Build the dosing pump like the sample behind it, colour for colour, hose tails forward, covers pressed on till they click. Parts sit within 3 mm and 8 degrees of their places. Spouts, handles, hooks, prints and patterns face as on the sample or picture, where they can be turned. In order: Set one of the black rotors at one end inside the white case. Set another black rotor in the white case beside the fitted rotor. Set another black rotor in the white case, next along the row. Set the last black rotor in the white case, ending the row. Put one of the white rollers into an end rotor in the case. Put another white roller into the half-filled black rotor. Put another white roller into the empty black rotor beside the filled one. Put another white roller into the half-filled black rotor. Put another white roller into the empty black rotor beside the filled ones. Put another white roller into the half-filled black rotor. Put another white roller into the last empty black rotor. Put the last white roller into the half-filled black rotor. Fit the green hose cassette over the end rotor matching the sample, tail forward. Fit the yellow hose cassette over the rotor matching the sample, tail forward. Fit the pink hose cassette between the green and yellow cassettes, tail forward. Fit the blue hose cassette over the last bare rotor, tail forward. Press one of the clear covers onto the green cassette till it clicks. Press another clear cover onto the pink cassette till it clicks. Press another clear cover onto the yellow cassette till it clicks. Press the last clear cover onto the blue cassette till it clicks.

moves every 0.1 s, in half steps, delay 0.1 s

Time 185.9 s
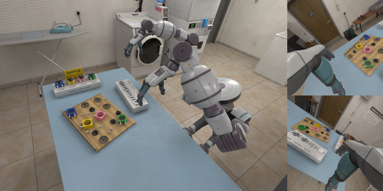C540 R492646561499600500415499447119t521486652i530630654m506630655e618624601 L519625397500600501584499554119t521513652i530370654m506370654e609643354

hold
R500498500 L500498500
R502490500e505482494 L502490500e502492502
R502482502e511464487 L502480502e502482504
R504472502e511454487 L504472502e505474506
R502466502e511448489 L504466502e505470506
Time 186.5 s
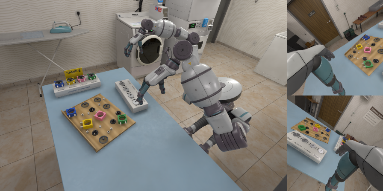C540 R492644561499600500415499447119t521486652i530630654m506630655e619620600 L519623397500600501584499554119t521513652i530370654m506370654e609641354

R500460502e509442491 L502458502e505464508
R500454502e509438491 L500452502e503458512
R502446502e509436489 L500446502e501456514
R502446500e509436489 L502446502498500502500e501456514
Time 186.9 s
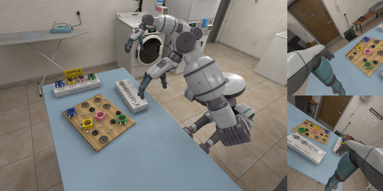C540 R493635561499600500415499447119t521486652i530630654m506630655e621608598 L520614397500600501584499553119t521513652i530370654m506370654e610633357

R502454500498500502500e508442495 L502454500e503460510
R500460500e508446499 L500460498e505464508
R498460500e506446497 L500460500e503462508
R500458500e504446498 L498458500e503462510
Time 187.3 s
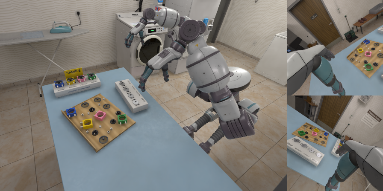C540 R493624561499600499415498447119t521486652i530630654m506630655e622595596 L521603397500600500584500554119t521513652i530370654m506370654e611624359

R500458500e504446498 L500456500e503460510
R500456500e504446496 L500456500e503460510
R500460500e502448496 L500460502e503462510
R500462500e502452498 L500462500e503466508
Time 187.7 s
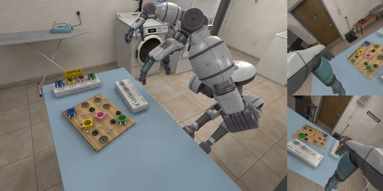C540 R493615561499600499415498447119t521486652i530630654m506630655e623583595 L521593397500600500585500553119t521513652i530370654m506370654e612615361

R500464500e502454500 L498464498e503466508
R500462500e502454498 L498464498e503466508
R500462500e502454496 L500462500e501466508
R500462500e502454496 L500462500e501466508
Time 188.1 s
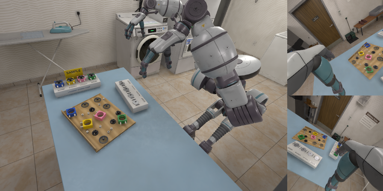C540 R493607561499600499415498447119t521486652i530630654m506630655e623573595 L520585397500600500585500553119t521513652i530370654m506370654e612607363

R500464498e500454498 L500462500e503464508
R500460498e500454496 L500460500e503462508
R498460500e500454496 L500460500e501464508
R498460500e500454496 L498460500e501464510
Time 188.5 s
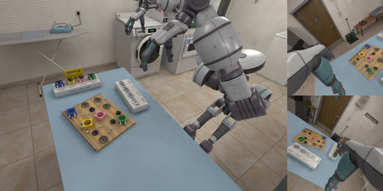C540 R493599561499600499415498447119t521486652i530630654m506630655e624563594 L520578397500600500584500554119t521513652i530370654m506370654e612600365

R500462500e500454496 L498462500e501464508
R500460500e500456496 L498462500e501464508
R500460500e500458498 L500460500e501464508
R500458498e498458498 L500458500e501462508
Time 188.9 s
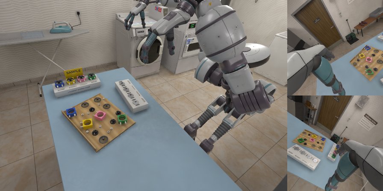C540 R493589561499600499415498447119t521486652i530630654m506630655e624553593 L520568397500600500584500553119t521513652i530370654m506370654e613592367

R500456500e498458498 L500458498e501462508
R498462500e498460498 L500462498e503464506
R498462500e498460498 L500462498e501464508
R500462500e498460500 L498462500e501464508
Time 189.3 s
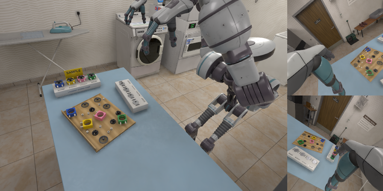C540 R493580561499600499415498447119t521486652i530630654m506630655e624544593 L520559397500600500584500553119t521513652i530370654m506370654e613584369

R500460500502500500500e498460500 L498460500e501462510
R500462500e498460500 L498462500e501464508
R498468498e498460500 L498468500500500500500e500468504
R498476498e498464502 L498478498e500476500
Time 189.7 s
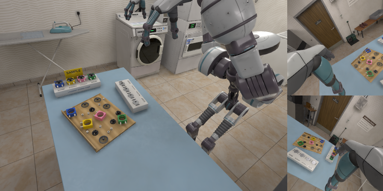C540 R493572561499600500415499447119t521486652i530630654m506630655e623535592 L520551397500600500584500554119t521513652i530370654m506370654e613576371

R498486498e498478502 L498488498e500486498
R498496498500500498500e498490500 L498496498502500498500
hold
L500498500500500500500
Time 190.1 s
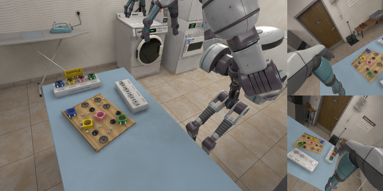C540 R492569561499600500415499447119t521486652i530630654m506630655e623530593 L519548397501600500584499554119t521513652i530370654m506370654e613572371

hold
L502496502
hold
B502503504
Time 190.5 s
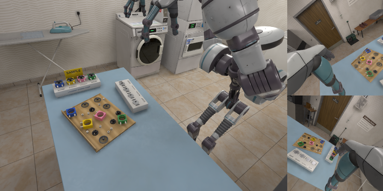C540 R492569561500600500415500447119t521486652i530630654m506630655e623530593 L519548397501600500584499554119t521513652i530370654m506370654e613572371

B508509514
B515516526
B521524537
B525530545
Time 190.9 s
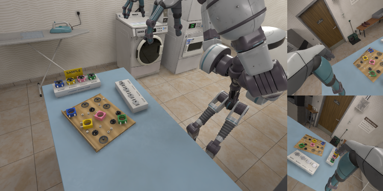C540 R489569551499600499417499444119t521486652i530630654m506630655e618530586 L523547388500600499582500557119t521514652i530370654m506370654e617572363

B527533550
B527533551
B526532548
B523528543
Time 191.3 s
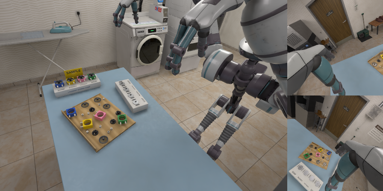C540 R480569500500600500427500432119t521486652i530630654m506630655e603530557 L537548344501600501573499568119t521513652i530370654m506370654e634572337

B519522535
B513515524
B507508512
hold
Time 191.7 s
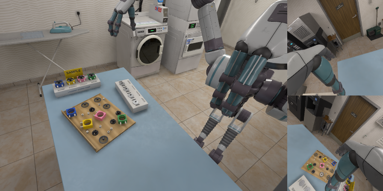C540 R479568464500600501434500425119t521486652i530630654m506630655e595530534 L552548315500600501565499576119t521514652i530370654m506370654e649572319

hold
hold
L500500500
hold
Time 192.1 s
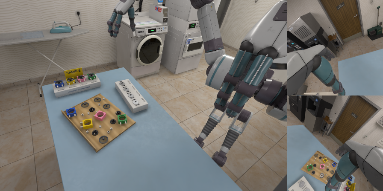C540 R479569465500600500435499424119t521486652i530630654m506630655e594530533 L553547317500600500565500576119t521514652i530370654m506370654e650572318

hold
hold
hold
hold
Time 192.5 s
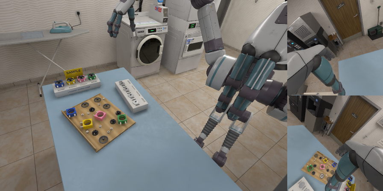C540 R479569463500600500435500424119t521486652i530630654m506630655e594530533 L553548314500600501565499576119t521514652i530370654m506370654e650572318

hold
E488506
E462519
E431535
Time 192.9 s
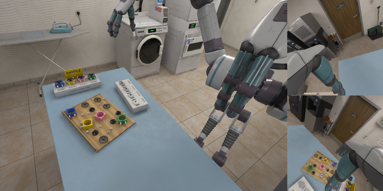C540 R479569464500600500435499424119t521486652i530630654m506630655e594530533 L553548315500600500565499576119t521514652i530370654m506370654e650572318

L500500500 E410546
E410546
E433534
hold
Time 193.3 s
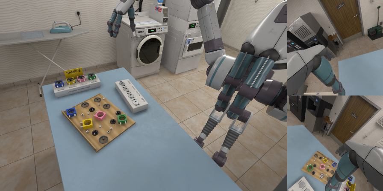C540 R479569464500600500435500424119t521486652i530630654m506630655e594530533 L553548315500600501565499576119t521514652i530370654m506370654e650572318

hold
hold
hold
hold
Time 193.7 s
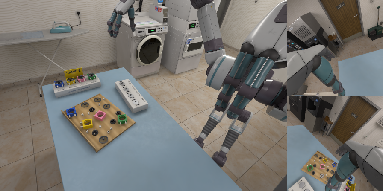C540 R479569464500600500435500424119t521486652i530630654m506630655e594530533 L553548315500600501565499576119t521514652i530370654m506370654e650572318

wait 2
B505503500
B516510500
B529518500
B537523500
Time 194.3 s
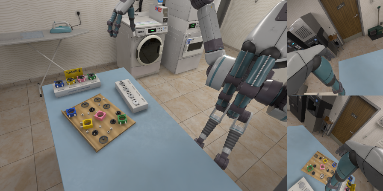C540 R479569464500600499435499424119t521486652i530630654m506630655e594530530 L553547315500600500565500576119t521514652i530370654m506370654e650572315

B539524500
B533520501
B520512500
hold
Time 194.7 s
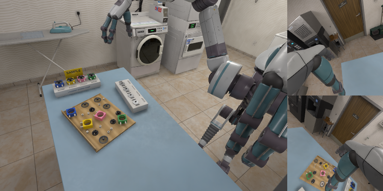C540 R475569440500600500435500424119t521486652i530630654m506630655e591530511 L549549291501600501565499576119t521514652i530370654m506370654e647572296

hold
hold
hold
hold
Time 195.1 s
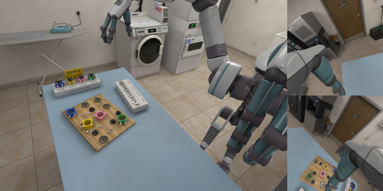C540 R476568443500600499435499424119t521486652i530630654m506630655e591530510 L549547295500600500565500576119t521514652i530370654m506370654e646572295

hold
hold
hold
hold
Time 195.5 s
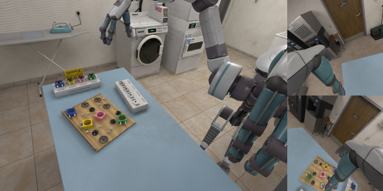C540 R475569440500600500435500424119t521486652i530630654m506630655e590530510 L549548291500600501565499576119t521514652i530370654m506370654e646572295

hold
Rm500499500
Ri498500500m500485501
Ri495500500m500447484
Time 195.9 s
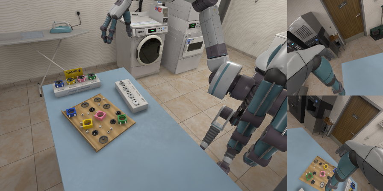C540 R475569442500600500435499424119t521486652i530630654m506630654e591530510 L549547293500600500565500576119t521514652i530370654m506370654e646572295

Ri493500499m502430455
Ri494500499m503444445
Rm502475459
Rm501494482
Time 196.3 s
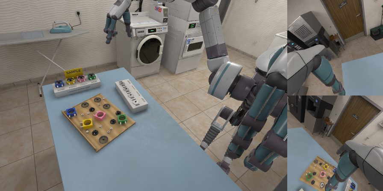C540 R475569441500600500435500424092t521486652i524629653m507567626e591530510 L549548292500600501565499576119t521514652i530370654m506370654e646572295

Rm500498492
Rm500500494
Rt500501500i499495501
R496508501t500504501i499489502e492508508
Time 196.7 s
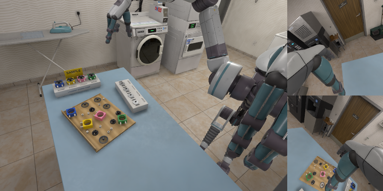C540 R475569441500600500435500424085t521486652i522629653m508554595e591530510 L549548292500600501565499576119t521514652i530370654m506370654e646572295

R490520503500502500500t500507501i500486502e481522521
R488520503t500509501i500487501e483522521
Rt500511500i500488500
R499502498t500511500i500489500
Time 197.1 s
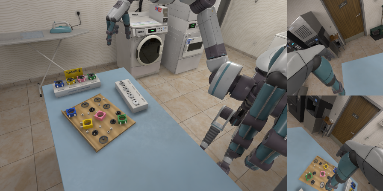C540 R474572441500600500434500425071t522493653i522615655m508554593e588533513 L549548292500600501565499576119t521514652i530370654m506370654e646572295

Rt500511500i500489500
Rt500511500i500489500
Rt500511500i500489500
Rt500511500i501489500
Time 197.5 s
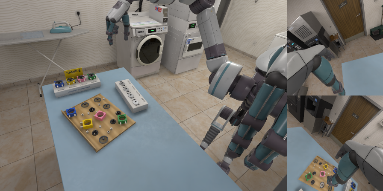C540 R474572441500600500434500425051t522507653i521601655m508554593e588533513 L549548292500600501565499576119t521514652i530370654m506370654e646572295

Rt500511500i500495500
R498502501498498501500t499511500i500495500
R496502499497496503500t500510500i500496500
R493504498495494505500t500501500i500495500e500504506
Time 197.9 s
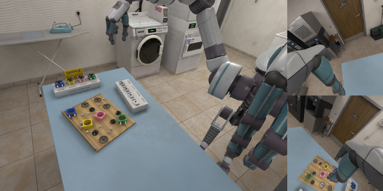C540 R474572441500600500434499425035t522518653i522593655m508554593e588533514 L549548292500600501565499576119t521514652i530370654m506370654e646572295

R489506499494492508500t501507499i502488498m500500497e502504506 L500500500
R487506497492490510500t500500501i500499500m501500500e499508511
R483506496489488513500t500499500i500501500m500500501e496514516
R479508497487488514500t500507499i500497499m501500500e495516520
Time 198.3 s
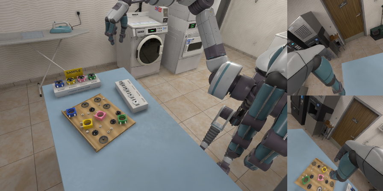C540 R471573440494600495439492421022t522526653i523583654m508554591e587535515 L549548292500600501565499576119t521514652i530370654m506370654e646572295

R477512498486488516500t500502500i500502501m500500501e491520523
R472512497487488520500e491522523
R468512498485488522500i499505501e492526525
R465510499484488527500e491528527
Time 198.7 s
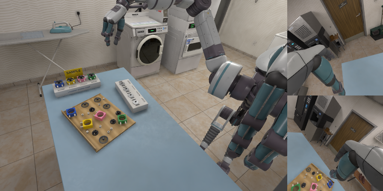C540 R465575439483597484449477417022t522528653i523587655m509554593e586539520 L549548292500600501565499576119t521514652i530370654m506370654e646572295

R459512502483490529500e491530527
R456512507485494529500e489532530
R453516510485498531500e487536530
R448518515488502532500e489536530
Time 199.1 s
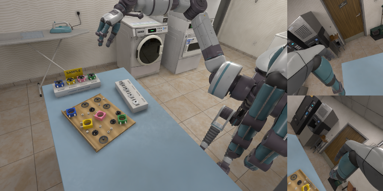C540 R456577439465589471461459418024t521527654i522589655m509554593e583545525 L549548292500600501565499576119t521514652i530370654m506370654e646572295

R445522520490506532500e487540530
R444524525492510533500e487542530
R444534531493514531500e487542528
R442540538497518528500e484544527
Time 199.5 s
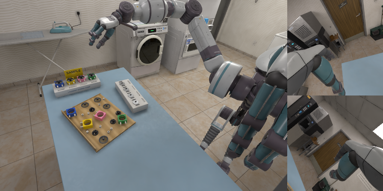C540 R443581443444576466470444423024t521527654i522589655m509554593e580554531 L549548292500600501565499576119t521514652i530370654m506370654e646572295

R441546544500522525500e482546527
R443554550504526522500e482550527
R442564556506530517500e480554526
R444574562506534509500
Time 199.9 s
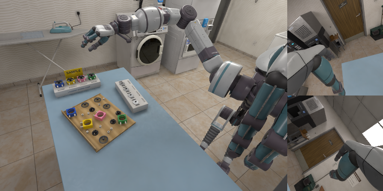C540 R430590453427564476469438428024t521527654i522589655m509554593e576563537 L549548292500600501565499576119t521514652i530370654m506370654e646572295

R445586568506536500500
R446598572504538493500e466578521
R450610569502536483500e460592521
R458620554499534473500e456594513
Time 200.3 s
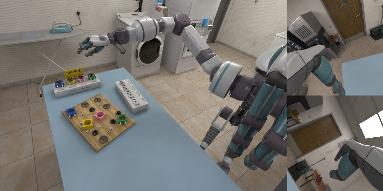C540 R418608469423564498452440436024t521527654i522589655m509554593e570578542 L549548292500600501565499576119t521514652i530370654m506370654e646572295

R466618538496528470500e455584503
R477612516493522467500e453582496
R487602499493516465500e456576491
R495596481493510465500e457568484
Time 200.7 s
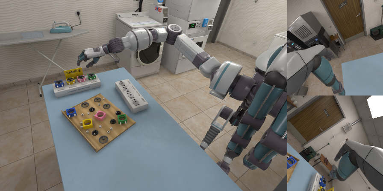C540 R411632478437577510431450448024t521527654i522589655m509554593e561596543 L549548292500600500565499576119t521514652i530370654m506370654e646572295

R502588468493506465500e458560480
R508580459493502467500e459556478
R513570453494498469500e462544475
R518558448494494470500e464542474
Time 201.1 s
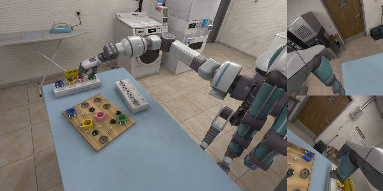C540 R412655472463593508416470455024t521527654i522589655m509554593e552610539 L549548292500600501565499576119t521514652i530370654m506370654e646572295

R521548445495490472500e469538475
R519536446494490477500e471528475
R520532451494490479500e473526476
R518522456495490481500
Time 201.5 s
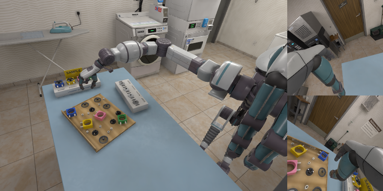C540 R417667460482598502414485451024t521527654i522589655m509554593e545617534 L549548292500600501565499576119t521514652i530370654m506370654e646572295

R515516463496492485500
R515514469497492488500
R511508479498494492500
R507504486498496494500
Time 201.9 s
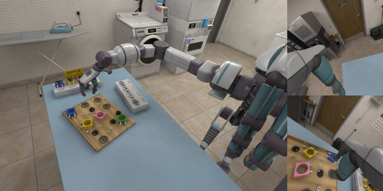C540 R421671451494600498416494445024t521527654i522589655m509554593e541621530 L549548292500600501565499576119t521514652i530370654m506370654e646572295

hold
hold
hold
hold
hold
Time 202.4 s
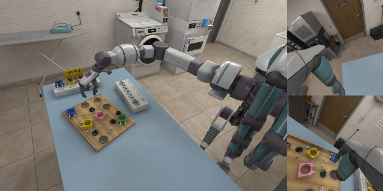C540 R422671449496600497417495444024t521527654i522589655m509554593e540621529 L549548292500600501565499576119t521514652i530370654m506370654e646572295

hold
R499500498
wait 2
R500498500
R500502500
R502522499501500502500
R502546499
R501566502
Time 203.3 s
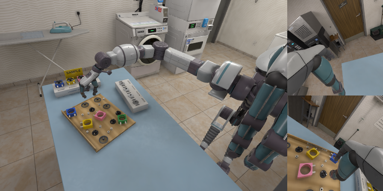C540 R422673449496600498417495444024t521527654i522589655m509554593e540621529 L549548292500600501565499576119t521514652i530370654m506370654e646572295

R501576502498502501500
R500570500
R500556500
R500540500
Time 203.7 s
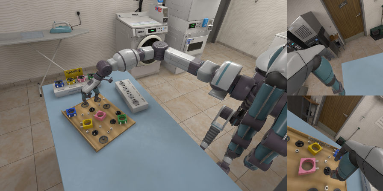C540 R422688449495600497417495445024t521527654i522589655m509554593e540622529 L549548292500600501565499576119t521514652i530370654m506370654e646572295

R502530499
R502518499
R500510500
hold
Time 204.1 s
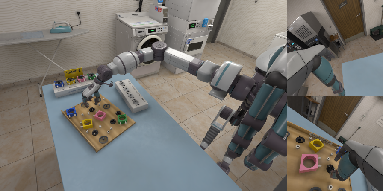C540 R422695449495600497417494445024t521527654i522589655m509554593e539622528 L549548292500600501565499576119t521514652i530370654m506370654e646572295

R500502500
hold
hold
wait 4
R496516501t500505500i500496500
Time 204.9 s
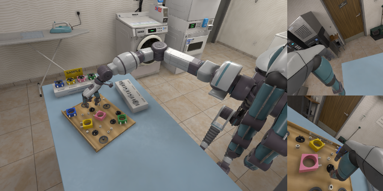C540 R422695449495600497417494445024t521527654i522589655m509554593e539622528 L549548292500600501565499576119t521514652i530370654m506370654e646572295

R492530502t500507500i501495500
R494532502i501494500
R496524501t500506500i501494500
R500516500t500505500i500495500
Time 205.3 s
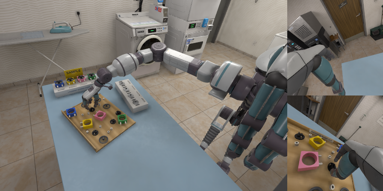C540 R421701449495600497417494445015t522533654i523584655m509554593e538624527 L549548292500600501565499576119t521514652i530370654m506370654e646572295

R499508498t500504500i500495500
R499504498t500505500i501495500
R500504500t500505500i501495500
Rt500501500i500499500
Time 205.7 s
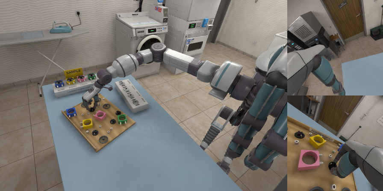C540 R421702449495600497417494445009t522538654i523579655m509554593e538624526 L549548292500600501565499576119t521514652i530370654m506370654e646572295

Rt500504498i500495498m500500499
Rt501508497i501491497m500500496
Rt501512496i502488496
Ri502489497m500500496
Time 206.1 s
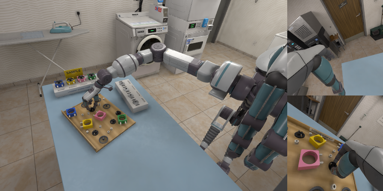C540 R421703449495600497417494445006t522539653i524577654m509554591e538624526 L549548292500600501565499576119t521514652i530370654m506370654e646572295

Rm500500496
R500494500m500500496
R503484503m500500496
R509470512
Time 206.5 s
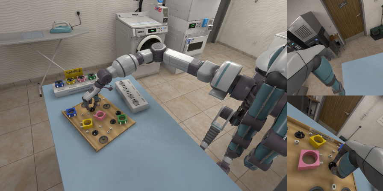C540 R421702449495600497417494445006t521540653i524577655m509554586e538624527 L549548292500600501565499576119t521514652i530370654m506370654e646572295

R517460527500502500500m500500496
R530454546e537474540
R544456567499502498500m500500496e553470552
R552460580499502498500e562460556
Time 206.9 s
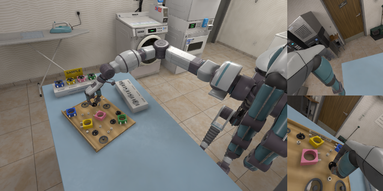C540 R426694456495600497416494446006t521540653i524577655m509554582e543620532 L549548292500600501565499576119t521514652i530370654m506370654e646572295

R557466584499502498500m500501498e568452555
R557474584500502500500e569458552
R557480584499502498500
R557482586499504498500
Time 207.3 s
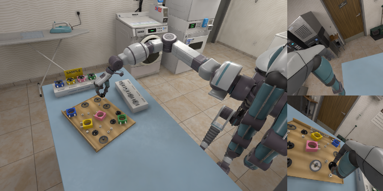C540 R438687475495600497415494447006t521540653i524577655m509555579e557611544 L549548292500600501565499576119t521514652i530370654m506370654e646572295

R558486588
R558488588499502498500
R557488586499502498500e576488538
R557490586499502498500e577492536
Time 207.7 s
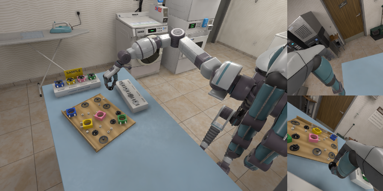C540 R451684494495600497414494449006t521540653i524577655m509555579e573603553 L549548292500600501565499576119t521514652i530370654m506370654e646572295

R557494586499504498500e579494533
R554496581t502510497i501489497m500501499e572500529
R545496569e559504522
R534498553e545504515
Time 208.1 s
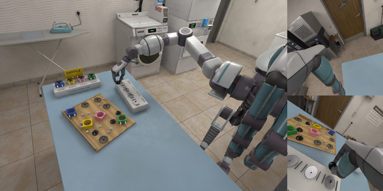C540 R462683510495600497413494451006t521540653i524577655m509556579e590603561 L549548292500600501565499576119t521514652i530370654m506370654e646572295

R524502537502502499500e532504510
R517502525e520502507
R510502516e509504504
R504502507499500498500e507502502
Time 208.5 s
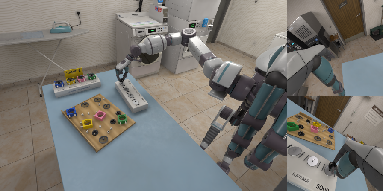C540 R468683519495600498413494452007t522539653i524577655m509556578e598603563 L549548292500600501565499576119t521514652i530370654m506370654e646572295

R501504502
hold
hold
hold
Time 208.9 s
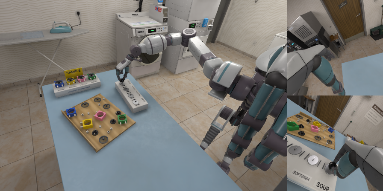C540 R468683520496600497413495452007t522539653i524577655m509556578e599604564 L549548292500600501565499576119t521514652i530370654m506370654e646572295

hold
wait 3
R502510501499502502500
R504520501499504502500
R502518501499504502500
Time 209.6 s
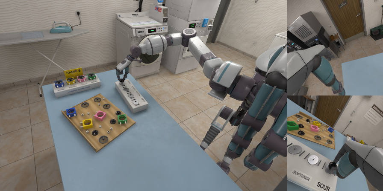C540 R469685520495600497412494452007t522539653i524577655m509556578e599604564 L549548292500600501565499576119t521514652i530370654m506370654e646572295

R500512500
R500512500
R500514500
R500518500
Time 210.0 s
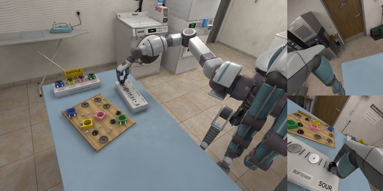C540 R469688520494600496412493454007t522539653i524577655m509556578e599604564 L549548292500600501565499576119t521514652i530370654m506370654e646572295

R500526500
R500532500
R500534500
R501530502
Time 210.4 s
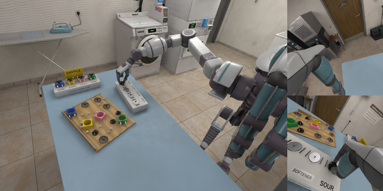C540 R469691520493600496412492454007t522540652i524577655m509556578e598606564 L550548292500600501565499576119t521514652i530370654m506370654e646572295

hold
R498520501
R498510501
R498502501
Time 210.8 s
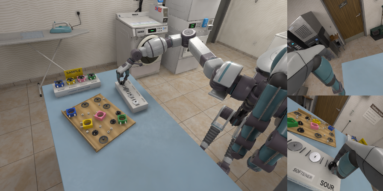C540 R469691520494600497412493454006t522540652i523578655m509556578e598606564 L550548292500600501565499576119t521514652i530370654m506370654e646572295

R498498501
R500498500t501510498
hold
R501498502
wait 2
R500500500t500506499i501495499
R500502500t500500499i500499500
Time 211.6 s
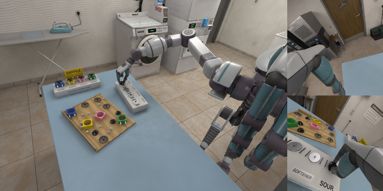C540 R469690520494600497412493454007t522540653i524577655m509556578e599605564 L549548292500600501565499576119t521514652i530370654m506370654e646572295

Rt500499500i500501500
R500498500
R500494500t500499500i500501499
R499488498t500499500i500501500
R496474485500498500500t500495500i499505500m500500501
R492464469500496500500t500492500i499508500m500499506
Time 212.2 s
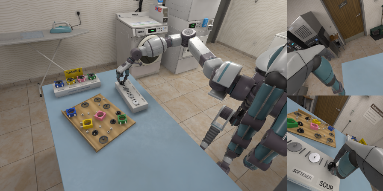C540 R469689520494600497412493454010t522537653i523579654m509556578e599605564 L549548292500600501565499576119t521514652i530370654m506370654e646572295

R485464444502494499500t500491500i499508500m500498509
R479468421502492499500m500498509
R475474405500490500500m500499508
R476480399500488500500i500501500m500500506
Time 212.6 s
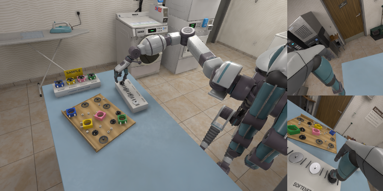C540 R466681509494600497414493450022t521529653i522588655m509554587e594601562 L549548292500600500565499576119t521514652i530370654m506370654e646572295

R476486399500488500500m500500503
R475490397500488500500m500501502
R475492397500488500500
R473494397500488500500
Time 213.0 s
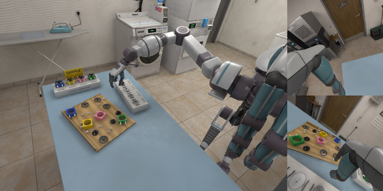C540 R460678486495600497419494442023t521528653i522589655m509554592e581600556 L549548292500600500565499576119t521514652i530370654m506370654e646572295

R473498395498488501500e434526469
R475500395498488501500e434532468
R475502397500490500500e433532464
R474502399500490500500
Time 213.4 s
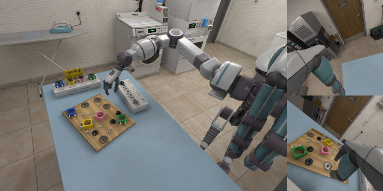C540 R455677464495600496424494435024t521528653i522589655m509555593e567605549 L549548292500600501565499576119t521514652i530370654m506370654e646572295

R473506397500488500500
R475508397500488500500
R475510397500488500500
R475512397501488502500
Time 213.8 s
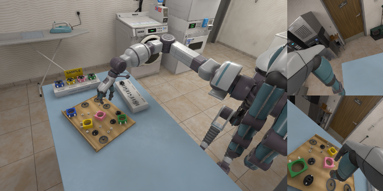C540 R449678441496600496430495429024t521528653i522589655m509555593e551612539 L549548292500600500565499576119t521514652i530370654m506370654e646572295

R474516399499488502500
R474522399498490501500
R476528401500490500500
R477534405501490502500
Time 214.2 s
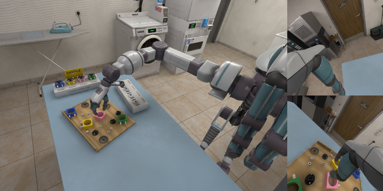C540 R444681422496600496436494424024t521528653i522589655m509555593e537623526 L549548292500600500565499576119t521514652i530370654m506370654e646572295

R480540423501492502500
R485542444501494502500
R493540467499496502500
R498534484498498501500
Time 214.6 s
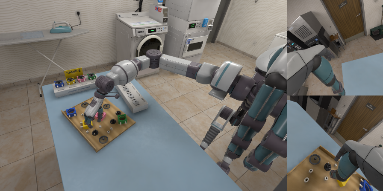C540 R440689403497600496441495420024t521528653i522589655m509555593e528632513 L549548292500600501565499576119t521514652i530370654m506370654e646572295

R498522494
R499512498
R500508500
hold
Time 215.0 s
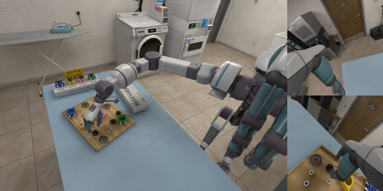C540 R439695400497600496442495419024t521528653i522589655m509555593e527634511 L549548292500600501565499576119t521514652i530370654m506370654e646572295

hold
hold
hold
R499514498t500502500i500497500
R499528496501500502500t500504500i500495500
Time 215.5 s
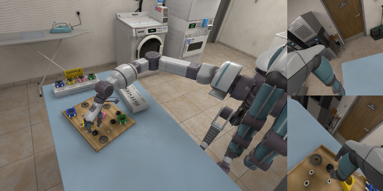C540 R439696400497600495442494419024t521528653i522589655m509555593e527634511 L549548292500600501565499576119t521514652i530370654m506370654e646572295

R499532496
R497526497t500503500i501495500
R498516501t500503500i501495500
R500508500i501495500
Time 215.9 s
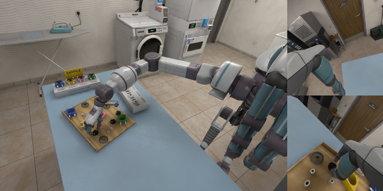C540 R439702399496600496442494419017t522532653i523583655m509555593e527636510 L549548292500600501565499576119t521514652i530370654m506370654e646572295

R500504500t500503500i500495500
R502504499t500503500i500495500
Rt499503500i500495500
Rt500503500i501495500
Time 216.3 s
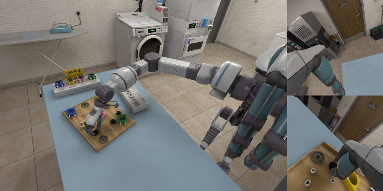C540 R439703399496600496442494419011t522535653i523577655m509555593e527636510 L549548292500600501565499576119t521514652i530370654m506370654e646572295

Rt500504500i500501500
Rt500499500i500499500
R498500501t501504499i501494498m500500499
R501490502t501507498i502488497m500499496
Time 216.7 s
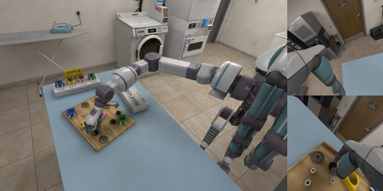C540 R439703399496600496442494419010t521536653i524577655m509555593e527636510 L549548292500600501565499576119t521514652i530370654m506370654e646572295

R502478508500498500500t501511497i502487496
R508464523500496500500t501511497m500500496
R516456539500494500500t501512497m500500496
R525454564500492500500m500500496
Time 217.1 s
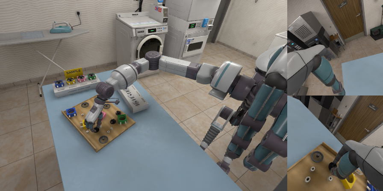C540 R440697402496600496444494418008t521536653i524574655m509554588e528634512 L549548292500600501565499576119t521514652i530370654m506370654e646572295

R534456582499490498500t501511498m500500496
R537462594499488498500
R538470598499488498500m500500496e552450565
R538478598499488498500
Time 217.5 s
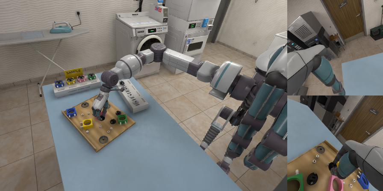C540 R447689420496600496450494413008t521536653i524574655m509555584e537623525 L549548292500600501565499576119t521514652i530370654m506370654e646572295

R538480598499486498500m500500496
R538484600501486498500
R538486600499488498500
R538488600499488498500t501511497m500501499e560474547
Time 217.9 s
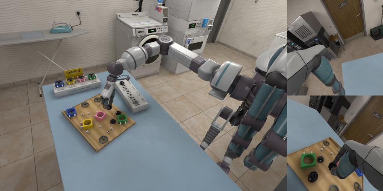C540 R455685441496600496459494409008t521537653i524574655m509555580e549613538 L549548292500600501565499576119t521514652i530370654m506370654e646572295

R538492600501486498500e559486545
R538494600501486498500e558488541
R538496600499486498500
R538498600499488498500
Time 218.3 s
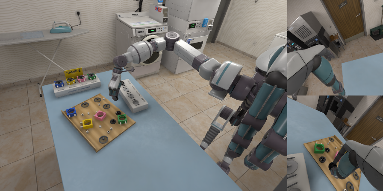C540 R464683463497600495468494406008t521537653i524574655m509555579e563609548 L549548292500600501565499576119t521514652i530370654m506370654e646572295

R539500602499488498500
R539502602501486498500
R538502598501486498500
R532504585501488498500
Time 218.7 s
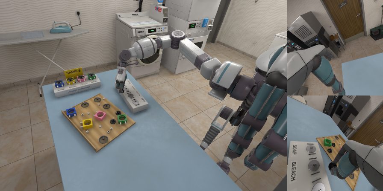C540 R472683484497600495477494403008t521537653i524574655m509555579e575607555 L549548292500600501565499576119t521514652i530370654m506370654e646572295

R527508572501492498500
R518508553500494500500
R514506538500494500500t501509498i502490497
R508504523t501508498i501491497
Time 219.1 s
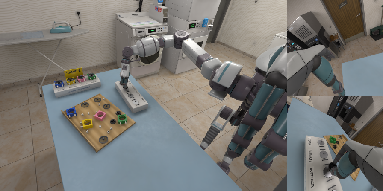C540 R478684498497600494483494402008t521537653i524574655m509555579e583608559 L549548292500600501565499576119t521514652i530370654m506370654e646572295

R505506513t501504499i501495499
R502504506501500498500m500500501
Rm500500502
hold
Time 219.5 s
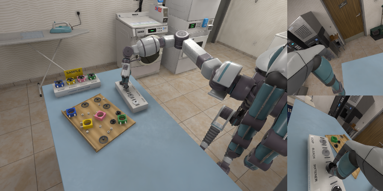C540 R479685501498600495484495401008t522536653i524574655m509555579e584608560 L549548292500600501565499576119t521514652i530370654m506370654e646572295

hold
hold
R499504498500506500500t500506499i500494498
R499508496500512500500
R499510498m500500499
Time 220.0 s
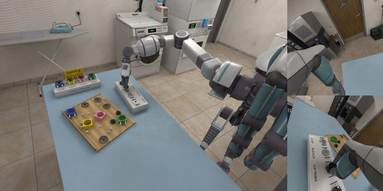C540 R479685500499600495482495402008t522536653i524574655m509555581e584608559 L549548292500600501565499576119t521514652i530370654m506370654e646572295

R500508500501504502500
R499510498
R500514500
R500520500
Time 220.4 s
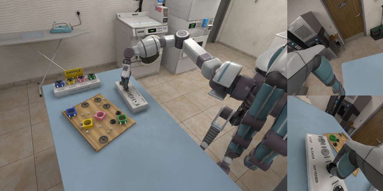C540 R479687500498600495478495403008t521536653i524574655m509555580e585608560 L549548292500600501565499576119t521514652i530370654m506370654e646572295

R500526500t501507498i501493498m500500499
R500532500t501508498i501492498
R498534501t501509498i501491497
R499532502t501510498i502489497
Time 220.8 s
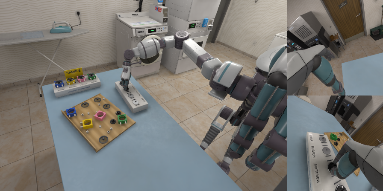C540 R479690500497600495478495403008t521536653i524574655m509555580e585609560 L550548292500600501565499576119t521514652i530370654m506370654e646572295

R498532501t501510498i502488496
R498522501
R498510501
R498504501
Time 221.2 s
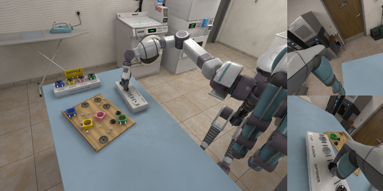C540 R479691500497600496478495403008t521537652i524575655m509555579e584609560 L550548292500600501565499576119t521514652i530370654m506370654e646572295

R498498501
hold
hold
hold
Rt500505499i501494498
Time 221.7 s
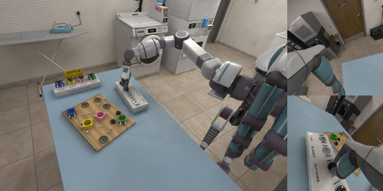C540 R479690500498600496478495403008t521537653i524574655m509555579e585609560 L549548292500600501565499576119t521514652i530370654m506370654e646572295

R500502500t500500499i500500501
R500500500t500499500i500501500
R500498500t500499500
R498494501t500499500i500501499
R499488498t500499500i500501500
R499478490500506500500t500495500i499506500m500500501
R497470480500514500500t500490500i498511500m500498504
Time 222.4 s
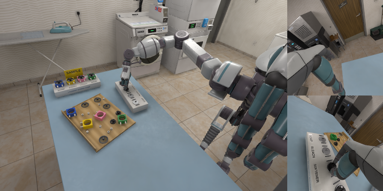C540 R479689500498600495478495403011t521534653i524576655m509555579e585609560 L549548292500600501565499576119t521514652i530370654m506370654e646572295

R496470468500522500500i498512499m500499509
R495476458500528500500t500495501i499508500m500498509
R494484452500532500500t500500501m499500508
R491490451500536500500t500502500m499501505
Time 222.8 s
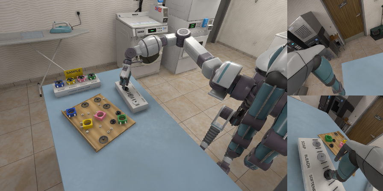C540 R478683493497600496463495407025t521525653i522588654m509554587e586603559 L549548292500600501565499576119t521514652i530370654m506370654e646572295

R491492451498536501500m500500503
R493494450499536502500m500501502
R493498450501536502500
R495498450501534502500e477422460
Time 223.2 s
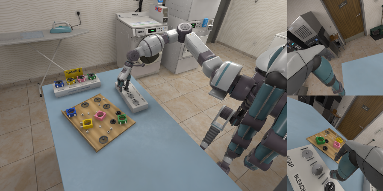C540 R476681483497600496440495420024t521527653i522589655m509554592e585591556 L549548292500600501565499576119t521514652i530370654m506370654e646572295

R494500452498532501500m500500501e477428458
R493500458499528502500e473428451
R495502464501524502500e471426443
R497502472500522500500e470428440
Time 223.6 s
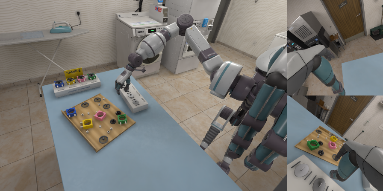C540 R475681474496600497424495435024t521527653i522589655m509554593e580575546 L549548292500600501565499576119t521514652i530370654m506370654e646572295

R496502476498518501500e471430437
R494500479499518502500e470426425
R500504475500516500500e468434424
R502508467499518498500e479488474
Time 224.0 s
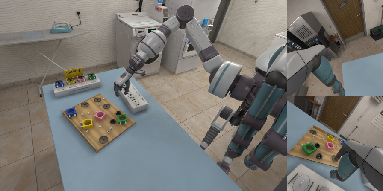C540 R473681467495600498414494449024t521527653i522589655m509554593e573559532 L549548292500600500565499576119t521514652i530370654m506370654e646572295

R497508464499524498500e490548534
R492508463498528501500e490580556
R489508457499532502500
R491514451501534502500
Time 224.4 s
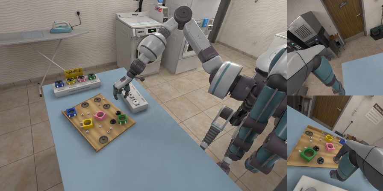C540 R473683459496600498407495464024t521527653i522589655m509554593e569565533 L549548292500600501565499576119t521514652i530370654m506370654e646572295

R490520447502536501500
R492526446500534500500
R495532456500528500500
R496538470501520502500
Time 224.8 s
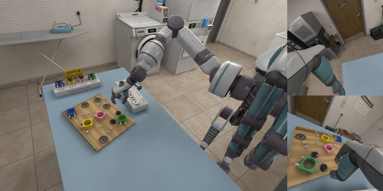C540 R471687448495600499401495489024t521527653i522589655m509554593e560581536 L549548292500600501565499576119t521514652i530370654m506370654e646572295

R498538484501512502500
R500530494502506499500
R499520498
R499512498500500500500
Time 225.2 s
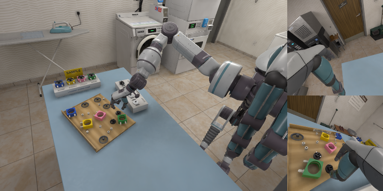C540 R470694444495600500400495500024t521527653i522589655m509554593e553590534 L549548292500600500565499576119t521514652i530370654m506370654e646572295

R502506499
hold
hold
R500502500
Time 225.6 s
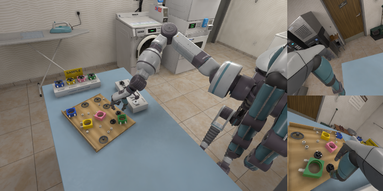C540 R470696444494600500400494500024t521527653i522589655m509554593e552591534 L549548292500600501565499576119t521514652i530370654m506370654e646572295

hold
hold
hold
hold
R498514501t500502500i500496500
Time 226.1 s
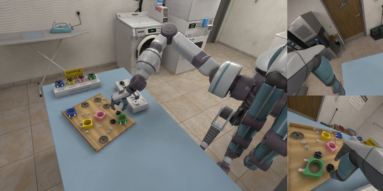C540 R470696444495600500400495500024t521527653i522589655m509554593e552591534 L549548292500600501565499576119t521514652i530370654m506370654e646572295

R496526499t500504500i501494500
R496530499i501494500
R498524501t500504500i501494500
R500516500t500503500i500494500
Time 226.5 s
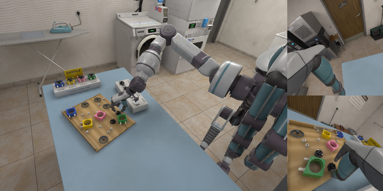C540 R470700444495600500400495500020t522530653i523585655m509554593e550593533 L549548292500600501565499576119t521514652i530370654m506370654e646572295

R500506500t500503500i500494500
R500502500t500503500i501494500
R500502500t500504500i501494500
Rt500504500i501494500
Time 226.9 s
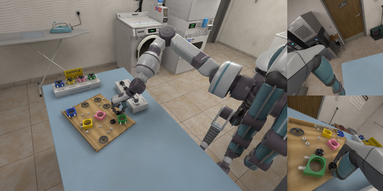C540 R470703444495600500400495500013t522533653i523578655m509554593e549595533 L549548292500600501565499576119t521514652i530370654m506370654e646572295

Rt500504500i500497500
Rt500502500i500496499m500500499
Rt500507498i501492497m500500497
R500500500t501511497i502488496m500499496
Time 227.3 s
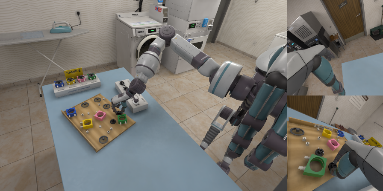C540 R470703444495600500400495500009t522535654i524574655m509554593e549595533 L549548292500600501565499576119t521514652i530370654m506370654e646572295

R501490502500498500500m500500496
R501478504500496500500t501513497i502488496m500500496
R505462511500488500500m500500496
R511454518500480500500m500500496
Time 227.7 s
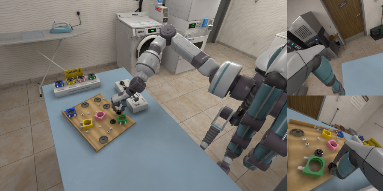C540 R470701444495600500400495498007t522536653i524573655m509554588e551593533 L549548292500600501565499576119t521514652i530370654m506370654e646572295

R515454527500470500500
R519462532500464500500t501512497m500500496
R518470537499462498500
R518476537499462498500m500500496
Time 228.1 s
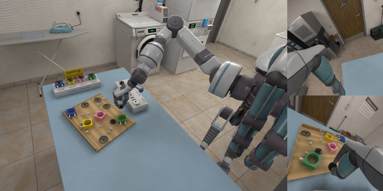C540 R473691450494600499404494474007t521536653i524573655m509554583e560579535 L549548292500600501565499576119t521514652i530370654m506370654e646572295

R516480537498462499500
R518484537498464499500e524410450
R514486531500470500500m500501498e506408426
R510490524500476500500e489406402
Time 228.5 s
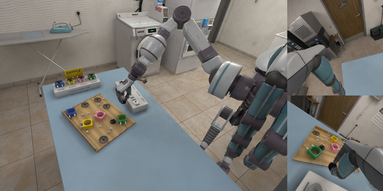C540 R477687458495600498414495449007t521536653i524573655m509554580e568562530 L549548292500600501565499576119t521514652i530370654m506370654e646572295

R509494518499478498500e479418394
R509496520499474498500e480438406
R514494529499468498500e482456422
R518494537499464498500e484470438
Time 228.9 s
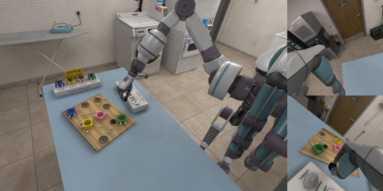C540 R479685463496600497425495434008t521536653i524573655m509555579e565545511 L549548292500600501565499576119t521514652i530370654m506370654e646572295

R520494538499462498500e485482456
R520496538499462498500e486494471
R518498537500462500500e485502483
R518500537500462500500
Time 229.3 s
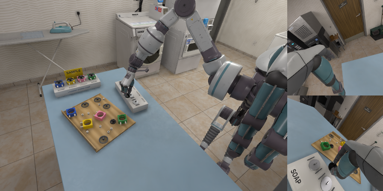C540 R484684471497600496447495415008t521536653i524573655m509555579e563541502 L549548292500600501565499576119t521514652i530370654m506370654e646572295

R515500535499462498500
R515502533499466498500
R514504529499470498500
R512504522501476498500
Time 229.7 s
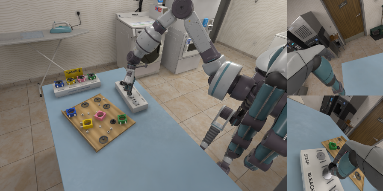C540 R487683478498600495472494404008t521536653i524573655m509555579e560543501 L549548292500600501565499576119t521514652i530370654m506370654e646572295

R506504517502484499500
R504504509500490500500
R503504505500492500500
R501504504
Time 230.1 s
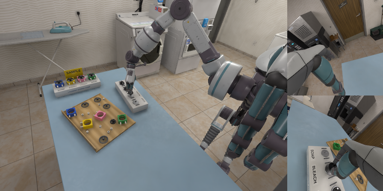C540 R489684481499600495483495402008t521536653i524573655m509555579e559545502 L549548292500600501565499576119t521514652i530370654m506370654e646572295

hold
R500502500
hold
hold
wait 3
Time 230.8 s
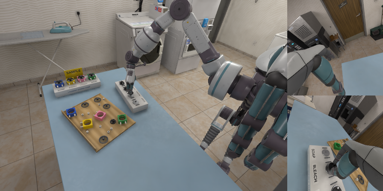C540 R489685481499600495484495401008t521536653i524573655m509555579e558545502 L549548292500600501565499576119t521514652i530370654m506370654e646572295

hold
R499504498500506500500
R499508498500512500500
R500510500500510500500
R500508500
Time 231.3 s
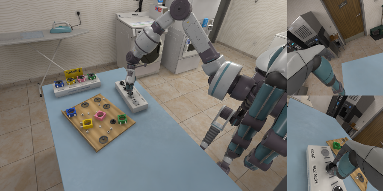C540 R489686481499600495479495402008t521536653i524573655m509555579e558545502 L549548292500600501565499576119t521514652i530370654m506370654e646572295

R500512500
R500514500t503512497m500501500
R500518500
R500526500
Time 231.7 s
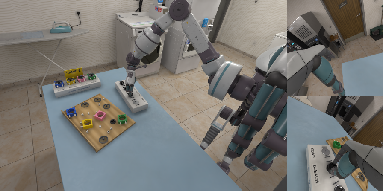C540 R489688481498600495478495403008t522537653i524574655m509556579e558546503 L549548292500600501565499576119t521514652i530370654m506370654e646572295

R500532500
R500534500
R500532500t500511497i502487496
hold
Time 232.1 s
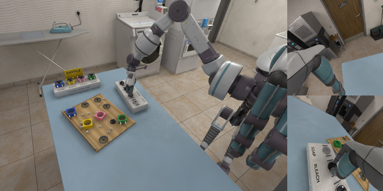C540 R489691481498600496478495403008t522537653i524574655m509556579e556548505 L550547292500600501565499576119t521514652i530370654m506370654e646572295

R500522500
R500510500
R500504500
R500498500
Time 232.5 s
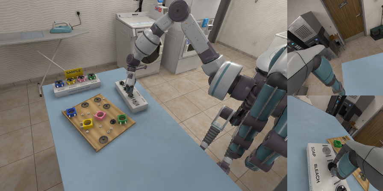C540 R489691481498600496478496403008t522537652i524574655m509556579e557548504 L550548292500600501565499576119t521514652i530370654m506370654e646572295

hold
R500498500
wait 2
R500500500t500506499i501494498
R500502500t499500500i500501500
R500500500t500499500
R500498500i500501500
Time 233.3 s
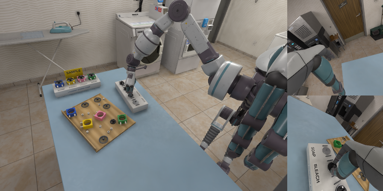C540 R489690481498600495478495403009t521536653i524575655m509556579e557548505 L549548292500600501565499576119t521514652i530370654m506370654e646572295

R500494500t500499500i500501500
R499488498500504500500t500499500
R496480493500510500500t500495500i499505500m500500501
R495472487500516500500t500490500i498511500m500501504
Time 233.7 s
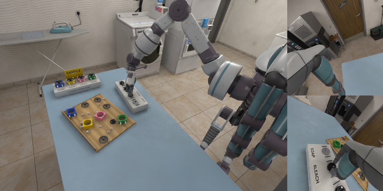C540 R489689481498600495476495403012t521534653i524576655m509556579e558547504 L549548292500600501565499576119t521514652i530370654m506370654e646572295

R493470479500524500500t500490500i498512499m500498508
R490474476500530500500t500494500m500498510
R489478472500534500500t500499501m500499506
R486482471501536502500t500502500m500501504
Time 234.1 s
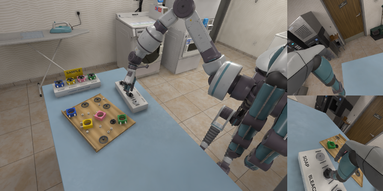C540 R487683477498600496461495408026t521525653i522587654m509554586e562542502 L549548292500600501565499576119t521514652i530370654m506370654e646572295

R488486470501536502500t500503500m500500503
R488488470498536501500m500500503e521486501
R488488470498536501500
R487490472501536502500m500500502
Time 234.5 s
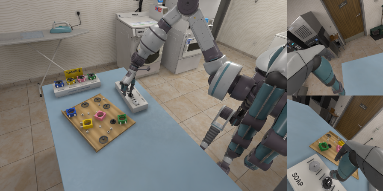C540 R484680470497600496435495425024t521527653i522589654m509554591e566538501 L549548292500600501565499576119t521514652i530370654m506370654e646572295

R486492471501536502500
R489494472500536500500
R489494474500536500500
R491496471501534502500e531578628
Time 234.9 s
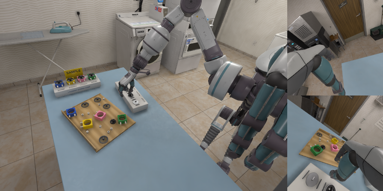C540 R482678464496600497418495442024t521527653i522589654m509554593e571539507 L549548292500600501565499576119t521514652i530370654m506370654e646572295

R491498471501534502500e517596622
R484496471501534502500e501590591
R486498471500536500500
R486498469501536502500
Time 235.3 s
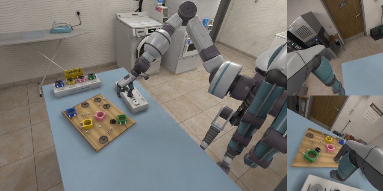C540 R479677458496600498406495466024t521527653i522589654m509554593e574555529 L549547293500600500565499576119t521514652i530370654m506370654e646572295

R486500469502536501500
R486502469502536499500
R488502470502536499500
R488504470500536502500
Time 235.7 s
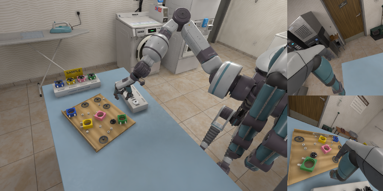C540 R476677451496600499400495496024t521527653i522589654m509554593e567566532 L549548292500600501565499576119t521514652i530370654m506370654e646572295

R486506471501536502500
R486506471502536499500
R486506471502536499500
R486506471500538500500
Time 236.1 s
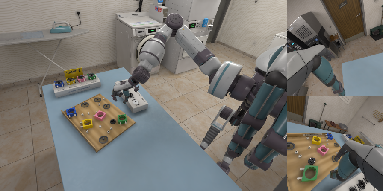C540 R474678445495600500402495520024t521527653i522589654m509554593e556574529 L549548292500600500565499576119t521514652i530370654m506370654e646572295

R486508471501536502500
R488510470502536501500
R488512468502536499500
R486512469502536499500
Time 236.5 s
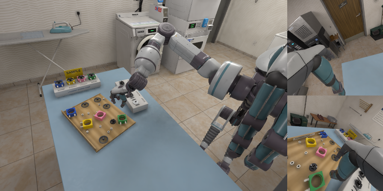C540 R471679438495600502413495549024t521527653i522589654m509554593e544588525 L549548292500600500565499576119t521514652i530370654m506370654e646572295

R488512476502530499500e455590477
R492512484500522500500e468552473
R495506489500518500500e479512474
R495506489500516500500e481484468
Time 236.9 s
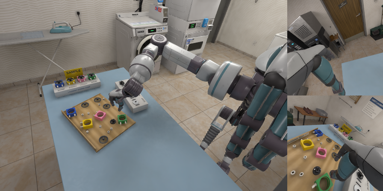C540 R468682433496600503425496566024t521527653i522589654m509554593e534606519 L549548292500600500565499576119t521514652i530370654m506370654e646572295

R494508485500518500500e480454454
R490514478500524500500e477428434
R489518474500530500500e472428414
R488522470500534500500e471444410
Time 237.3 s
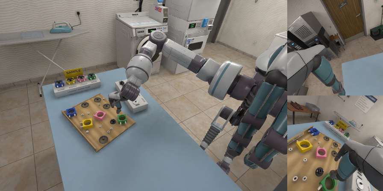C540 R467684430497600503437495578024t521527653i522589654m509554593e530598509 L549548292500600500565499576119t521514652i530370654m506370654e646572295

R486526471500534500500e472464414
R490530476500530500500e475482426
R491530482500524500500e479496441
R493530487500518500500
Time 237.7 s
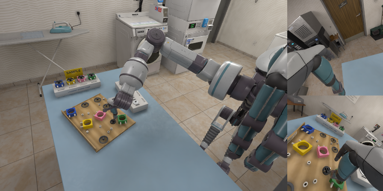C540 R464690424498600504458495590024t521527653i522589654m509554593e524589491 L549548292500600501565499576119t521514652i530370654m506370654e646572295

R496528493500512500500
R498520494
R499512498
R500506500
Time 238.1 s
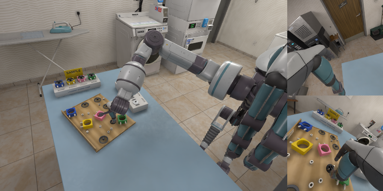C540 R463696422498600504465495593024t521527653i522589654m509554593e521590484 L549548292500600501565499576119t521514652i530370654m506370654e646572295

hold
hold
hold
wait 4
R501514502t500503500i500498500
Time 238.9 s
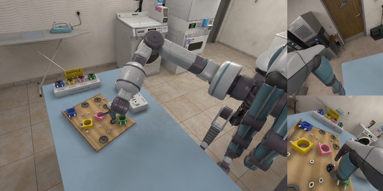C540 R463696422498600504464495593024t521527653i522589654m509554593e521590483 L549548292500600501565499576119t521514652i530370654m506370654e646572295

R501526504t500504500i500497500
R499530504t500504500
R498522501500502500500t500504500i500497500
R500514500t500503500i500497500
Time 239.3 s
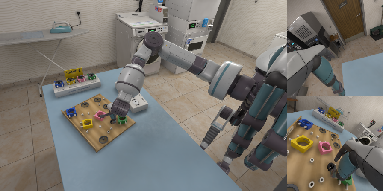C540 R463700423498600504464495593020t521531653i522587654m509554593e520591482 L549548292500600501565499576119t521514652i530370654m506370654e646572295

R500508500t500503500
R500504500t500503500i500497500
Rt500504500i501497500
hold
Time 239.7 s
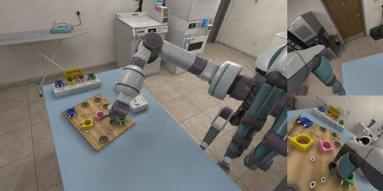C540 R463703423498600504465495594015t522534653i523584654m509554593e519592481 L549548292500600501565499576119t521514652i530370654m506370654e646572295

Rt499503500i500497500
Rt500503500
Rt500503500i500497500
Rt500504500i500497500
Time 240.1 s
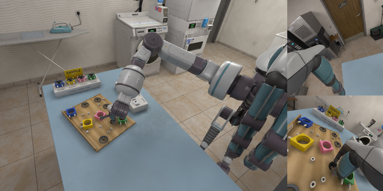C540 R463703423498600504465495594009t521538653i523580654m509554593e519592481 L549548292500600501565499576119t521514652i530370654m506370654e646572295

R500498500t500504500i500497500
R501488502500498500500t500502499i500498499
R505476505t501506498i501494498m500500497
R511460512500494500500t501510497i502490497m500499496
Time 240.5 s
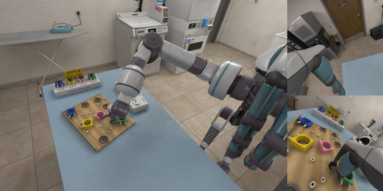C540 R463702423498600504465495593007t521540653i523579655m509554593e520592482 L549548292500600501565499576119t521514652i530370654m506370654e646572295

R520452520500488500500
R528452530500482500500m500500496
R535458539502478499500i501491498m500500496e531532597
R532468537502480499500m500500496e528552592
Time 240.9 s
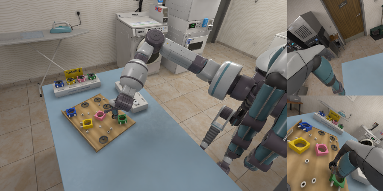C540 R467692427497600504457495590005t522541653i524578654m509554589e524591494 L549548292500600501565499576119t521514652i530370654m506370654e646572295

R524482527500486500500t501510497m500500496e521546565
R517490518500490500500
R516494514501490498500i501490497m500500496
R516492514502490499500
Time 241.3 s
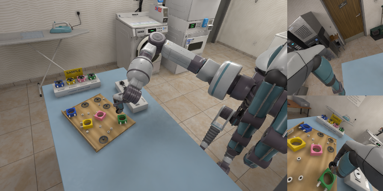C540 R473687433496600504446495584005t522541653i524578654m509554584e529601510 L549548293500600500565499576119t521514652i530370654m506370654e646572295

R515490517500490500500m500500497e518534537
R515492519500490500500e517534533
R517494516500490500500m500501498e518516530
R516494514500490500500e518488522
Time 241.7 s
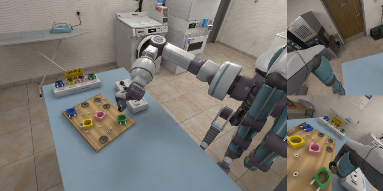C540 R476685436497600504441495580005t522541653i523578654m509554580e533609518 L549548292500600501565499576119t521514652i530370654m506370654e646572295

R517494516502490499500e519468516
R517492516502490499500e522446515
R517496518500490500500e523442509
R517494518500490500500
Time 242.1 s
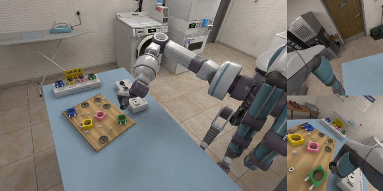C540 R480684440496600504434494575005t522541653i523578654m509555579e537603522 L549548292500600501565499576119t521514652i530370654m506370654e646572295

R518494522500488500500
R532494535499480498500
R545492548499472498500
R554492556500468500500
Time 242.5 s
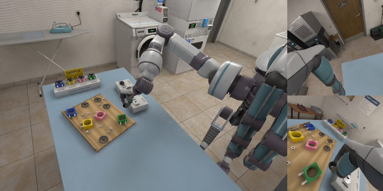C540 R485683445496600504426494567005t522541653i523578654m509555579e545587525 L549548292500600501565499576119t521514652i530370654m506370654e646572295

R554496558500468500500
R546500552498472499500
R537504540498478499500
R526506528500484500500
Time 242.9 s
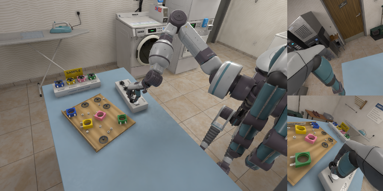C540 R496682457495600503413494548005t522541653i523578654m509555579e563568531 L550548292500600501565499576119t521514652i530370654m506370654e646572295

R518506520500488500500
R512506513499492498500
R508506508500496500500
R503504503500498500500
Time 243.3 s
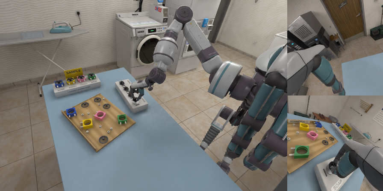C540 R500684462495600502408495539005t522541653i523578654m509555579e571563533 L549548292500600501565499576119t521514652i530370654m506370654e646572295

hold
hold
hold
hold
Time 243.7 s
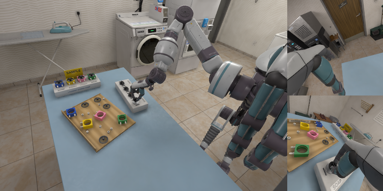C540 R501684463495600502408495539005t522541653i523578654m509555579e571563533 L549548292500600501565499576119t521514652i530370654m506370654e646572295

R502506499500506500500
R502510501500510500500
R500510500500508500500
R498508501
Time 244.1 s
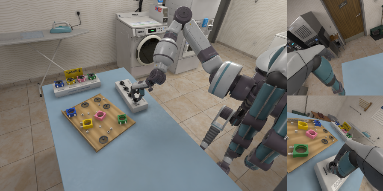C540 R501686463495600502410495543005t522541653i523578654m509555579e570564533 L549548292500600501565499576119t521514652i530370654m506370654e646572295

R500510500
R500514500
R500520500
R500526500
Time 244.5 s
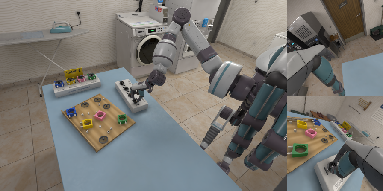C540 R501688463495600502410494543005t522541653i523578654m509555579e568565533 L549548292500600501565499576119t521514652i530370654m506370654e646572295

R500532500
R500534500
R502530501
R501530502
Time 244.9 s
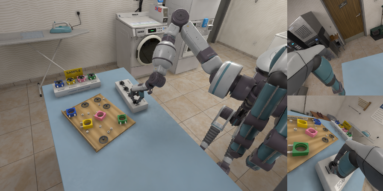C540 R501691463494600502410494543005t521543652i523580655m509555579e566568533 L550548292500600501565499576119t521514652i530370654m506370654e646572295

R499518502501500498500
R499508502
R499500502
R499496502
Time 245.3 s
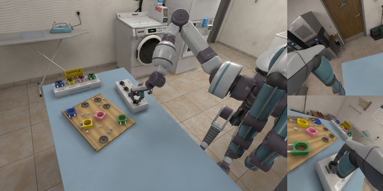C540 R501691463495600502410495543005t522542652i523580655m509555579e566568533 L549548292500600501565499576119t521514652i530370654m506370654e646572295

R501496502
R500496500
Rt501511497i502490497m500501500
hold
hold
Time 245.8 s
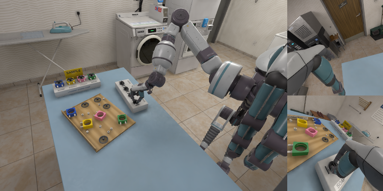C540 R501690463495600503410495543005t522542652i523578654m509555579e566567533 L549548292500600501565499576119t521514652i530370654m506370654e646572295

R500498500t501508498i501493498
R500500500t500503499i500498499
Rt500499500i499500500
R500498500i500501500
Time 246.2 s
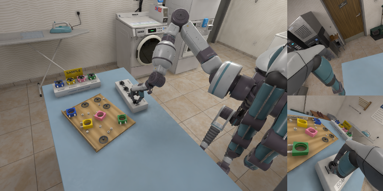C540 R501690463495600503410494543006t522541652i524579654m509556579e566567533 L549548292500600501565499576119t521514652i530370654m506370654e646572295

R500492500t500499500i500501500
R498486501500498500500t500499500i500501500
R488474501500494500500t500497500i499503500
R473464501500488500500t500492500i499505500m500499504
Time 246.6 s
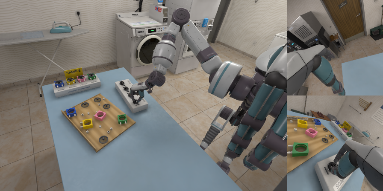C540 R500688463495600503410495542009t521539653i523580654m509556579e567566533 L549548292500600501565499576119t521514652i530370654m506370654e646572295

R452460500500480500500i499504500m500500507
R435462498498472501500i500502500m500500507
R425470499498468501500m499500508
R419478500498466501500m499501504
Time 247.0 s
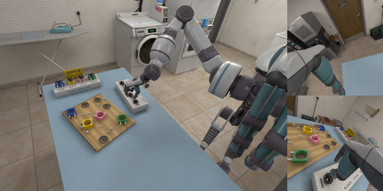C540 R489680463495600502404495527018t521532653i523585654m509555586e572562533 L549548292500600501565499576119t521514652i530370654m506370654e646572295

R418484501498466501500t500499501m500500503
R419490500498464501500m500500503
R422498502499464502500m500500502
R422502502499466502500m500500502
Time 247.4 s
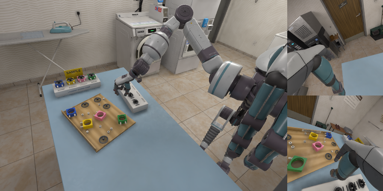C540 R472677463495600500400495501019t521531653i523585655m509555590e570561531 L549548292500600501565499576119t521514652i530370654m506370654e646572295

R419508500500466500500m500499502
R421514500500466500500e454498458
R428518500498468501500e454502458
R434518501499472502500e458526482
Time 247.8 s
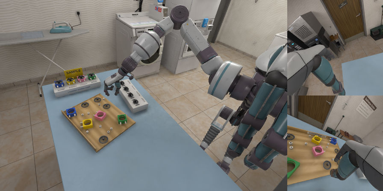C540 R455679462496600500403496475019t521531653i523585655m509554593e562561525 L549548292500600500565499576119t521514652i530370654m506370654e646572295

R434522501499472502500e465572524
R435530504498472501500
R437538504498472501500
R444546500499476502500
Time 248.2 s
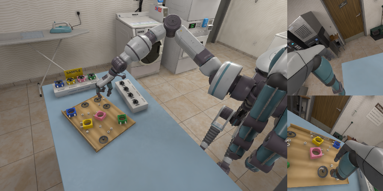C540 R441684463496600498410495456019t521531653i523585655m509554593e554576528 L549548292500600501565499576119t521514652i530370654m506370654e646572295

R456550497501480502500
R473544499502486501500
R485534500
R494522502501498502500
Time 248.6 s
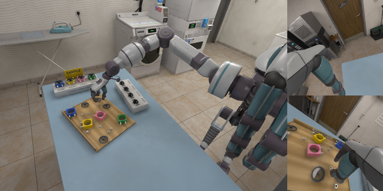C540 R433693462496600497417495445019t521531653i523585655m509554593e547597532 L549548292500600500565499576119t521514652i530370654m506370654e646572295

R501514502
R500506502
R500504500
hold
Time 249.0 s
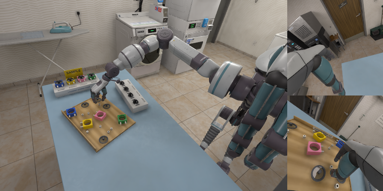C540 R432696463495600497417495444019t521531653i523585655m509554593e546599531 L549548292500600501565499576119t521514652i530370654m506370654e646572295

hold
R500500500
hold
hold
R498514499t500504500i500498500
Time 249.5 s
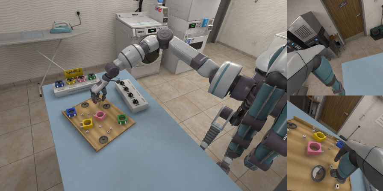C540 R432697462495600497417495444019t521531653i523585655m509554593e546599531 L549548292500600501565499576119t521514652i530370654m506370654e646572295

R497528497t500506500i500496500
R498530499
R498524501t500505500i500496500
R500514500t500505500i500496500
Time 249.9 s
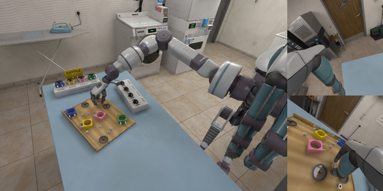C540 R432701462496600497417495444012t521536653i523582655m509554593e545602531 L549548292500600501565499576119t521514652i530370654m506370654e646572295

R502508499t500505500i500496500
R500504500t500505500i501496500
Rt500505500i501496500
Rt500505499i501496500
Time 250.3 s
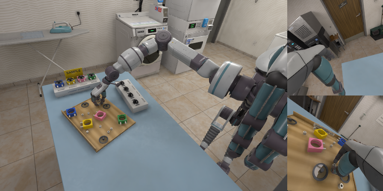C540 R432703462495600497417495444004t522542654i524577655m509554593e544603531 L549548292500600501565499576119t521514652i530370654m506370654e646572295

Rt500505499i500496500
Rt500501500i499500500
Rt500504499i500496499m500500499
R500500500t500507498i501494498m500499496
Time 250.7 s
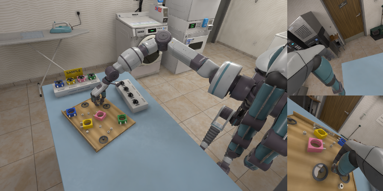C540 R432703462495600497417495444000t521544653i524576655m509554593e544603531 L549548292500600501565499576119t521514652i530370654m506370654e646572295

R501492502
R503478505t501507498i501493498m500500496
R510460514m500500496
R518448528m500500496
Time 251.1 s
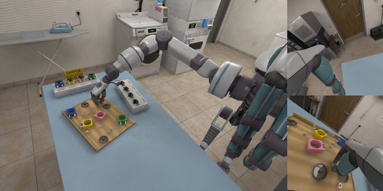C540 R432701463495600497417495444000t521545653i524575655m509554588e545602531 L549548292500600501565499576119t521514652i530370654m506370654e646572295

R529442550500502500500m500500496
R538444569499504498500
R546454581499504498500m500500496
R549464585
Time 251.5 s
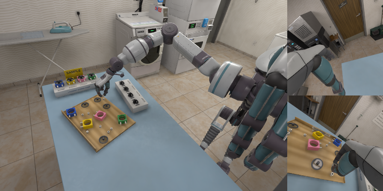C540 R439689475495600497416495446000t521545653i524575655m509554584e554591536 L549548292500600501565499576119t521514652i530370654m506370654e646572295

R549474586499504498500m500500496
R550480588
R552486590499504498500e570486540
R552490590500504500500m500502499e570490538
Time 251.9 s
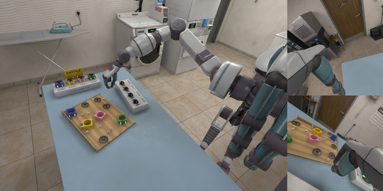C540 R450683494495600497415494448000t521545653i524575655m509554580e569585545 L549548292500600501565499576119t521514652i530370654m506370654e646572295

R552494590500504500500e569498536
R552498588e567506534
R545502577501502498500e557510529
R535504563501502498500e545510521
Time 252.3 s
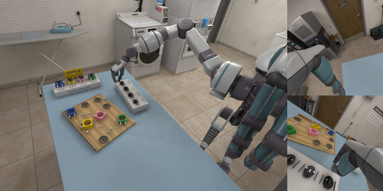C540 R461682513494600497414494450000t521545653i524575655m509556579e585585553 L549548292500600501565499576119t521514652i530370654m506370654e646572295

R525506547499502498500
R519506532
R511508520
R505506511502502499500
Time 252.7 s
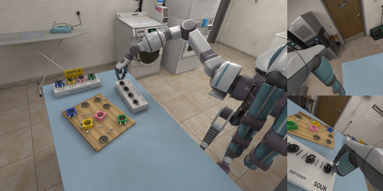C540 R467683522495600497413494451000t521545653i524575655m509556579e593588557 L549548292500600501565499576119t521514652i530370654m506370654e646572295

hold
R501502502
hold
hold
hold
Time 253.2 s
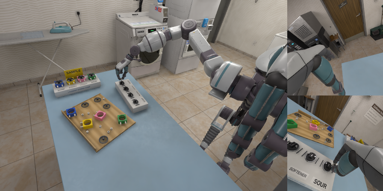C540 R467684523495600498413495452000t521545653i524575655m509556579e594587558 L549548292500600501565499576119t521514652i530370654m506370654e646572295

R502504499
R501508498
R499510498
R500510500
R500510500
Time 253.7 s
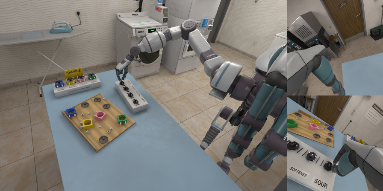C540 R467686523495600498413495452000t521545653i524575655m509556579e593588558 L549548292500600501565499576119t521514652i530370654m506370654e646572295

R500508500
R500506500
hold
hold
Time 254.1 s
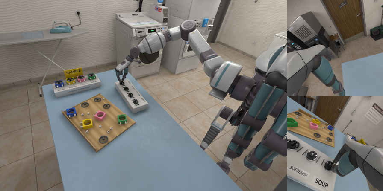C540 R467687523495600498413495452000t521545653i524575655m509556579e593589558 L549548292500600501565499576119t521514652i530370654m506370654e646572295

hold
R500508500t500503499i501496499
R500514500t500499500i500499500
R500512500i500501500
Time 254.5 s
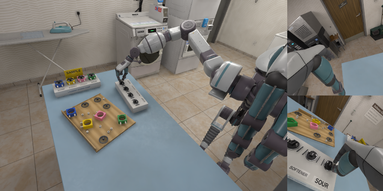C540 R467688523495600498413495452000t521545653i524575655m509556579e593589558 L549548292500600501565499576119t521514652i530370654m506370654e646572295

hold
Rt500499500i500501500
Ri500501500
R500496500t500495500i499505500m500500501
R498488499t500490500i498510499m500501504
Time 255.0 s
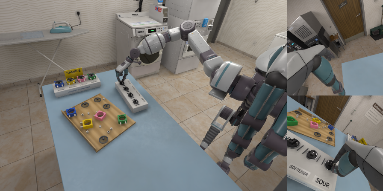C540 R467690523495600498413495452003t521543653i524577655m509556579e592590558 L549548292500600501565499576119t521514652i530370654m506370654e646572295

R493476489500498500500t500489500i498511499m500499508
R485466475500496500500i499506500m500496507
R470464454500494500500i500501501m500499507
R456470435500492500500m500500506e453490479
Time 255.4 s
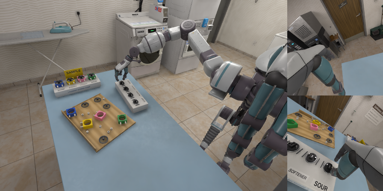C540 R466685521495600498413495450018t521533653i522587654m509554586e592588557 L549548292500600501565499576119t521514652i530370654m506370654e646572295

R446478421500488500500i500498500e440498474
R443484416500488500500
R445490415500488500500m500500502
R445492415500488500500
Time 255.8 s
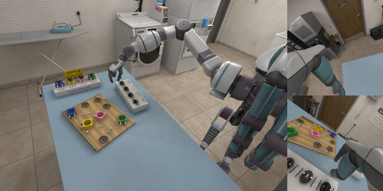C540 R457680507496600498417495445019t521531653i522586655m509554592e579588552 L549548292500600500565499576119t521514652i530370654m506370654e646572295

R445496415498488501500
R443498416499488502500
R443500416501488502500
R444502413500488500500
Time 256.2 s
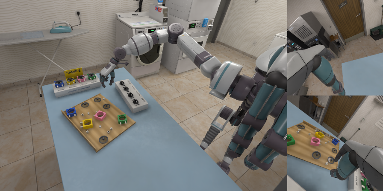C540 R443678486496600497423495437018t521531653i522585655m509554593e565594546 L549548292500600500565499576119t521514652i530370654m506370654e646572295

R444502413500488500500
R443504416501488502500
R443508416499488502500
R443510416499488502500
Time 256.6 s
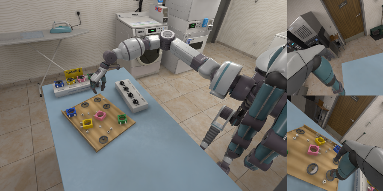C540 R431679468497600497429496430018t521531653i522585655m509554593e550606537 L549548292500600500565499576119t521514652i530370654m506370654e646572295

R443514416501488502500
R445518415501488502500
R447528417501490502500
R449536422501490502500
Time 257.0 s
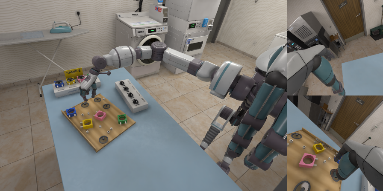C540 R419682449497600496436495423018t521531653i522585655m509554593e535624523 L549548292500600500565499576119t521514652i530370654m506370654e646572295

R460544440501492502500
R473548459501494502500
R486542479
R496534491
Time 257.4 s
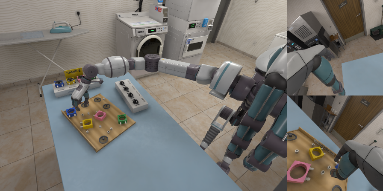C540 R410691436498600496441495419018t521531653i522585655m509554593e526639509 L549548292500600501565499576119t521514652i530370654m506370654e646572295

R498522499
R499514498
hold
R500504500
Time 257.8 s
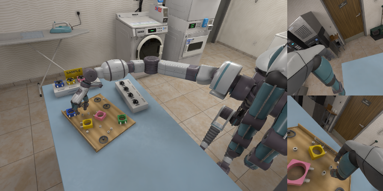C540 R409696435497600496441495419018t521531653i522585655m509554593e526641507 L549548292500600501565499576119t521514652i530370654m506370654e646572295

hold
hold
hold
R499514498t500503500i500496500
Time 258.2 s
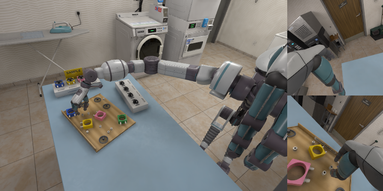C540 R409697435497600496441495419018t521531653i522585655m509554593e526641507 L549548292500600501565499576119t521514652i530370654m506370654e646572295

R497528497t501505500i501495500
R497532497i501495500
R500524500t500504500i501495500
R500514500t500504500i500495500
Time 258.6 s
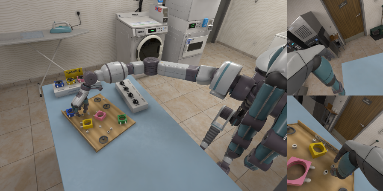C540 R409702434497600496441495419011t522536653i523580655m509554593e525643506 L549548292500600501565499576119t521514652i530370654m506370654e646572295

R500506500t500504500i500495500
R500504500t500504500i501495500
Rt500504500i501495500
R500502500t500504500i501495500
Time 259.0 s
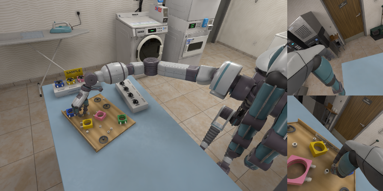C540 R409703434497600496441495419004t522540653i524575655m509554593e525644506 L549548292500600501565499576119t521514652i530370654m506370654e646572295

Rt499505500i500495500
Rt500502499i500498499
Rt500505498i500495498m500500497
R500502500t501507497i501493497m500499496
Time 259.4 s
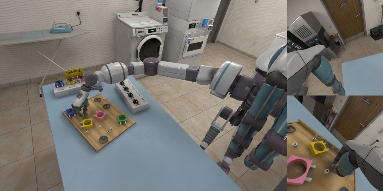C540 R409703434497600496441495419002t521541654i524572655m509554593e525644506 L549548292500600501565499576119t521514652i530370654m506370654e646572295

R502492501t501507498i501494498
R506478507i501493498m500500496
R514462521500502500500m500500496
R526454539499506498500m500500496
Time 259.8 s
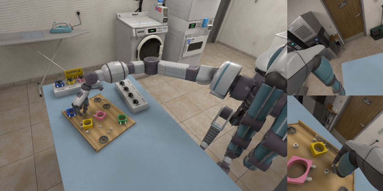C540 R410701435497600496441495419000t521542653i524572655m509554588e526642507 L549548292500600501565499576119t521514652i530370654m506370654e646572295

R544452559499510498500m500500496
R557456576500512500500
R563462585498512501500i501494498m500500496
R566468586498512499500e566384570
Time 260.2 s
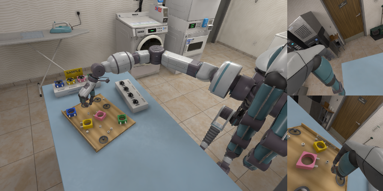C540 R419691449496600497435495424000t521542653i524571655m509554584e534627522 L549548292500600501565499576119t521514652i530370654m506370654e646572295

R566476588499512498500m500500497e569398561
R567482590499514498500
R567486590500514498500m500501498
R567486590500514498500
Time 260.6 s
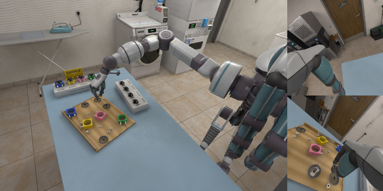C540 R432686465496600497429494430000t521542653i524571655m509554580e549603535 L549548292500600501565499576119t521514652i530370654m506370654e646572295

R567488590499512498500
R567490590499512498500
R567494590499514498500
R565496591499514498500
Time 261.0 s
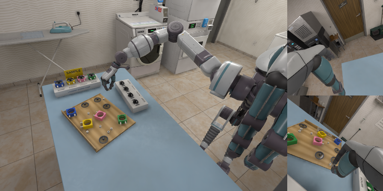C540 R448684487495600496421494439001t521542653i524571655m509555579e565590544 L549548292500600501565499576119t521514652i530370654m506370654e646572295

R566496588501512498500
R566498586501512498500e572468525
R557500576500512500500
R545502563500510500500
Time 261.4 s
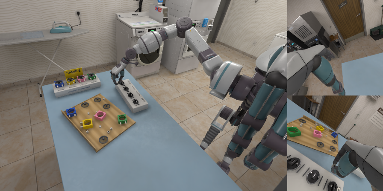C540 R463683506495600497416494447001t521542653i524571655m509555579e582582551 L549548292500600501565499576119t521514652i530370654m506370654e646572295

R534504545501506498500
R523504533501504498500
R513506519
R507504511500502500500
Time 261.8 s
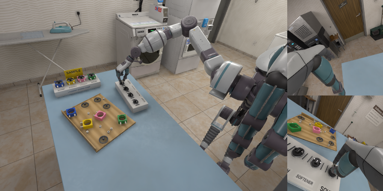C540 R470684516495600497413495451001t521542653i524571655m509555579e592581554 L549548292500600501565499576119t521514652i530370654m506370654e646572295

R503502505
R503502503
hold
hold
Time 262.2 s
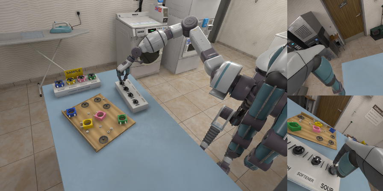C540 R470684517495600497413495451001t521542653i524571655m509555579e593581555 L549548292500600501565499576119t521514652i530370654m506370654e646572295

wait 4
R499504498
R498508499
R498510499
R500508500
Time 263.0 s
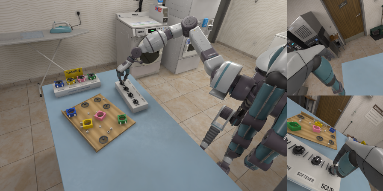C540 R470685516495600498413495451001t521542653i524571655m509555579e592581555 L549548292500600501565499576119t521514652i530370654m506370654e646572295

R500508500
R500510500
hold
hold
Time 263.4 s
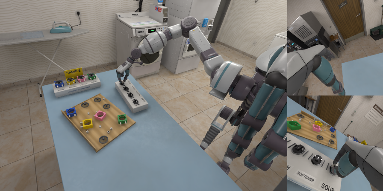C540 R470687516495600497413495451001t521542653i524571655m509555579e592582555 L549548292500600501565499576119t521514652i530370654m506370654e646572295

hold
R502508499t501504499i501497499
R502514499t500501500i500499500
R500512500t500499500i500501500
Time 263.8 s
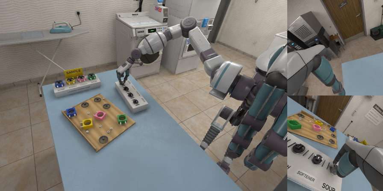C540 R470688516495600498413495451001t521542653i524572655m509555579e592583555 L549548292500600501565499576119t521514652i530370654m506370654e646572295

R498506501
Rt500499500i500501500
Rt500499500
R500496500t499495500i499505500m500500501
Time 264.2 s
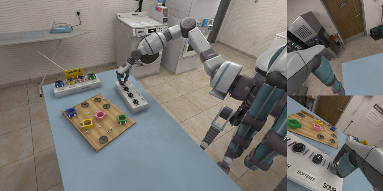C540 R470690516495600498413495451004t522540653i524573655m509555579e591583555 L549548292500600501565499576119t521514652i530370654m506370654e646572295

R497490497t499490500i499510500m500498504
R490476486t499487500i499511500m500499509
R483468473t500493500i499508500m500499507e485474483
R471464454t500499500m500500508e470468473
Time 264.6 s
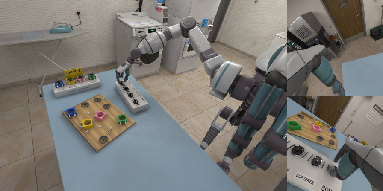C540 R469687515495600497413494451016t521532653i523582655m509553583e591582555 L549548292500600501565499576119t521514652i530370654m506370654e646572295

R459464436m499501506e456468466
R450470426e444470459
R447478421
R446486417
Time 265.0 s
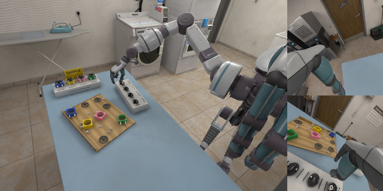C540 R460679501496600498413495451019t521530653i523585655m508554592e582575547 L549548292500600501565499576119t521514652i530370654m506370654e646572295

R444488417
R446494417
R445498417e435492447
R445502417e434494443
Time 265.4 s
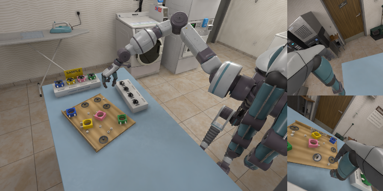C540 R448677482496600498413495451019t521531653i523586655m508554592e567573537 L549548292500600500565499576119t521514652i530370654m506370654e646572295

R445506417e434502445
R445510417e436508444
R446516419
R446522419
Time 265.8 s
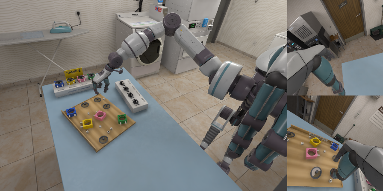C540 R436678464496600498413496451019t521531653i523586655m508554592e552573524 L549548292500600500565499576119t521514652i530370654m506370654e646572295

R446526419
R449534422e441548457
R452542426e448570474
R460546442e457566478
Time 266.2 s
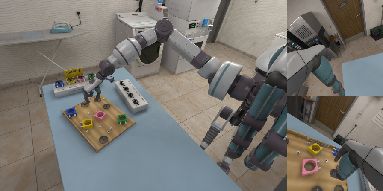C540 R426684449496600498413496451019t521531653i523586655m508554592e539581514 L549548292500600500565499576119t521514652i530370654m506370654e646572295

R471546460
R483538473499500502500
R490528484
R497520495
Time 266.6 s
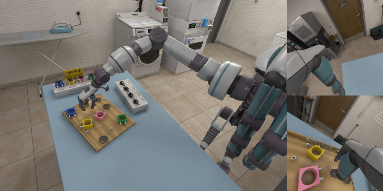C540 R419694439496600497413495452019t521531653i523586655m508554592e531592508 L549548292500600500565499576119t521514652i530370654m506370654e646572295

R499512498
R500506500
hold
hold
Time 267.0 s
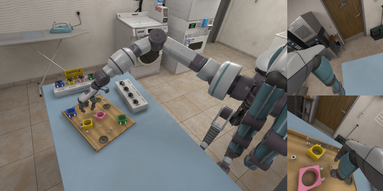C540 R419697438495600497413495452019t521531653i523586655m508554592e530594507 L549548292500600501565499576119t521514652i530370654m506370654e646572295

R500500500
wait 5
R498514499t500503500i500496500
R498526499t500505500i500495500
R498530499i500495500
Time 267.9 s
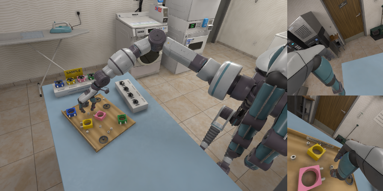C540 R418698438495600497413495451017t521532653i523584655m508554592e530594507 L549548292500600501565499576119t521514652i530370654m506370654e646572295

R498524499t500504500i501494500
R500516500t500504500i501494500
R500508500t500504500i501494500
R502504499t500504500i501494500e499496496
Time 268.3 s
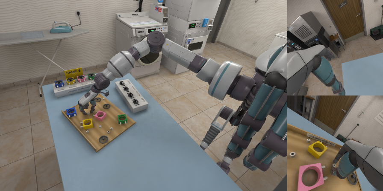C540 R418703438495600497413495451008t522537653i524577655m508554592e528597506 L549548292500600501565499576119t521514652i530370654m506370654e646572295

Rt500504500i501495500e499496496
R500502500t500504500i501495500
Rt500504500i500496500
Rt500502499i500497499
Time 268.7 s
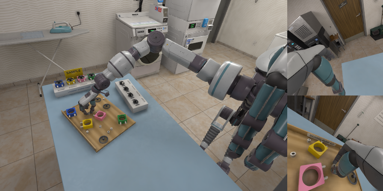C540 R418703438495600497413495451003t522540653i525572656m508554592e528597506 L549548292500600501565499576119t521514652i530370654m506370654e646572295

Rt500506498i500493497m501500497
R500500500i501493497m501500496
R501490502t500508498i501492498
R503478505i501493498m500500496e508484506
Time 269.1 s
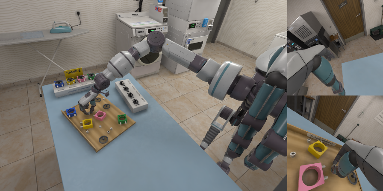C540 R418703438495600497413495452002t522541653i524571655m509554589e528597506 L549548292500600501565499576119t521514652i530370654m506370654e646572295

R514462515m500500496e518464512
R526450528m500500496e528452522
R540450543m500500496e539436523
R549454553e547434529
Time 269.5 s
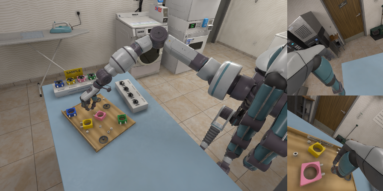C540 R422695442495600497413494451001t521541653i524571655m509555585e532590509 L549548292500600501565499576119t521514652i530370654m506370654e646572295

R555460562m500500496e554444542
R559468569e558454549
R565476574m500501497e563462552
R569478577e568468557
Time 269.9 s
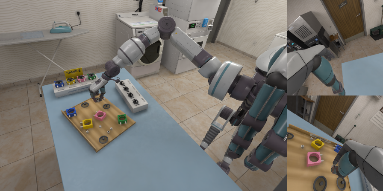C540 R433687454494600497413494452001t521541653i524570655m509555581e543577517 L549548292500600501565499576119t521514652i530370654m506370654e646572295

R572482580e573474560
R572484580e575480559
R575490582e578488560
R573492582e582494561
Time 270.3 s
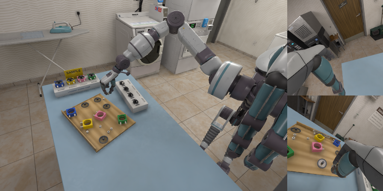C540 R450683474494600497413493452002t521541653i524570655m509556580e559570529 L549548292500600501565499576119t521514652i530370654m506370654e646572295

R573496582e583500559
R575500582
R569502577
R559504567
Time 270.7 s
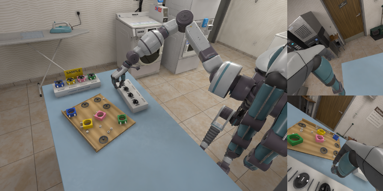C540 R466682492494600497413494452002t521541653i524570655m509556580e578570542 L549548292500600501565499576119t521514652i530370654m506370654e646572295

R547506554
R534506537
R523506525
R512506515
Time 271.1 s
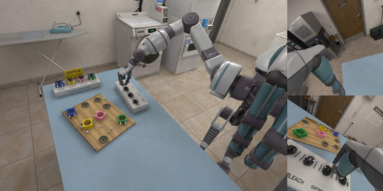C540 R476684502495600497413494451002t521541653i524570655m509556580e591573550 L549548292500600501565499576119t521514652i530370654m506370654e646572295

R506504509
R503502503
hold
hold
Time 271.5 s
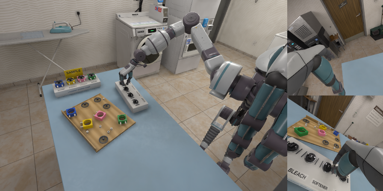C540 R477685504495600497413495451002t521541653i524570655m509556580e593574552 L549548292500600501565499576119t521514652i530370654m506370654e646572295

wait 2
R500504500
R500506500
R500508500
R500508500
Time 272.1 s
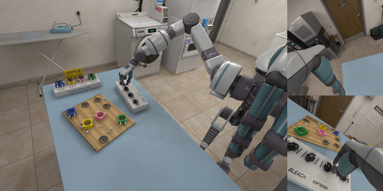C540 R477685504495600497413495451002t521541653i524570655m509556580e593575552 L549548292500600501565499576119t521514652i530370654m506370654e646572295

R500510500
R500510500
R500508500
hold
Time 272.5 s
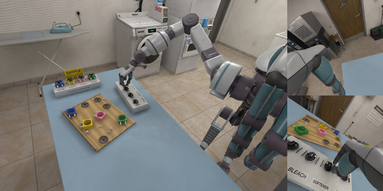C540 R477687504495600497413495451002t521541653i524571655m509556580e592575552 L549548292500600501565499576119t521514652i530370654m506370654e646572295

R500500500
hold
R500500500t501506499i501495499m500500499
R500508500t500502500i500498500
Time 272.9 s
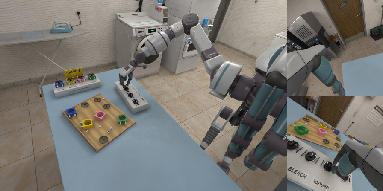C540 R477688504495600497413495451002t521541653i524571655m509556580e592575552 L549548292500600501565499576119t521514652i530370654m506370654e646572295

R500514500t500499500i500501500m500500501
R500512500m500500501
Rt500499499
Rt500499500i500501500
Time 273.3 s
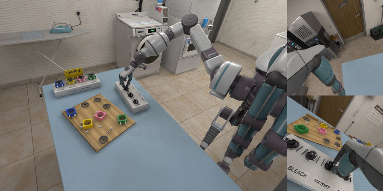C540 R477690504495600497413495451004t521540653i524572655m509556580e591576552 L549548292500600501565499576119t521514652i530370654m506370654e646572295

Rt500497500i500503500
R500494500t500493500i499509499m500500502
R499488496t500491500i498514499m500501505
R494474485i498511499m500499508e497478488
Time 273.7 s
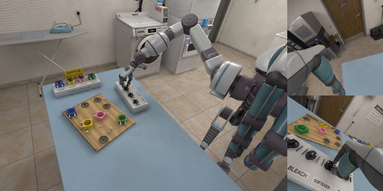C540 R477689504495600497413495451008t521537653i524575655m509556580e591576552 L549548292500600501565499576119t521514652i530370654m506370654e646572295

R491464471i499505500m500499504e491466480
R482464447t500499500m500497506e473458466
R474470424m500499505e452450450
R468478407m500499504
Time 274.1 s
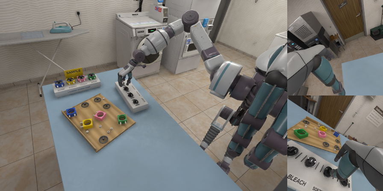C540 R475682498495600497413494451020t521530653i522586654m509554587e589570547 L549548292500600500565499576119t521514652i530370654m506370654e646572295

R465484404m499501503
R464492402e432462429
R466494401e437474434
R466496401e438480435
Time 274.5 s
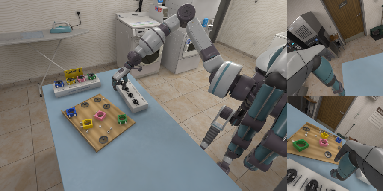C540 R467679477496600498413495451019t521530653i523585654m508554592e574559532 L549548292500600501565499576119t521514652i530370654m506370654e646572295

R466496401e440486435
R466500399e441496441
R468506399e442512453
R466506399e442512451
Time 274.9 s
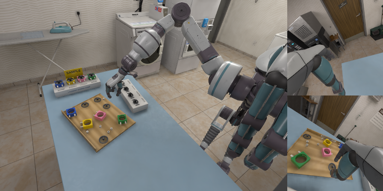C540 R460678455496600498413495451019t521530653i523585654m508554592e561556519 L549548292500600501565499576119t521514652i530370654m506370654e646572295

R465508404e442512445
R465512404e443520447
R465516404e443534455
R465526406e441548462
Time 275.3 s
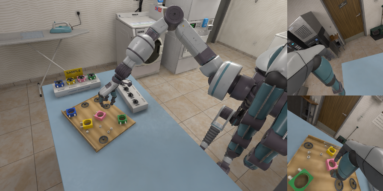C540 R454680436496600498413495451019t521530653i523585654m508554592e548560508 L549548292500600500565499576119t521514652i530370654m506370654e646572295

R467536413e442556466
R474546432e450558474
R482548453
R490544476
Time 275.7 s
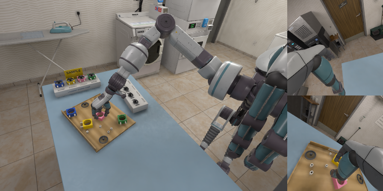C540 R446688415496600498413495451019t521530653i523585654m508554592e536571499 L549548292500600500565499576119t521514652i530370654m506370654e646572295

R497534490
R499522498
R500514500
R500508500
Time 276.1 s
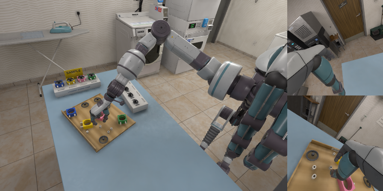C540 R445695411495600497413495452019t521530653i523585654m508554592e531579499 L549548292500600501565499576119t521514652i530370654m506370654e646572295

hold
hold
hold
hold
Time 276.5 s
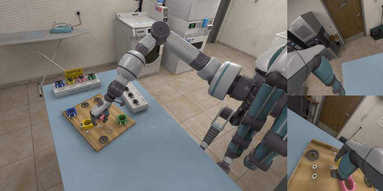C540 R445697411495600497413494451019t521530653i523585654m508554592e531580499 L549548292500600501565499576119t521514652i530370654m506370654e646572295

R498514499t500503500i500498500
R498528499t500505500i500496500
R498532499
R498526501t500504500i500496500
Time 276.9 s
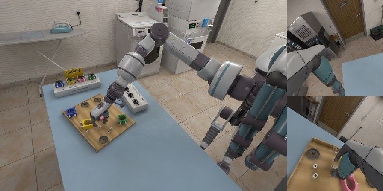C540 R445699411495600497413495451016t521532653i523584654m508554592e530583500 L549548292500600501565499576119t521514652i530370654m506370654e646572295

R500514500t500504500i500496500
R502508499
R502504499t500504500i500496500
Rt500504500i500496500
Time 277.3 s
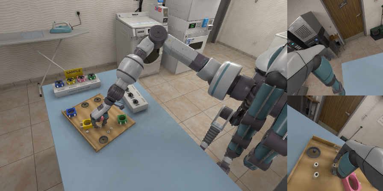C540 R444703411495600497413494451009t521538653i523579655m508554592e529586500 L549548292500600501565499576119t521514652i530370654m506370654e646572295

Ri500496500
Rt500504500i500496500
Rt500504500i500496500
Rt500504500i501496500
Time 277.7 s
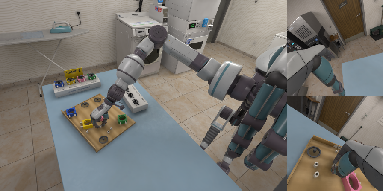C540 R444703411495600497413495451003t521541653i524575655m508554592e529587500 L549548292500600501565499576119t521514652i530370654m506370654e646572295

Rt500501500i500499500
R499492502t501504499i501496499m500500499e501492498
R502480506t501507498i501493498m501500496e508478500
R509464518e519466510
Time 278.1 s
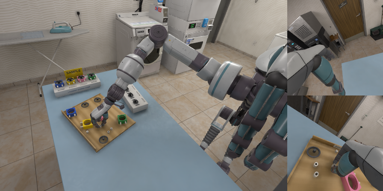C540 R444703411495600497413495452002t521542654i524574655m508554592e529586500 L549548292500600501565499576119t521514652i530370654m506370654e646572295

R518456537t500508498i501492498m500500496e532452519
R526452559m500500496e544440526
R533454578i501493498m500500496e555428527
R537462588t501507498m500500496e558428526
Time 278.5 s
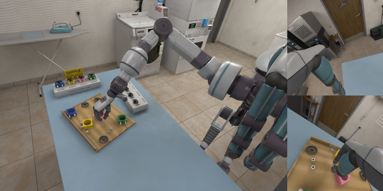C540 R449693421495600497413494451000t521543653i524573655m509554587e535576504 L549548292500600501565499576119t521514652i530370654m506370654e646572295

R538470591e559430520
R539478593m500500496e557432512
R539482593e555432504
R541484595e553434497
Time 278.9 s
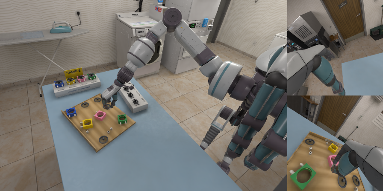C540 R457687441495600497413494451000t521543653i524573655m509554582e548563511 L549548292500600501565499576119t521514652i530370654m506370654e646572295

R542486597m500501497e550436487
R541490595e544440480
R541492595e539444473
R541494595e535450474
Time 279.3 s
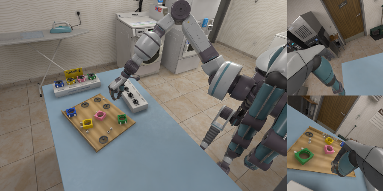C540 R466684461494600497413494451000t521543653i524573655m509555579e560552513 L549548292500600501565499576119t521514652i530370654m506370654e646572295

R541496595e529458478
R539498595
R539500593
R536502582
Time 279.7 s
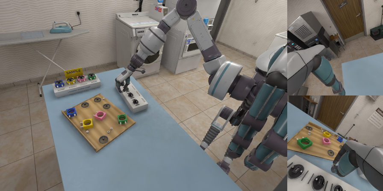C540 R473683479495600497413494451000t521543653i524573655m509555579e568544511 L549548292500600501565499576119t521514652i530370654m506370654e646572295

R528502567
R519504549
R513506534
R509506520
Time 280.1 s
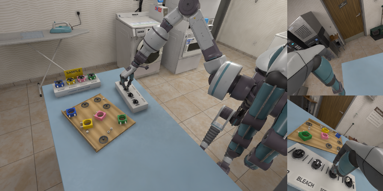C540 R480683495495600497413494451000t521543653i524573655m509555579e572542512 L549548292500600501565499576119t521514652i530370654m506370654e646572295

R505504513
R503502505
hold
R500502500
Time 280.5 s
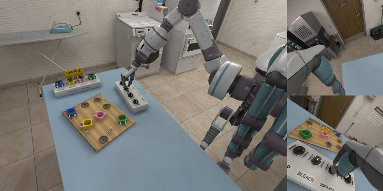C540 R481684498495600497413494451000t521543653i524573655m509555579e572542513 L549548292500600501565499576119t521514652i530370654m506370654e646572295

hold
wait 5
R499504498
R498506499
R498508499
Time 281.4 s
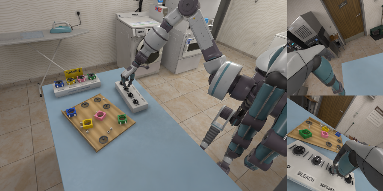C540 R481685498495600497413495451000t521543653i524573655m509555579e572542513 L549548292500600501565499576119t521514652i530370654m506370654e646572295

R498508499
R500510500
R500510500
R500506500
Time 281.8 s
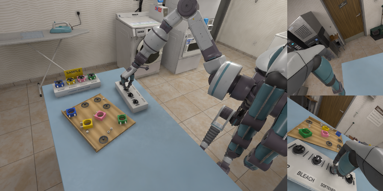C540 R481687498495600497413495451000t521543653i524573655m509555579e571544515 L549548292500600501565499576119t521514652i530370654m506370654e646572295

R500502500
hold
hold
R500508500t501504499i501496499
R500514500t499500500i500499500
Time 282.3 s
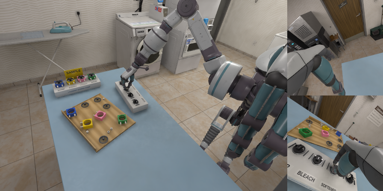C540 R481687497495600497413495451000t521543653i524573655m509555579e571544516 L549548292500600501565499576119t521514652i530370654m506370654e646572295

R500512500t500499500i500501500
R501506502
Rt500499500i500501500
R500500500i500501500
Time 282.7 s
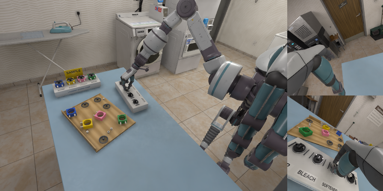C540 R481689497495600497413495451003t522542654i524574655m509555579e571546518 L549548292500600501565499576119t521514652i530370654m506370654e646572295

R499494498t499495500i499505500m500500501
R498488494t499490499i498509499m500500502
R495476483500502500500t500488499i499510499m500499509
R493466467500504500500t500493500m500499506
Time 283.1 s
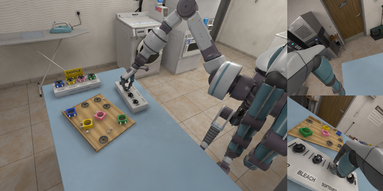C540 R481688497495600497413494451009t521537653i523579655m509555579e571545517 L549548292500600501565499576119t521514652i530370654m506370654e646572295

R488460439500506500500m500497506
R485462417500510500500m500500507
R481470404500512500500
R480478398500510500500
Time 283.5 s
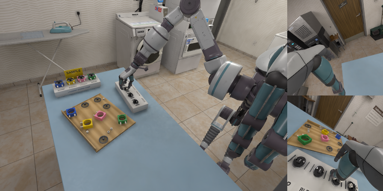C540 R479682488495600497411495455019t521530653i523585654m509553587e573541513 L549548292500600501565499576119t521514652i530370654m506370654e646572295

R481486395500510500500e503578590
R479490394500512500500e484590581
R478496392499512502500m500500501e461582547
R478502390499512502500e443572519
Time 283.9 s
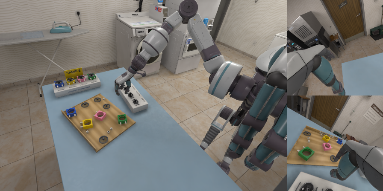C540 R475677465496600498407495463020t521530653i523586654m509554592e573554527 L549548292500600501565499576119t521514652i530370654m506370654e646572295

R478508390501512502500e430572502
R480514391500512500500
R481520393500510500500
R480526398500510500500
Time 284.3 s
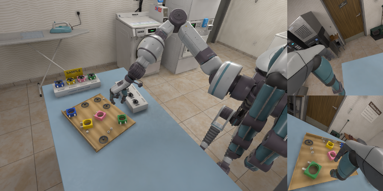C540 R470678438495600499404495473020t521530653i523586654m509554593e558569528 L549548292500600501565499576119t521514652i530370654m506370654e646572295

R481534402499510502500
R482540407499510502500
R487542427501508502500
R492542446501506502500
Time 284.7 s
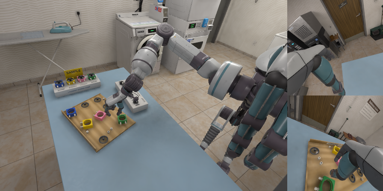C540 R466685417495600499402495480020t521530653i523586654m509554593e540593523 L549548292500600500565499576119t521514652i530370654m506370654e646572295

R494538462
R496536476498502501500
R496530486e498626501
R498524494
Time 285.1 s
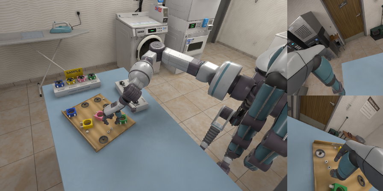C540 R464693408495600499401495484019t521530653i523586654m509554593e534624521 L549548292500600501565499576119t521514652i530370654m506370654e646572295

R501514496
hold
hold
R500500500
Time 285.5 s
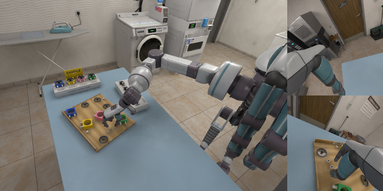C540 R464697407495600499401495484020t521530653i523586654m509554593e534634521 L549548292500600501565499576119t521514652i530370654m506370654e646572295

hold
hold
hold
R498514499t500501500i499501500
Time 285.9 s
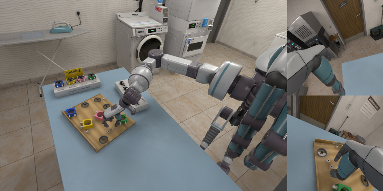C540 R464697407495600499401495484020t521530653i523586654m509554593e534634521 L549548292500600501565499576119t521514652i530370654m506370654e646572295

R496526499502502499500t500505500i500498501
R496530499i500497501
R496524501t500505500i500496500
R498516501t500504500i501494500
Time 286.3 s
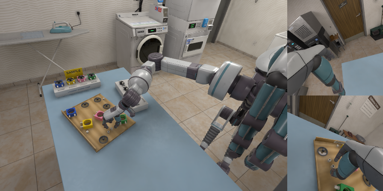C540 R463700407495600499401495485017t521533653i523586655m509554593e534642520 L549548292500600501565499576119t521514652i530370654m506370654e646572295

R500508500t500504500i501493500
R500504500t500504500
R500502500t500504500i501494500
Rt500504500i501494500
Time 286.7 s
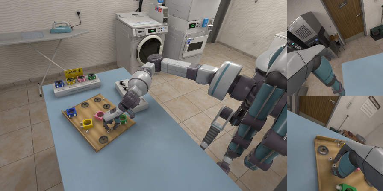C540 R463703407495600499401495485007t522538653i524578655m509554593e534643520 L549548292500600501565499576119t521514652i530370654m506370654e646572295

Rt500505500i501494500
Rt500505500i500494500
Rt500502499i500497499
Rt500505498i500494498m500500498
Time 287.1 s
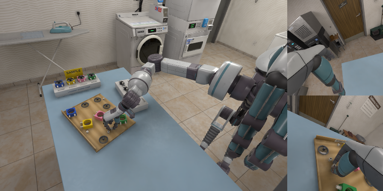C540 R463703407495600499401495485002t521541654i524573656m509554593e534643520 L549548292500600501565499576119t521514652i530370654m506370654e646572295

R501492502t500507497i501492497m500499496
R502480506t501508498
R503474512500498500500t501508498m500500496
R505474513500496500500m500500496e495366505
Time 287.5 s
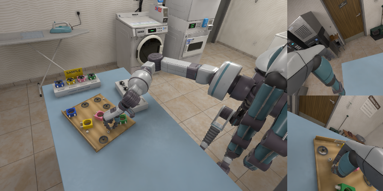C540 R463701408495600499401495485000t520542653i524571655m509554590e534640521 L549548292500600501565499576119t521514652i530370654m506370654e646572295

R505472513t502508498m500500496e496342493
R506472517e507360494
R510472530500496500500m500500496
R515468550500494500500
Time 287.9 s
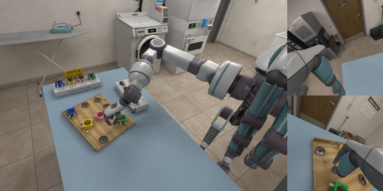C540 R464696411494600499402494483000t521542653i524571655m509554585e534611520 L549547292500600500565500576119t521514652i530370654m506370654e646572295

R518458563500492500500m500500496
R525464580500490498500
R529466590499488498500m500501497
R531472595499488498500
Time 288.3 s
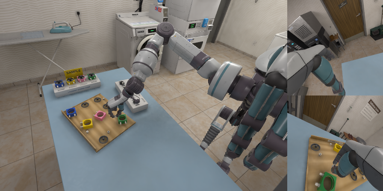C540 R468689424494600499403494477000t521542653i524571655m509554581e545584523 L549548292500600501565499576119t521514652i530370654m506370654e646572295

R529478598499488498500e579410517
R529484598499488498500m500501499e575420512
R529488598500488500500e572430508
R531492597500488500500e567440503
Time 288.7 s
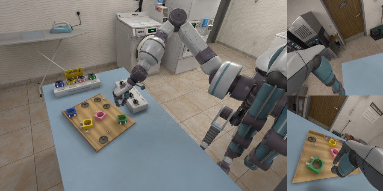C540 R475683445494600498405494468001t521542653i524571655m509555579e562564527 L549548292500600501565499576119t521514652i530370654m506370654e646572295

R531494597501488498500e561442497
R531498597501488498500e553446488
R529500596499488498500
R526502584499488498500
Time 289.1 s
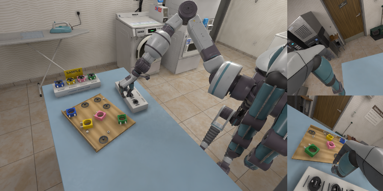C540 R481682464495600498408494460001t521542653i524571655m509556579e576553529 L549548292500600501565499576119t521514652i530370654m506370654e646572295

R522506569502492499500
R515508552502494499500
R510508537
R506506523499498498500
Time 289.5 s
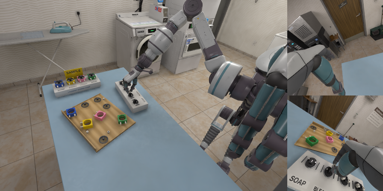C540 R487683482495600497412494453001t521542653i524571655m509556579e583548528 L549548292500600501565499576119t521514652i530370654m506370654e646572295

R505506511
R501504504502498499500
hold
hold
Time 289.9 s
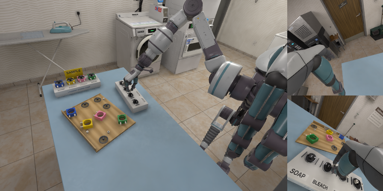C540 R488684485495600497413495452001t521542653i524571655m509556579e583547527 L549548292500600501565499576119t521514652i530370654m506370654e646572295

hold
hold
R499504498
R499508498
R499510498
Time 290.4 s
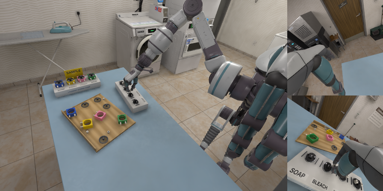C540 R488684485495600498413495451001t521542653i524571655m509556579e582548527 L549548292500600501565499576119t521514652i530370654m506370654e646572295

R500508500
R500510500t503508498
R500510500
hold
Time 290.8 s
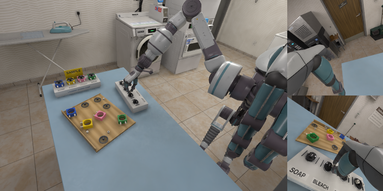C540 R488687485495600498413495451001t521542653i524571655m509556579e582550529 L549548292500600501565499576119t521514652i530370654m506370654e646572295

R500502500
hold
hold
R500508500t501504499i500496499
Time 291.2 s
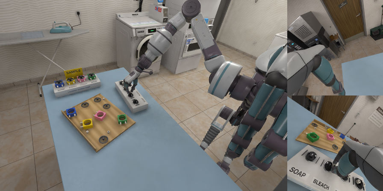C540 R487687485495600498413495451001t521542653i524571655m509556579e582551530 L549548292500600501565499576119t521514652i530370654m506370654e646572295

R500514500t500499500i500499500
R500512500i500501500
Rt500499500
Rt500499500i500501500
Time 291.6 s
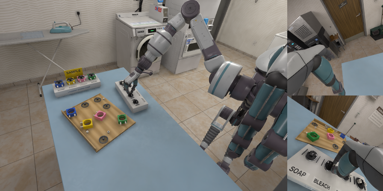C540 R487689485495600498413495451003t521540653i524572656m509556579e582553532 L549548292500600501565499576119t521514652i530370654m506370654e646572295

Ri500501500
R499496498t500495500i499505500m500500501
R499488496t501492500i499511499m500500502
R496476485t500490500i498514498m500499509
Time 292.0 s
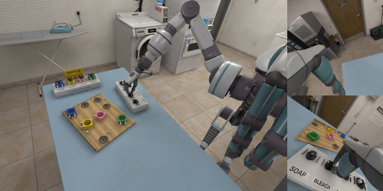C540 R487689485495600498413495451006t521539653i524574655m509556579e581553532 L549548292500600501565499576119t521514652i530370654m506370654e646572295

R490464468t500494500i499509499m500499506
R482460445500502500500t500498500i500503500m500499509
R476464424i500499501m499500507
R470470409500504500500
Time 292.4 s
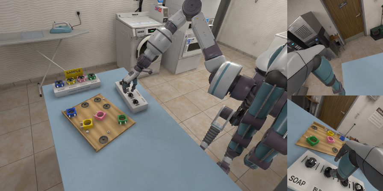C540 R486684480495600498413495452020t521530653i522587654m509554586e580547525 L549548292500600500565499576119t521514652i530370654m506370654e646572295

R467478403
R466486401500502500500m500500501
R466492401500502500500
R466496399499504502500
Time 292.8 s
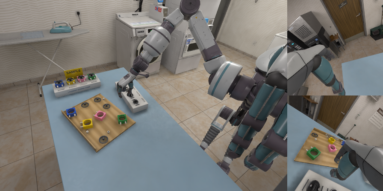C540 R479677457496600498411496454019t521531653i523586655m508554592e571544515 L549548292500600500565499576119t521514652i530370654m506370654e646572295

R468502399499504502500
R466506399
R466512399498502501500e434544476
R468520401e432552476
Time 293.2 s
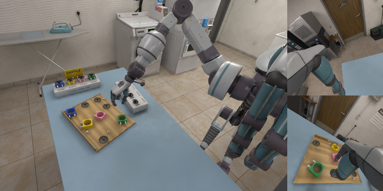C540 R471678435496600498410495456019t521531653i523586655m508554592e558550509 L549548292500600500565499576119t521514652i530370654m506370654e646572295

R469526403499504502500e430560477
R469534405e427570473
R469542411499502502500
R474548430
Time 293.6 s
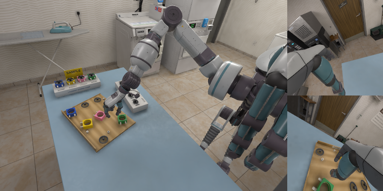C540 R465683414496600498409495458019t521531653i523586655m508554592e543561501 L549548292500600500565499576119t521514652i530370654m506370654e646572295

R481548449498502501500
R490542468
R496534485
R498524494
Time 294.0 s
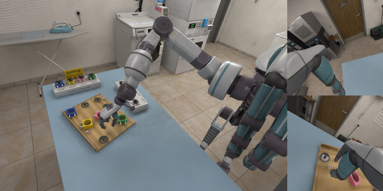C540 R460693402496600498409496459019t521531653i523586655m508554592e532574496 L549548292500600500565499576119t521514652i530370654m506370654e646572295

R499514498e494512500
R500508500
hold
hold
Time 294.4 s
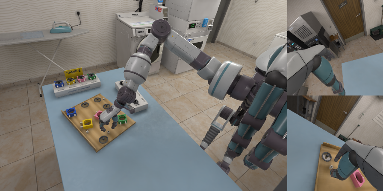C540 R460697401495600498409495459019t521531653i523586655m508554592e531577496 L549548292500600500565499576119t521514652i530370654m506370654e646572295

hold
R500500500
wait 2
R498514499t500504500i500496500
R496526499t500505500i500494500
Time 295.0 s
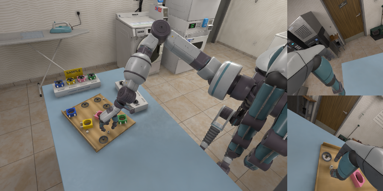C540 R460697401495600498409495459019t521531653i523585655m508554592e531577496 L549548292500600501565499576119t521514652i530370654m506370654e646572295

R496530501t500505500
R498524501t500504500i501494500
R499514498t500504500i501494500
R502508499t500504500i501494500
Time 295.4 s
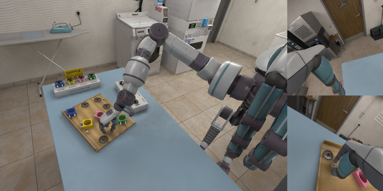C540 R459703401495600498409495459010t522537653i523579655m508554592e528582496 L549548292500600501565499576119t521514652i530370654m506370654e646572295

Rt500504500i501494500
R500502500t500504500i501494500
Rt500504500i501494500
Rt500501500i500498500
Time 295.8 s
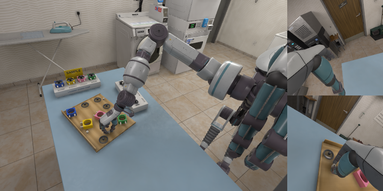C540 R459703401495600498409495459003t522540653i524572656m508554592e528583497 L549548292500600501565499576119t521514652i530370654m506370654e646572295

Rt500504498i500496498m500500499
Rt501507498i501493497m500499496
R500500500t500507498
R501490502t500508498i501493498m500500496
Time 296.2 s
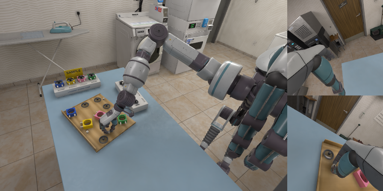C540 R459703401495600498409495459001t522541653i524570655m508554590e528583497 L549548292500600501565499576119t521514652i530370654m506370654e646572295

R502478506m500500496
R509464518t501508498m500500496e522466513
R515454535m500500496e534450518
R523452558500498500500e548432525
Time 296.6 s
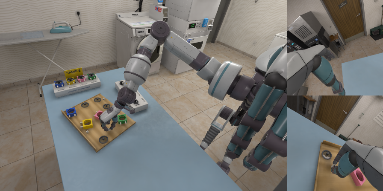C540 R461698403495600497409495459000t521541653i524571655m508554585e530580498 L549548292500600501565499576119t521514652i530370654m506370654e646572295

R530454577m500500496e560426532
R535462588502498499500e564436539
R537470594502496499500m500500497e568440540
R537474596m500501498e569442536
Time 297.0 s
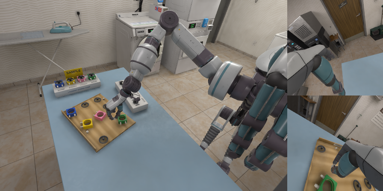C540 R467689420494600497410494457000t521542653i524571655m508554581e542566506 L549548292500600501565499576119t521514652i530370654m506370654e646572295

R540480597501498498500
R540484597501498498500m500502498
R540488597501496498500
R540490597
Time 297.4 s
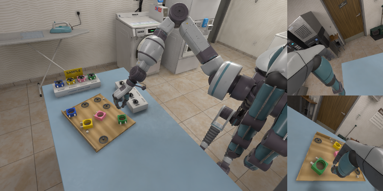C540 R476685441495600497411494456001t521542653i524571655m508556579e558557516 L549548292500600501565499576119t521514652i530370654m506370654e646572295

R538492598502498499500
R538496598502498499500
R538498598502496499500
R535500586
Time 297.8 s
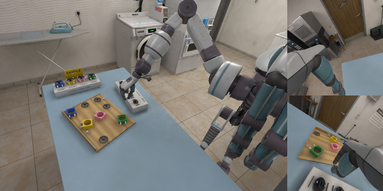C540 R484683462495600497412494454002t521542653i524571655m508556579e573552525 L549548292500600501565499576119t521514652i530370654m506370654e646572295

R529500571499498498500
R520504553
R514504538501498498500
R508506523
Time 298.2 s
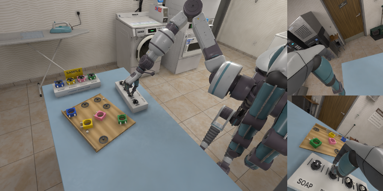C540 R490684476495600497412494452002t521542653i524571655m508556579e583549530 L549548292500600501565499576119t521514652i530370654m506370654e646572295

R505504511
R502504506
hold
hold
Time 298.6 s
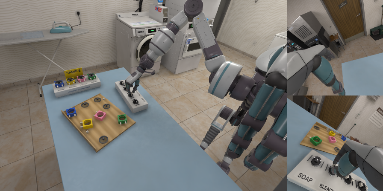C540 R491684479496600497413495452002t521542653i524571655m508556579e584549530 L549548292500600501565499576119t521514652i530370654m506370654e646572295

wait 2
R499504498
R500508500
R500508500
R500508500
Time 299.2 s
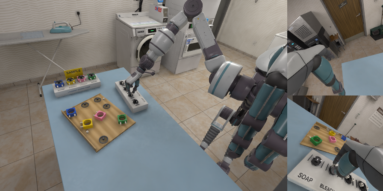C540 R491685479496600497413495452002t521542653i524571655m508556579e584550530 L549548292500600501565499576119t521514652i530370654m506370654e646572295

R500510500
R500510500
R500506500
hold
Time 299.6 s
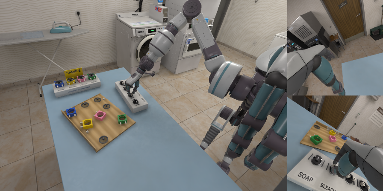C540 R491687479496600497413495452002t521542653i524571655m508556579e583552532 L549548292500600501565499576119t521514652i530370654m506370654e646572295

hold
R500508500t501505499i501495499
R500514500t500502500i500498500
R500512500t500499500i500500499
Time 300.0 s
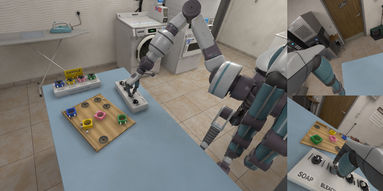C540 R491688479496600497413495452002t521542653i524571655m508556579e583553532 L549548292500600501565499576119t521514652i530370654m506370654e646572295

Ri500500499
Rt499499500i500501500
Rt499499500i500501500
R500496500t499497500i499503500
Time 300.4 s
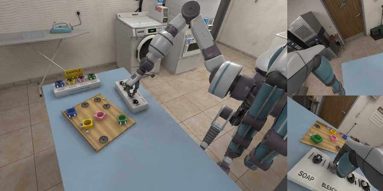C540 R491689479496600497413495452004t522540653i524573655m509556578e582554534 L549548292500600501565499576119t521514652i530370654m506370654e646572295

R498488499t499492500i499508500m500498503
R491476488500504500500t499488500i498511500m500500505
R479464474500508500500t500491500i499510500m500499510
R463462452500512500500t500497500
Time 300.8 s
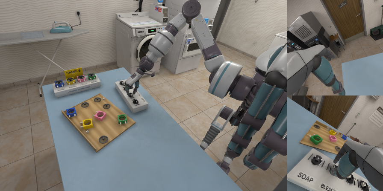C540 R490687478496600497412495453014t521533653i523579655m509555581e582552531 L549548292500600500565499576119t521514652i530370654m506370654e646572295

R448468433500518500500m500501505
R438478421500522500500t500502500m500500503e444494452
R433486416501524502500m500500503e437506454
R432492414501524502500m500500503e433516457
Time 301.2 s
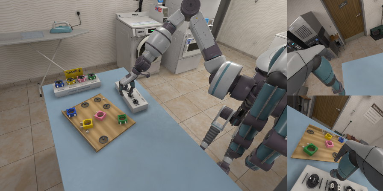C540 R480680465496600498407495464020t521530653i523586655m509555589e574547520 L549548292500600501565499576119t521514652i530370654m506370654e646572295

R430492415501524502500
R432494414501524502500m500500502
R432496414501524502500
R432502414499524502500e429534448
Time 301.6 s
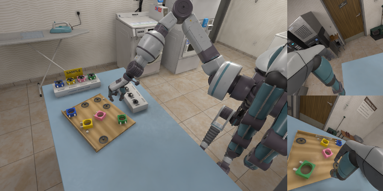C540 R467678448496600499402496479020t521531653i523586655m509555592e558550508 L549548292500600500565499576119t521514652i530370654m506370654e646572295

R430504415499524502500
R430504413501524502500
R430506415501524502500e434532420
R431512417499524502500e439528406
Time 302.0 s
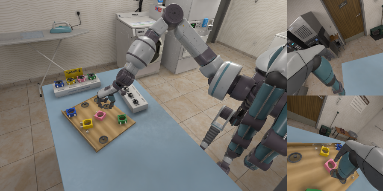C540 R450679427496600500400496500019t521531653i523586655m509555593e543557495 L549548292500600500565499576119t521514652i530370654m506370654e646572295

R432516414499522502500e442534403
R435526418501522502500e440556420
R437534425501522502500e446558419
R450544441499516502500
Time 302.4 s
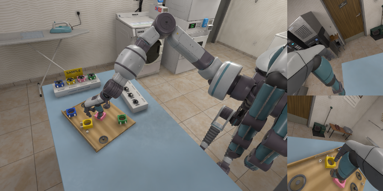C540 R436682409496600501402496517019t521531653i523586655m509555593e530565475 L549548292500600500565499576119t521514652i530370654m506370654e646572295

R464550456499512502500
R479544474
R491536490
R497524497499500502500
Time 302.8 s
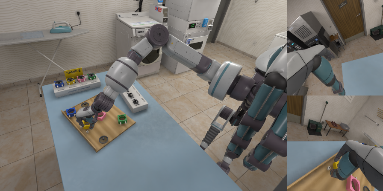C540 R428693399496600501404496527019t521531653i523586655m509555593e522574460 L549548292500600501565499576119t521514652i530370654m506370654e646572295

R498514501
R498506501501500502500
R500504500
hold
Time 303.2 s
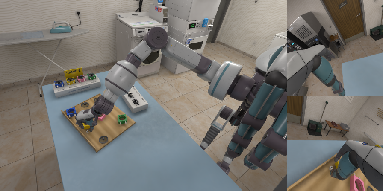C540 R427696399495600501404495527019t521531653i523586655m509555593e521576459 L549548292500600500565499576119t521514652i530370654m506370654e646572295

hold
hold
hold
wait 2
R501514502t500504500i500496500
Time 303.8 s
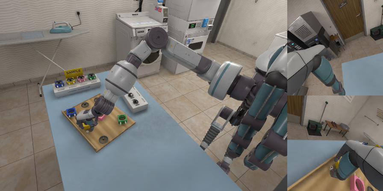C540 R427696398495600501404495527019t521531653i523586655m509555593e521576458 L549548292500600501565499576119t521514652i530370654m506370654e646572295

R499526502t500505500i500494500
R499530502t500505500
R498524501t500504500i501494500
R500516500t500504500i501494500
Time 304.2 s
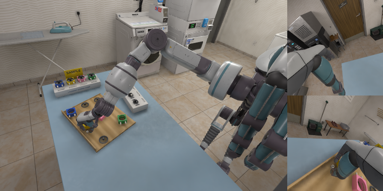C540 R427701399495600501404495527013t521535653i523581655m509555593e520579457 L549548292500600501565499576119t521514652i530370654m506370654e646572295

R500506500t500504500i501494500
R500502500t500504500i501494500
R500502500t500505500i501494500
R500502500t500505500i501494500
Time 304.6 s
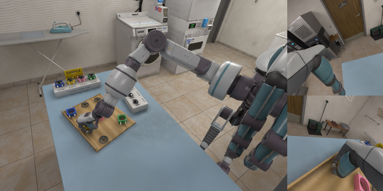C540 R427703399495600501404495527006t521539653i524575655m509555593e520580457 L549548292500600501565499576119t521514652i530370654m506370654e646572295

Rt500501499i500498499
Rt500504498i500495498m500500498
Rt501507498i501493497m500499496
hold
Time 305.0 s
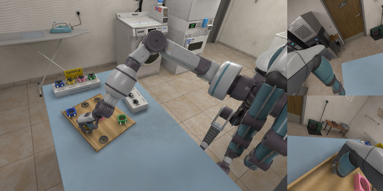C540 R427703399495600501404495527002t521540653i524571655m509555593e520580457 L549548292500600501565499576119t521514652i530370654m506370654e646572295

Rm500500496
R501494502t501507498m500500496
R503484503m500500496
R511470510500498500500m500500496e511476518
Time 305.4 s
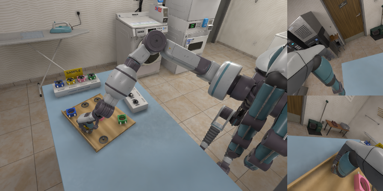C540 R427703399495600501404495527001t521541653i525571655m509554587e520580457 L549548292500600501565499576119t521514652i530370654m506370654e646572295

R521456519500492500500e520464538
R538450536500488500500m500500496
R555452554500484500500e536458590
R564456562500480500500m500500496e546448589
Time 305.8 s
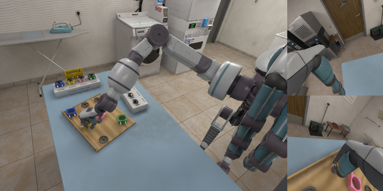C540 R432695403494600501403494522001t521542653i525571655m509554583e524573466 L549548292500600501565499576119t521514652i530370654m506370654e646572295

R566464565501478498500e550454588
R568472565501478498500e553462592
R571478566501478498500t502506498m500502499e555468593
R574482570499478498500e562468587
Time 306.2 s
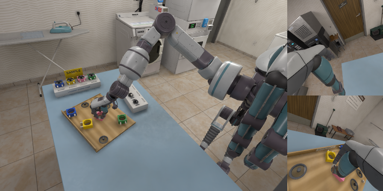C540 R444687415494600500401494509001t521542653i525571655m509554579e534564486 L549548292500600501565499576119t521514652i530370654m506370654e646572295

R575486574499476498500e568464578
R577488575501476498500e571462568
R577488575501476498500e576460561
R577492575501476498500e577462557
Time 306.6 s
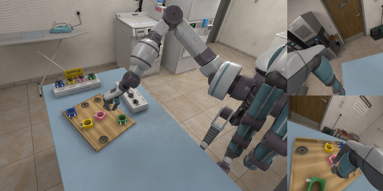C540 R462683432494600499401494489002t521541653i525571655m509556579e548557504 L549548292500600501565499576119t521514652i530370654m506370654e646572295

R578494577501474498500e579464552
R578496577501474498500e581468549
R578498577499476498500e580472547
R575500576499476498500e579478542
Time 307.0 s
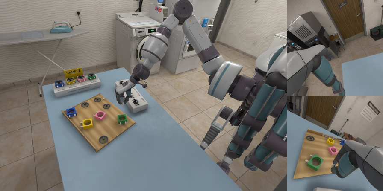C540 R479682448494600499405494470002t521541653i525571655m509556579e565551518 L549548292500600501565499576119t521514652i530370654m506370654e646572295

R566504565501478498500e569484534
R553506554501484498500e554488523
R537506540502488499500e536488513
R526506528502492499500e524492506
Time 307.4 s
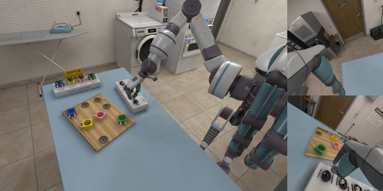C540 R494682462495600497410494456002t521541653i525571655m509556579e581550528 L549548292500600501565499576119t521514652i530370654m506370654e646572295

R515506517501494498500e513496503
R507504511e504498501
Re499496498
R501502502500500500500
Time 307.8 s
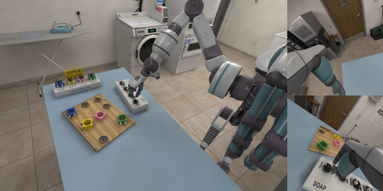C540 R498683466495600498413495452002t521541653i525571655m509556579e585549530 L549548292500600501565499576119t521514652i530370654m506370654e646572295

hold
hold
hold
R500506500
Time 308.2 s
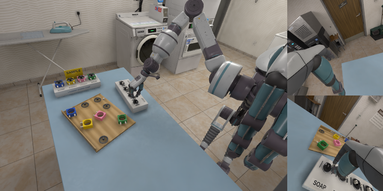C540 R498684466495600498413495452002t521541653i525571655m509556579e585550531 L549548292500600501565499576119t521514652i530370654m506370654e646572295

R500510500
R498512501
R498510501
R500510500
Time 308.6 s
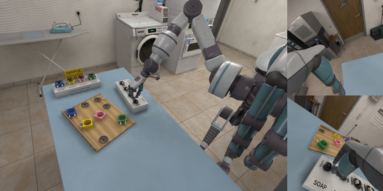C540 R498685466495600498413495452002t521541653i525571655m509556579e584551532 L549548292500600501565499576119t521514652i530370654m506370654e646572295

R500510500
hold
R500502500
hold
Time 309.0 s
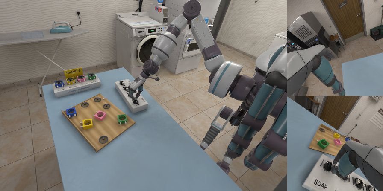C540 R498687466495600498413495452002t521541653i525571655m509556579e583554533 L549548292500600501565499576119t521514652i530370654m506370654e646572295

hold
R500508500t501503499i500497499
R500514500t500499500i500499500
R500512500i500501500
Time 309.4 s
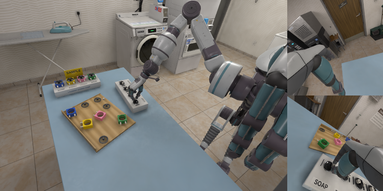C540 R498688466495600498413495452003t521541653i524571655m509556579e583554534 L549548292500600501565499576119t521514652i530370654m506370654e646572295

hold
Rt500499500i500501500
Ri500501500
R500496500t500495500i499506500m500500501
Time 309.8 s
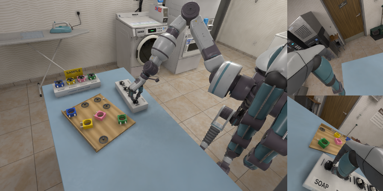C540 R498690466495600498413495452005t521539653i524573655m509556579e582556535 L549548292500600501565499576119t521514652i530370654m506370654e646572295

R498488501t500491500i498513499m500501504
R488476503500496500500t500491500i498513499m500498508
R474468505500488500500i499508500m500498510
R453468508500480500500t500499501
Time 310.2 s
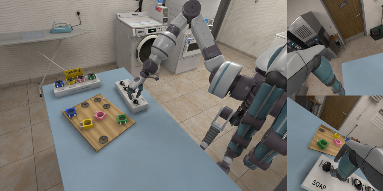C540 R496686467495600498414495450019t521531653i523585654m509555584e583553533 L549548292500600500565499576119t521514652i530370654m506370654e646572295

R431474514500472500500m500500503
R420484517500468500500i500499500m500500503
R416492518500468500500e440508458
R416498520499466498500m500500503e437524471
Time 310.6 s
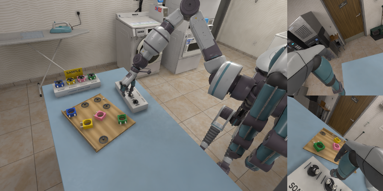C540 R484681469495600497424495435019t521531654i523586655m509554590e574545520 L549548292500600501565499576119t521514652i530370654m506370654e646572295

R416500520498466501500e434534478
R416502520498466501500e433544482
R416506518500468500500e432554486
R415512516500468500500
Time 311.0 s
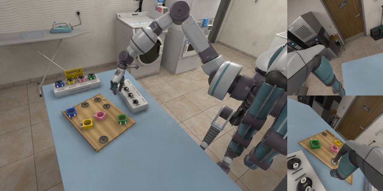C540 R465681473497600496444495418019t521531654i523586655m509554592e560552514 L549548292500600500565500576119t521514652i530370654m506370654e646572295

R417516515500466500500
R418524517500466500500
R420532517501468502500
R436542515501474502500
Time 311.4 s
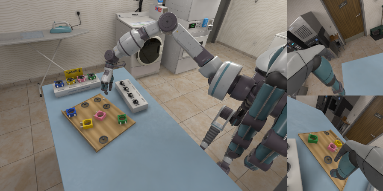C540 R445685477499600495469495405019t521531654i523585655m509554592e545568511 L549548292500600500565499576119t521514652i530370654m506370654e646572295

R453546510500482500500
R475540507
R490532503499498502500
R498520501
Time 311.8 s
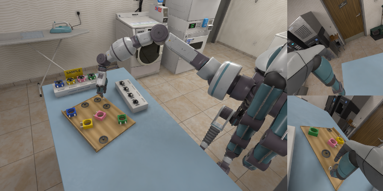C540 R437693479500600495480495402019t521531654i523585655m509554592e534586510 L549548292500600500565499576119t521514652i530370654m506370654e646572295

R500512500501500502500
R499506498
hold
hold
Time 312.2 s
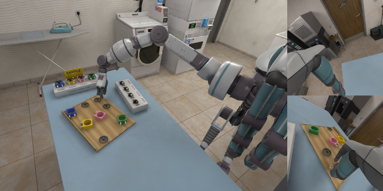C540 R437696479499600495481495402019t521531654i523585655m509554592e534588511 L549548292500600501565499576119t521514652i530370654m506370654e646572295

hold
hold
R499514498t500503499i500499500
R499528496t500506499i500496500
R499532496t500506500
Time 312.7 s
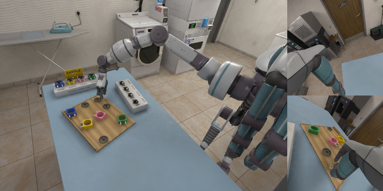C540 R436697479499600495481495402018t521531654i523585655m509554592e534589511 L549548292500600501565499576119t521514652i530370654m506370654e646572295

R499526498i500496500
R500516500t500503500i500495500
R500508500t500504500
Rt500505500i500495500
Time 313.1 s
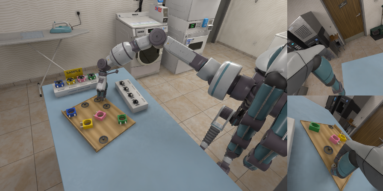C540 R436703478499600495481495402011t521537653i523581655m509554592e533593511 L549548292500600501565499576119t521514652i530370654m506370654e646572295

R502502499i501495500
Rt500505500i501495500
R500502500t500505500i501495500
Rt500503500i500497500
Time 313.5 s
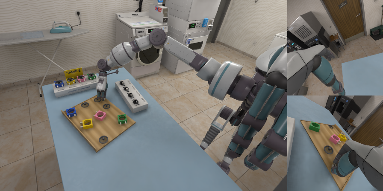C540 R436703478499600495481495402003t521542654i524575655m509554592e533593512 L549548292500600501565499576119t521514652i530370654m506370654e646572295

Rt500504499i500497499
Rt501507497i501493497m500500496
R500492500
R503478497500502500500t501509498i501492498
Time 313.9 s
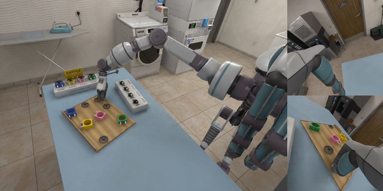C540 R436703478499600495481495402000t521543654i524573655m509554592e532593511 L549548292500600501565499576119t521514652i530370654m506370654e646572295

R515460494500506500500t501508498m500500496
R532448490500512500500t501506499i501495499m500500496
R556442484500520500500t501504499i501496499m500500496
R577442478500528500500m500500497
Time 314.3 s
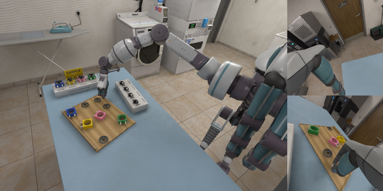C540 R440696477499600495476495403000t521544653i524573655m509555586e536583511 L549548292501600501565499576119t521514652i530370654m506370654e646572295

R589450477500532500500t501505499i501495499
R595462475500536500500t501506498i501494498
R597474475499536498500t501507498i501493498m500500498
R597482475499534498500t501508498m500501498
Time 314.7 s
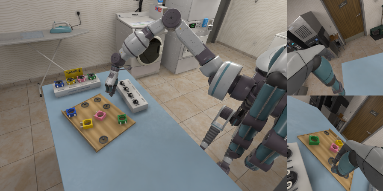C540 R455687473497600496457495410000t521543653i524573655m509555584e552561513 L549548292500600501565499576119t521514652i530370654m506370654e646572295

R594486474499534498500i500493498m500501497
R594490474500536500500m500501497
R594494474500536500500i501492498
R592498474500534500500
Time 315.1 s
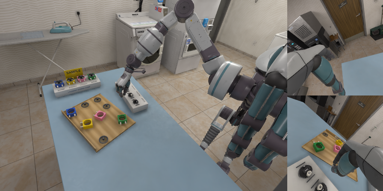C540 R476683467496600497434495425000t521544653i524573655m509556581e569548518 L549548292501600501565499576119t521514652i530370654m506370654e646572295

R581502477499530498500
R567504481499524498500
R548508486500518500500
R534508489500512500500
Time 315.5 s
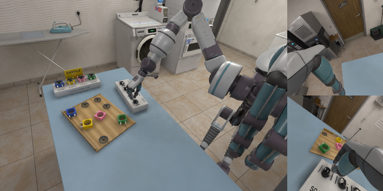C540 R496683462495600497417494445000t521544653i524573655m509556579e582548527 L549548292500600501565499576119t521514652i530370654m506370654e646572295

R521508494500508500500
R512506497
R506504498499502498500
hold
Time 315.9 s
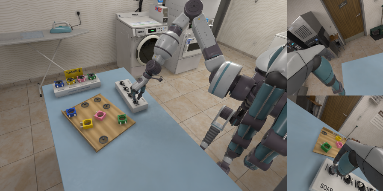C540 R502684460494600497413494451000t521544653i524573655m509556579e585552532 L549548292500600501565499576119t521514652i530370654m506370654e646572295

hold
hold
hold
R498504501
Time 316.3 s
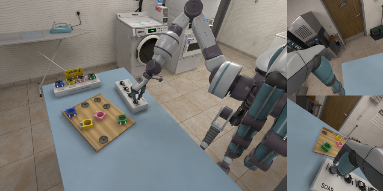C540 R502684460495600497413495451000t521544653i524573655m509556579e585551532 L549548292500600501565499576119t521514652i530370654m506370654e646572295

R498508499
R499508498
R500508500t503508498m500500499
R501510502
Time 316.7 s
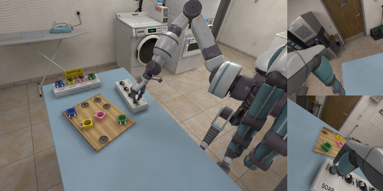C540 R502686460495600497413495451000t521544653i524573655m509556579e584552533 L549548292500600501565499576119t521514652i530370654m506370654e646572295

R500510500
R500506500
hold
hold
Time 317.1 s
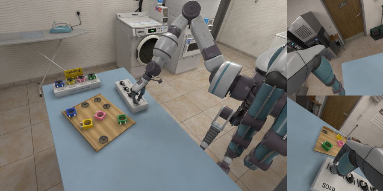C540 R502687460495600497413495451000t522544653i524573655m509556578e583555534 L549548292500600501565499576119t521514652i530370654m506370654e646572295

hold
R500508500t501504499i501496499
R500514500t501500500i500499500
R500512500t500499500i500501500
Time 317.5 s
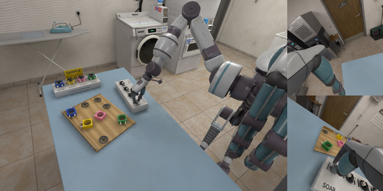C540 R502688460495600497413495451001t522543654i524573655m509556578e583555534 L549548292500600501565499576119t521514652i530370654m506370654e646572295

Rt500499500
Rt499499500i500501500
Ri500501500
R500496500t499495500i499505500m500500501
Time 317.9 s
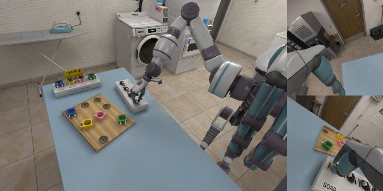C540 R502689460495600497413495451004t522542654i524575655m509556578e582557535 L549548292500600501565499576119t521514652i530370654m506370654e646572295

R497490497t499491499i499508499m500500502
R491476488500502500500t499488499i498510499m500499509
R483466475500506500500t500489500i499510500m500499506
R470464456500510500500t500490500i498510500m500498509
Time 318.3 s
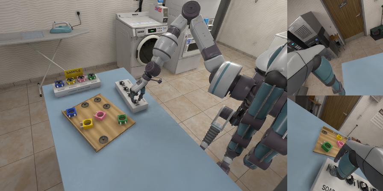C540 R501687459495600497412495452014t521534653i523582655m509555581e582554533 L549548292500600500565499576119t521514652i530370654m506370654e646572295

R455470437500514500500t501490500i499511500m499500507
R446484425500516500500t500489500i499511500e436498451
R443500422501516502500t500488500i500511500m500500503e423518458
R443518422501516502500t500488500i500511500m500500502e414544471
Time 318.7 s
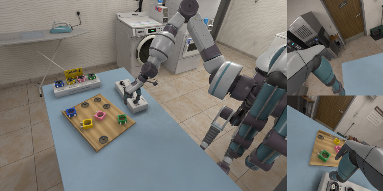C540 R491681444496600498408495462036t521520653i521597655m508554592e573550523 L549548292500600500565499576119t521514652i530370654m506370654e646572295

R446532427500516500500m500500501e413566481
R458544443498514501500e421576491
R471546460499510502500t500498500i500502500
R483540475
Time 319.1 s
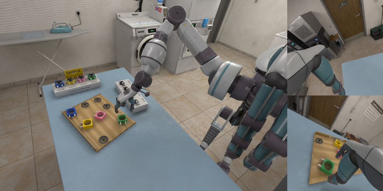C540 R481688430496600498404496472050t522510653i521606655m508554593e555561516 L549548292500600501565499576119t521514652i530370654m506370654e646572295

R493534487501502502500
R497522495
R500514500
R500506500
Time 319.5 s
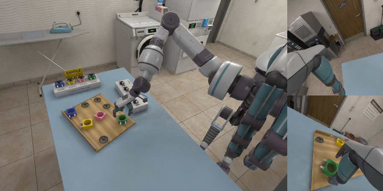C540 R479694428495600499404495474051t521509653i521607655m508554593e548570517 L549548292500600501565499576119t521514652i530370654m506370654e646572295

R500502500
hold
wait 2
R500516500t500504500i500498500
R498528499t500506500i500496500
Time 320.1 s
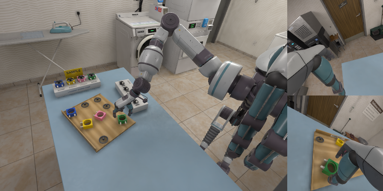C540 R479695428495600499404495474051t521509653i521607655m508554593e547571518 L549548292500600501565499576119t521514652i530370654m506370654e646572295

R498530499
R498524501t500505500i500496500
R500516500t500504500i500496500
R500508500t500504500i500496500
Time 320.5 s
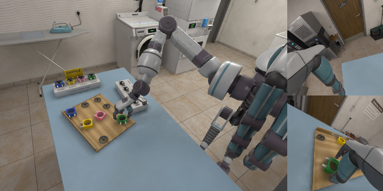C540 R478701428495600499404495474043t521515653i522603655m508554593e545577519 L549548292500600501565499576119t521514652i530370654m506370654e646572295

Rt500504500i500495500
R500502500i500495500
Rt500503500i500495500
Rt500503500i500495500
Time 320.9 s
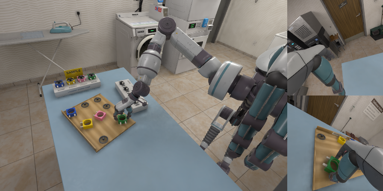C540 R478702428495600499404495474036t521519653i522597655m508554593e544579519 L549548292500600501565499576119t521514652i530370654m506370654e646572295

Rt500499500i500498500
Rt500505499i500494499m500500498
Rt501511498i501489498m500499496
R499490502498498501500t501515498i502486498
R500476506498496501500m500500496
R499462519500490500500t501515498i502486498m500500496
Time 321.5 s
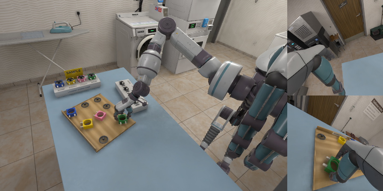C540 R478701428495600498404495473033t521521653i521594654m508554590e545578519 L549548292500600501565499576119t521514652i530370654m506370654e646572295

R496454534500482500500m500500496
R494452549500472500500m500500496
R493458562500464500500
R491464568500462500500m501500496
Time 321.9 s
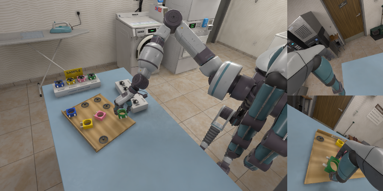C540 R478694433495600498407494464033t521521653i522594654m508554585e553565518 L549548292500600501565499576119t521514652i530370654m506370654e646572295

R491472568499462498500
R490478567499464498500m500500497
R492482566499464498500m500501498
R492484566501462498500
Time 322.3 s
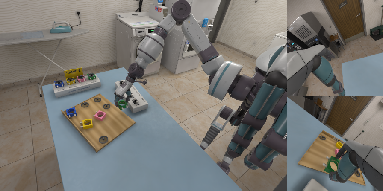C540 R476686447495600497421494439033t521521653i522594654m509554581e561551514 L549548292500600501565499576119t521514652i530370654m506370654e646572295

R490486567502462499500e501490487
R490488567500462500500m500501499
R493492568499464498500
R493492568499464498500
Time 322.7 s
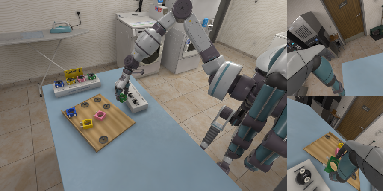C540 R474682463496600496444494417033t521521653i522594654m509555580e562549512 L549548292500600501565499576119t521514652i530370654m506370654e646572295

R492494566501462498500
R490494567502462499500
R490496565502462499500
R492498564499464498500
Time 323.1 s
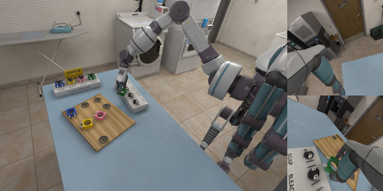C540 R473681478498600495469495405034t521521653i522594654m509556579e560552514 L549548292500600501565499576119t521514652i530370654m506370654e646572295

R492498566499464498500
R490498567502462499500
R490500565502462499500
R490502565501462498500
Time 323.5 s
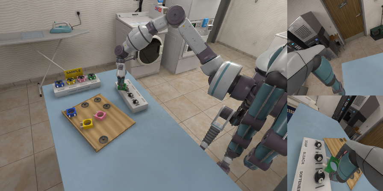C540 R471680492499600495497495400034t521521653i522594654m509556579e556560517 L549548292500600501565499576119t521514652i530370654m506370654e646572295

R490504565501464498500
R490506565500464500500
R491506562500464500500
R492506556502468499500
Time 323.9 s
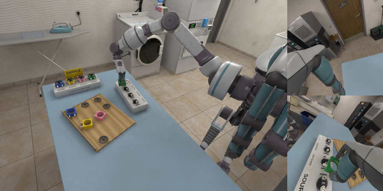C540 R470680507501600495525495403034t521521653i522594654m509556579e550569519 L549548292500600501565499576119t521514652i530370654m506370654e646572295

R493508545502472499500
R493508531502480499500
R495506522502486499500
R498504515502490499500
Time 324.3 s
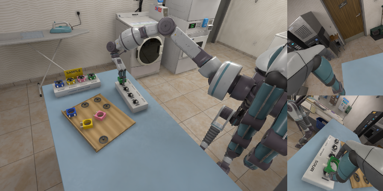C540 R468681517502600495544495410034t521521653i522594654m509556579e546577520 L549548292500600501565499576119t521514652i530370654m506370654e646572295

R500506506
R499504502500498500500
hold
R500500500
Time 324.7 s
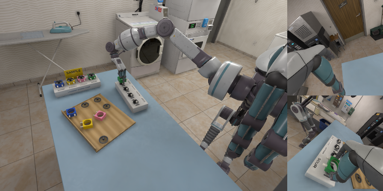C540 R468682519503600496548495413034t521521653i522594654m509556579e545580520 L549548292500600501565499576119t521514652i530370654m506370654e646572295

hold
R500500500
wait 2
R499506498
R499510498
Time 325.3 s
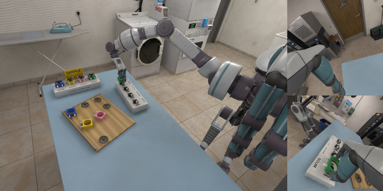C540 R468682519502600496548495413034t521521653i522594654m509556579e545580520 L549548292500600501565499576119t521514652i530370654m506370654e646572295

R501514498
R500516500500502500500
R500520500
R500522500
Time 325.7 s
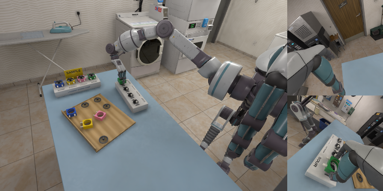C540 R468685519503600496548495412034t521521653i522594654m509556579e544581521 L549548292500600501565499576119t521514652i530370654m506370654e646572295

R500518500
R500514500
R500510500
R500510500
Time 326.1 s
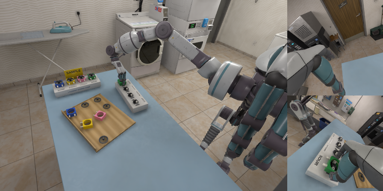C540 R468690519503600496548495412034t521521653i522594654m509556579e543583521 L549548292500600501565499576119t521514652i530370654m506370654e646572295

R500508500
hold
hold
R500504500
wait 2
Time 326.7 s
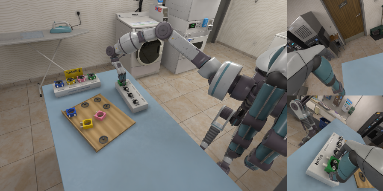C540 R468691519502600496548495412033t521521653i522594654m509556579e543584521 L549548292500600501565499576119t521514652i530370654m506370654e646572295

R500502500t501507499i500493499
R500500500t501500500i500499500
Rt500499500i500501500
R500498500
R500494500t500499500i500501500
R499486498500498500500i500501500
R496472493500494500500t500495500i500505500m500500501
R494458483500488500500t500492500i500509500m500499506
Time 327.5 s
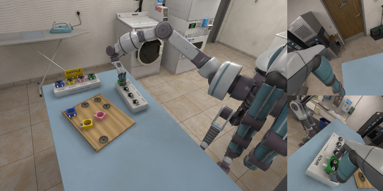C540 R468689519502600496548495412037t521519653i521596655m509556579e543583521 L549548292500600501565499576119t521514652i530370654m506370654e646572295

R489456472500478500500t500491500i500510500m500500507
R484462463499468498500i500506500m500500507
R480470456499464498500m500500507
R478478454500464500500m500499506
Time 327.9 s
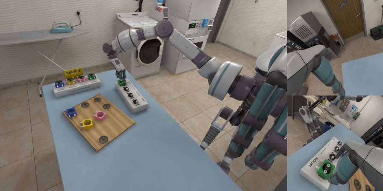C540 R466680513503600496561495421050t521510653i521606655m509555586e542582518 L550548292500600501565499576119t521514652i530370654m506370654e646572295

R480482454500464500500m499499505
R482484453500464500500
R482484453500462500500
R482488453500462500500
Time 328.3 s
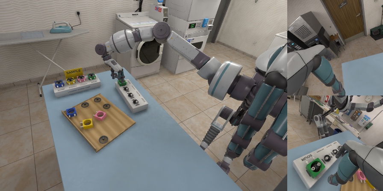C540 R462676503504600497581495441051t521509653i521606655m508554592e537584512 L549548292500600500565499576119t521514652i530370654m506370654e646572295

R480490454500464500500e472504458
R480492454500464500500
R479492452500464500500
R482494453500464500500
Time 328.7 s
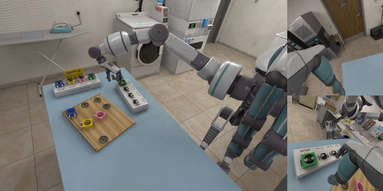C540 R457673493505600498594495466051t521509653i521606655m508554592e531585504 L549548292500600500565499576119t521514652i530370654m506370654e646572295

R482494453500464500500
R480494454500462500500
R480496454500462500500
R482498453500464500500
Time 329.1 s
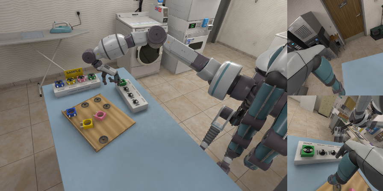C540 R453672483505600500600495493051t521509653i521606655m508554592e526585493 L549548292500600500565499576119t521514652i530370654m506370654e646572295

R482498453498464501500
R480498454498464501500
R480500454501464502500
R482500453501462502500
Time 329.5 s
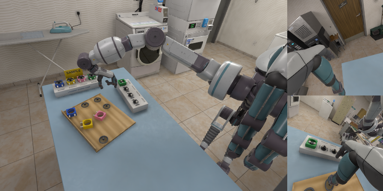C540 R449671473505600500598495521051t521509653i521606655m508554592e522584482 L549548292500600501565499576119t521514652i530370654m506370654e646572295

R482500453500462500500
R482500453500464500500
R480502454501464502500
R480502456501464502500
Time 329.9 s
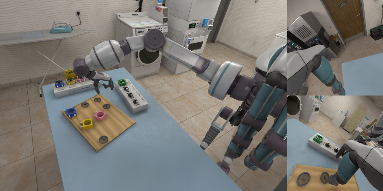C540 R445671464505600502589495544051t521509653i521606655m508554592e520582471 L549548292500600501565499576119t521514652i530370654m506370654e646572295

R482502453500462500500
R482504453500462500500
R482504453499464502500
R482506455499464502500
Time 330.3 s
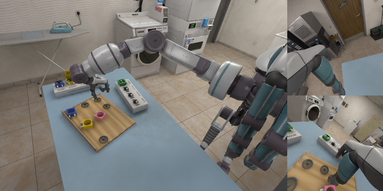C540 R441672453504600504571495570051t521509653i521606655m508554592e519581462 L549548292500600501565499576119t521514652i530370654m506370654e646572295

R480506454500462500500
R480508454500462500500
R482508453501464502500
R482510455501464502500
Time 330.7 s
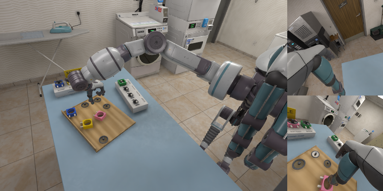C540 R436674443503600504548495587051t521509653i521606655m508554592e519580454 L549548292500600500565499576119t521514652i530370654m506370654e646572295

R482510453499464502500
R482512453498464501500
R482514453500462500500
R480518456501462502500e497506497
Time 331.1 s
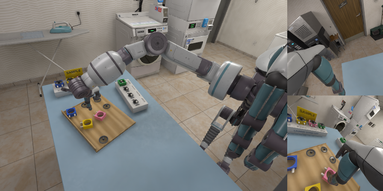C540 R433676434502600505527495596051t521509653i521606655m508554592e520579448 L549548292500600501565499576119t521514652i530370654m506370654e646572295

R480520456499464502500e497508503
R480524456498464501500e499508496
R482530455498462501500e492518502
R482534455499464502500e489524507
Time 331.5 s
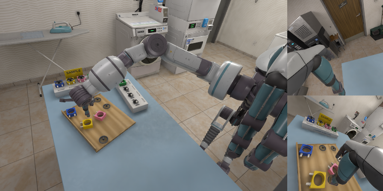C540 R428680423500600505495495600051t521509653i521606655m508554592e519581446 L549548292500600501565499576119t521514652i530370654m506370654e646572295

R484542463499470502500
R488546470498476501500
R493544481498484501500
R495536489499492502500
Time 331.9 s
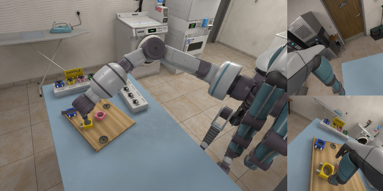C540 R425689414499600505472495596051t521509653i521606655m508554592e517586444 L549548292500600501565499576119t521514652i530370654m506370654e646572295

R497524497
R500514500500498500500
hold
R500504500
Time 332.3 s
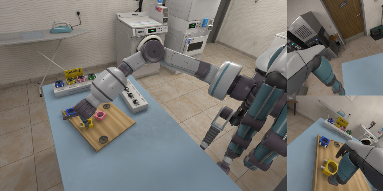C540 R424695413498600505468495595051t521509653i521606655m508554592e517588443 L549548292500600501565499576119t521514652i530370654m506370654e646572295

hold
hold
hold
hold
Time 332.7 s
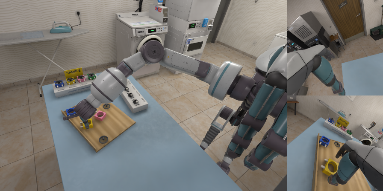C540 R424695413499600505468495594051t521509653i521606655m508554592e516588443 L549548292500600501565499576119t521514652i530370654m506370654e646572295

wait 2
R501512502t500505500i500496500
R501526504499500502500t500506500i500495500
R501528502t500506500i500495500
R498522501t500505500i500495500
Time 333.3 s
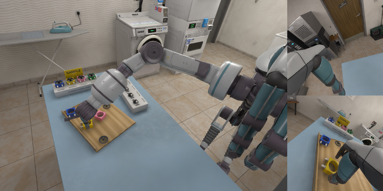C540 R424699413498600504468495595045t521513653i521602655m508554592e516589443 L549548292500600501565499576119t521514652i530370654m506370654e646572295

R500514500t500505500i500495500
R500508500i500495500
R500502500t500504500i500495500
R500502500t500504500i500495500
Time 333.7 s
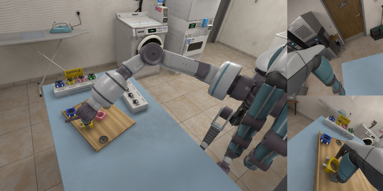C540 R424701413497600504468495595037t521518653i522597655m508554592e516591442 L549548292500600501565499576119t521514652i530370654m506370654e646572295

Ri500495500
Rt500502500i500497500
Rt501507499i501492499m501500497
Rt501513499i502487498m501500496
R500500500t501513499i502486498
R502490501500502500500t501515498i502485498m500500496
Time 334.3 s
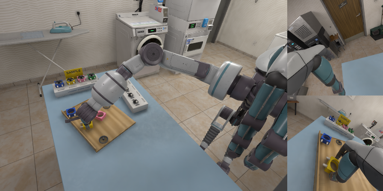C540 R424701413497600504468495595034t522520653i522594655m509554590e516591442 L549548292500600501565499576119t521514652i530370654m506370654e646572295

R505478505500504500500m500500496
R509466510500512500500m500500496
R517458516500522500500m500500496
R522458523500530500500
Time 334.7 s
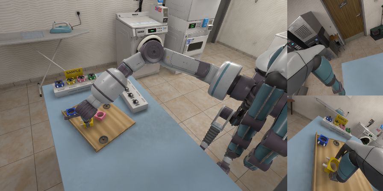C540 R425697414497600504472495596033t522521653i522594655m509554585e516589444 L549548292500600501565499576119t521514652i530370654m506370654e646572295

R526464528499534498500m500500496
R526470530499538498500
R529476532501538498500
R529480532501538498500m500501498
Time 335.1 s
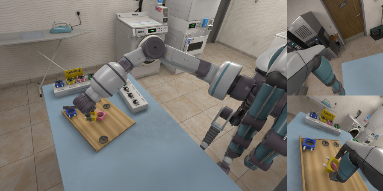C540 R431688421499600504500496600033t522521653i522594655m509554581e517585447 L549548292500600501565499576119t521514652i530370654m506370654e646572295

R528480530501538498500
R528482530499538498500
R529484532500538500500e498500525
R529488532502540499500e500506531
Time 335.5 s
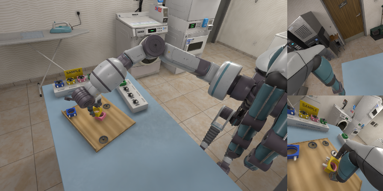C540 R437685426500600504524496597033t522521653i522594655m509555579e518584451 L549548292500600501565499576119t521514652i530370654m506370654e646572295

R529490532501540498500e499508529
R527490532499538498500e501502527
R526490530499538498500
R529490532499538498500
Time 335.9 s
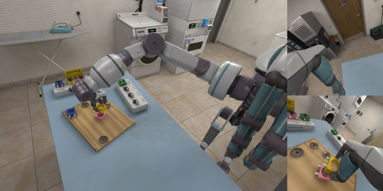C540 R443682434501600503554497584033t522521653i522594655m509555579e518584457 L549548292500600501565499576119t521514652i530370654m506370654e646572295

R531492531499538498500
R529492532499538498500
R529494532501538498500
R529494532501538498500
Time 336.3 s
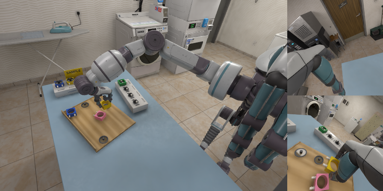C540 R450680441502600503575497566033t522521653i522594655m509555579e519584465 L549548292500600501565499576119t521514652i530370654m506370654e646572295

R528494530500536500500
R528494530500536500500
R528494530499538498500
R529496532499538498500
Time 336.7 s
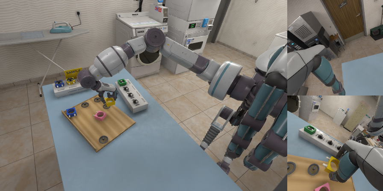C540 R456679447503600502591497542033t522521653i522594655m509555579e521583476 L549548292500600501565499576119t521514652i530370654m506370654e646572295

R529496532499538498500
R529498532499538498500
R528498530499536498500
R528498530500536500500
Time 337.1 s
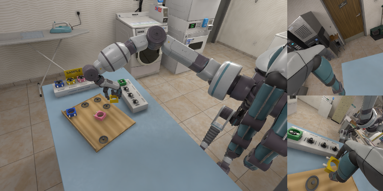C540 R463678454504600501599496515033t522521653i522594655m509555579e524584488 L549548292500600501565499576119t521514652i530370654m506370654e646572295

R529496532500538500500
R531498531498538499500
R530498529498536499500
R528500530499536498500
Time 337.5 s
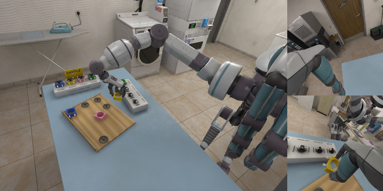C540 R469678460504600499599496486033t522521653i522594655m509555579e530585503 L549548292500600501565499576119t521514652i530370654m506370654e646572295

R528500530499538498500
R529500532500538500500
R529500532500538500500
R531500531500536500500
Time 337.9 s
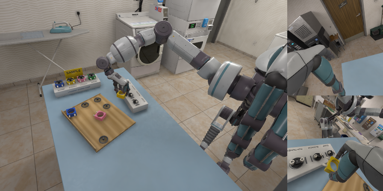C540 R475678467503600498591496459033t522521653i522594655m509555579e538583514 L549548292500600501565499576119t521514652i530370654m506370654e646572295

R529500532500536500500
R528502530499538498500
R528504530499538498500
R529504532500536500500
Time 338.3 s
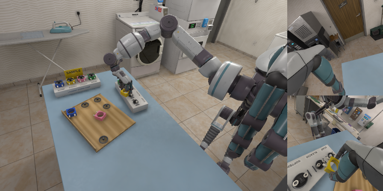C540 R482679473503600497576496435033t522521653i522594655m509555579e547575520 L549548292500600501565499576119t521514652i530370654m506370654e646572295

R528504530500536500500
R525504526500532500500
R522506521500526500500
R515508517498520501500
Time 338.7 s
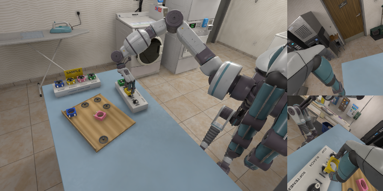C540 R487680480502600496557496418033t522521653i522594655m509555579e556568524 L549548292500600501565499576119t521514652i530370654m506370654e646572295

R509506512498514501500
R506506507500508500500
R505504503
R502502501500502500500
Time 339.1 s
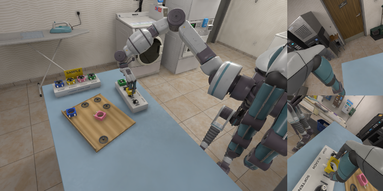C540 R489681482501600496549495413033t522521653i522594655m509555579e559566526 L549548292500600501565499576119t521514652i530370654m506370654e646572295

R500502500
hold
hold
hold
R499504498
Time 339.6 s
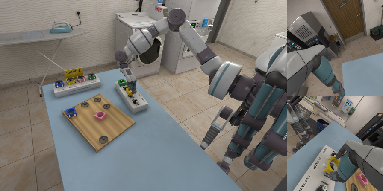C540 R489682482501600496548495413033t522521653i522594655m509555579e560566526 L549548292500600501565499576119t521514652i530370654m506370654e646572295

R499510498
R499516498
R500518500
R500520500
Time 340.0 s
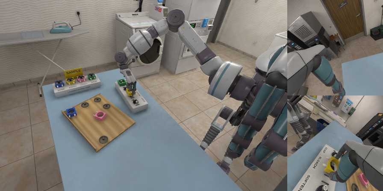C540 R489684481501600496549495413033t522521653i522594655m509555579e559567526 L549548292500600501565499576119t521514652i530370654m506370654e646572295

R500520500
R500518500
R500514500
R500510500
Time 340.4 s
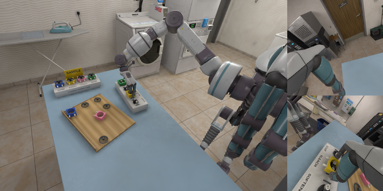C540 R489688482501600495549495413033t522521653i522594655m509555579e557569526 L549548292500600501565499576119t521514652i530370654m506370654e646572295

R500510500
R500508500
R500506500
hold
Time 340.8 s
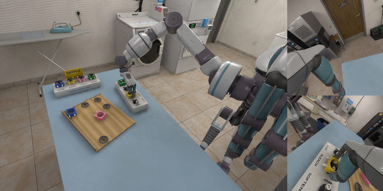C540 R489690481501600496548496413033t522521653i522594655m509555579e556570526 L549548292500600501565499576119t521514652i530370654m506370654e646572295

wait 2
R500502500t501507499i501493499
R502500499t500499500i500499500
Ri500501500
R500500500
R498496501t500499500i500501500
R498488499i500501500
R492474494499498498500t500495500i500505500m500500501
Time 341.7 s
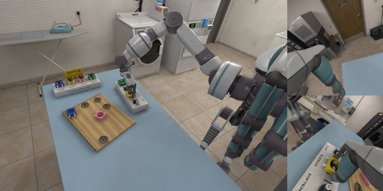C540 R489689481501600496549495413037t522519653i522596655m509555579e556570526 L549548292500600501565499576119t521514652i530370654m506370654e646572295

R483462484499494498500t500492500i500509500m500499507
R466460463500486500500t500491500i500510500m500498509
R447466448501480502500t500494500m500499509
R434478436502476499500m500501507
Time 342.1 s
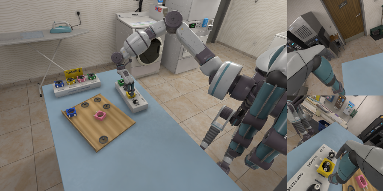C540 R484682476502600495555495417048t521511653i522605655m509553586e555569524 L550547292500600500565499576119t521514652i530370654m506370654e646572295

R429486434502474499500m500501505
R435494438500474500500e439566472
R444496444498478500500e448576482
R453498452500482500500e453570479
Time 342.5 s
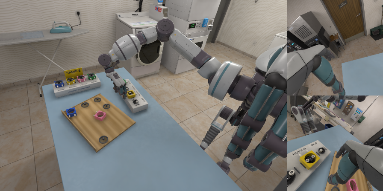C540 R470679462503600497570495428051t521509653i522607655m509554592e542581517 L549548292500600500565499576119t521514652i530370654m506370654e646572295

R461502461501484502500e460554473
R464500466501486502500e467534467
R467502467501488502500e469518459
R467500467499490502500
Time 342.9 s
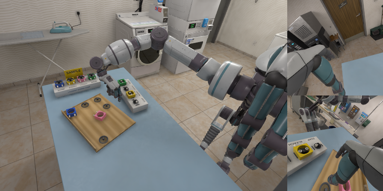C540 R461679454504600497577495437051t521509653i522607655m509554592e533593512 L549548292500600500565499576119t521514652i530370654m506370654e646572295

R469504467498488501500
R467506467500488500500e470492431
R467508467501488502500e467484420
R466506465501486502500e469484413
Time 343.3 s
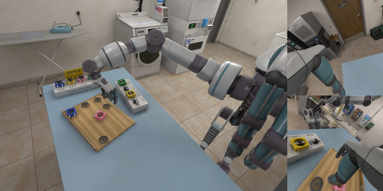C540 R455679448504600497582495443051t521509653i522607655m509554592e525593499 L549548292500600500565499576119t521514652i530370654m506370654e646572295

R464510464500486500500e469494403
R458520459500484500500e467508389
R456526458501482502500e466522385
R458536459501484502500
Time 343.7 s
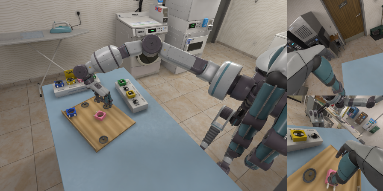C540 R446683439504600498589495454051t521509653i522607655m509554592e518593477 L549548292500600500565499576119t521514652i530370654m506370654e646572295

R466546465501488502500
R479548481501492502500
R490538492
R495526497
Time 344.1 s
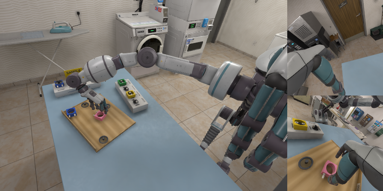C540 R440692433504600498592495462051t521509653i522607655m509554592e513603460 L549548292500600501565499576119t521514652i530370654m506370654e646572295

R498516499
R500508500
hold
hold
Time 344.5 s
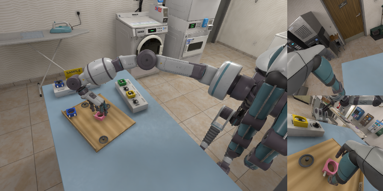C540 R439695432504600498592496462051t521509653i522607655m509554592e512606458 L549548292500600501565499576119t521514652i530370654m506370654e646572295

hold
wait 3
R500502500
hold
R500500500
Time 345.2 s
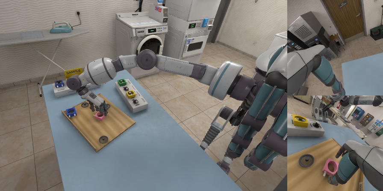C540 R439695432503600498592496462051t521509653i522607655m509554592e512606458 L549548292500600501565499576119t521514652i530370654m506370654e646572295

hold
R500502500t500503500i500498500
R502514499500498500500t500506500i500495500
R504526499499498498500
R504528499t500505500i500495500
R501524498t500504500i500495500
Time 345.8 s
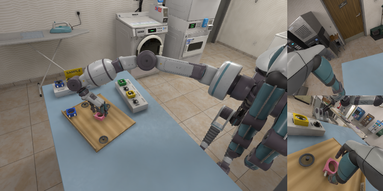C540 R440698432504600498593496462045t522513653i522603655m509554592e512608458 L549548292500600501565499576119t521514652i530370654m506370654e646572295

R500516500t500504500i500495500
R500508500t500504500i500495500
R500504500t500504500i500495500
Rt500504500i500495500
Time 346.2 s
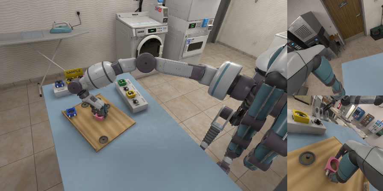C540 R440702432504600498593495462039t522517653i522598655m509554592e511610457 L549548292500600501565499576119t521514652i530370654m506370654e646572295

R500502500t500504500i499500500
Ri500496500
Rt500509499i501491499m500500497
Rt501513498i502485498m500499496
R500500500
R501490502t501514498i502484498m500500496
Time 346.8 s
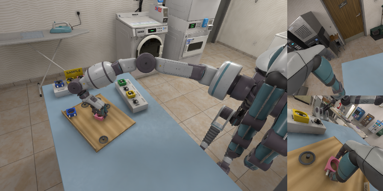C540 R440702432504600498593495462033t521521653i521594655m509554590e511610457 L549548292500600501565499576119t521514652i530370654m506370654e646572295

R503478505500504500500m500500496
R507464513500512500500m500500496
R512456522500520500500m500500496
R519456532500530500500
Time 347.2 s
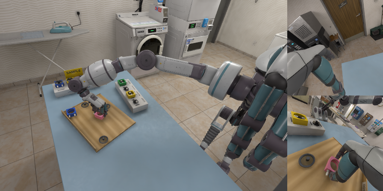C540 R441698433504600498591495459033t521521653i521594655m509554585e512606461 L549548292500600501565499576119t521514652i530370654m506370654e646572295

R522460538500536500500m500500496
R523468542500538500500
R523474542500538500500
R523480540499536498500m500501498e534464576
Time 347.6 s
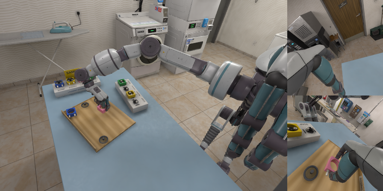C540 R445689441503600497578496437033t521521653i521594655m509554581e518595479 L549548292500600501565499576119t521514652i530370654m506370654e646572295

R524482535499534498500e535456557
R522482536500536500500e537456556
R523484540500538500500e543460563
R525486541500538500500e542462559
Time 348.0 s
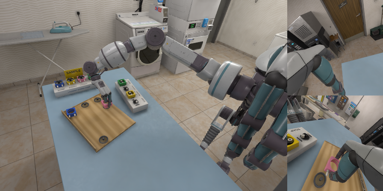C540 R450685449502600497558496419033t521521653i521594655m509555579e526586493 L549548292500600501565499576119t521514652i530370654m506370654e646572295

R523488542500536500500e544460551
R523488542500536500500e544458542
R523490540500538500500e544456536
R522490538500538500500e547458537
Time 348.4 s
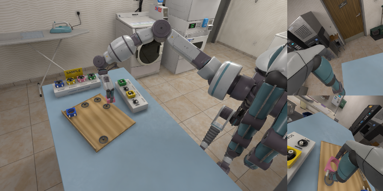C540 R455683458501600496533496406033t521521653i521594655m509555579e535577505 L549548292500600501565499576119t521514652i530370654m506370654e646572295

R525492539500536500500e547462537
R523492540500536500500e545462532
R523494540500536500500
R523494540500536500500
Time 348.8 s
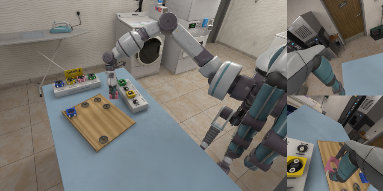C540 R459682465500600495508495400033t521521653i521594655m509555579e545568513 L549548292500600501565499576119t521514652i530370654m506370654e646572295

R525496539500538500500
R525496539500538500500
R523496540500536500500
R523496540500536500500
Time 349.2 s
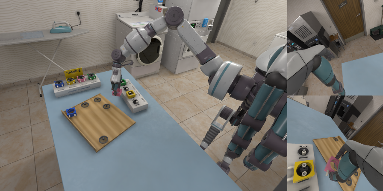C540 R465680475499600495476495403033t521521653i521594655m509555579e555560517 L549548292500600501565499576119t521514652i530370654m506370654e646572295

R523498540500538500500
R525498539502538499500
R524500537502536501500
R522500538501536502500
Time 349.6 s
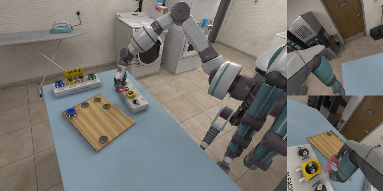C540 R469680483498600495453495412033t521521653i521594655m509555579e564554520 L549548292500600501565499576119t521514652i530370654m506370654e646572295

R523502540500536500500
R523502540500538500500
R522502538500538500500
R521502534502532499500
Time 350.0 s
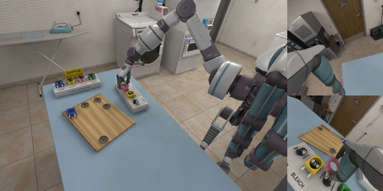C540 R475681492496600496428495431033t521521653i521594655m509555579e573550523 L549548292500600501565499576119t521514652i530370654m506370654e646572295

R518504528502526499500
R511504520500520500500
R508506514500514500500
R505506511502508499500
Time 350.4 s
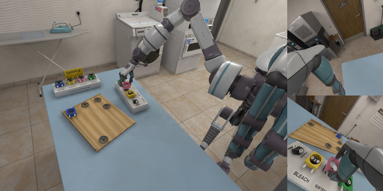C540 R478681498496600497416495446033t521521653i521594655m509555579e579548525 L549548292500600501565499576119t521514652i530370654m506370654e646572295

R503504505502504499500
hold
R502500499500502500500
hold
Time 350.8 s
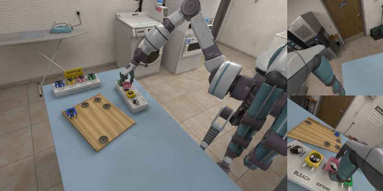C540 R479682500496600498413495451033t521521653i521594655m509555579e580548526 L549548292500600501565499576119t521514652i530370654m506370654e646572295

R500500500
hold
hold
R498504501
R497510503
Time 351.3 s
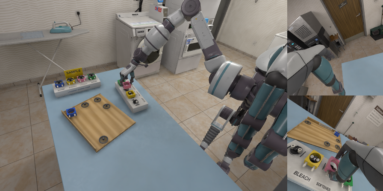C540 R479682500496600498413495452033t521521653i521594655m509555579e580548526 L549548292500600501565499576119t521514652i530370654m506370654e646572295

R499516502
R498518501
R500520500
R500520500
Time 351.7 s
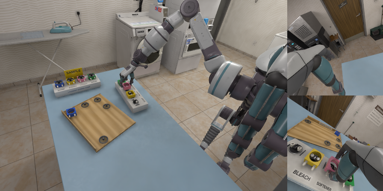C540 R479685500496600498413496451033t521521653i521594655m509555579e579550528 L549548292500600501565499576119t521514652i530370654m506370654e646572295

R500516500
R501514502
R501512502
R500510500
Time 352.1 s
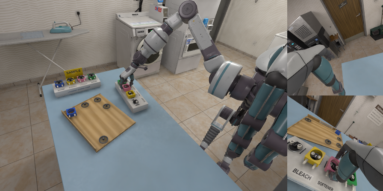C540 R479689501496600498413495451033t521521653i521594655m509555579e578553530 L549548292500600501565499576119t521514652i530370654m506370654e646572295

R500506500
R500504500
hold
hold
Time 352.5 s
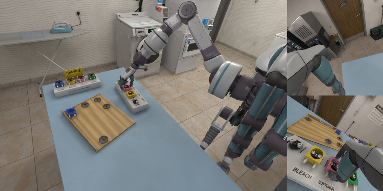C540 R479690501496600498413495451033t521521653i521593655m509555579e578555531 L549548292500600501565499576119t521514652i530370654m506370654e646572295

R500502500t500511499i501489499m500501500
R500500500t500504500i500496500
Rt500499500i500501500m500499500
R500500500m500499500
R500496500t500499500i500501500
R498488499
R492470494498504501500t500497500i500503500
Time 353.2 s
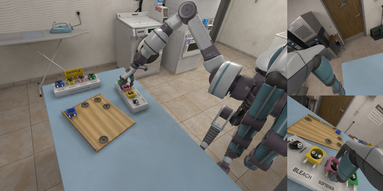C540 R479690501496600498413495451036t521519653i521595655m509554579e578554531 L549548292500600501565499576119t521514652i530370654m506370654e646572295

R482456486500508500500t500493500i500507500m500500504
R464452474500518500500t500490500i500510500m500500507
R446456460500528500500i500509500m500500507
R434466453500534500500t500496500i500505500m500500508
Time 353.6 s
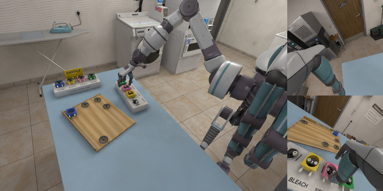C540 R475682498496600498409495458045t521513653i521602655m509554582e577548524 L549547292500600500565499576119t521514652i530370654m506370654e646572295

R429476448501536502500m500500507
R429484448501536502500
R429488450501536502500m499500503
R430490452501538502500
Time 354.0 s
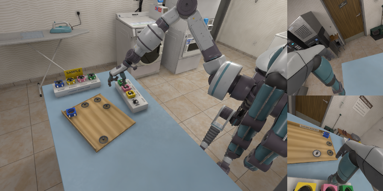C540 R460676487495600498402495483052t521509653i521607655m509554591e566542507 L549548292500600501565499576119t521514652i530370654m506370654e646572295

R429492450501538502500m500500501
R429494450502536501500e443498374
R431496450502534501500e447508382
R431498450501536502500e456522435
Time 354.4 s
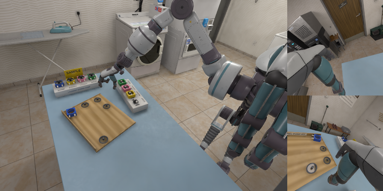C540 R445674476495600500401495511052t521509653i521607655m509554593e552540480 L549548292500600500565499576119t521514652i530370654m506370654e646572295

R429498450501536502500e462540512
R430502452498536500500e457560550
R428502453498536501500e451570542
R427506451501536502500e444578523
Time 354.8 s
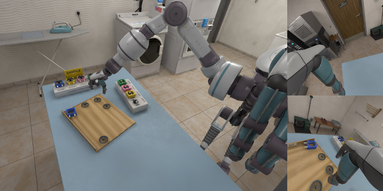C540 R430674465495600501407495537052t521509653i521607655m509554593e543548476 L549548292500600501565499576119t521514652i530370654m506370654e646572295

R427506449502536501500e441570480
R429508448502536501500
R430510446501536502500
R433514449501534502500e447574431
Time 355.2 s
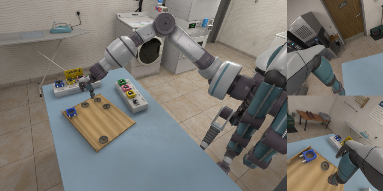C540 R414675454496600502421496561052t521509653i521607655m509554593e530563474 L549548292500600500565499576119t521514652i530370654m506370654e646572295

R437516456500532502500e452586450
R443522463500528502500e458586449
R448528468500526502500
R452528465501524502500
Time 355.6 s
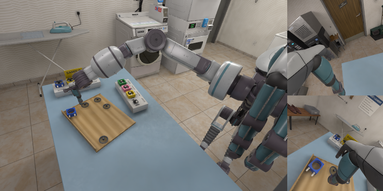C540 R401679445497600503438496578052t521509653i521607655m509554593e519581460 L549548292500600500565499576119t521514652i530370654m506370654e646572295

R456536466501522502500
R463548470501518502500
R475552482501512502500
R485544491501506502500
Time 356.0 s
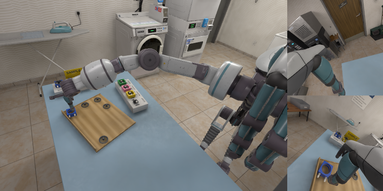C540 R392685438498600504451496587052t521509653i521607655m509554593e513602443 L549548292500600500565499576119t521514652i530370654m506370654e646572295

R493530498
R498516499
R499506498
R499502498
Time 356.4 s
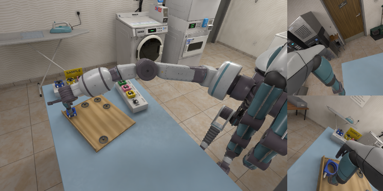C540 R389694437497600504455495589052t521509653i521607655m509554593e512611439 L549548292500600500565499576119t521514652i530370654m506370654e646572295

R500502500
R500502500
hold
hold
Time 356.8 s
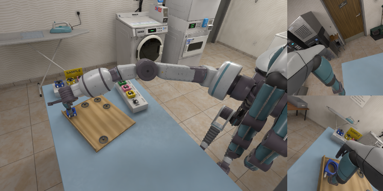C540 R389695436497600504455495589052t521509653i521607655m509554593e512611439 L549548292500600501565499576119t521514652i530370654m506370654e646572295

hold
R501514502t500502500
R501528502500502500500t500505500i500497500
R501530502
R501522502t500505500
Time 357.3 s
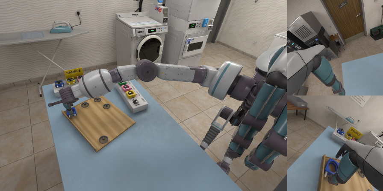C540 R390698437497600504455495589050t521510653i521606655m509554593e511613438 L549548292500600501565499576119t521514652i530370654m506370654e646572295

R501514502t500504500i500497500
R501508502t500504500i500497500
R500504500t500504500i500497500
Rt500504500i500496500
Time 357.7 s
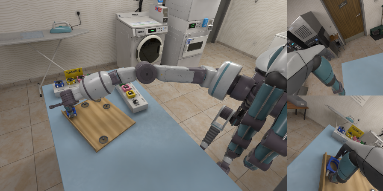C540 R390701437497600504455495589043t521515653i521603655m509554593e511615438 L549548292500600501565499576119t521514652i530370654m506370654e646572295

Ri500496500
Rt500503500i500495500
Rt500503500i500495500
Rt500504500i500494500
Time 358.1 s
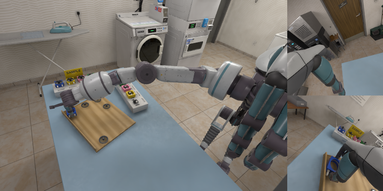C540 R390702437497600504455495589037t521519653i521598655m509554593e511615438 L549548292500600501565499576119t521514652i530370654m506370654e646572295

R500498500t500499500i500498500
R502490499500498500500t501505499i501494499m500500499
R507478502500496500500t501511498i501489498m500500496
R520466507500492500500t501515498i502486498
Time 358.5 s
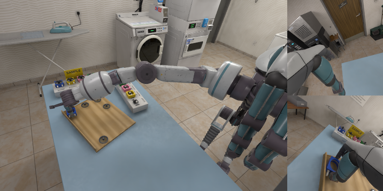C540 R390701437497600504455495589035t521519653i521595655m509554593e511614438 L549548292500600501565499576119t521514652i530370654m506370654e646572295

R535458509500486500500m500500496e511410567
R549458514500482500500t501515498i502485498m500500496e516410595
R557464514499478498500m500500496e523424612
R562470515499474498500m500500496e526444623
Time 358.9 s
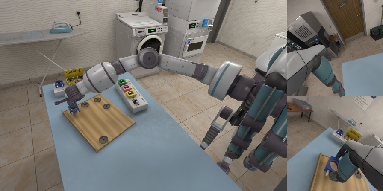C540 R396693439496600504447494584033t521521653i522594655m509554588e514597452 L549548292500600501565499576119t521514652i530370654m506370654e646572295

R566474516499472498500e530470641
R573478518499470498500m500500496e535502658
R570480517499470498500e537534658
R568484515499472498500i502486498m500500496e538560645
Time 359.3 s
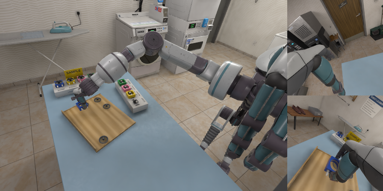C540 R411687442495600504430494571033t521521653i522594655m509554583e520590482 L549548292500600501565499576119t521514652i530370654m506370654e646572295

R564488516499474496500e538584633
R560492516499476496500m500501498e536612617
R553494515499478498500e539632602
R552496516499478498500
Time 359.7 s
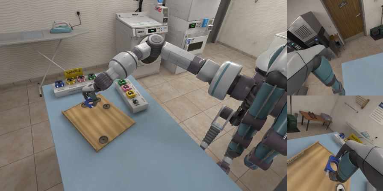C540 R423683445495600503418494557033t521521653i522594655m509554580e528607511 L549548292500600501565499576119t521514652i530370654m506370654e646572295

R555496515499476498500e544652565
R562498515501474498500e548640552
R566498522501474498500e553616544
R572496523501472498500
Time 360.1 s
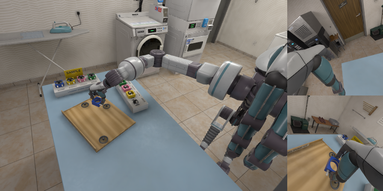C540 R435681447494600501409494542033t521521653i522594655m509555579e538639526 L549548292500600501565499576119t521514652i530370654m506370654e646572295

R581496527501468498500
R586498527501464498500
R588500527501462496500
R588500527501464496500e576570532
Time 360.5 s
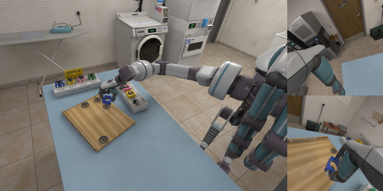C540 R454680451493600500402493517033t521521653i522594655m509555579e552662534 L549548292500600501565499576119t521514652i530370654m506370654e646572295

R589502525501464498500e576558530
R589504525501462498500
R589506525501462496500
R587506525501464496500
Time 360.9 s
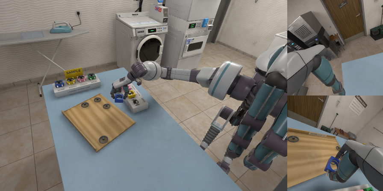C540 R473679456493600499401492489033t521521653i522594655m509555579e569677540 L549548292500600501565499576119t521514652i530370654m506370654e646572295

R585506526501464496500
R578508523501466496500
R567508518501472496500
R549510514501478496500
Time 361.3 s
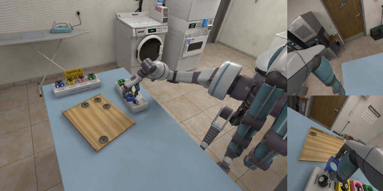C540 R491680461493600498407493464033t521521653i522594655m509555579e585687543 L549548292500600501565499576119t521514652i530370654m506370654e646572295

R534510512501484496500
R521508509499490496500
R514508505499494496500
R507506502
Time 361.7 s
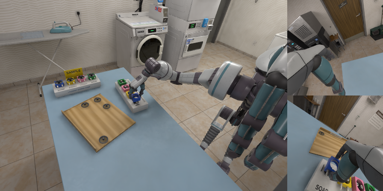C540 R499681463494600497412494453033t521521653i522594655m509555579e593690544 L549548292500600501565499576119t521514652i530370654m506370654e646572295

hold
hold
hold
hold
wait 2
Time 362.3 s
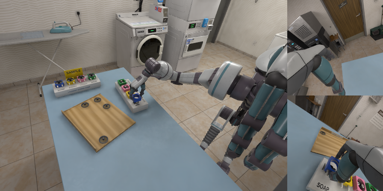C540 R500682463495600497413495452033t521521653i522594655m509555579e594691544 L549548292500600501565499576119t521514652i530370654m506370654e646572295

hold
R500508500
R499514502
R499518502500502500500
R500518500
R500520500
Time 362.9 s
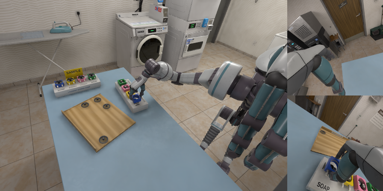C540 R500684463496600497412495452033t521521653i522594655m509555579e595691544 L549548292500600501565499576119t521514652i530370654m506370654e646572295

R500520500
R500518500
R500514500
R500510500
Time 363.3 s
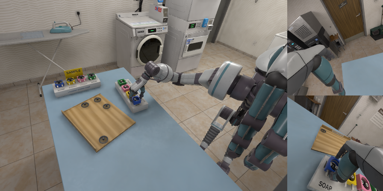C540 R500689463496600497412495453033t521521653i522594655m509555579e598693544 L549548292500600501565499576119t521514652i530370654m506370654e646572295

R500508500
R500508500
hold
R500506500
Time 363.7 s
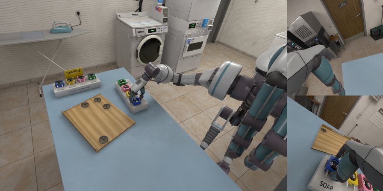C540 R500690463495600497412495452033t522521653i522594655m509555579e599694544 L549548292500600501565499576119t521514652i530370654m506370654e646572295

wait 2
R500502500t501511499i501489499
R501500502t500504500i500496500
Rt500499500i500501500
R500500500
R500494500t500499500
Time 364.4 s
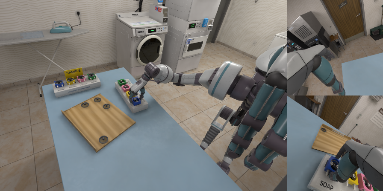C540 R500691463496600497412495452035t521520653i521595655m509555579e599694544 L549548292500600501565499576119t521514652i530370654m506370654e646572295

R498486499t500499500i500501500
R489470499t500497500i500503500
R479456499t500493500i500508500m500499504
R460452496t500494500i500507500m500499508
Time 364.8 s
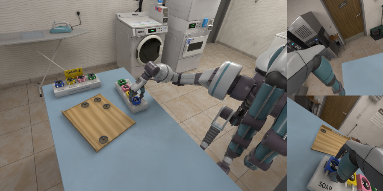C540 R499687463496600497412495453038t521518653i522597655m509555579e596692544 L549548292500600501565499576119t521514652i530370654m506370654e646572295

R447460495t500497500i500504500m500498509
R451478496m500500508
R465496499m500501506
R484502500m500501504
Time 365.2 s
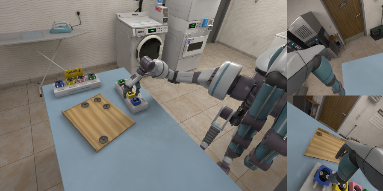C540 R490679462496600497412495452045t521513653i522603655m509553588e585686543 L549548292500600501565499576119t521514652i530370654m506370654e646572295

R496500499
Rm500500501
hold
Rm500500501e504490507
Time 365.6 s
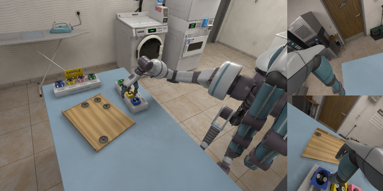C540 R488679462496600497412495452045t521513653i522603655m509554592e583686543 L549548292500600501565499576119t521514652i530370654m506370654e646572295

Re505474517
Re507462527
Re508456529
Re509454529
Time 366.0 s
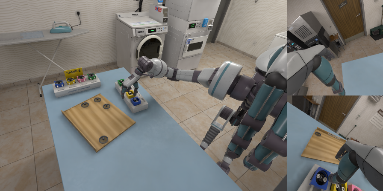C540 R487679462496600498412495452045t521513653i522603655m509554593e584681546 L549548292500600501565499576119t521514652i530370654m506370654e646572295

R501500502e508454525
Re508454525
Re508454523
Re505454519
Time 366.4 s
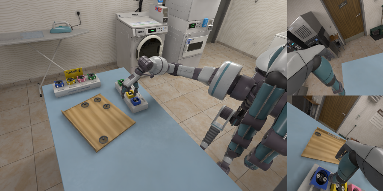C540 R488679463496600498412495452045t521513653i522603655m509554593e586671552 L549548292500600501565499576119t521514652i530370654m506370654e646572295

Re505452519
Re505452517
Re504452515
Re504454514
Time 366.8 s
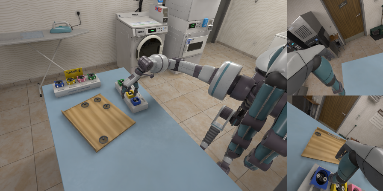C540 R487679463496600498412495452045t521513653i522603655m509554593e587660557 L549548292500600501565499576119t521514652i530370654m506370654e646572295

Re503456512
Re503452512
Re503448512
Re503450510
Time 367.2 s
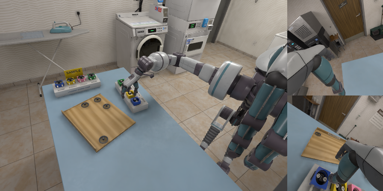C540 R487679463496600497412495452045t521513653i522603655m509554593e588650560 L549548292500600501565499576119t521514652i530370654m506370654e646572295

Re504456509
R500500500500502500500e504456509
Re502454508
hold
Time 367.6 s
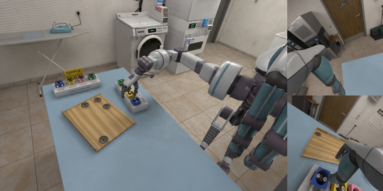C540 R487679463496600498412495453045t521513653i522603655m509554593e589640562 L549548292500600501565499576119t521514652i530370654m506370654e646572295

hold
hold
hold
R490494503t500502500i500498500e493512496
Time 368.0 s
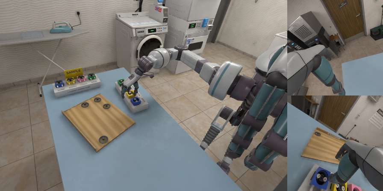C540 R487679462495600498412495453045t521513653i522603655m509554593e589636562 L549548292500600501565499576119t521514652i530370654m506370654e646572295

R474490505t500506500i500495500e486528493
R453494510t500509500i500492500e474522488
R436500515500498500500t500511500i500490500e463504483
R416506520t500511500i501489500e456490482
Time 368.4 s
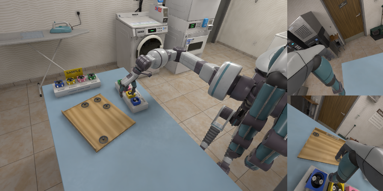C540 R484678463495600497412495453041t521516653i522600655m509554593e585640560 L549548292500600501565499576119t521514652i530370654m506370654e646572295

R404510521t500510500i501493500
R400512522t500502500i501494500
R399514524t500502500i500496500
R399518524501500502500
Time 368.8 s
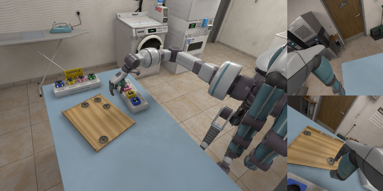C540 R463680468496600497412495452022t521529653i523588655m509554593e574639556 L549548292500600501565499576119t521514652i530370654m506370654e646572295

R401520524t501509498i501490498m500500498e444486467
R403528523t500502500i500499500m499500500e443482465
R406532520501498502500t500504499i500495499m500500499e445486463
R420538519t499497501i499504501m500500501e454492466
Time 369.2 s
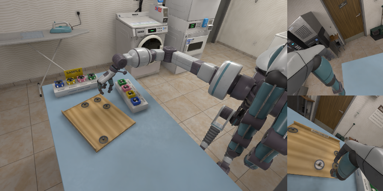C540 R441684473496600497412495452014t522534652i523581654m509554592e562636548 L549547292500600500565500576119t521514652i530370654m506370654e646572295

R438536514e464492472
R462536512e479496483
R479528506t500499500e489496490
R490522503i500501500e495498495
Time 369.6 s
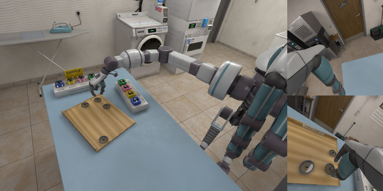C540 R427692476497600497413496451018t521531653i523584655m509554593e553634542 L549548292500600501565499576119t521514652i530370654m506370654e646572295

R496512501e498498499
R500508500
hold
hold
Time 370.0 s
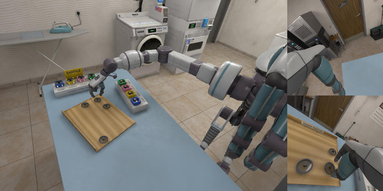C540 R426695477496600497413495451019t521531653i523585655m509554593e552634541 L549548292500600501565499576119t521514652i530370654m506370654e646572295

hold
hold
hold
R498514499t500503500i500496500
R498528499t500505500i501495500
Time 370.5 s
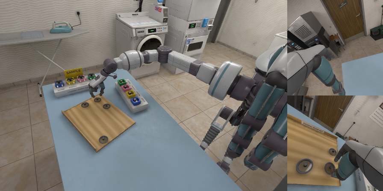C540 R426695477496600497413495451019t521531653i523585655m509554593e552634541 L549548292500600501565499576119t521514652i530370654m506370654e646572295

R498530499i501494500
R498522499t500504500i501494500
R500516500t500503500i500495500
R500508500t500503500i500495500
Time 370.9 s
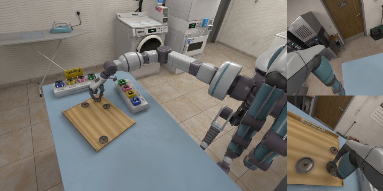C540 R425700476496600497413495451012t522535653i524580655m509554593e551634540 L549548292500600501565499576119t521514652i530370654m506370654e646572295

R500504500t500504500i501495500
Rt500504500i501495500
Rt500504500i501494500
Rt499504500i500494500
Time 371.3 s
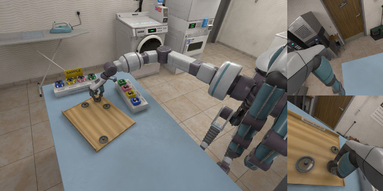C540 R425702476496600497413495451004t522540653i524573655m509554593e551634540 L549548292500600501565499576119t521514652i530370654m506370654e646572295

Rt499500500i500498500
Rt500504499i500496498m500500499
Rt501507498i501493497m500500496
R501492502t501510497i501491496
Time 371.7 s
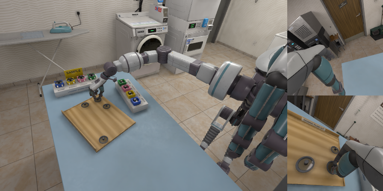C540 R425702476496600497413495451002t521540654i524571656m509554593e551634540 L549548292500600501565499576119t521514652i530370654m506370654e646572295

R503478503m500500496
R511458512t501510497i501491497m500500496
R522444521m500500496
R539436539m500500496e544508534
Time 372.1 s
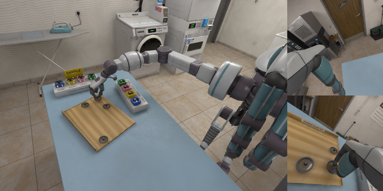C540 R426697477496600497413495451000t521542653i524570655m509554588e553635541 L549548292500600501565499576119t521514652i530370654m506370654e646572295

R554436556e561508544
R565448568m500500496e568514547
R572460570e576520546
R575472574m500500496e582520545
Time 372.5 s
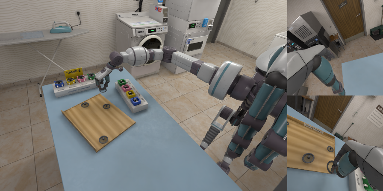C540 R435686486495600497413494451000t521542653i524570655m509555584e565637550 L549548292500600501565499576119t521514652i530370654m506370654e646572295

R575478576e578518540
R576488577t502509498m500501498e582518537
R576494577e583520532
R567500567e575516526
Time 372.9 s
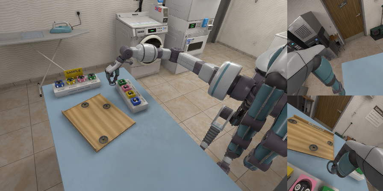C540 R453680505495600497413494451000t521542653i524570655m509555580e583642559 L549548292500600501565499576119t521514652i530370654m506370654e646573295

R554506556e561510519
R539508539
R528508528
R517508518
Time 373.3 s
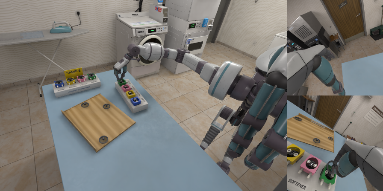C540 R466680517495600497413494451000t521542653i524570655m509555579e597645564 L549548292500600501565499576119t521514652i530370654m506370654e646572295

R509508510
hold
hold
hold
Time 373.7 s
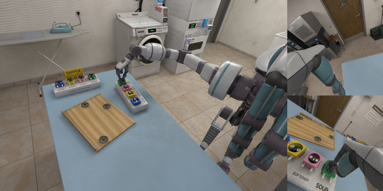C540 R468682519496600497413495451000t521542653i524570655m509556579e600646564 L549548292500600501565499576119t521514652i530370654m506370654e646572295

hold
hold
R500506500501500498500
R499510498503500497500
R499510498503500497500
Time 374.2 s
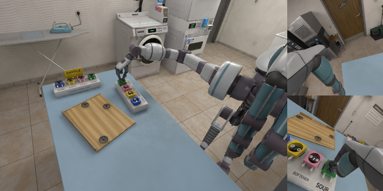C540 R468682519497600498413496451000t521542653i524570655m509556579e599645564 L549548292500600501565499576119t521514652i530370654m506370654e646572295

R500510500
R500512500
R500516500
R500522500
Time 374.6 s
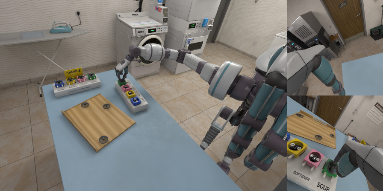C540 R468684519498600499413497451000t521542653i524570655m509556579e599645564 L549548292500600501565499576119t521514652i530370654m506370654e646572295

R501532502
R501534502
R499536502
hold
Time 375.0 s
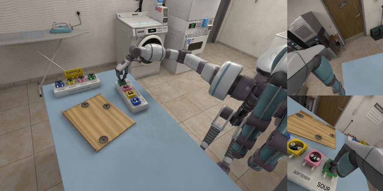C540 R468685519497600499413497451000t520543653i524571655m509556579e599646564 L550548292500600501565499576119t521514652i530370654m506370654e646572295

hold
R498524501t501504499i501495499
R498512501t500501500i500499500
R498506501t500499500i500501500
R500502500
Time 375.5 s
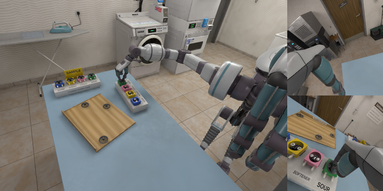C540 R468684519498600499413498451000t520542653i524570655m509556579e599645564 L550548292500600501565499576119t521514652i530370654m506370654e646572295

R500496500t500499500i500502500
R499488498t500499500i500502500
R494476485t500495500i499506500m500500501e492486500
R488468468t501491500i499510500m500501504
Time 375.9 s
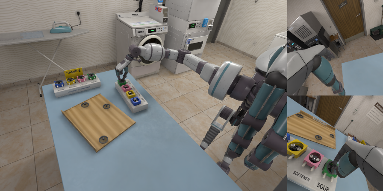C540 R468683519498600499413498451004t520540653i524573655m509556579e599645564 L549548292500600501565499576119t521514652i530370654m506370654e646572295

R479468443500500500500t501490500i498511500m500499505
R471474421t501494500i499508500m500499509
R466484408499500502500m500499506e446484483
R463492404m500501505e441478480
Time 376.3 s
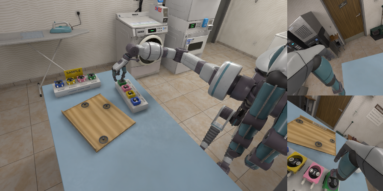C540 R463676505497600499413497451018t521531653i523584655m509554586e591642562 L549548292500600501565499576119t521514652i530370654m506370654e646572295

R464500402m500500503
R466508401m500500503
R464514402
R465522404499500502500m500500502e438486468
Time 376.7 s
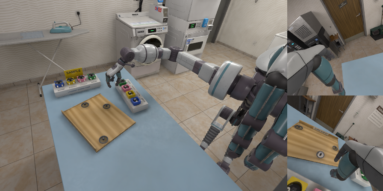C540 R455677484497600499413497451019t521531653i523585655m509555591e578638557 L549548292500600501565499576119t521514652i530370654m506370654e646572295

R466534408m500500502e443480469
R470544415
R477550436
R485552458499502502500
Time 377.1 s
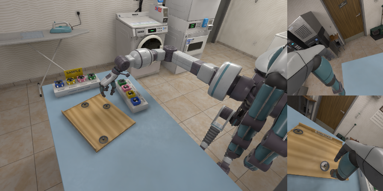C540 R449683466496600498413496451019t521531653i523585655m509555593e564635550 L549548292500600501565499576119t521514652i530370654m506370654e646573295

R493548479e492516492
R497538490e494518493
R498524499
R500516500
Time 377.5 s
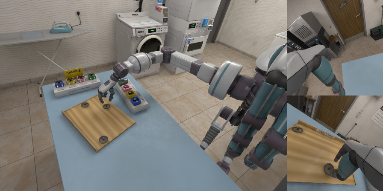C540 R446694460496600498412495452019t521531653i523585655m509555593e560637547 L549547292500600500565500576119t521514652i530370654m506370654e646572295

R500508500
hold
R501500502
hold
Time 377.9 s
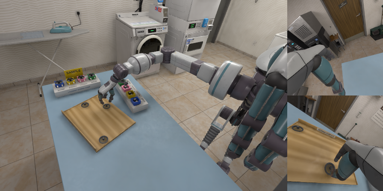C540 R446695460495600498412495452019t521531653i523585655m509555593e560637547 L549548292500600501565499576119t521514652i530370654m506370654e646572295

hold
hold
R498514499t500501500i500497500
R498528499t500504500i500494500
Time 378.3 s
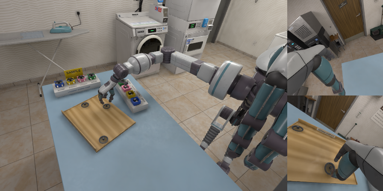C540 R446695460495600498412495452019t521531653i523585655m509555593e560637547 L549548292500600501565499576119t521514652i530370654m506370654e646572295

R498530501
R500524500t500504500i501494500
R500516500t500503500i501494500
R500510500t500503500i501494500
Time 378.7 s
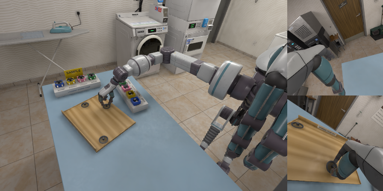C540 R446701460495600498412495452012t521534653i523579655m509555593e559637546 L549548292500600501565499576119t521514652i530370654m506370654e646572295

Rt500503500i501494500
R500502500t500504500i501494500
Rt500504500i501494500
R500502500t500504500i500499499
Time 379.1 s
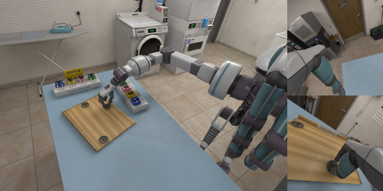C540 R446702460495600498412495452005t522538653i524572656m509555593e559637546 L549548292500600501565499576119t521514652i530370654m506370654e646572295

Rt500504500
Rt500502500i500496499
R500500500t500504498i501491498m500500498
R500492500t501507498i502487497m500499496
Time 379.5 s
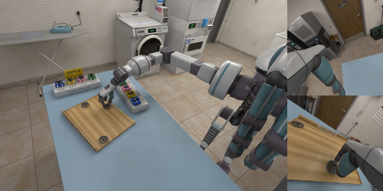C540 R446702460495600498412495452002t521541653i524571655m509555593e559637546 L549548292500600501565499576119t521514652i530370654m506370654e646572295

R501480502
R506462509t501510497m500500496
R515448519i501492497m500500496e520500515
R527438534m500500496
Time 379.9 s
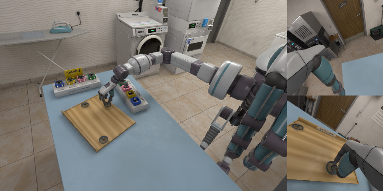C540 R447696461495600498412495452001t521540653i525568655m509554588e560638547 L549548292500600501565499576119t521514652i530370654m506370654e646572295

R540438550499498498500m500500496
R547444560
R553456569t501509498m500500496
R556468572e574512537
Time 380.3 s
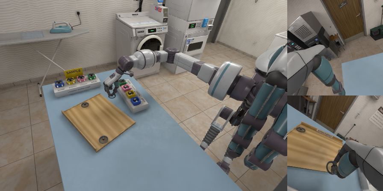C540 R456684472495600497413495451001t521540653i525568655m509554583e571640553 L549548292500600501565499576119t521514652i530370654m506370654e646572295

R558478574m500500496
R561488575
R559494576m500501498
R552500565e570514521
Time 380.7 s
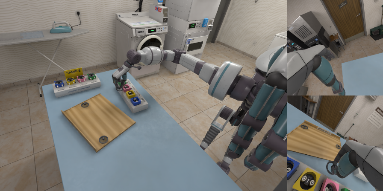C540 R469680488495600497413495451001t521540653i525568655m509554579e587644561 L549548292500600501565499576119t521514652i530370654m506370654e646572295

R541504554e556504517
R531508540
R522510527
R512506515
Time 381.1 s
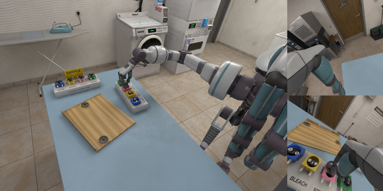C540 R477681499496600497413495451001t521540653i525568655m509555579e600647564 L549548292500600501565499576119t521514652i530370654m506370654e646572295

R506506509
hold
R501502502
hold
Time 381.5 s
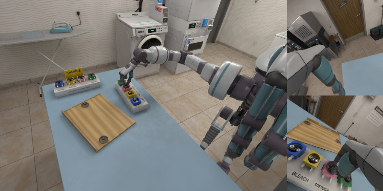C540 R478682501496600497413495451001t521540653i525568655m509555579e603648565 L549548292500600501565499576119t521514652i530370654m506370654e646572295

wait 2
R498506499
R498510499
R498510499
R500508500
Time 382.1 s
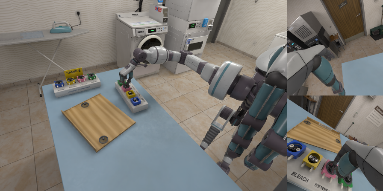C540 R478683501496600497413495451001t521540653i525568655m509555579e603648565 L549548292500600501565499576119t521514652i530370654m506370654e646572295

R500512500
R502516499
R501522502
R501532502t503509498i501492498m500501500
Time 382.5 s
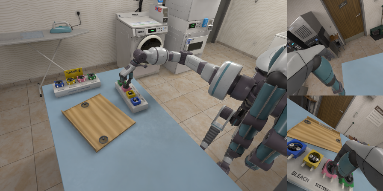C540 R478684501496600497413495451001t521540653i525568655m509555579e603648565 L549548292500600501565499576119t521514652i530370654m506370654e646572295

R498534501t502508498i502490497
R498536501
hold
hold
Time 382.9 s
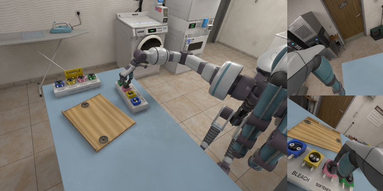C540 R478685501496600497413495451001t520541652i525569655m509556579e603649565 L550548292500600501565499576119t521514652i530370654m506370654e646572295

hold
R498524501t501506499i501492498
R498512501t500502499i500497499
R498506501t500499500i500501500
R498502500
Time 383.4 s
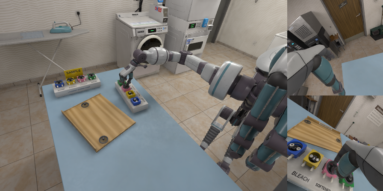C540 R478684500496600497413496451002t520540652i524569655m509556579e603648565 L549548292500600501565499576119t521514652i530370654m506370654e646572295

R500496500i500502500
R499488496t500499500i500502500
R495476483t500497500i500503500e490486501
R492466463t500493500i499509500m500499503
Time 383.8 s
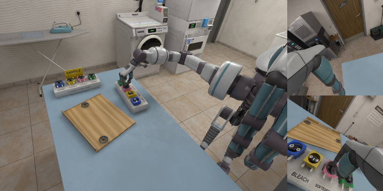C540 R478683500496600497413495451004t520539653i525571655m509556579e603649565 L549548292500600501565499576119t521514652i530370654m506370654e646572295

R488466437t501490501i498513500m500499504
R482466414i498512500m500499509
R479472402m500500505
R477478396t500499500e428478477
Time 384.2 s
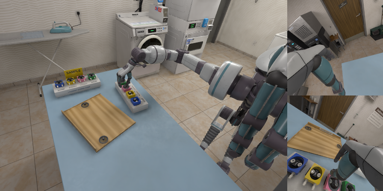C540 R475675485496600497413495451020t521529653i523584655m509555585e594645563 L549548292500600500565499576119t521514652i530370654m506370654e646572295

R478486392t500501500m500500503e425474474
R478490392t500502500e424476470
R479494394e423478464
R476494392m499500503
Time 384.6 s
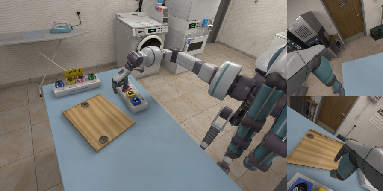C540 R470672462496600497413495451020t521530653i523586655m509555589e577640557 L549548292500600501565499576119t521514652i530370654m506370654e646573295

R478502392
R478506392m500500503
R478508392m500500502
R479510394
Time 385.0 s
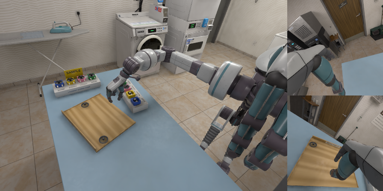C540 R465673438496600498413496451019t521531653i523586655m509554592e559635546 L549548292500600500565499576119t521514652i530370654m506370654e646572295

R479514394m500500501
R479518394
R479526396
R480532398
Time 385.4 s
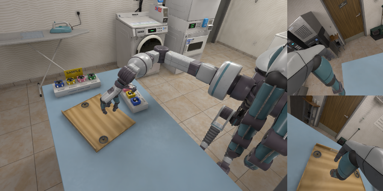C540 R460676415497600497413496451019t521531653i523586655m509554593e543630532 L549548292500600500565499576119t521514652i530370654m506370654e646572295

R478540400
R480548408
R485552425
R490550447
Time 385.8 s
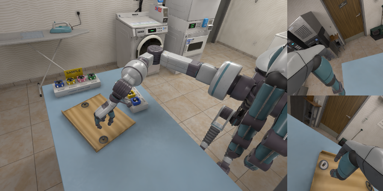C540 R456685394497600498413496451019t521531653i523586655m509554593e530624516 L549548292500600500565499576119t521514652i530370654m506370654e646572295

R494544469
R496536485
R497524495
R499516498
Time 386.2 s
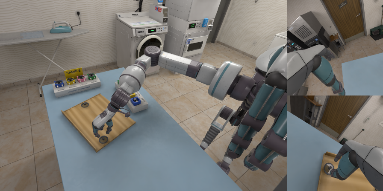C540 R454694388496600497413495451019t521531653i523586655m509554593e525623508 L549548292500600501565499576119t521514652i530370654m506370654e646572295

hold
R500504500501500502500
hold
hold
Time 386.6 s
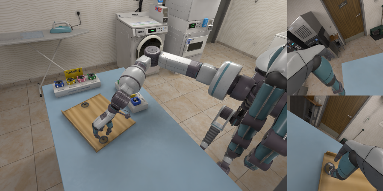C540 R454695388495600498413495451019t521531653i523586655m509554593e525623507 L549548292500600501565499576119t521514652i530370654m506370654e646572295

hold
R500514500t500504500i500495500
R498528499t500506500i501493500
R498530499i501493500
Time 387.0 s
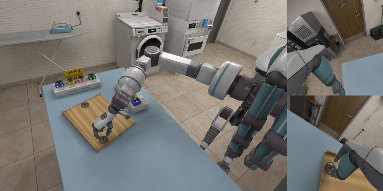C540 R454696388495600498413495451018t521531653i523585655m509554593e525624507 L549548292500600501565499576119t521514652i530370654m506370654e646572295

R498524499t500505500i501493500
R498516501t500504500i501493500
R500508500t500505500i501493500
R501504502t500505500i501493500
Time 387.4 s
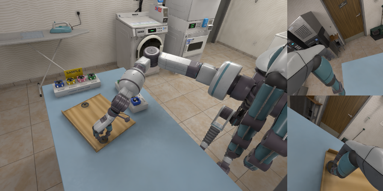C540 R454702387495600498413495451006t521538653i524575655m509554593e524624506 L549548292500600501565499576119t521514652i530370654m506370654e646572295

Rt500505500i501493500
R500504500t500505500i500499500
Rt500503499i500495498
Rt501506498i501492497m500500497
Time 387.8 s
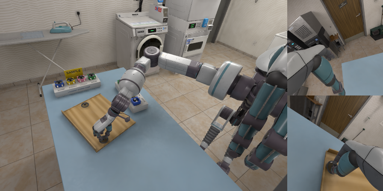C540 R454702387495600497413494451001t521542654i524572656m509554593e524624506 L549548292500600501565499576119t521514652i530370654m506370654e646572295

Rt501509497i502487496m500499496
R501502502i502489496
R501492504m500500496
R502478508m500500496
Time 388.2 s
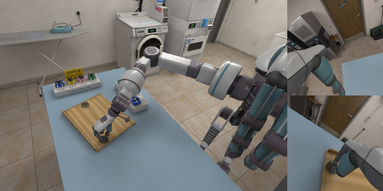C540 R454702387495600498413495451000t521542653i524570655m509553589e524624506 L549548292500600501565499576119t521514652i530370654m506370654e646572295

R507460519m500500496
R513450536m500500496
R522446562
R532448583m500500496
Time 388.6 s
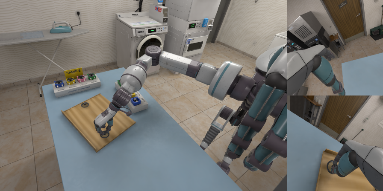C540 R456693393495600497413494451000t521542653i524570655m509554584e527624511 L549548292500600501565499576119t521514652i530370654m506370654e646572295

R535456596
R536464600m500501497
R539472602
R539476602
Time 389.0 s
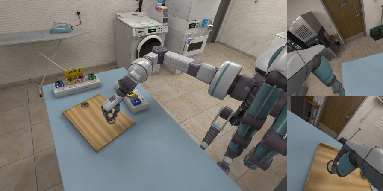C540 R464684414495600497413494451000t521542653i525570655m509554580e540630529 L549548292500600501565499576119t521514652i530370654m506370654e646572295

R537482604m500501498e583538572
R537486604e585534567
R540490605e588534560
R540492605e591536555
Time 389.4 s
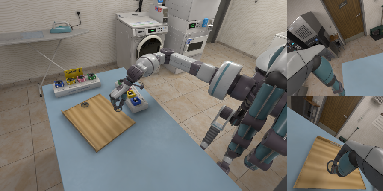C540 R472680436495600497413494451001t521542653i525570655m509556578e558639545 L549548292500600501565499576119t521514652i530370654m506370654e646572295

R538494606e591532549
R538496606e597530547
R538498606e595528540
R537500602e593526534
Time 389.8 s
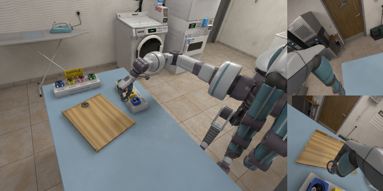C540 R481679459495600497413494451001t521542653i525570655m509556578e579646557 L549548292500600501565499576119t521514652i530370654m506370654e646572295

R533504589e581518527
R527506574
R520508555
R512506538
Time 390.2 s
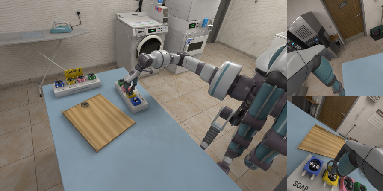C540 R488680477495600497413494451001t521542653i525570655m509556578e597651563 L549548292500600501565499576119t521514652i530370654m506370654e646572295

R508506523
R504506514
R502504506
hold
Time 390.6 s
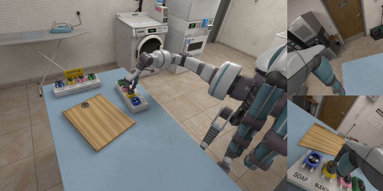C540 R489681482495600497413495451001t521542653i525570655m509556578e603653564 L549548292500600501565499576119t521514652i530370654m506370654e646572295

hold
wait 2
R500506500503500495500
R498512499507500494500
R498512499
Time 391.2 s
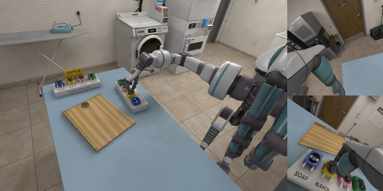C540 R489682482497600499413497451001t521542653i525570655m509556578e602652564 L549548292500600501565499576119t521514652i530370654m506370654e646572295

R498510501
R500512500
R500516500t502510497i501491497
R500524500
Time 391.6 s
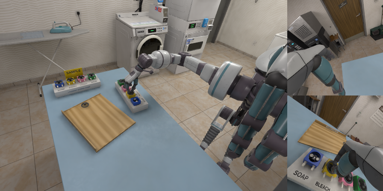C540 R489684482498600501413498451000t521542653i524570655m509556578e601652564 L549548292500600501565499576119t521514652i530370654m506370654e646572295

R500532500499500498500
R498536501t501509497i501490497
R499536502
hold
hold
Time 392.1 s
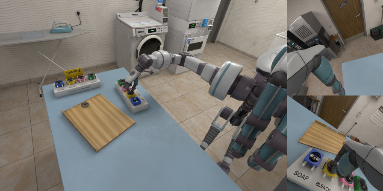C540 R489685482497600500413497451001t521542653i524570655m509556578e601652563 L550548292500600501565499576119t521514652i530370654m506370654e646572295

R501524502t501505499i501495499
R501512502t500501500i500501500
R500506500t500499500
R500502500i500501500
R500496500t500499500i500502500
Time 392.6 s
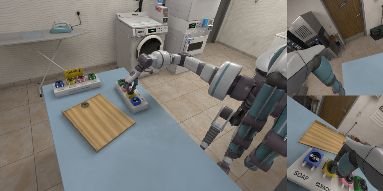C540 R489684482498600500413498451002t521541653i524570655m509556578e601652563 L549548292500600501565499576119t521514652i530370654m506370654e646572295

R496488501t500499500
R484474496t500495500i499506500m500500501e481484499
R469464492t500491500i498511500m500500502
R445462485t500490500i498512500m500499509
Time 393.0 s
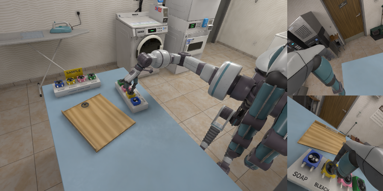C540 R488682482498600500413499451005t521539653i524573655m509556578e599651563 L549548292500600501565499576119t521514652i530370654m506370654e646572295

R422464479t501494500m500499506
R407470475499500502500t501498500m500499509
R400478474t501501500m500500506
R398488475m500500506e416472464
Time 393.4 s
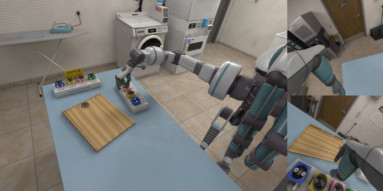C540 R475674478499600500413499451019t521530653i523584655m509555585e583647559 L549548292500600500565499576119t521514652i530370654m506370654e646572295

R398492475e420464463
R398500473499502502500m500500502
R398508473
R398512473499500504500
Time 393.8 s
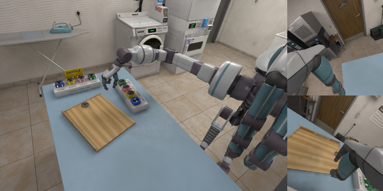C540 R450672472499600499413498452018t521531653i522585655m509554592e565640550 L549548292500600501565499576119t521514652i530370654m506370654e646572295

R398518475
R401526476
R403534476
R408546478499502504500
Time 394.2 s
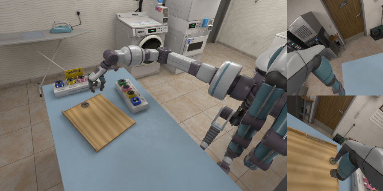C540 R431674467498600498413497451018t521531653i522585655m509554592e549634538 L549548292500600500565499576119t521514652i530370654m506370654e646572295

R414554479
R432558485
R452558490
R474550496
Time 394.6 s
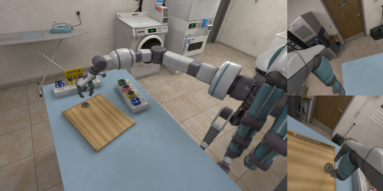C540 R412684461497600497412496452018t521531653i522585655m509554592e536628525 L549548292500600500565499576119t521514652i530370654m506370654e646572295

R487538499
R497526503
R499516502
R500510500
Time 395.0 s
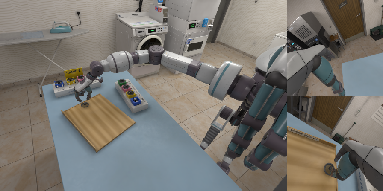C540 R406694460496600498412496452018t521531653i522585655m509554592e533627521 L549548292500600501565499576119t521514652i530370654m506370654e646572295

hold
hold
hold
hold
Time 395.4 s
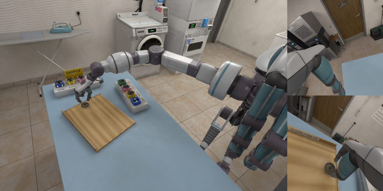C540 R406695460496600498412495452018t521531653i522585655m509554592e533627521 L549548292500600501565499576119t521514652i530370654m506370654e646572295

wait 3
R498514501t500502500i501496500
R498528501498500501500t500504500i501495500
R498532499i501495500
R498526499t500504500i500495500
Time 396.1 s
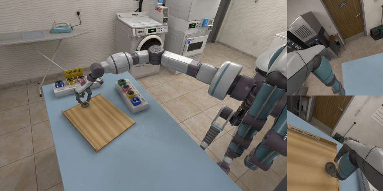C540 R406697460496600498412495452017t522532653i523583655m509554592e533627520 L549548292500600501565499576119t521514652i530370654m506370654e646572295

R498514501t500503500i500495500
R500506500t499503500i500495500
R502504499t500503500i501495500
R500504500t500503500i501495500
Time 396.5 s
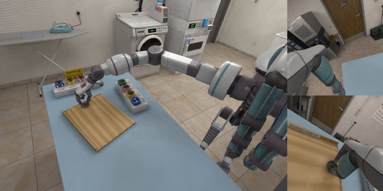C540 R406702460496600497412495452008t522537653i524576655m509554592e532627519 L549548292500600501565499576119t521514652i530370654m506370654e646572295

Rt500503500i501495500
Rt500504500i500499500
Rt500504500
Rt500504500
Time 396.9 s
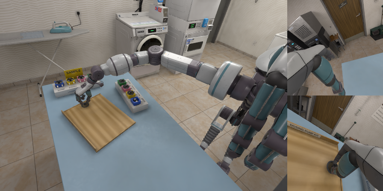C540 R406702460496600497412495452003t522540653i524572655m509554592e532627519 L549548292500600501565499576119t521514652i530370654m506370654e646572295

R501500502t499500500i500498500
R502492501t500503499i501493498m500500499
R506480500t501506498i502490497m500500496
R518462499t501509498i501490497
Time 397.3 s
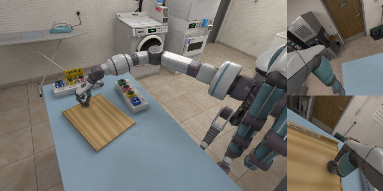C540 R406701461496600497412495452002t521541653i524572655m509554592e533627520 L549548292500600501565499576119t521514652i530370654m506370654e646572295

R535450499t501509497m500500496
R561446503m500500496e543514555
R583448501m500500496e554518565
R594454503m500500496
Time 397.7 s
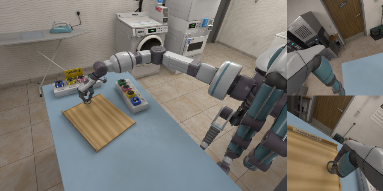C540 R413692460495600497412494452000t521542653i524570655m509554587e539629528 L549548292500600501565499576119t521514652i530370654m506370654e646572295

R599464506
R600470503499498498500m500500496
R604480502
R604484502e564518548
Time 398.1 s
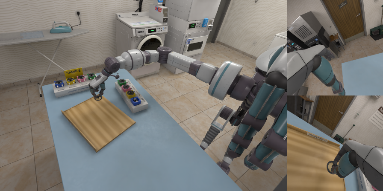C540 R434683461495600497412494452000t521542653i524570655m509554583e553635542 L549548292500600501565499576119t521514652i530370654m506370654e646572295

R604486502t502509498m500501497
R606490502
R606492502
R606494502
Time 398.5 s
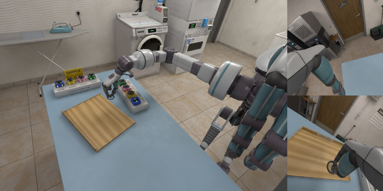C540 R457680462494600497413494452000t521542653i524570655m509555579e568640552 L549548292500600501565499576119t521514652i530370654m506370654e646572295

R606498504e568514532
R606502504e570510530
R604504502e569512526
R591506501
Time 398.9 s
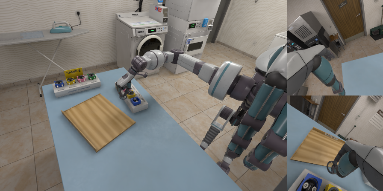C540 R479679463495600497413494452000t521542653i524570655m509556578e584644559 L549548292500600501565499576119t521514652i530370654m506370654e646572295

R575508501
R554508501
R539508500
R525508500
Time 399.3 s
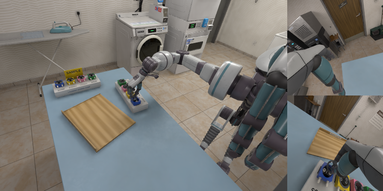C540 R496680463495600497413494452000t521542653i524570655m509556578e596647563 L549548292500600501565499576119t521514652i530370654m506370654e646572295

R513506501
R506504500
hold
hold
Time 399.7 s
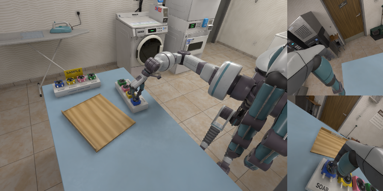C540 R500682463495600497413495452000t521542653i524570655m509556578e599648564 L549548292500600501565499576119t521514652i530370654m506370654e646572295

hold
hold
R500504500
R498508499
R498510499
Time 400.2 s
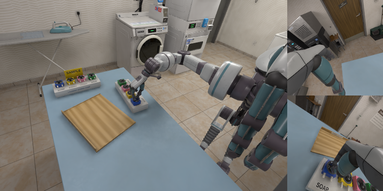C540 R500682463496600497413495452000t521542653i524570655m509556578e599648564 L549548292500600501565499576119t521514652i530370654m506370654e646572295

R500510500
R500512500
R500516500
R500522500e505496503
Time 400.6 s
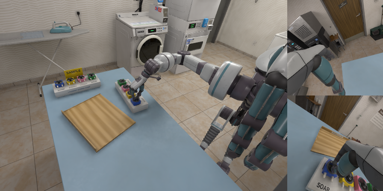C540 R499684463496600497413495452000t521542653i524570655m509556578e599649564 L549548292500600501565499576119t521514652i530370654m506370654e646572295

R500530500
R498534501
R498536501
hold
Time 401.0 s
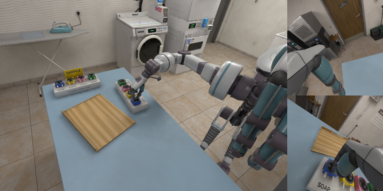C540 R500684463496600497413495452000t521544652i524571655m509556578e599648564 L550547292500600501565500576119t521514652i530370654m506370654e646572295

hold
R496524501t501504499i501495498
R496512501t500501500i500500501
R498506501t500499500i500501500
R498502501i500501500
R498496501t500499500i500502500
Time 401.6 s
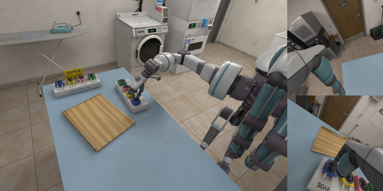C540 R500684463496600497413495452001t521542653i524571656m509556578e599648564 L549548292500600501565499576119t521514652i530370654m506370654e646572295

R500490500t500499500i500502500
R501474502t500495500i499506500m500500501
R502456506t500491500i498510499m500500502
R505436511t500488500i498512499m500499509e501488504
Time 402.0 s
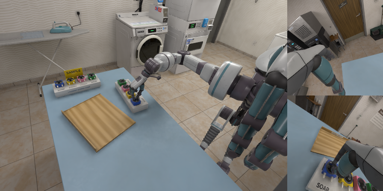C540 R499682463496600497413495452004t521540653i524574655m509556579e598648564 L549548292500600501565499576119t521514652i530370654m506370654e646572295

R509424518t501487501i499512500m500499506
R514420531t501487501i499511500m500497506
R519422543t501488500i499511500m500500507
R525430556t500488500i499511500
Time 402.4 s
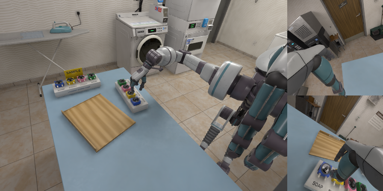C540 R501666468495600497413495452026t521526653i522589655m509554586e599647564 L549548292500600501565499576119t521514652i530370654m506370654e646572295

R527438565t500488500i500511500
R531450573t500488500i500511500m499501502e552504511
R534462576500502500500t500491500i500509500
R533476572t500496500
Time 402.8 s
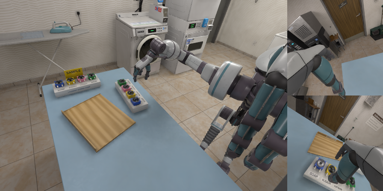C540 R507653481495600497413494452047t521511653i522603655m509554592e608648566 L549548292500600501565499576119t521514652i530370654m506370654e646572295

R526486561
R518498545501500498500
R511504528
R505504513
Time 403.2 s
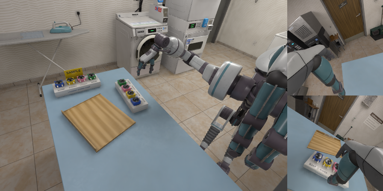C540 R514649494495600497412494452054t521507653i521608655m508555593e619651567 L549548292500600501565499576119t521514652i530370654m506370654e646572295

R501502504
hold
hold
hold
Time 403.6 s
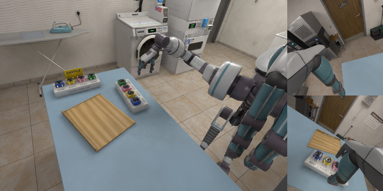C540 R514650496496600497412495452054t521507653i521608655m508555593e620652567 L549548292500600501565499576119t521514652i530370654m506370654e646572295

hold
hold
hold
hold
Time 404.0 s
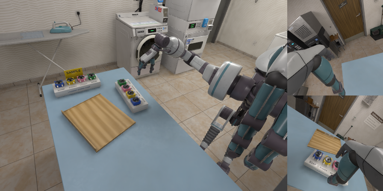C540 R514650496496600497412495452054t521507653i521608655m508555593e620652567 L549548292500600501565499576119t521514652i530370654m506370654e646572295

hold
hold
hold
hold
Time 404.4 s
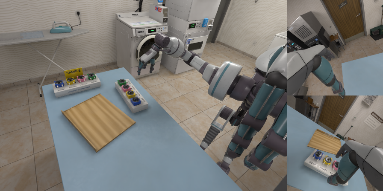C540 R514650496496600497412495452054t521507653i521608655m508555593e620652567 L549548292500600501565499576119t521514652i530370654m506370654e646572295

done
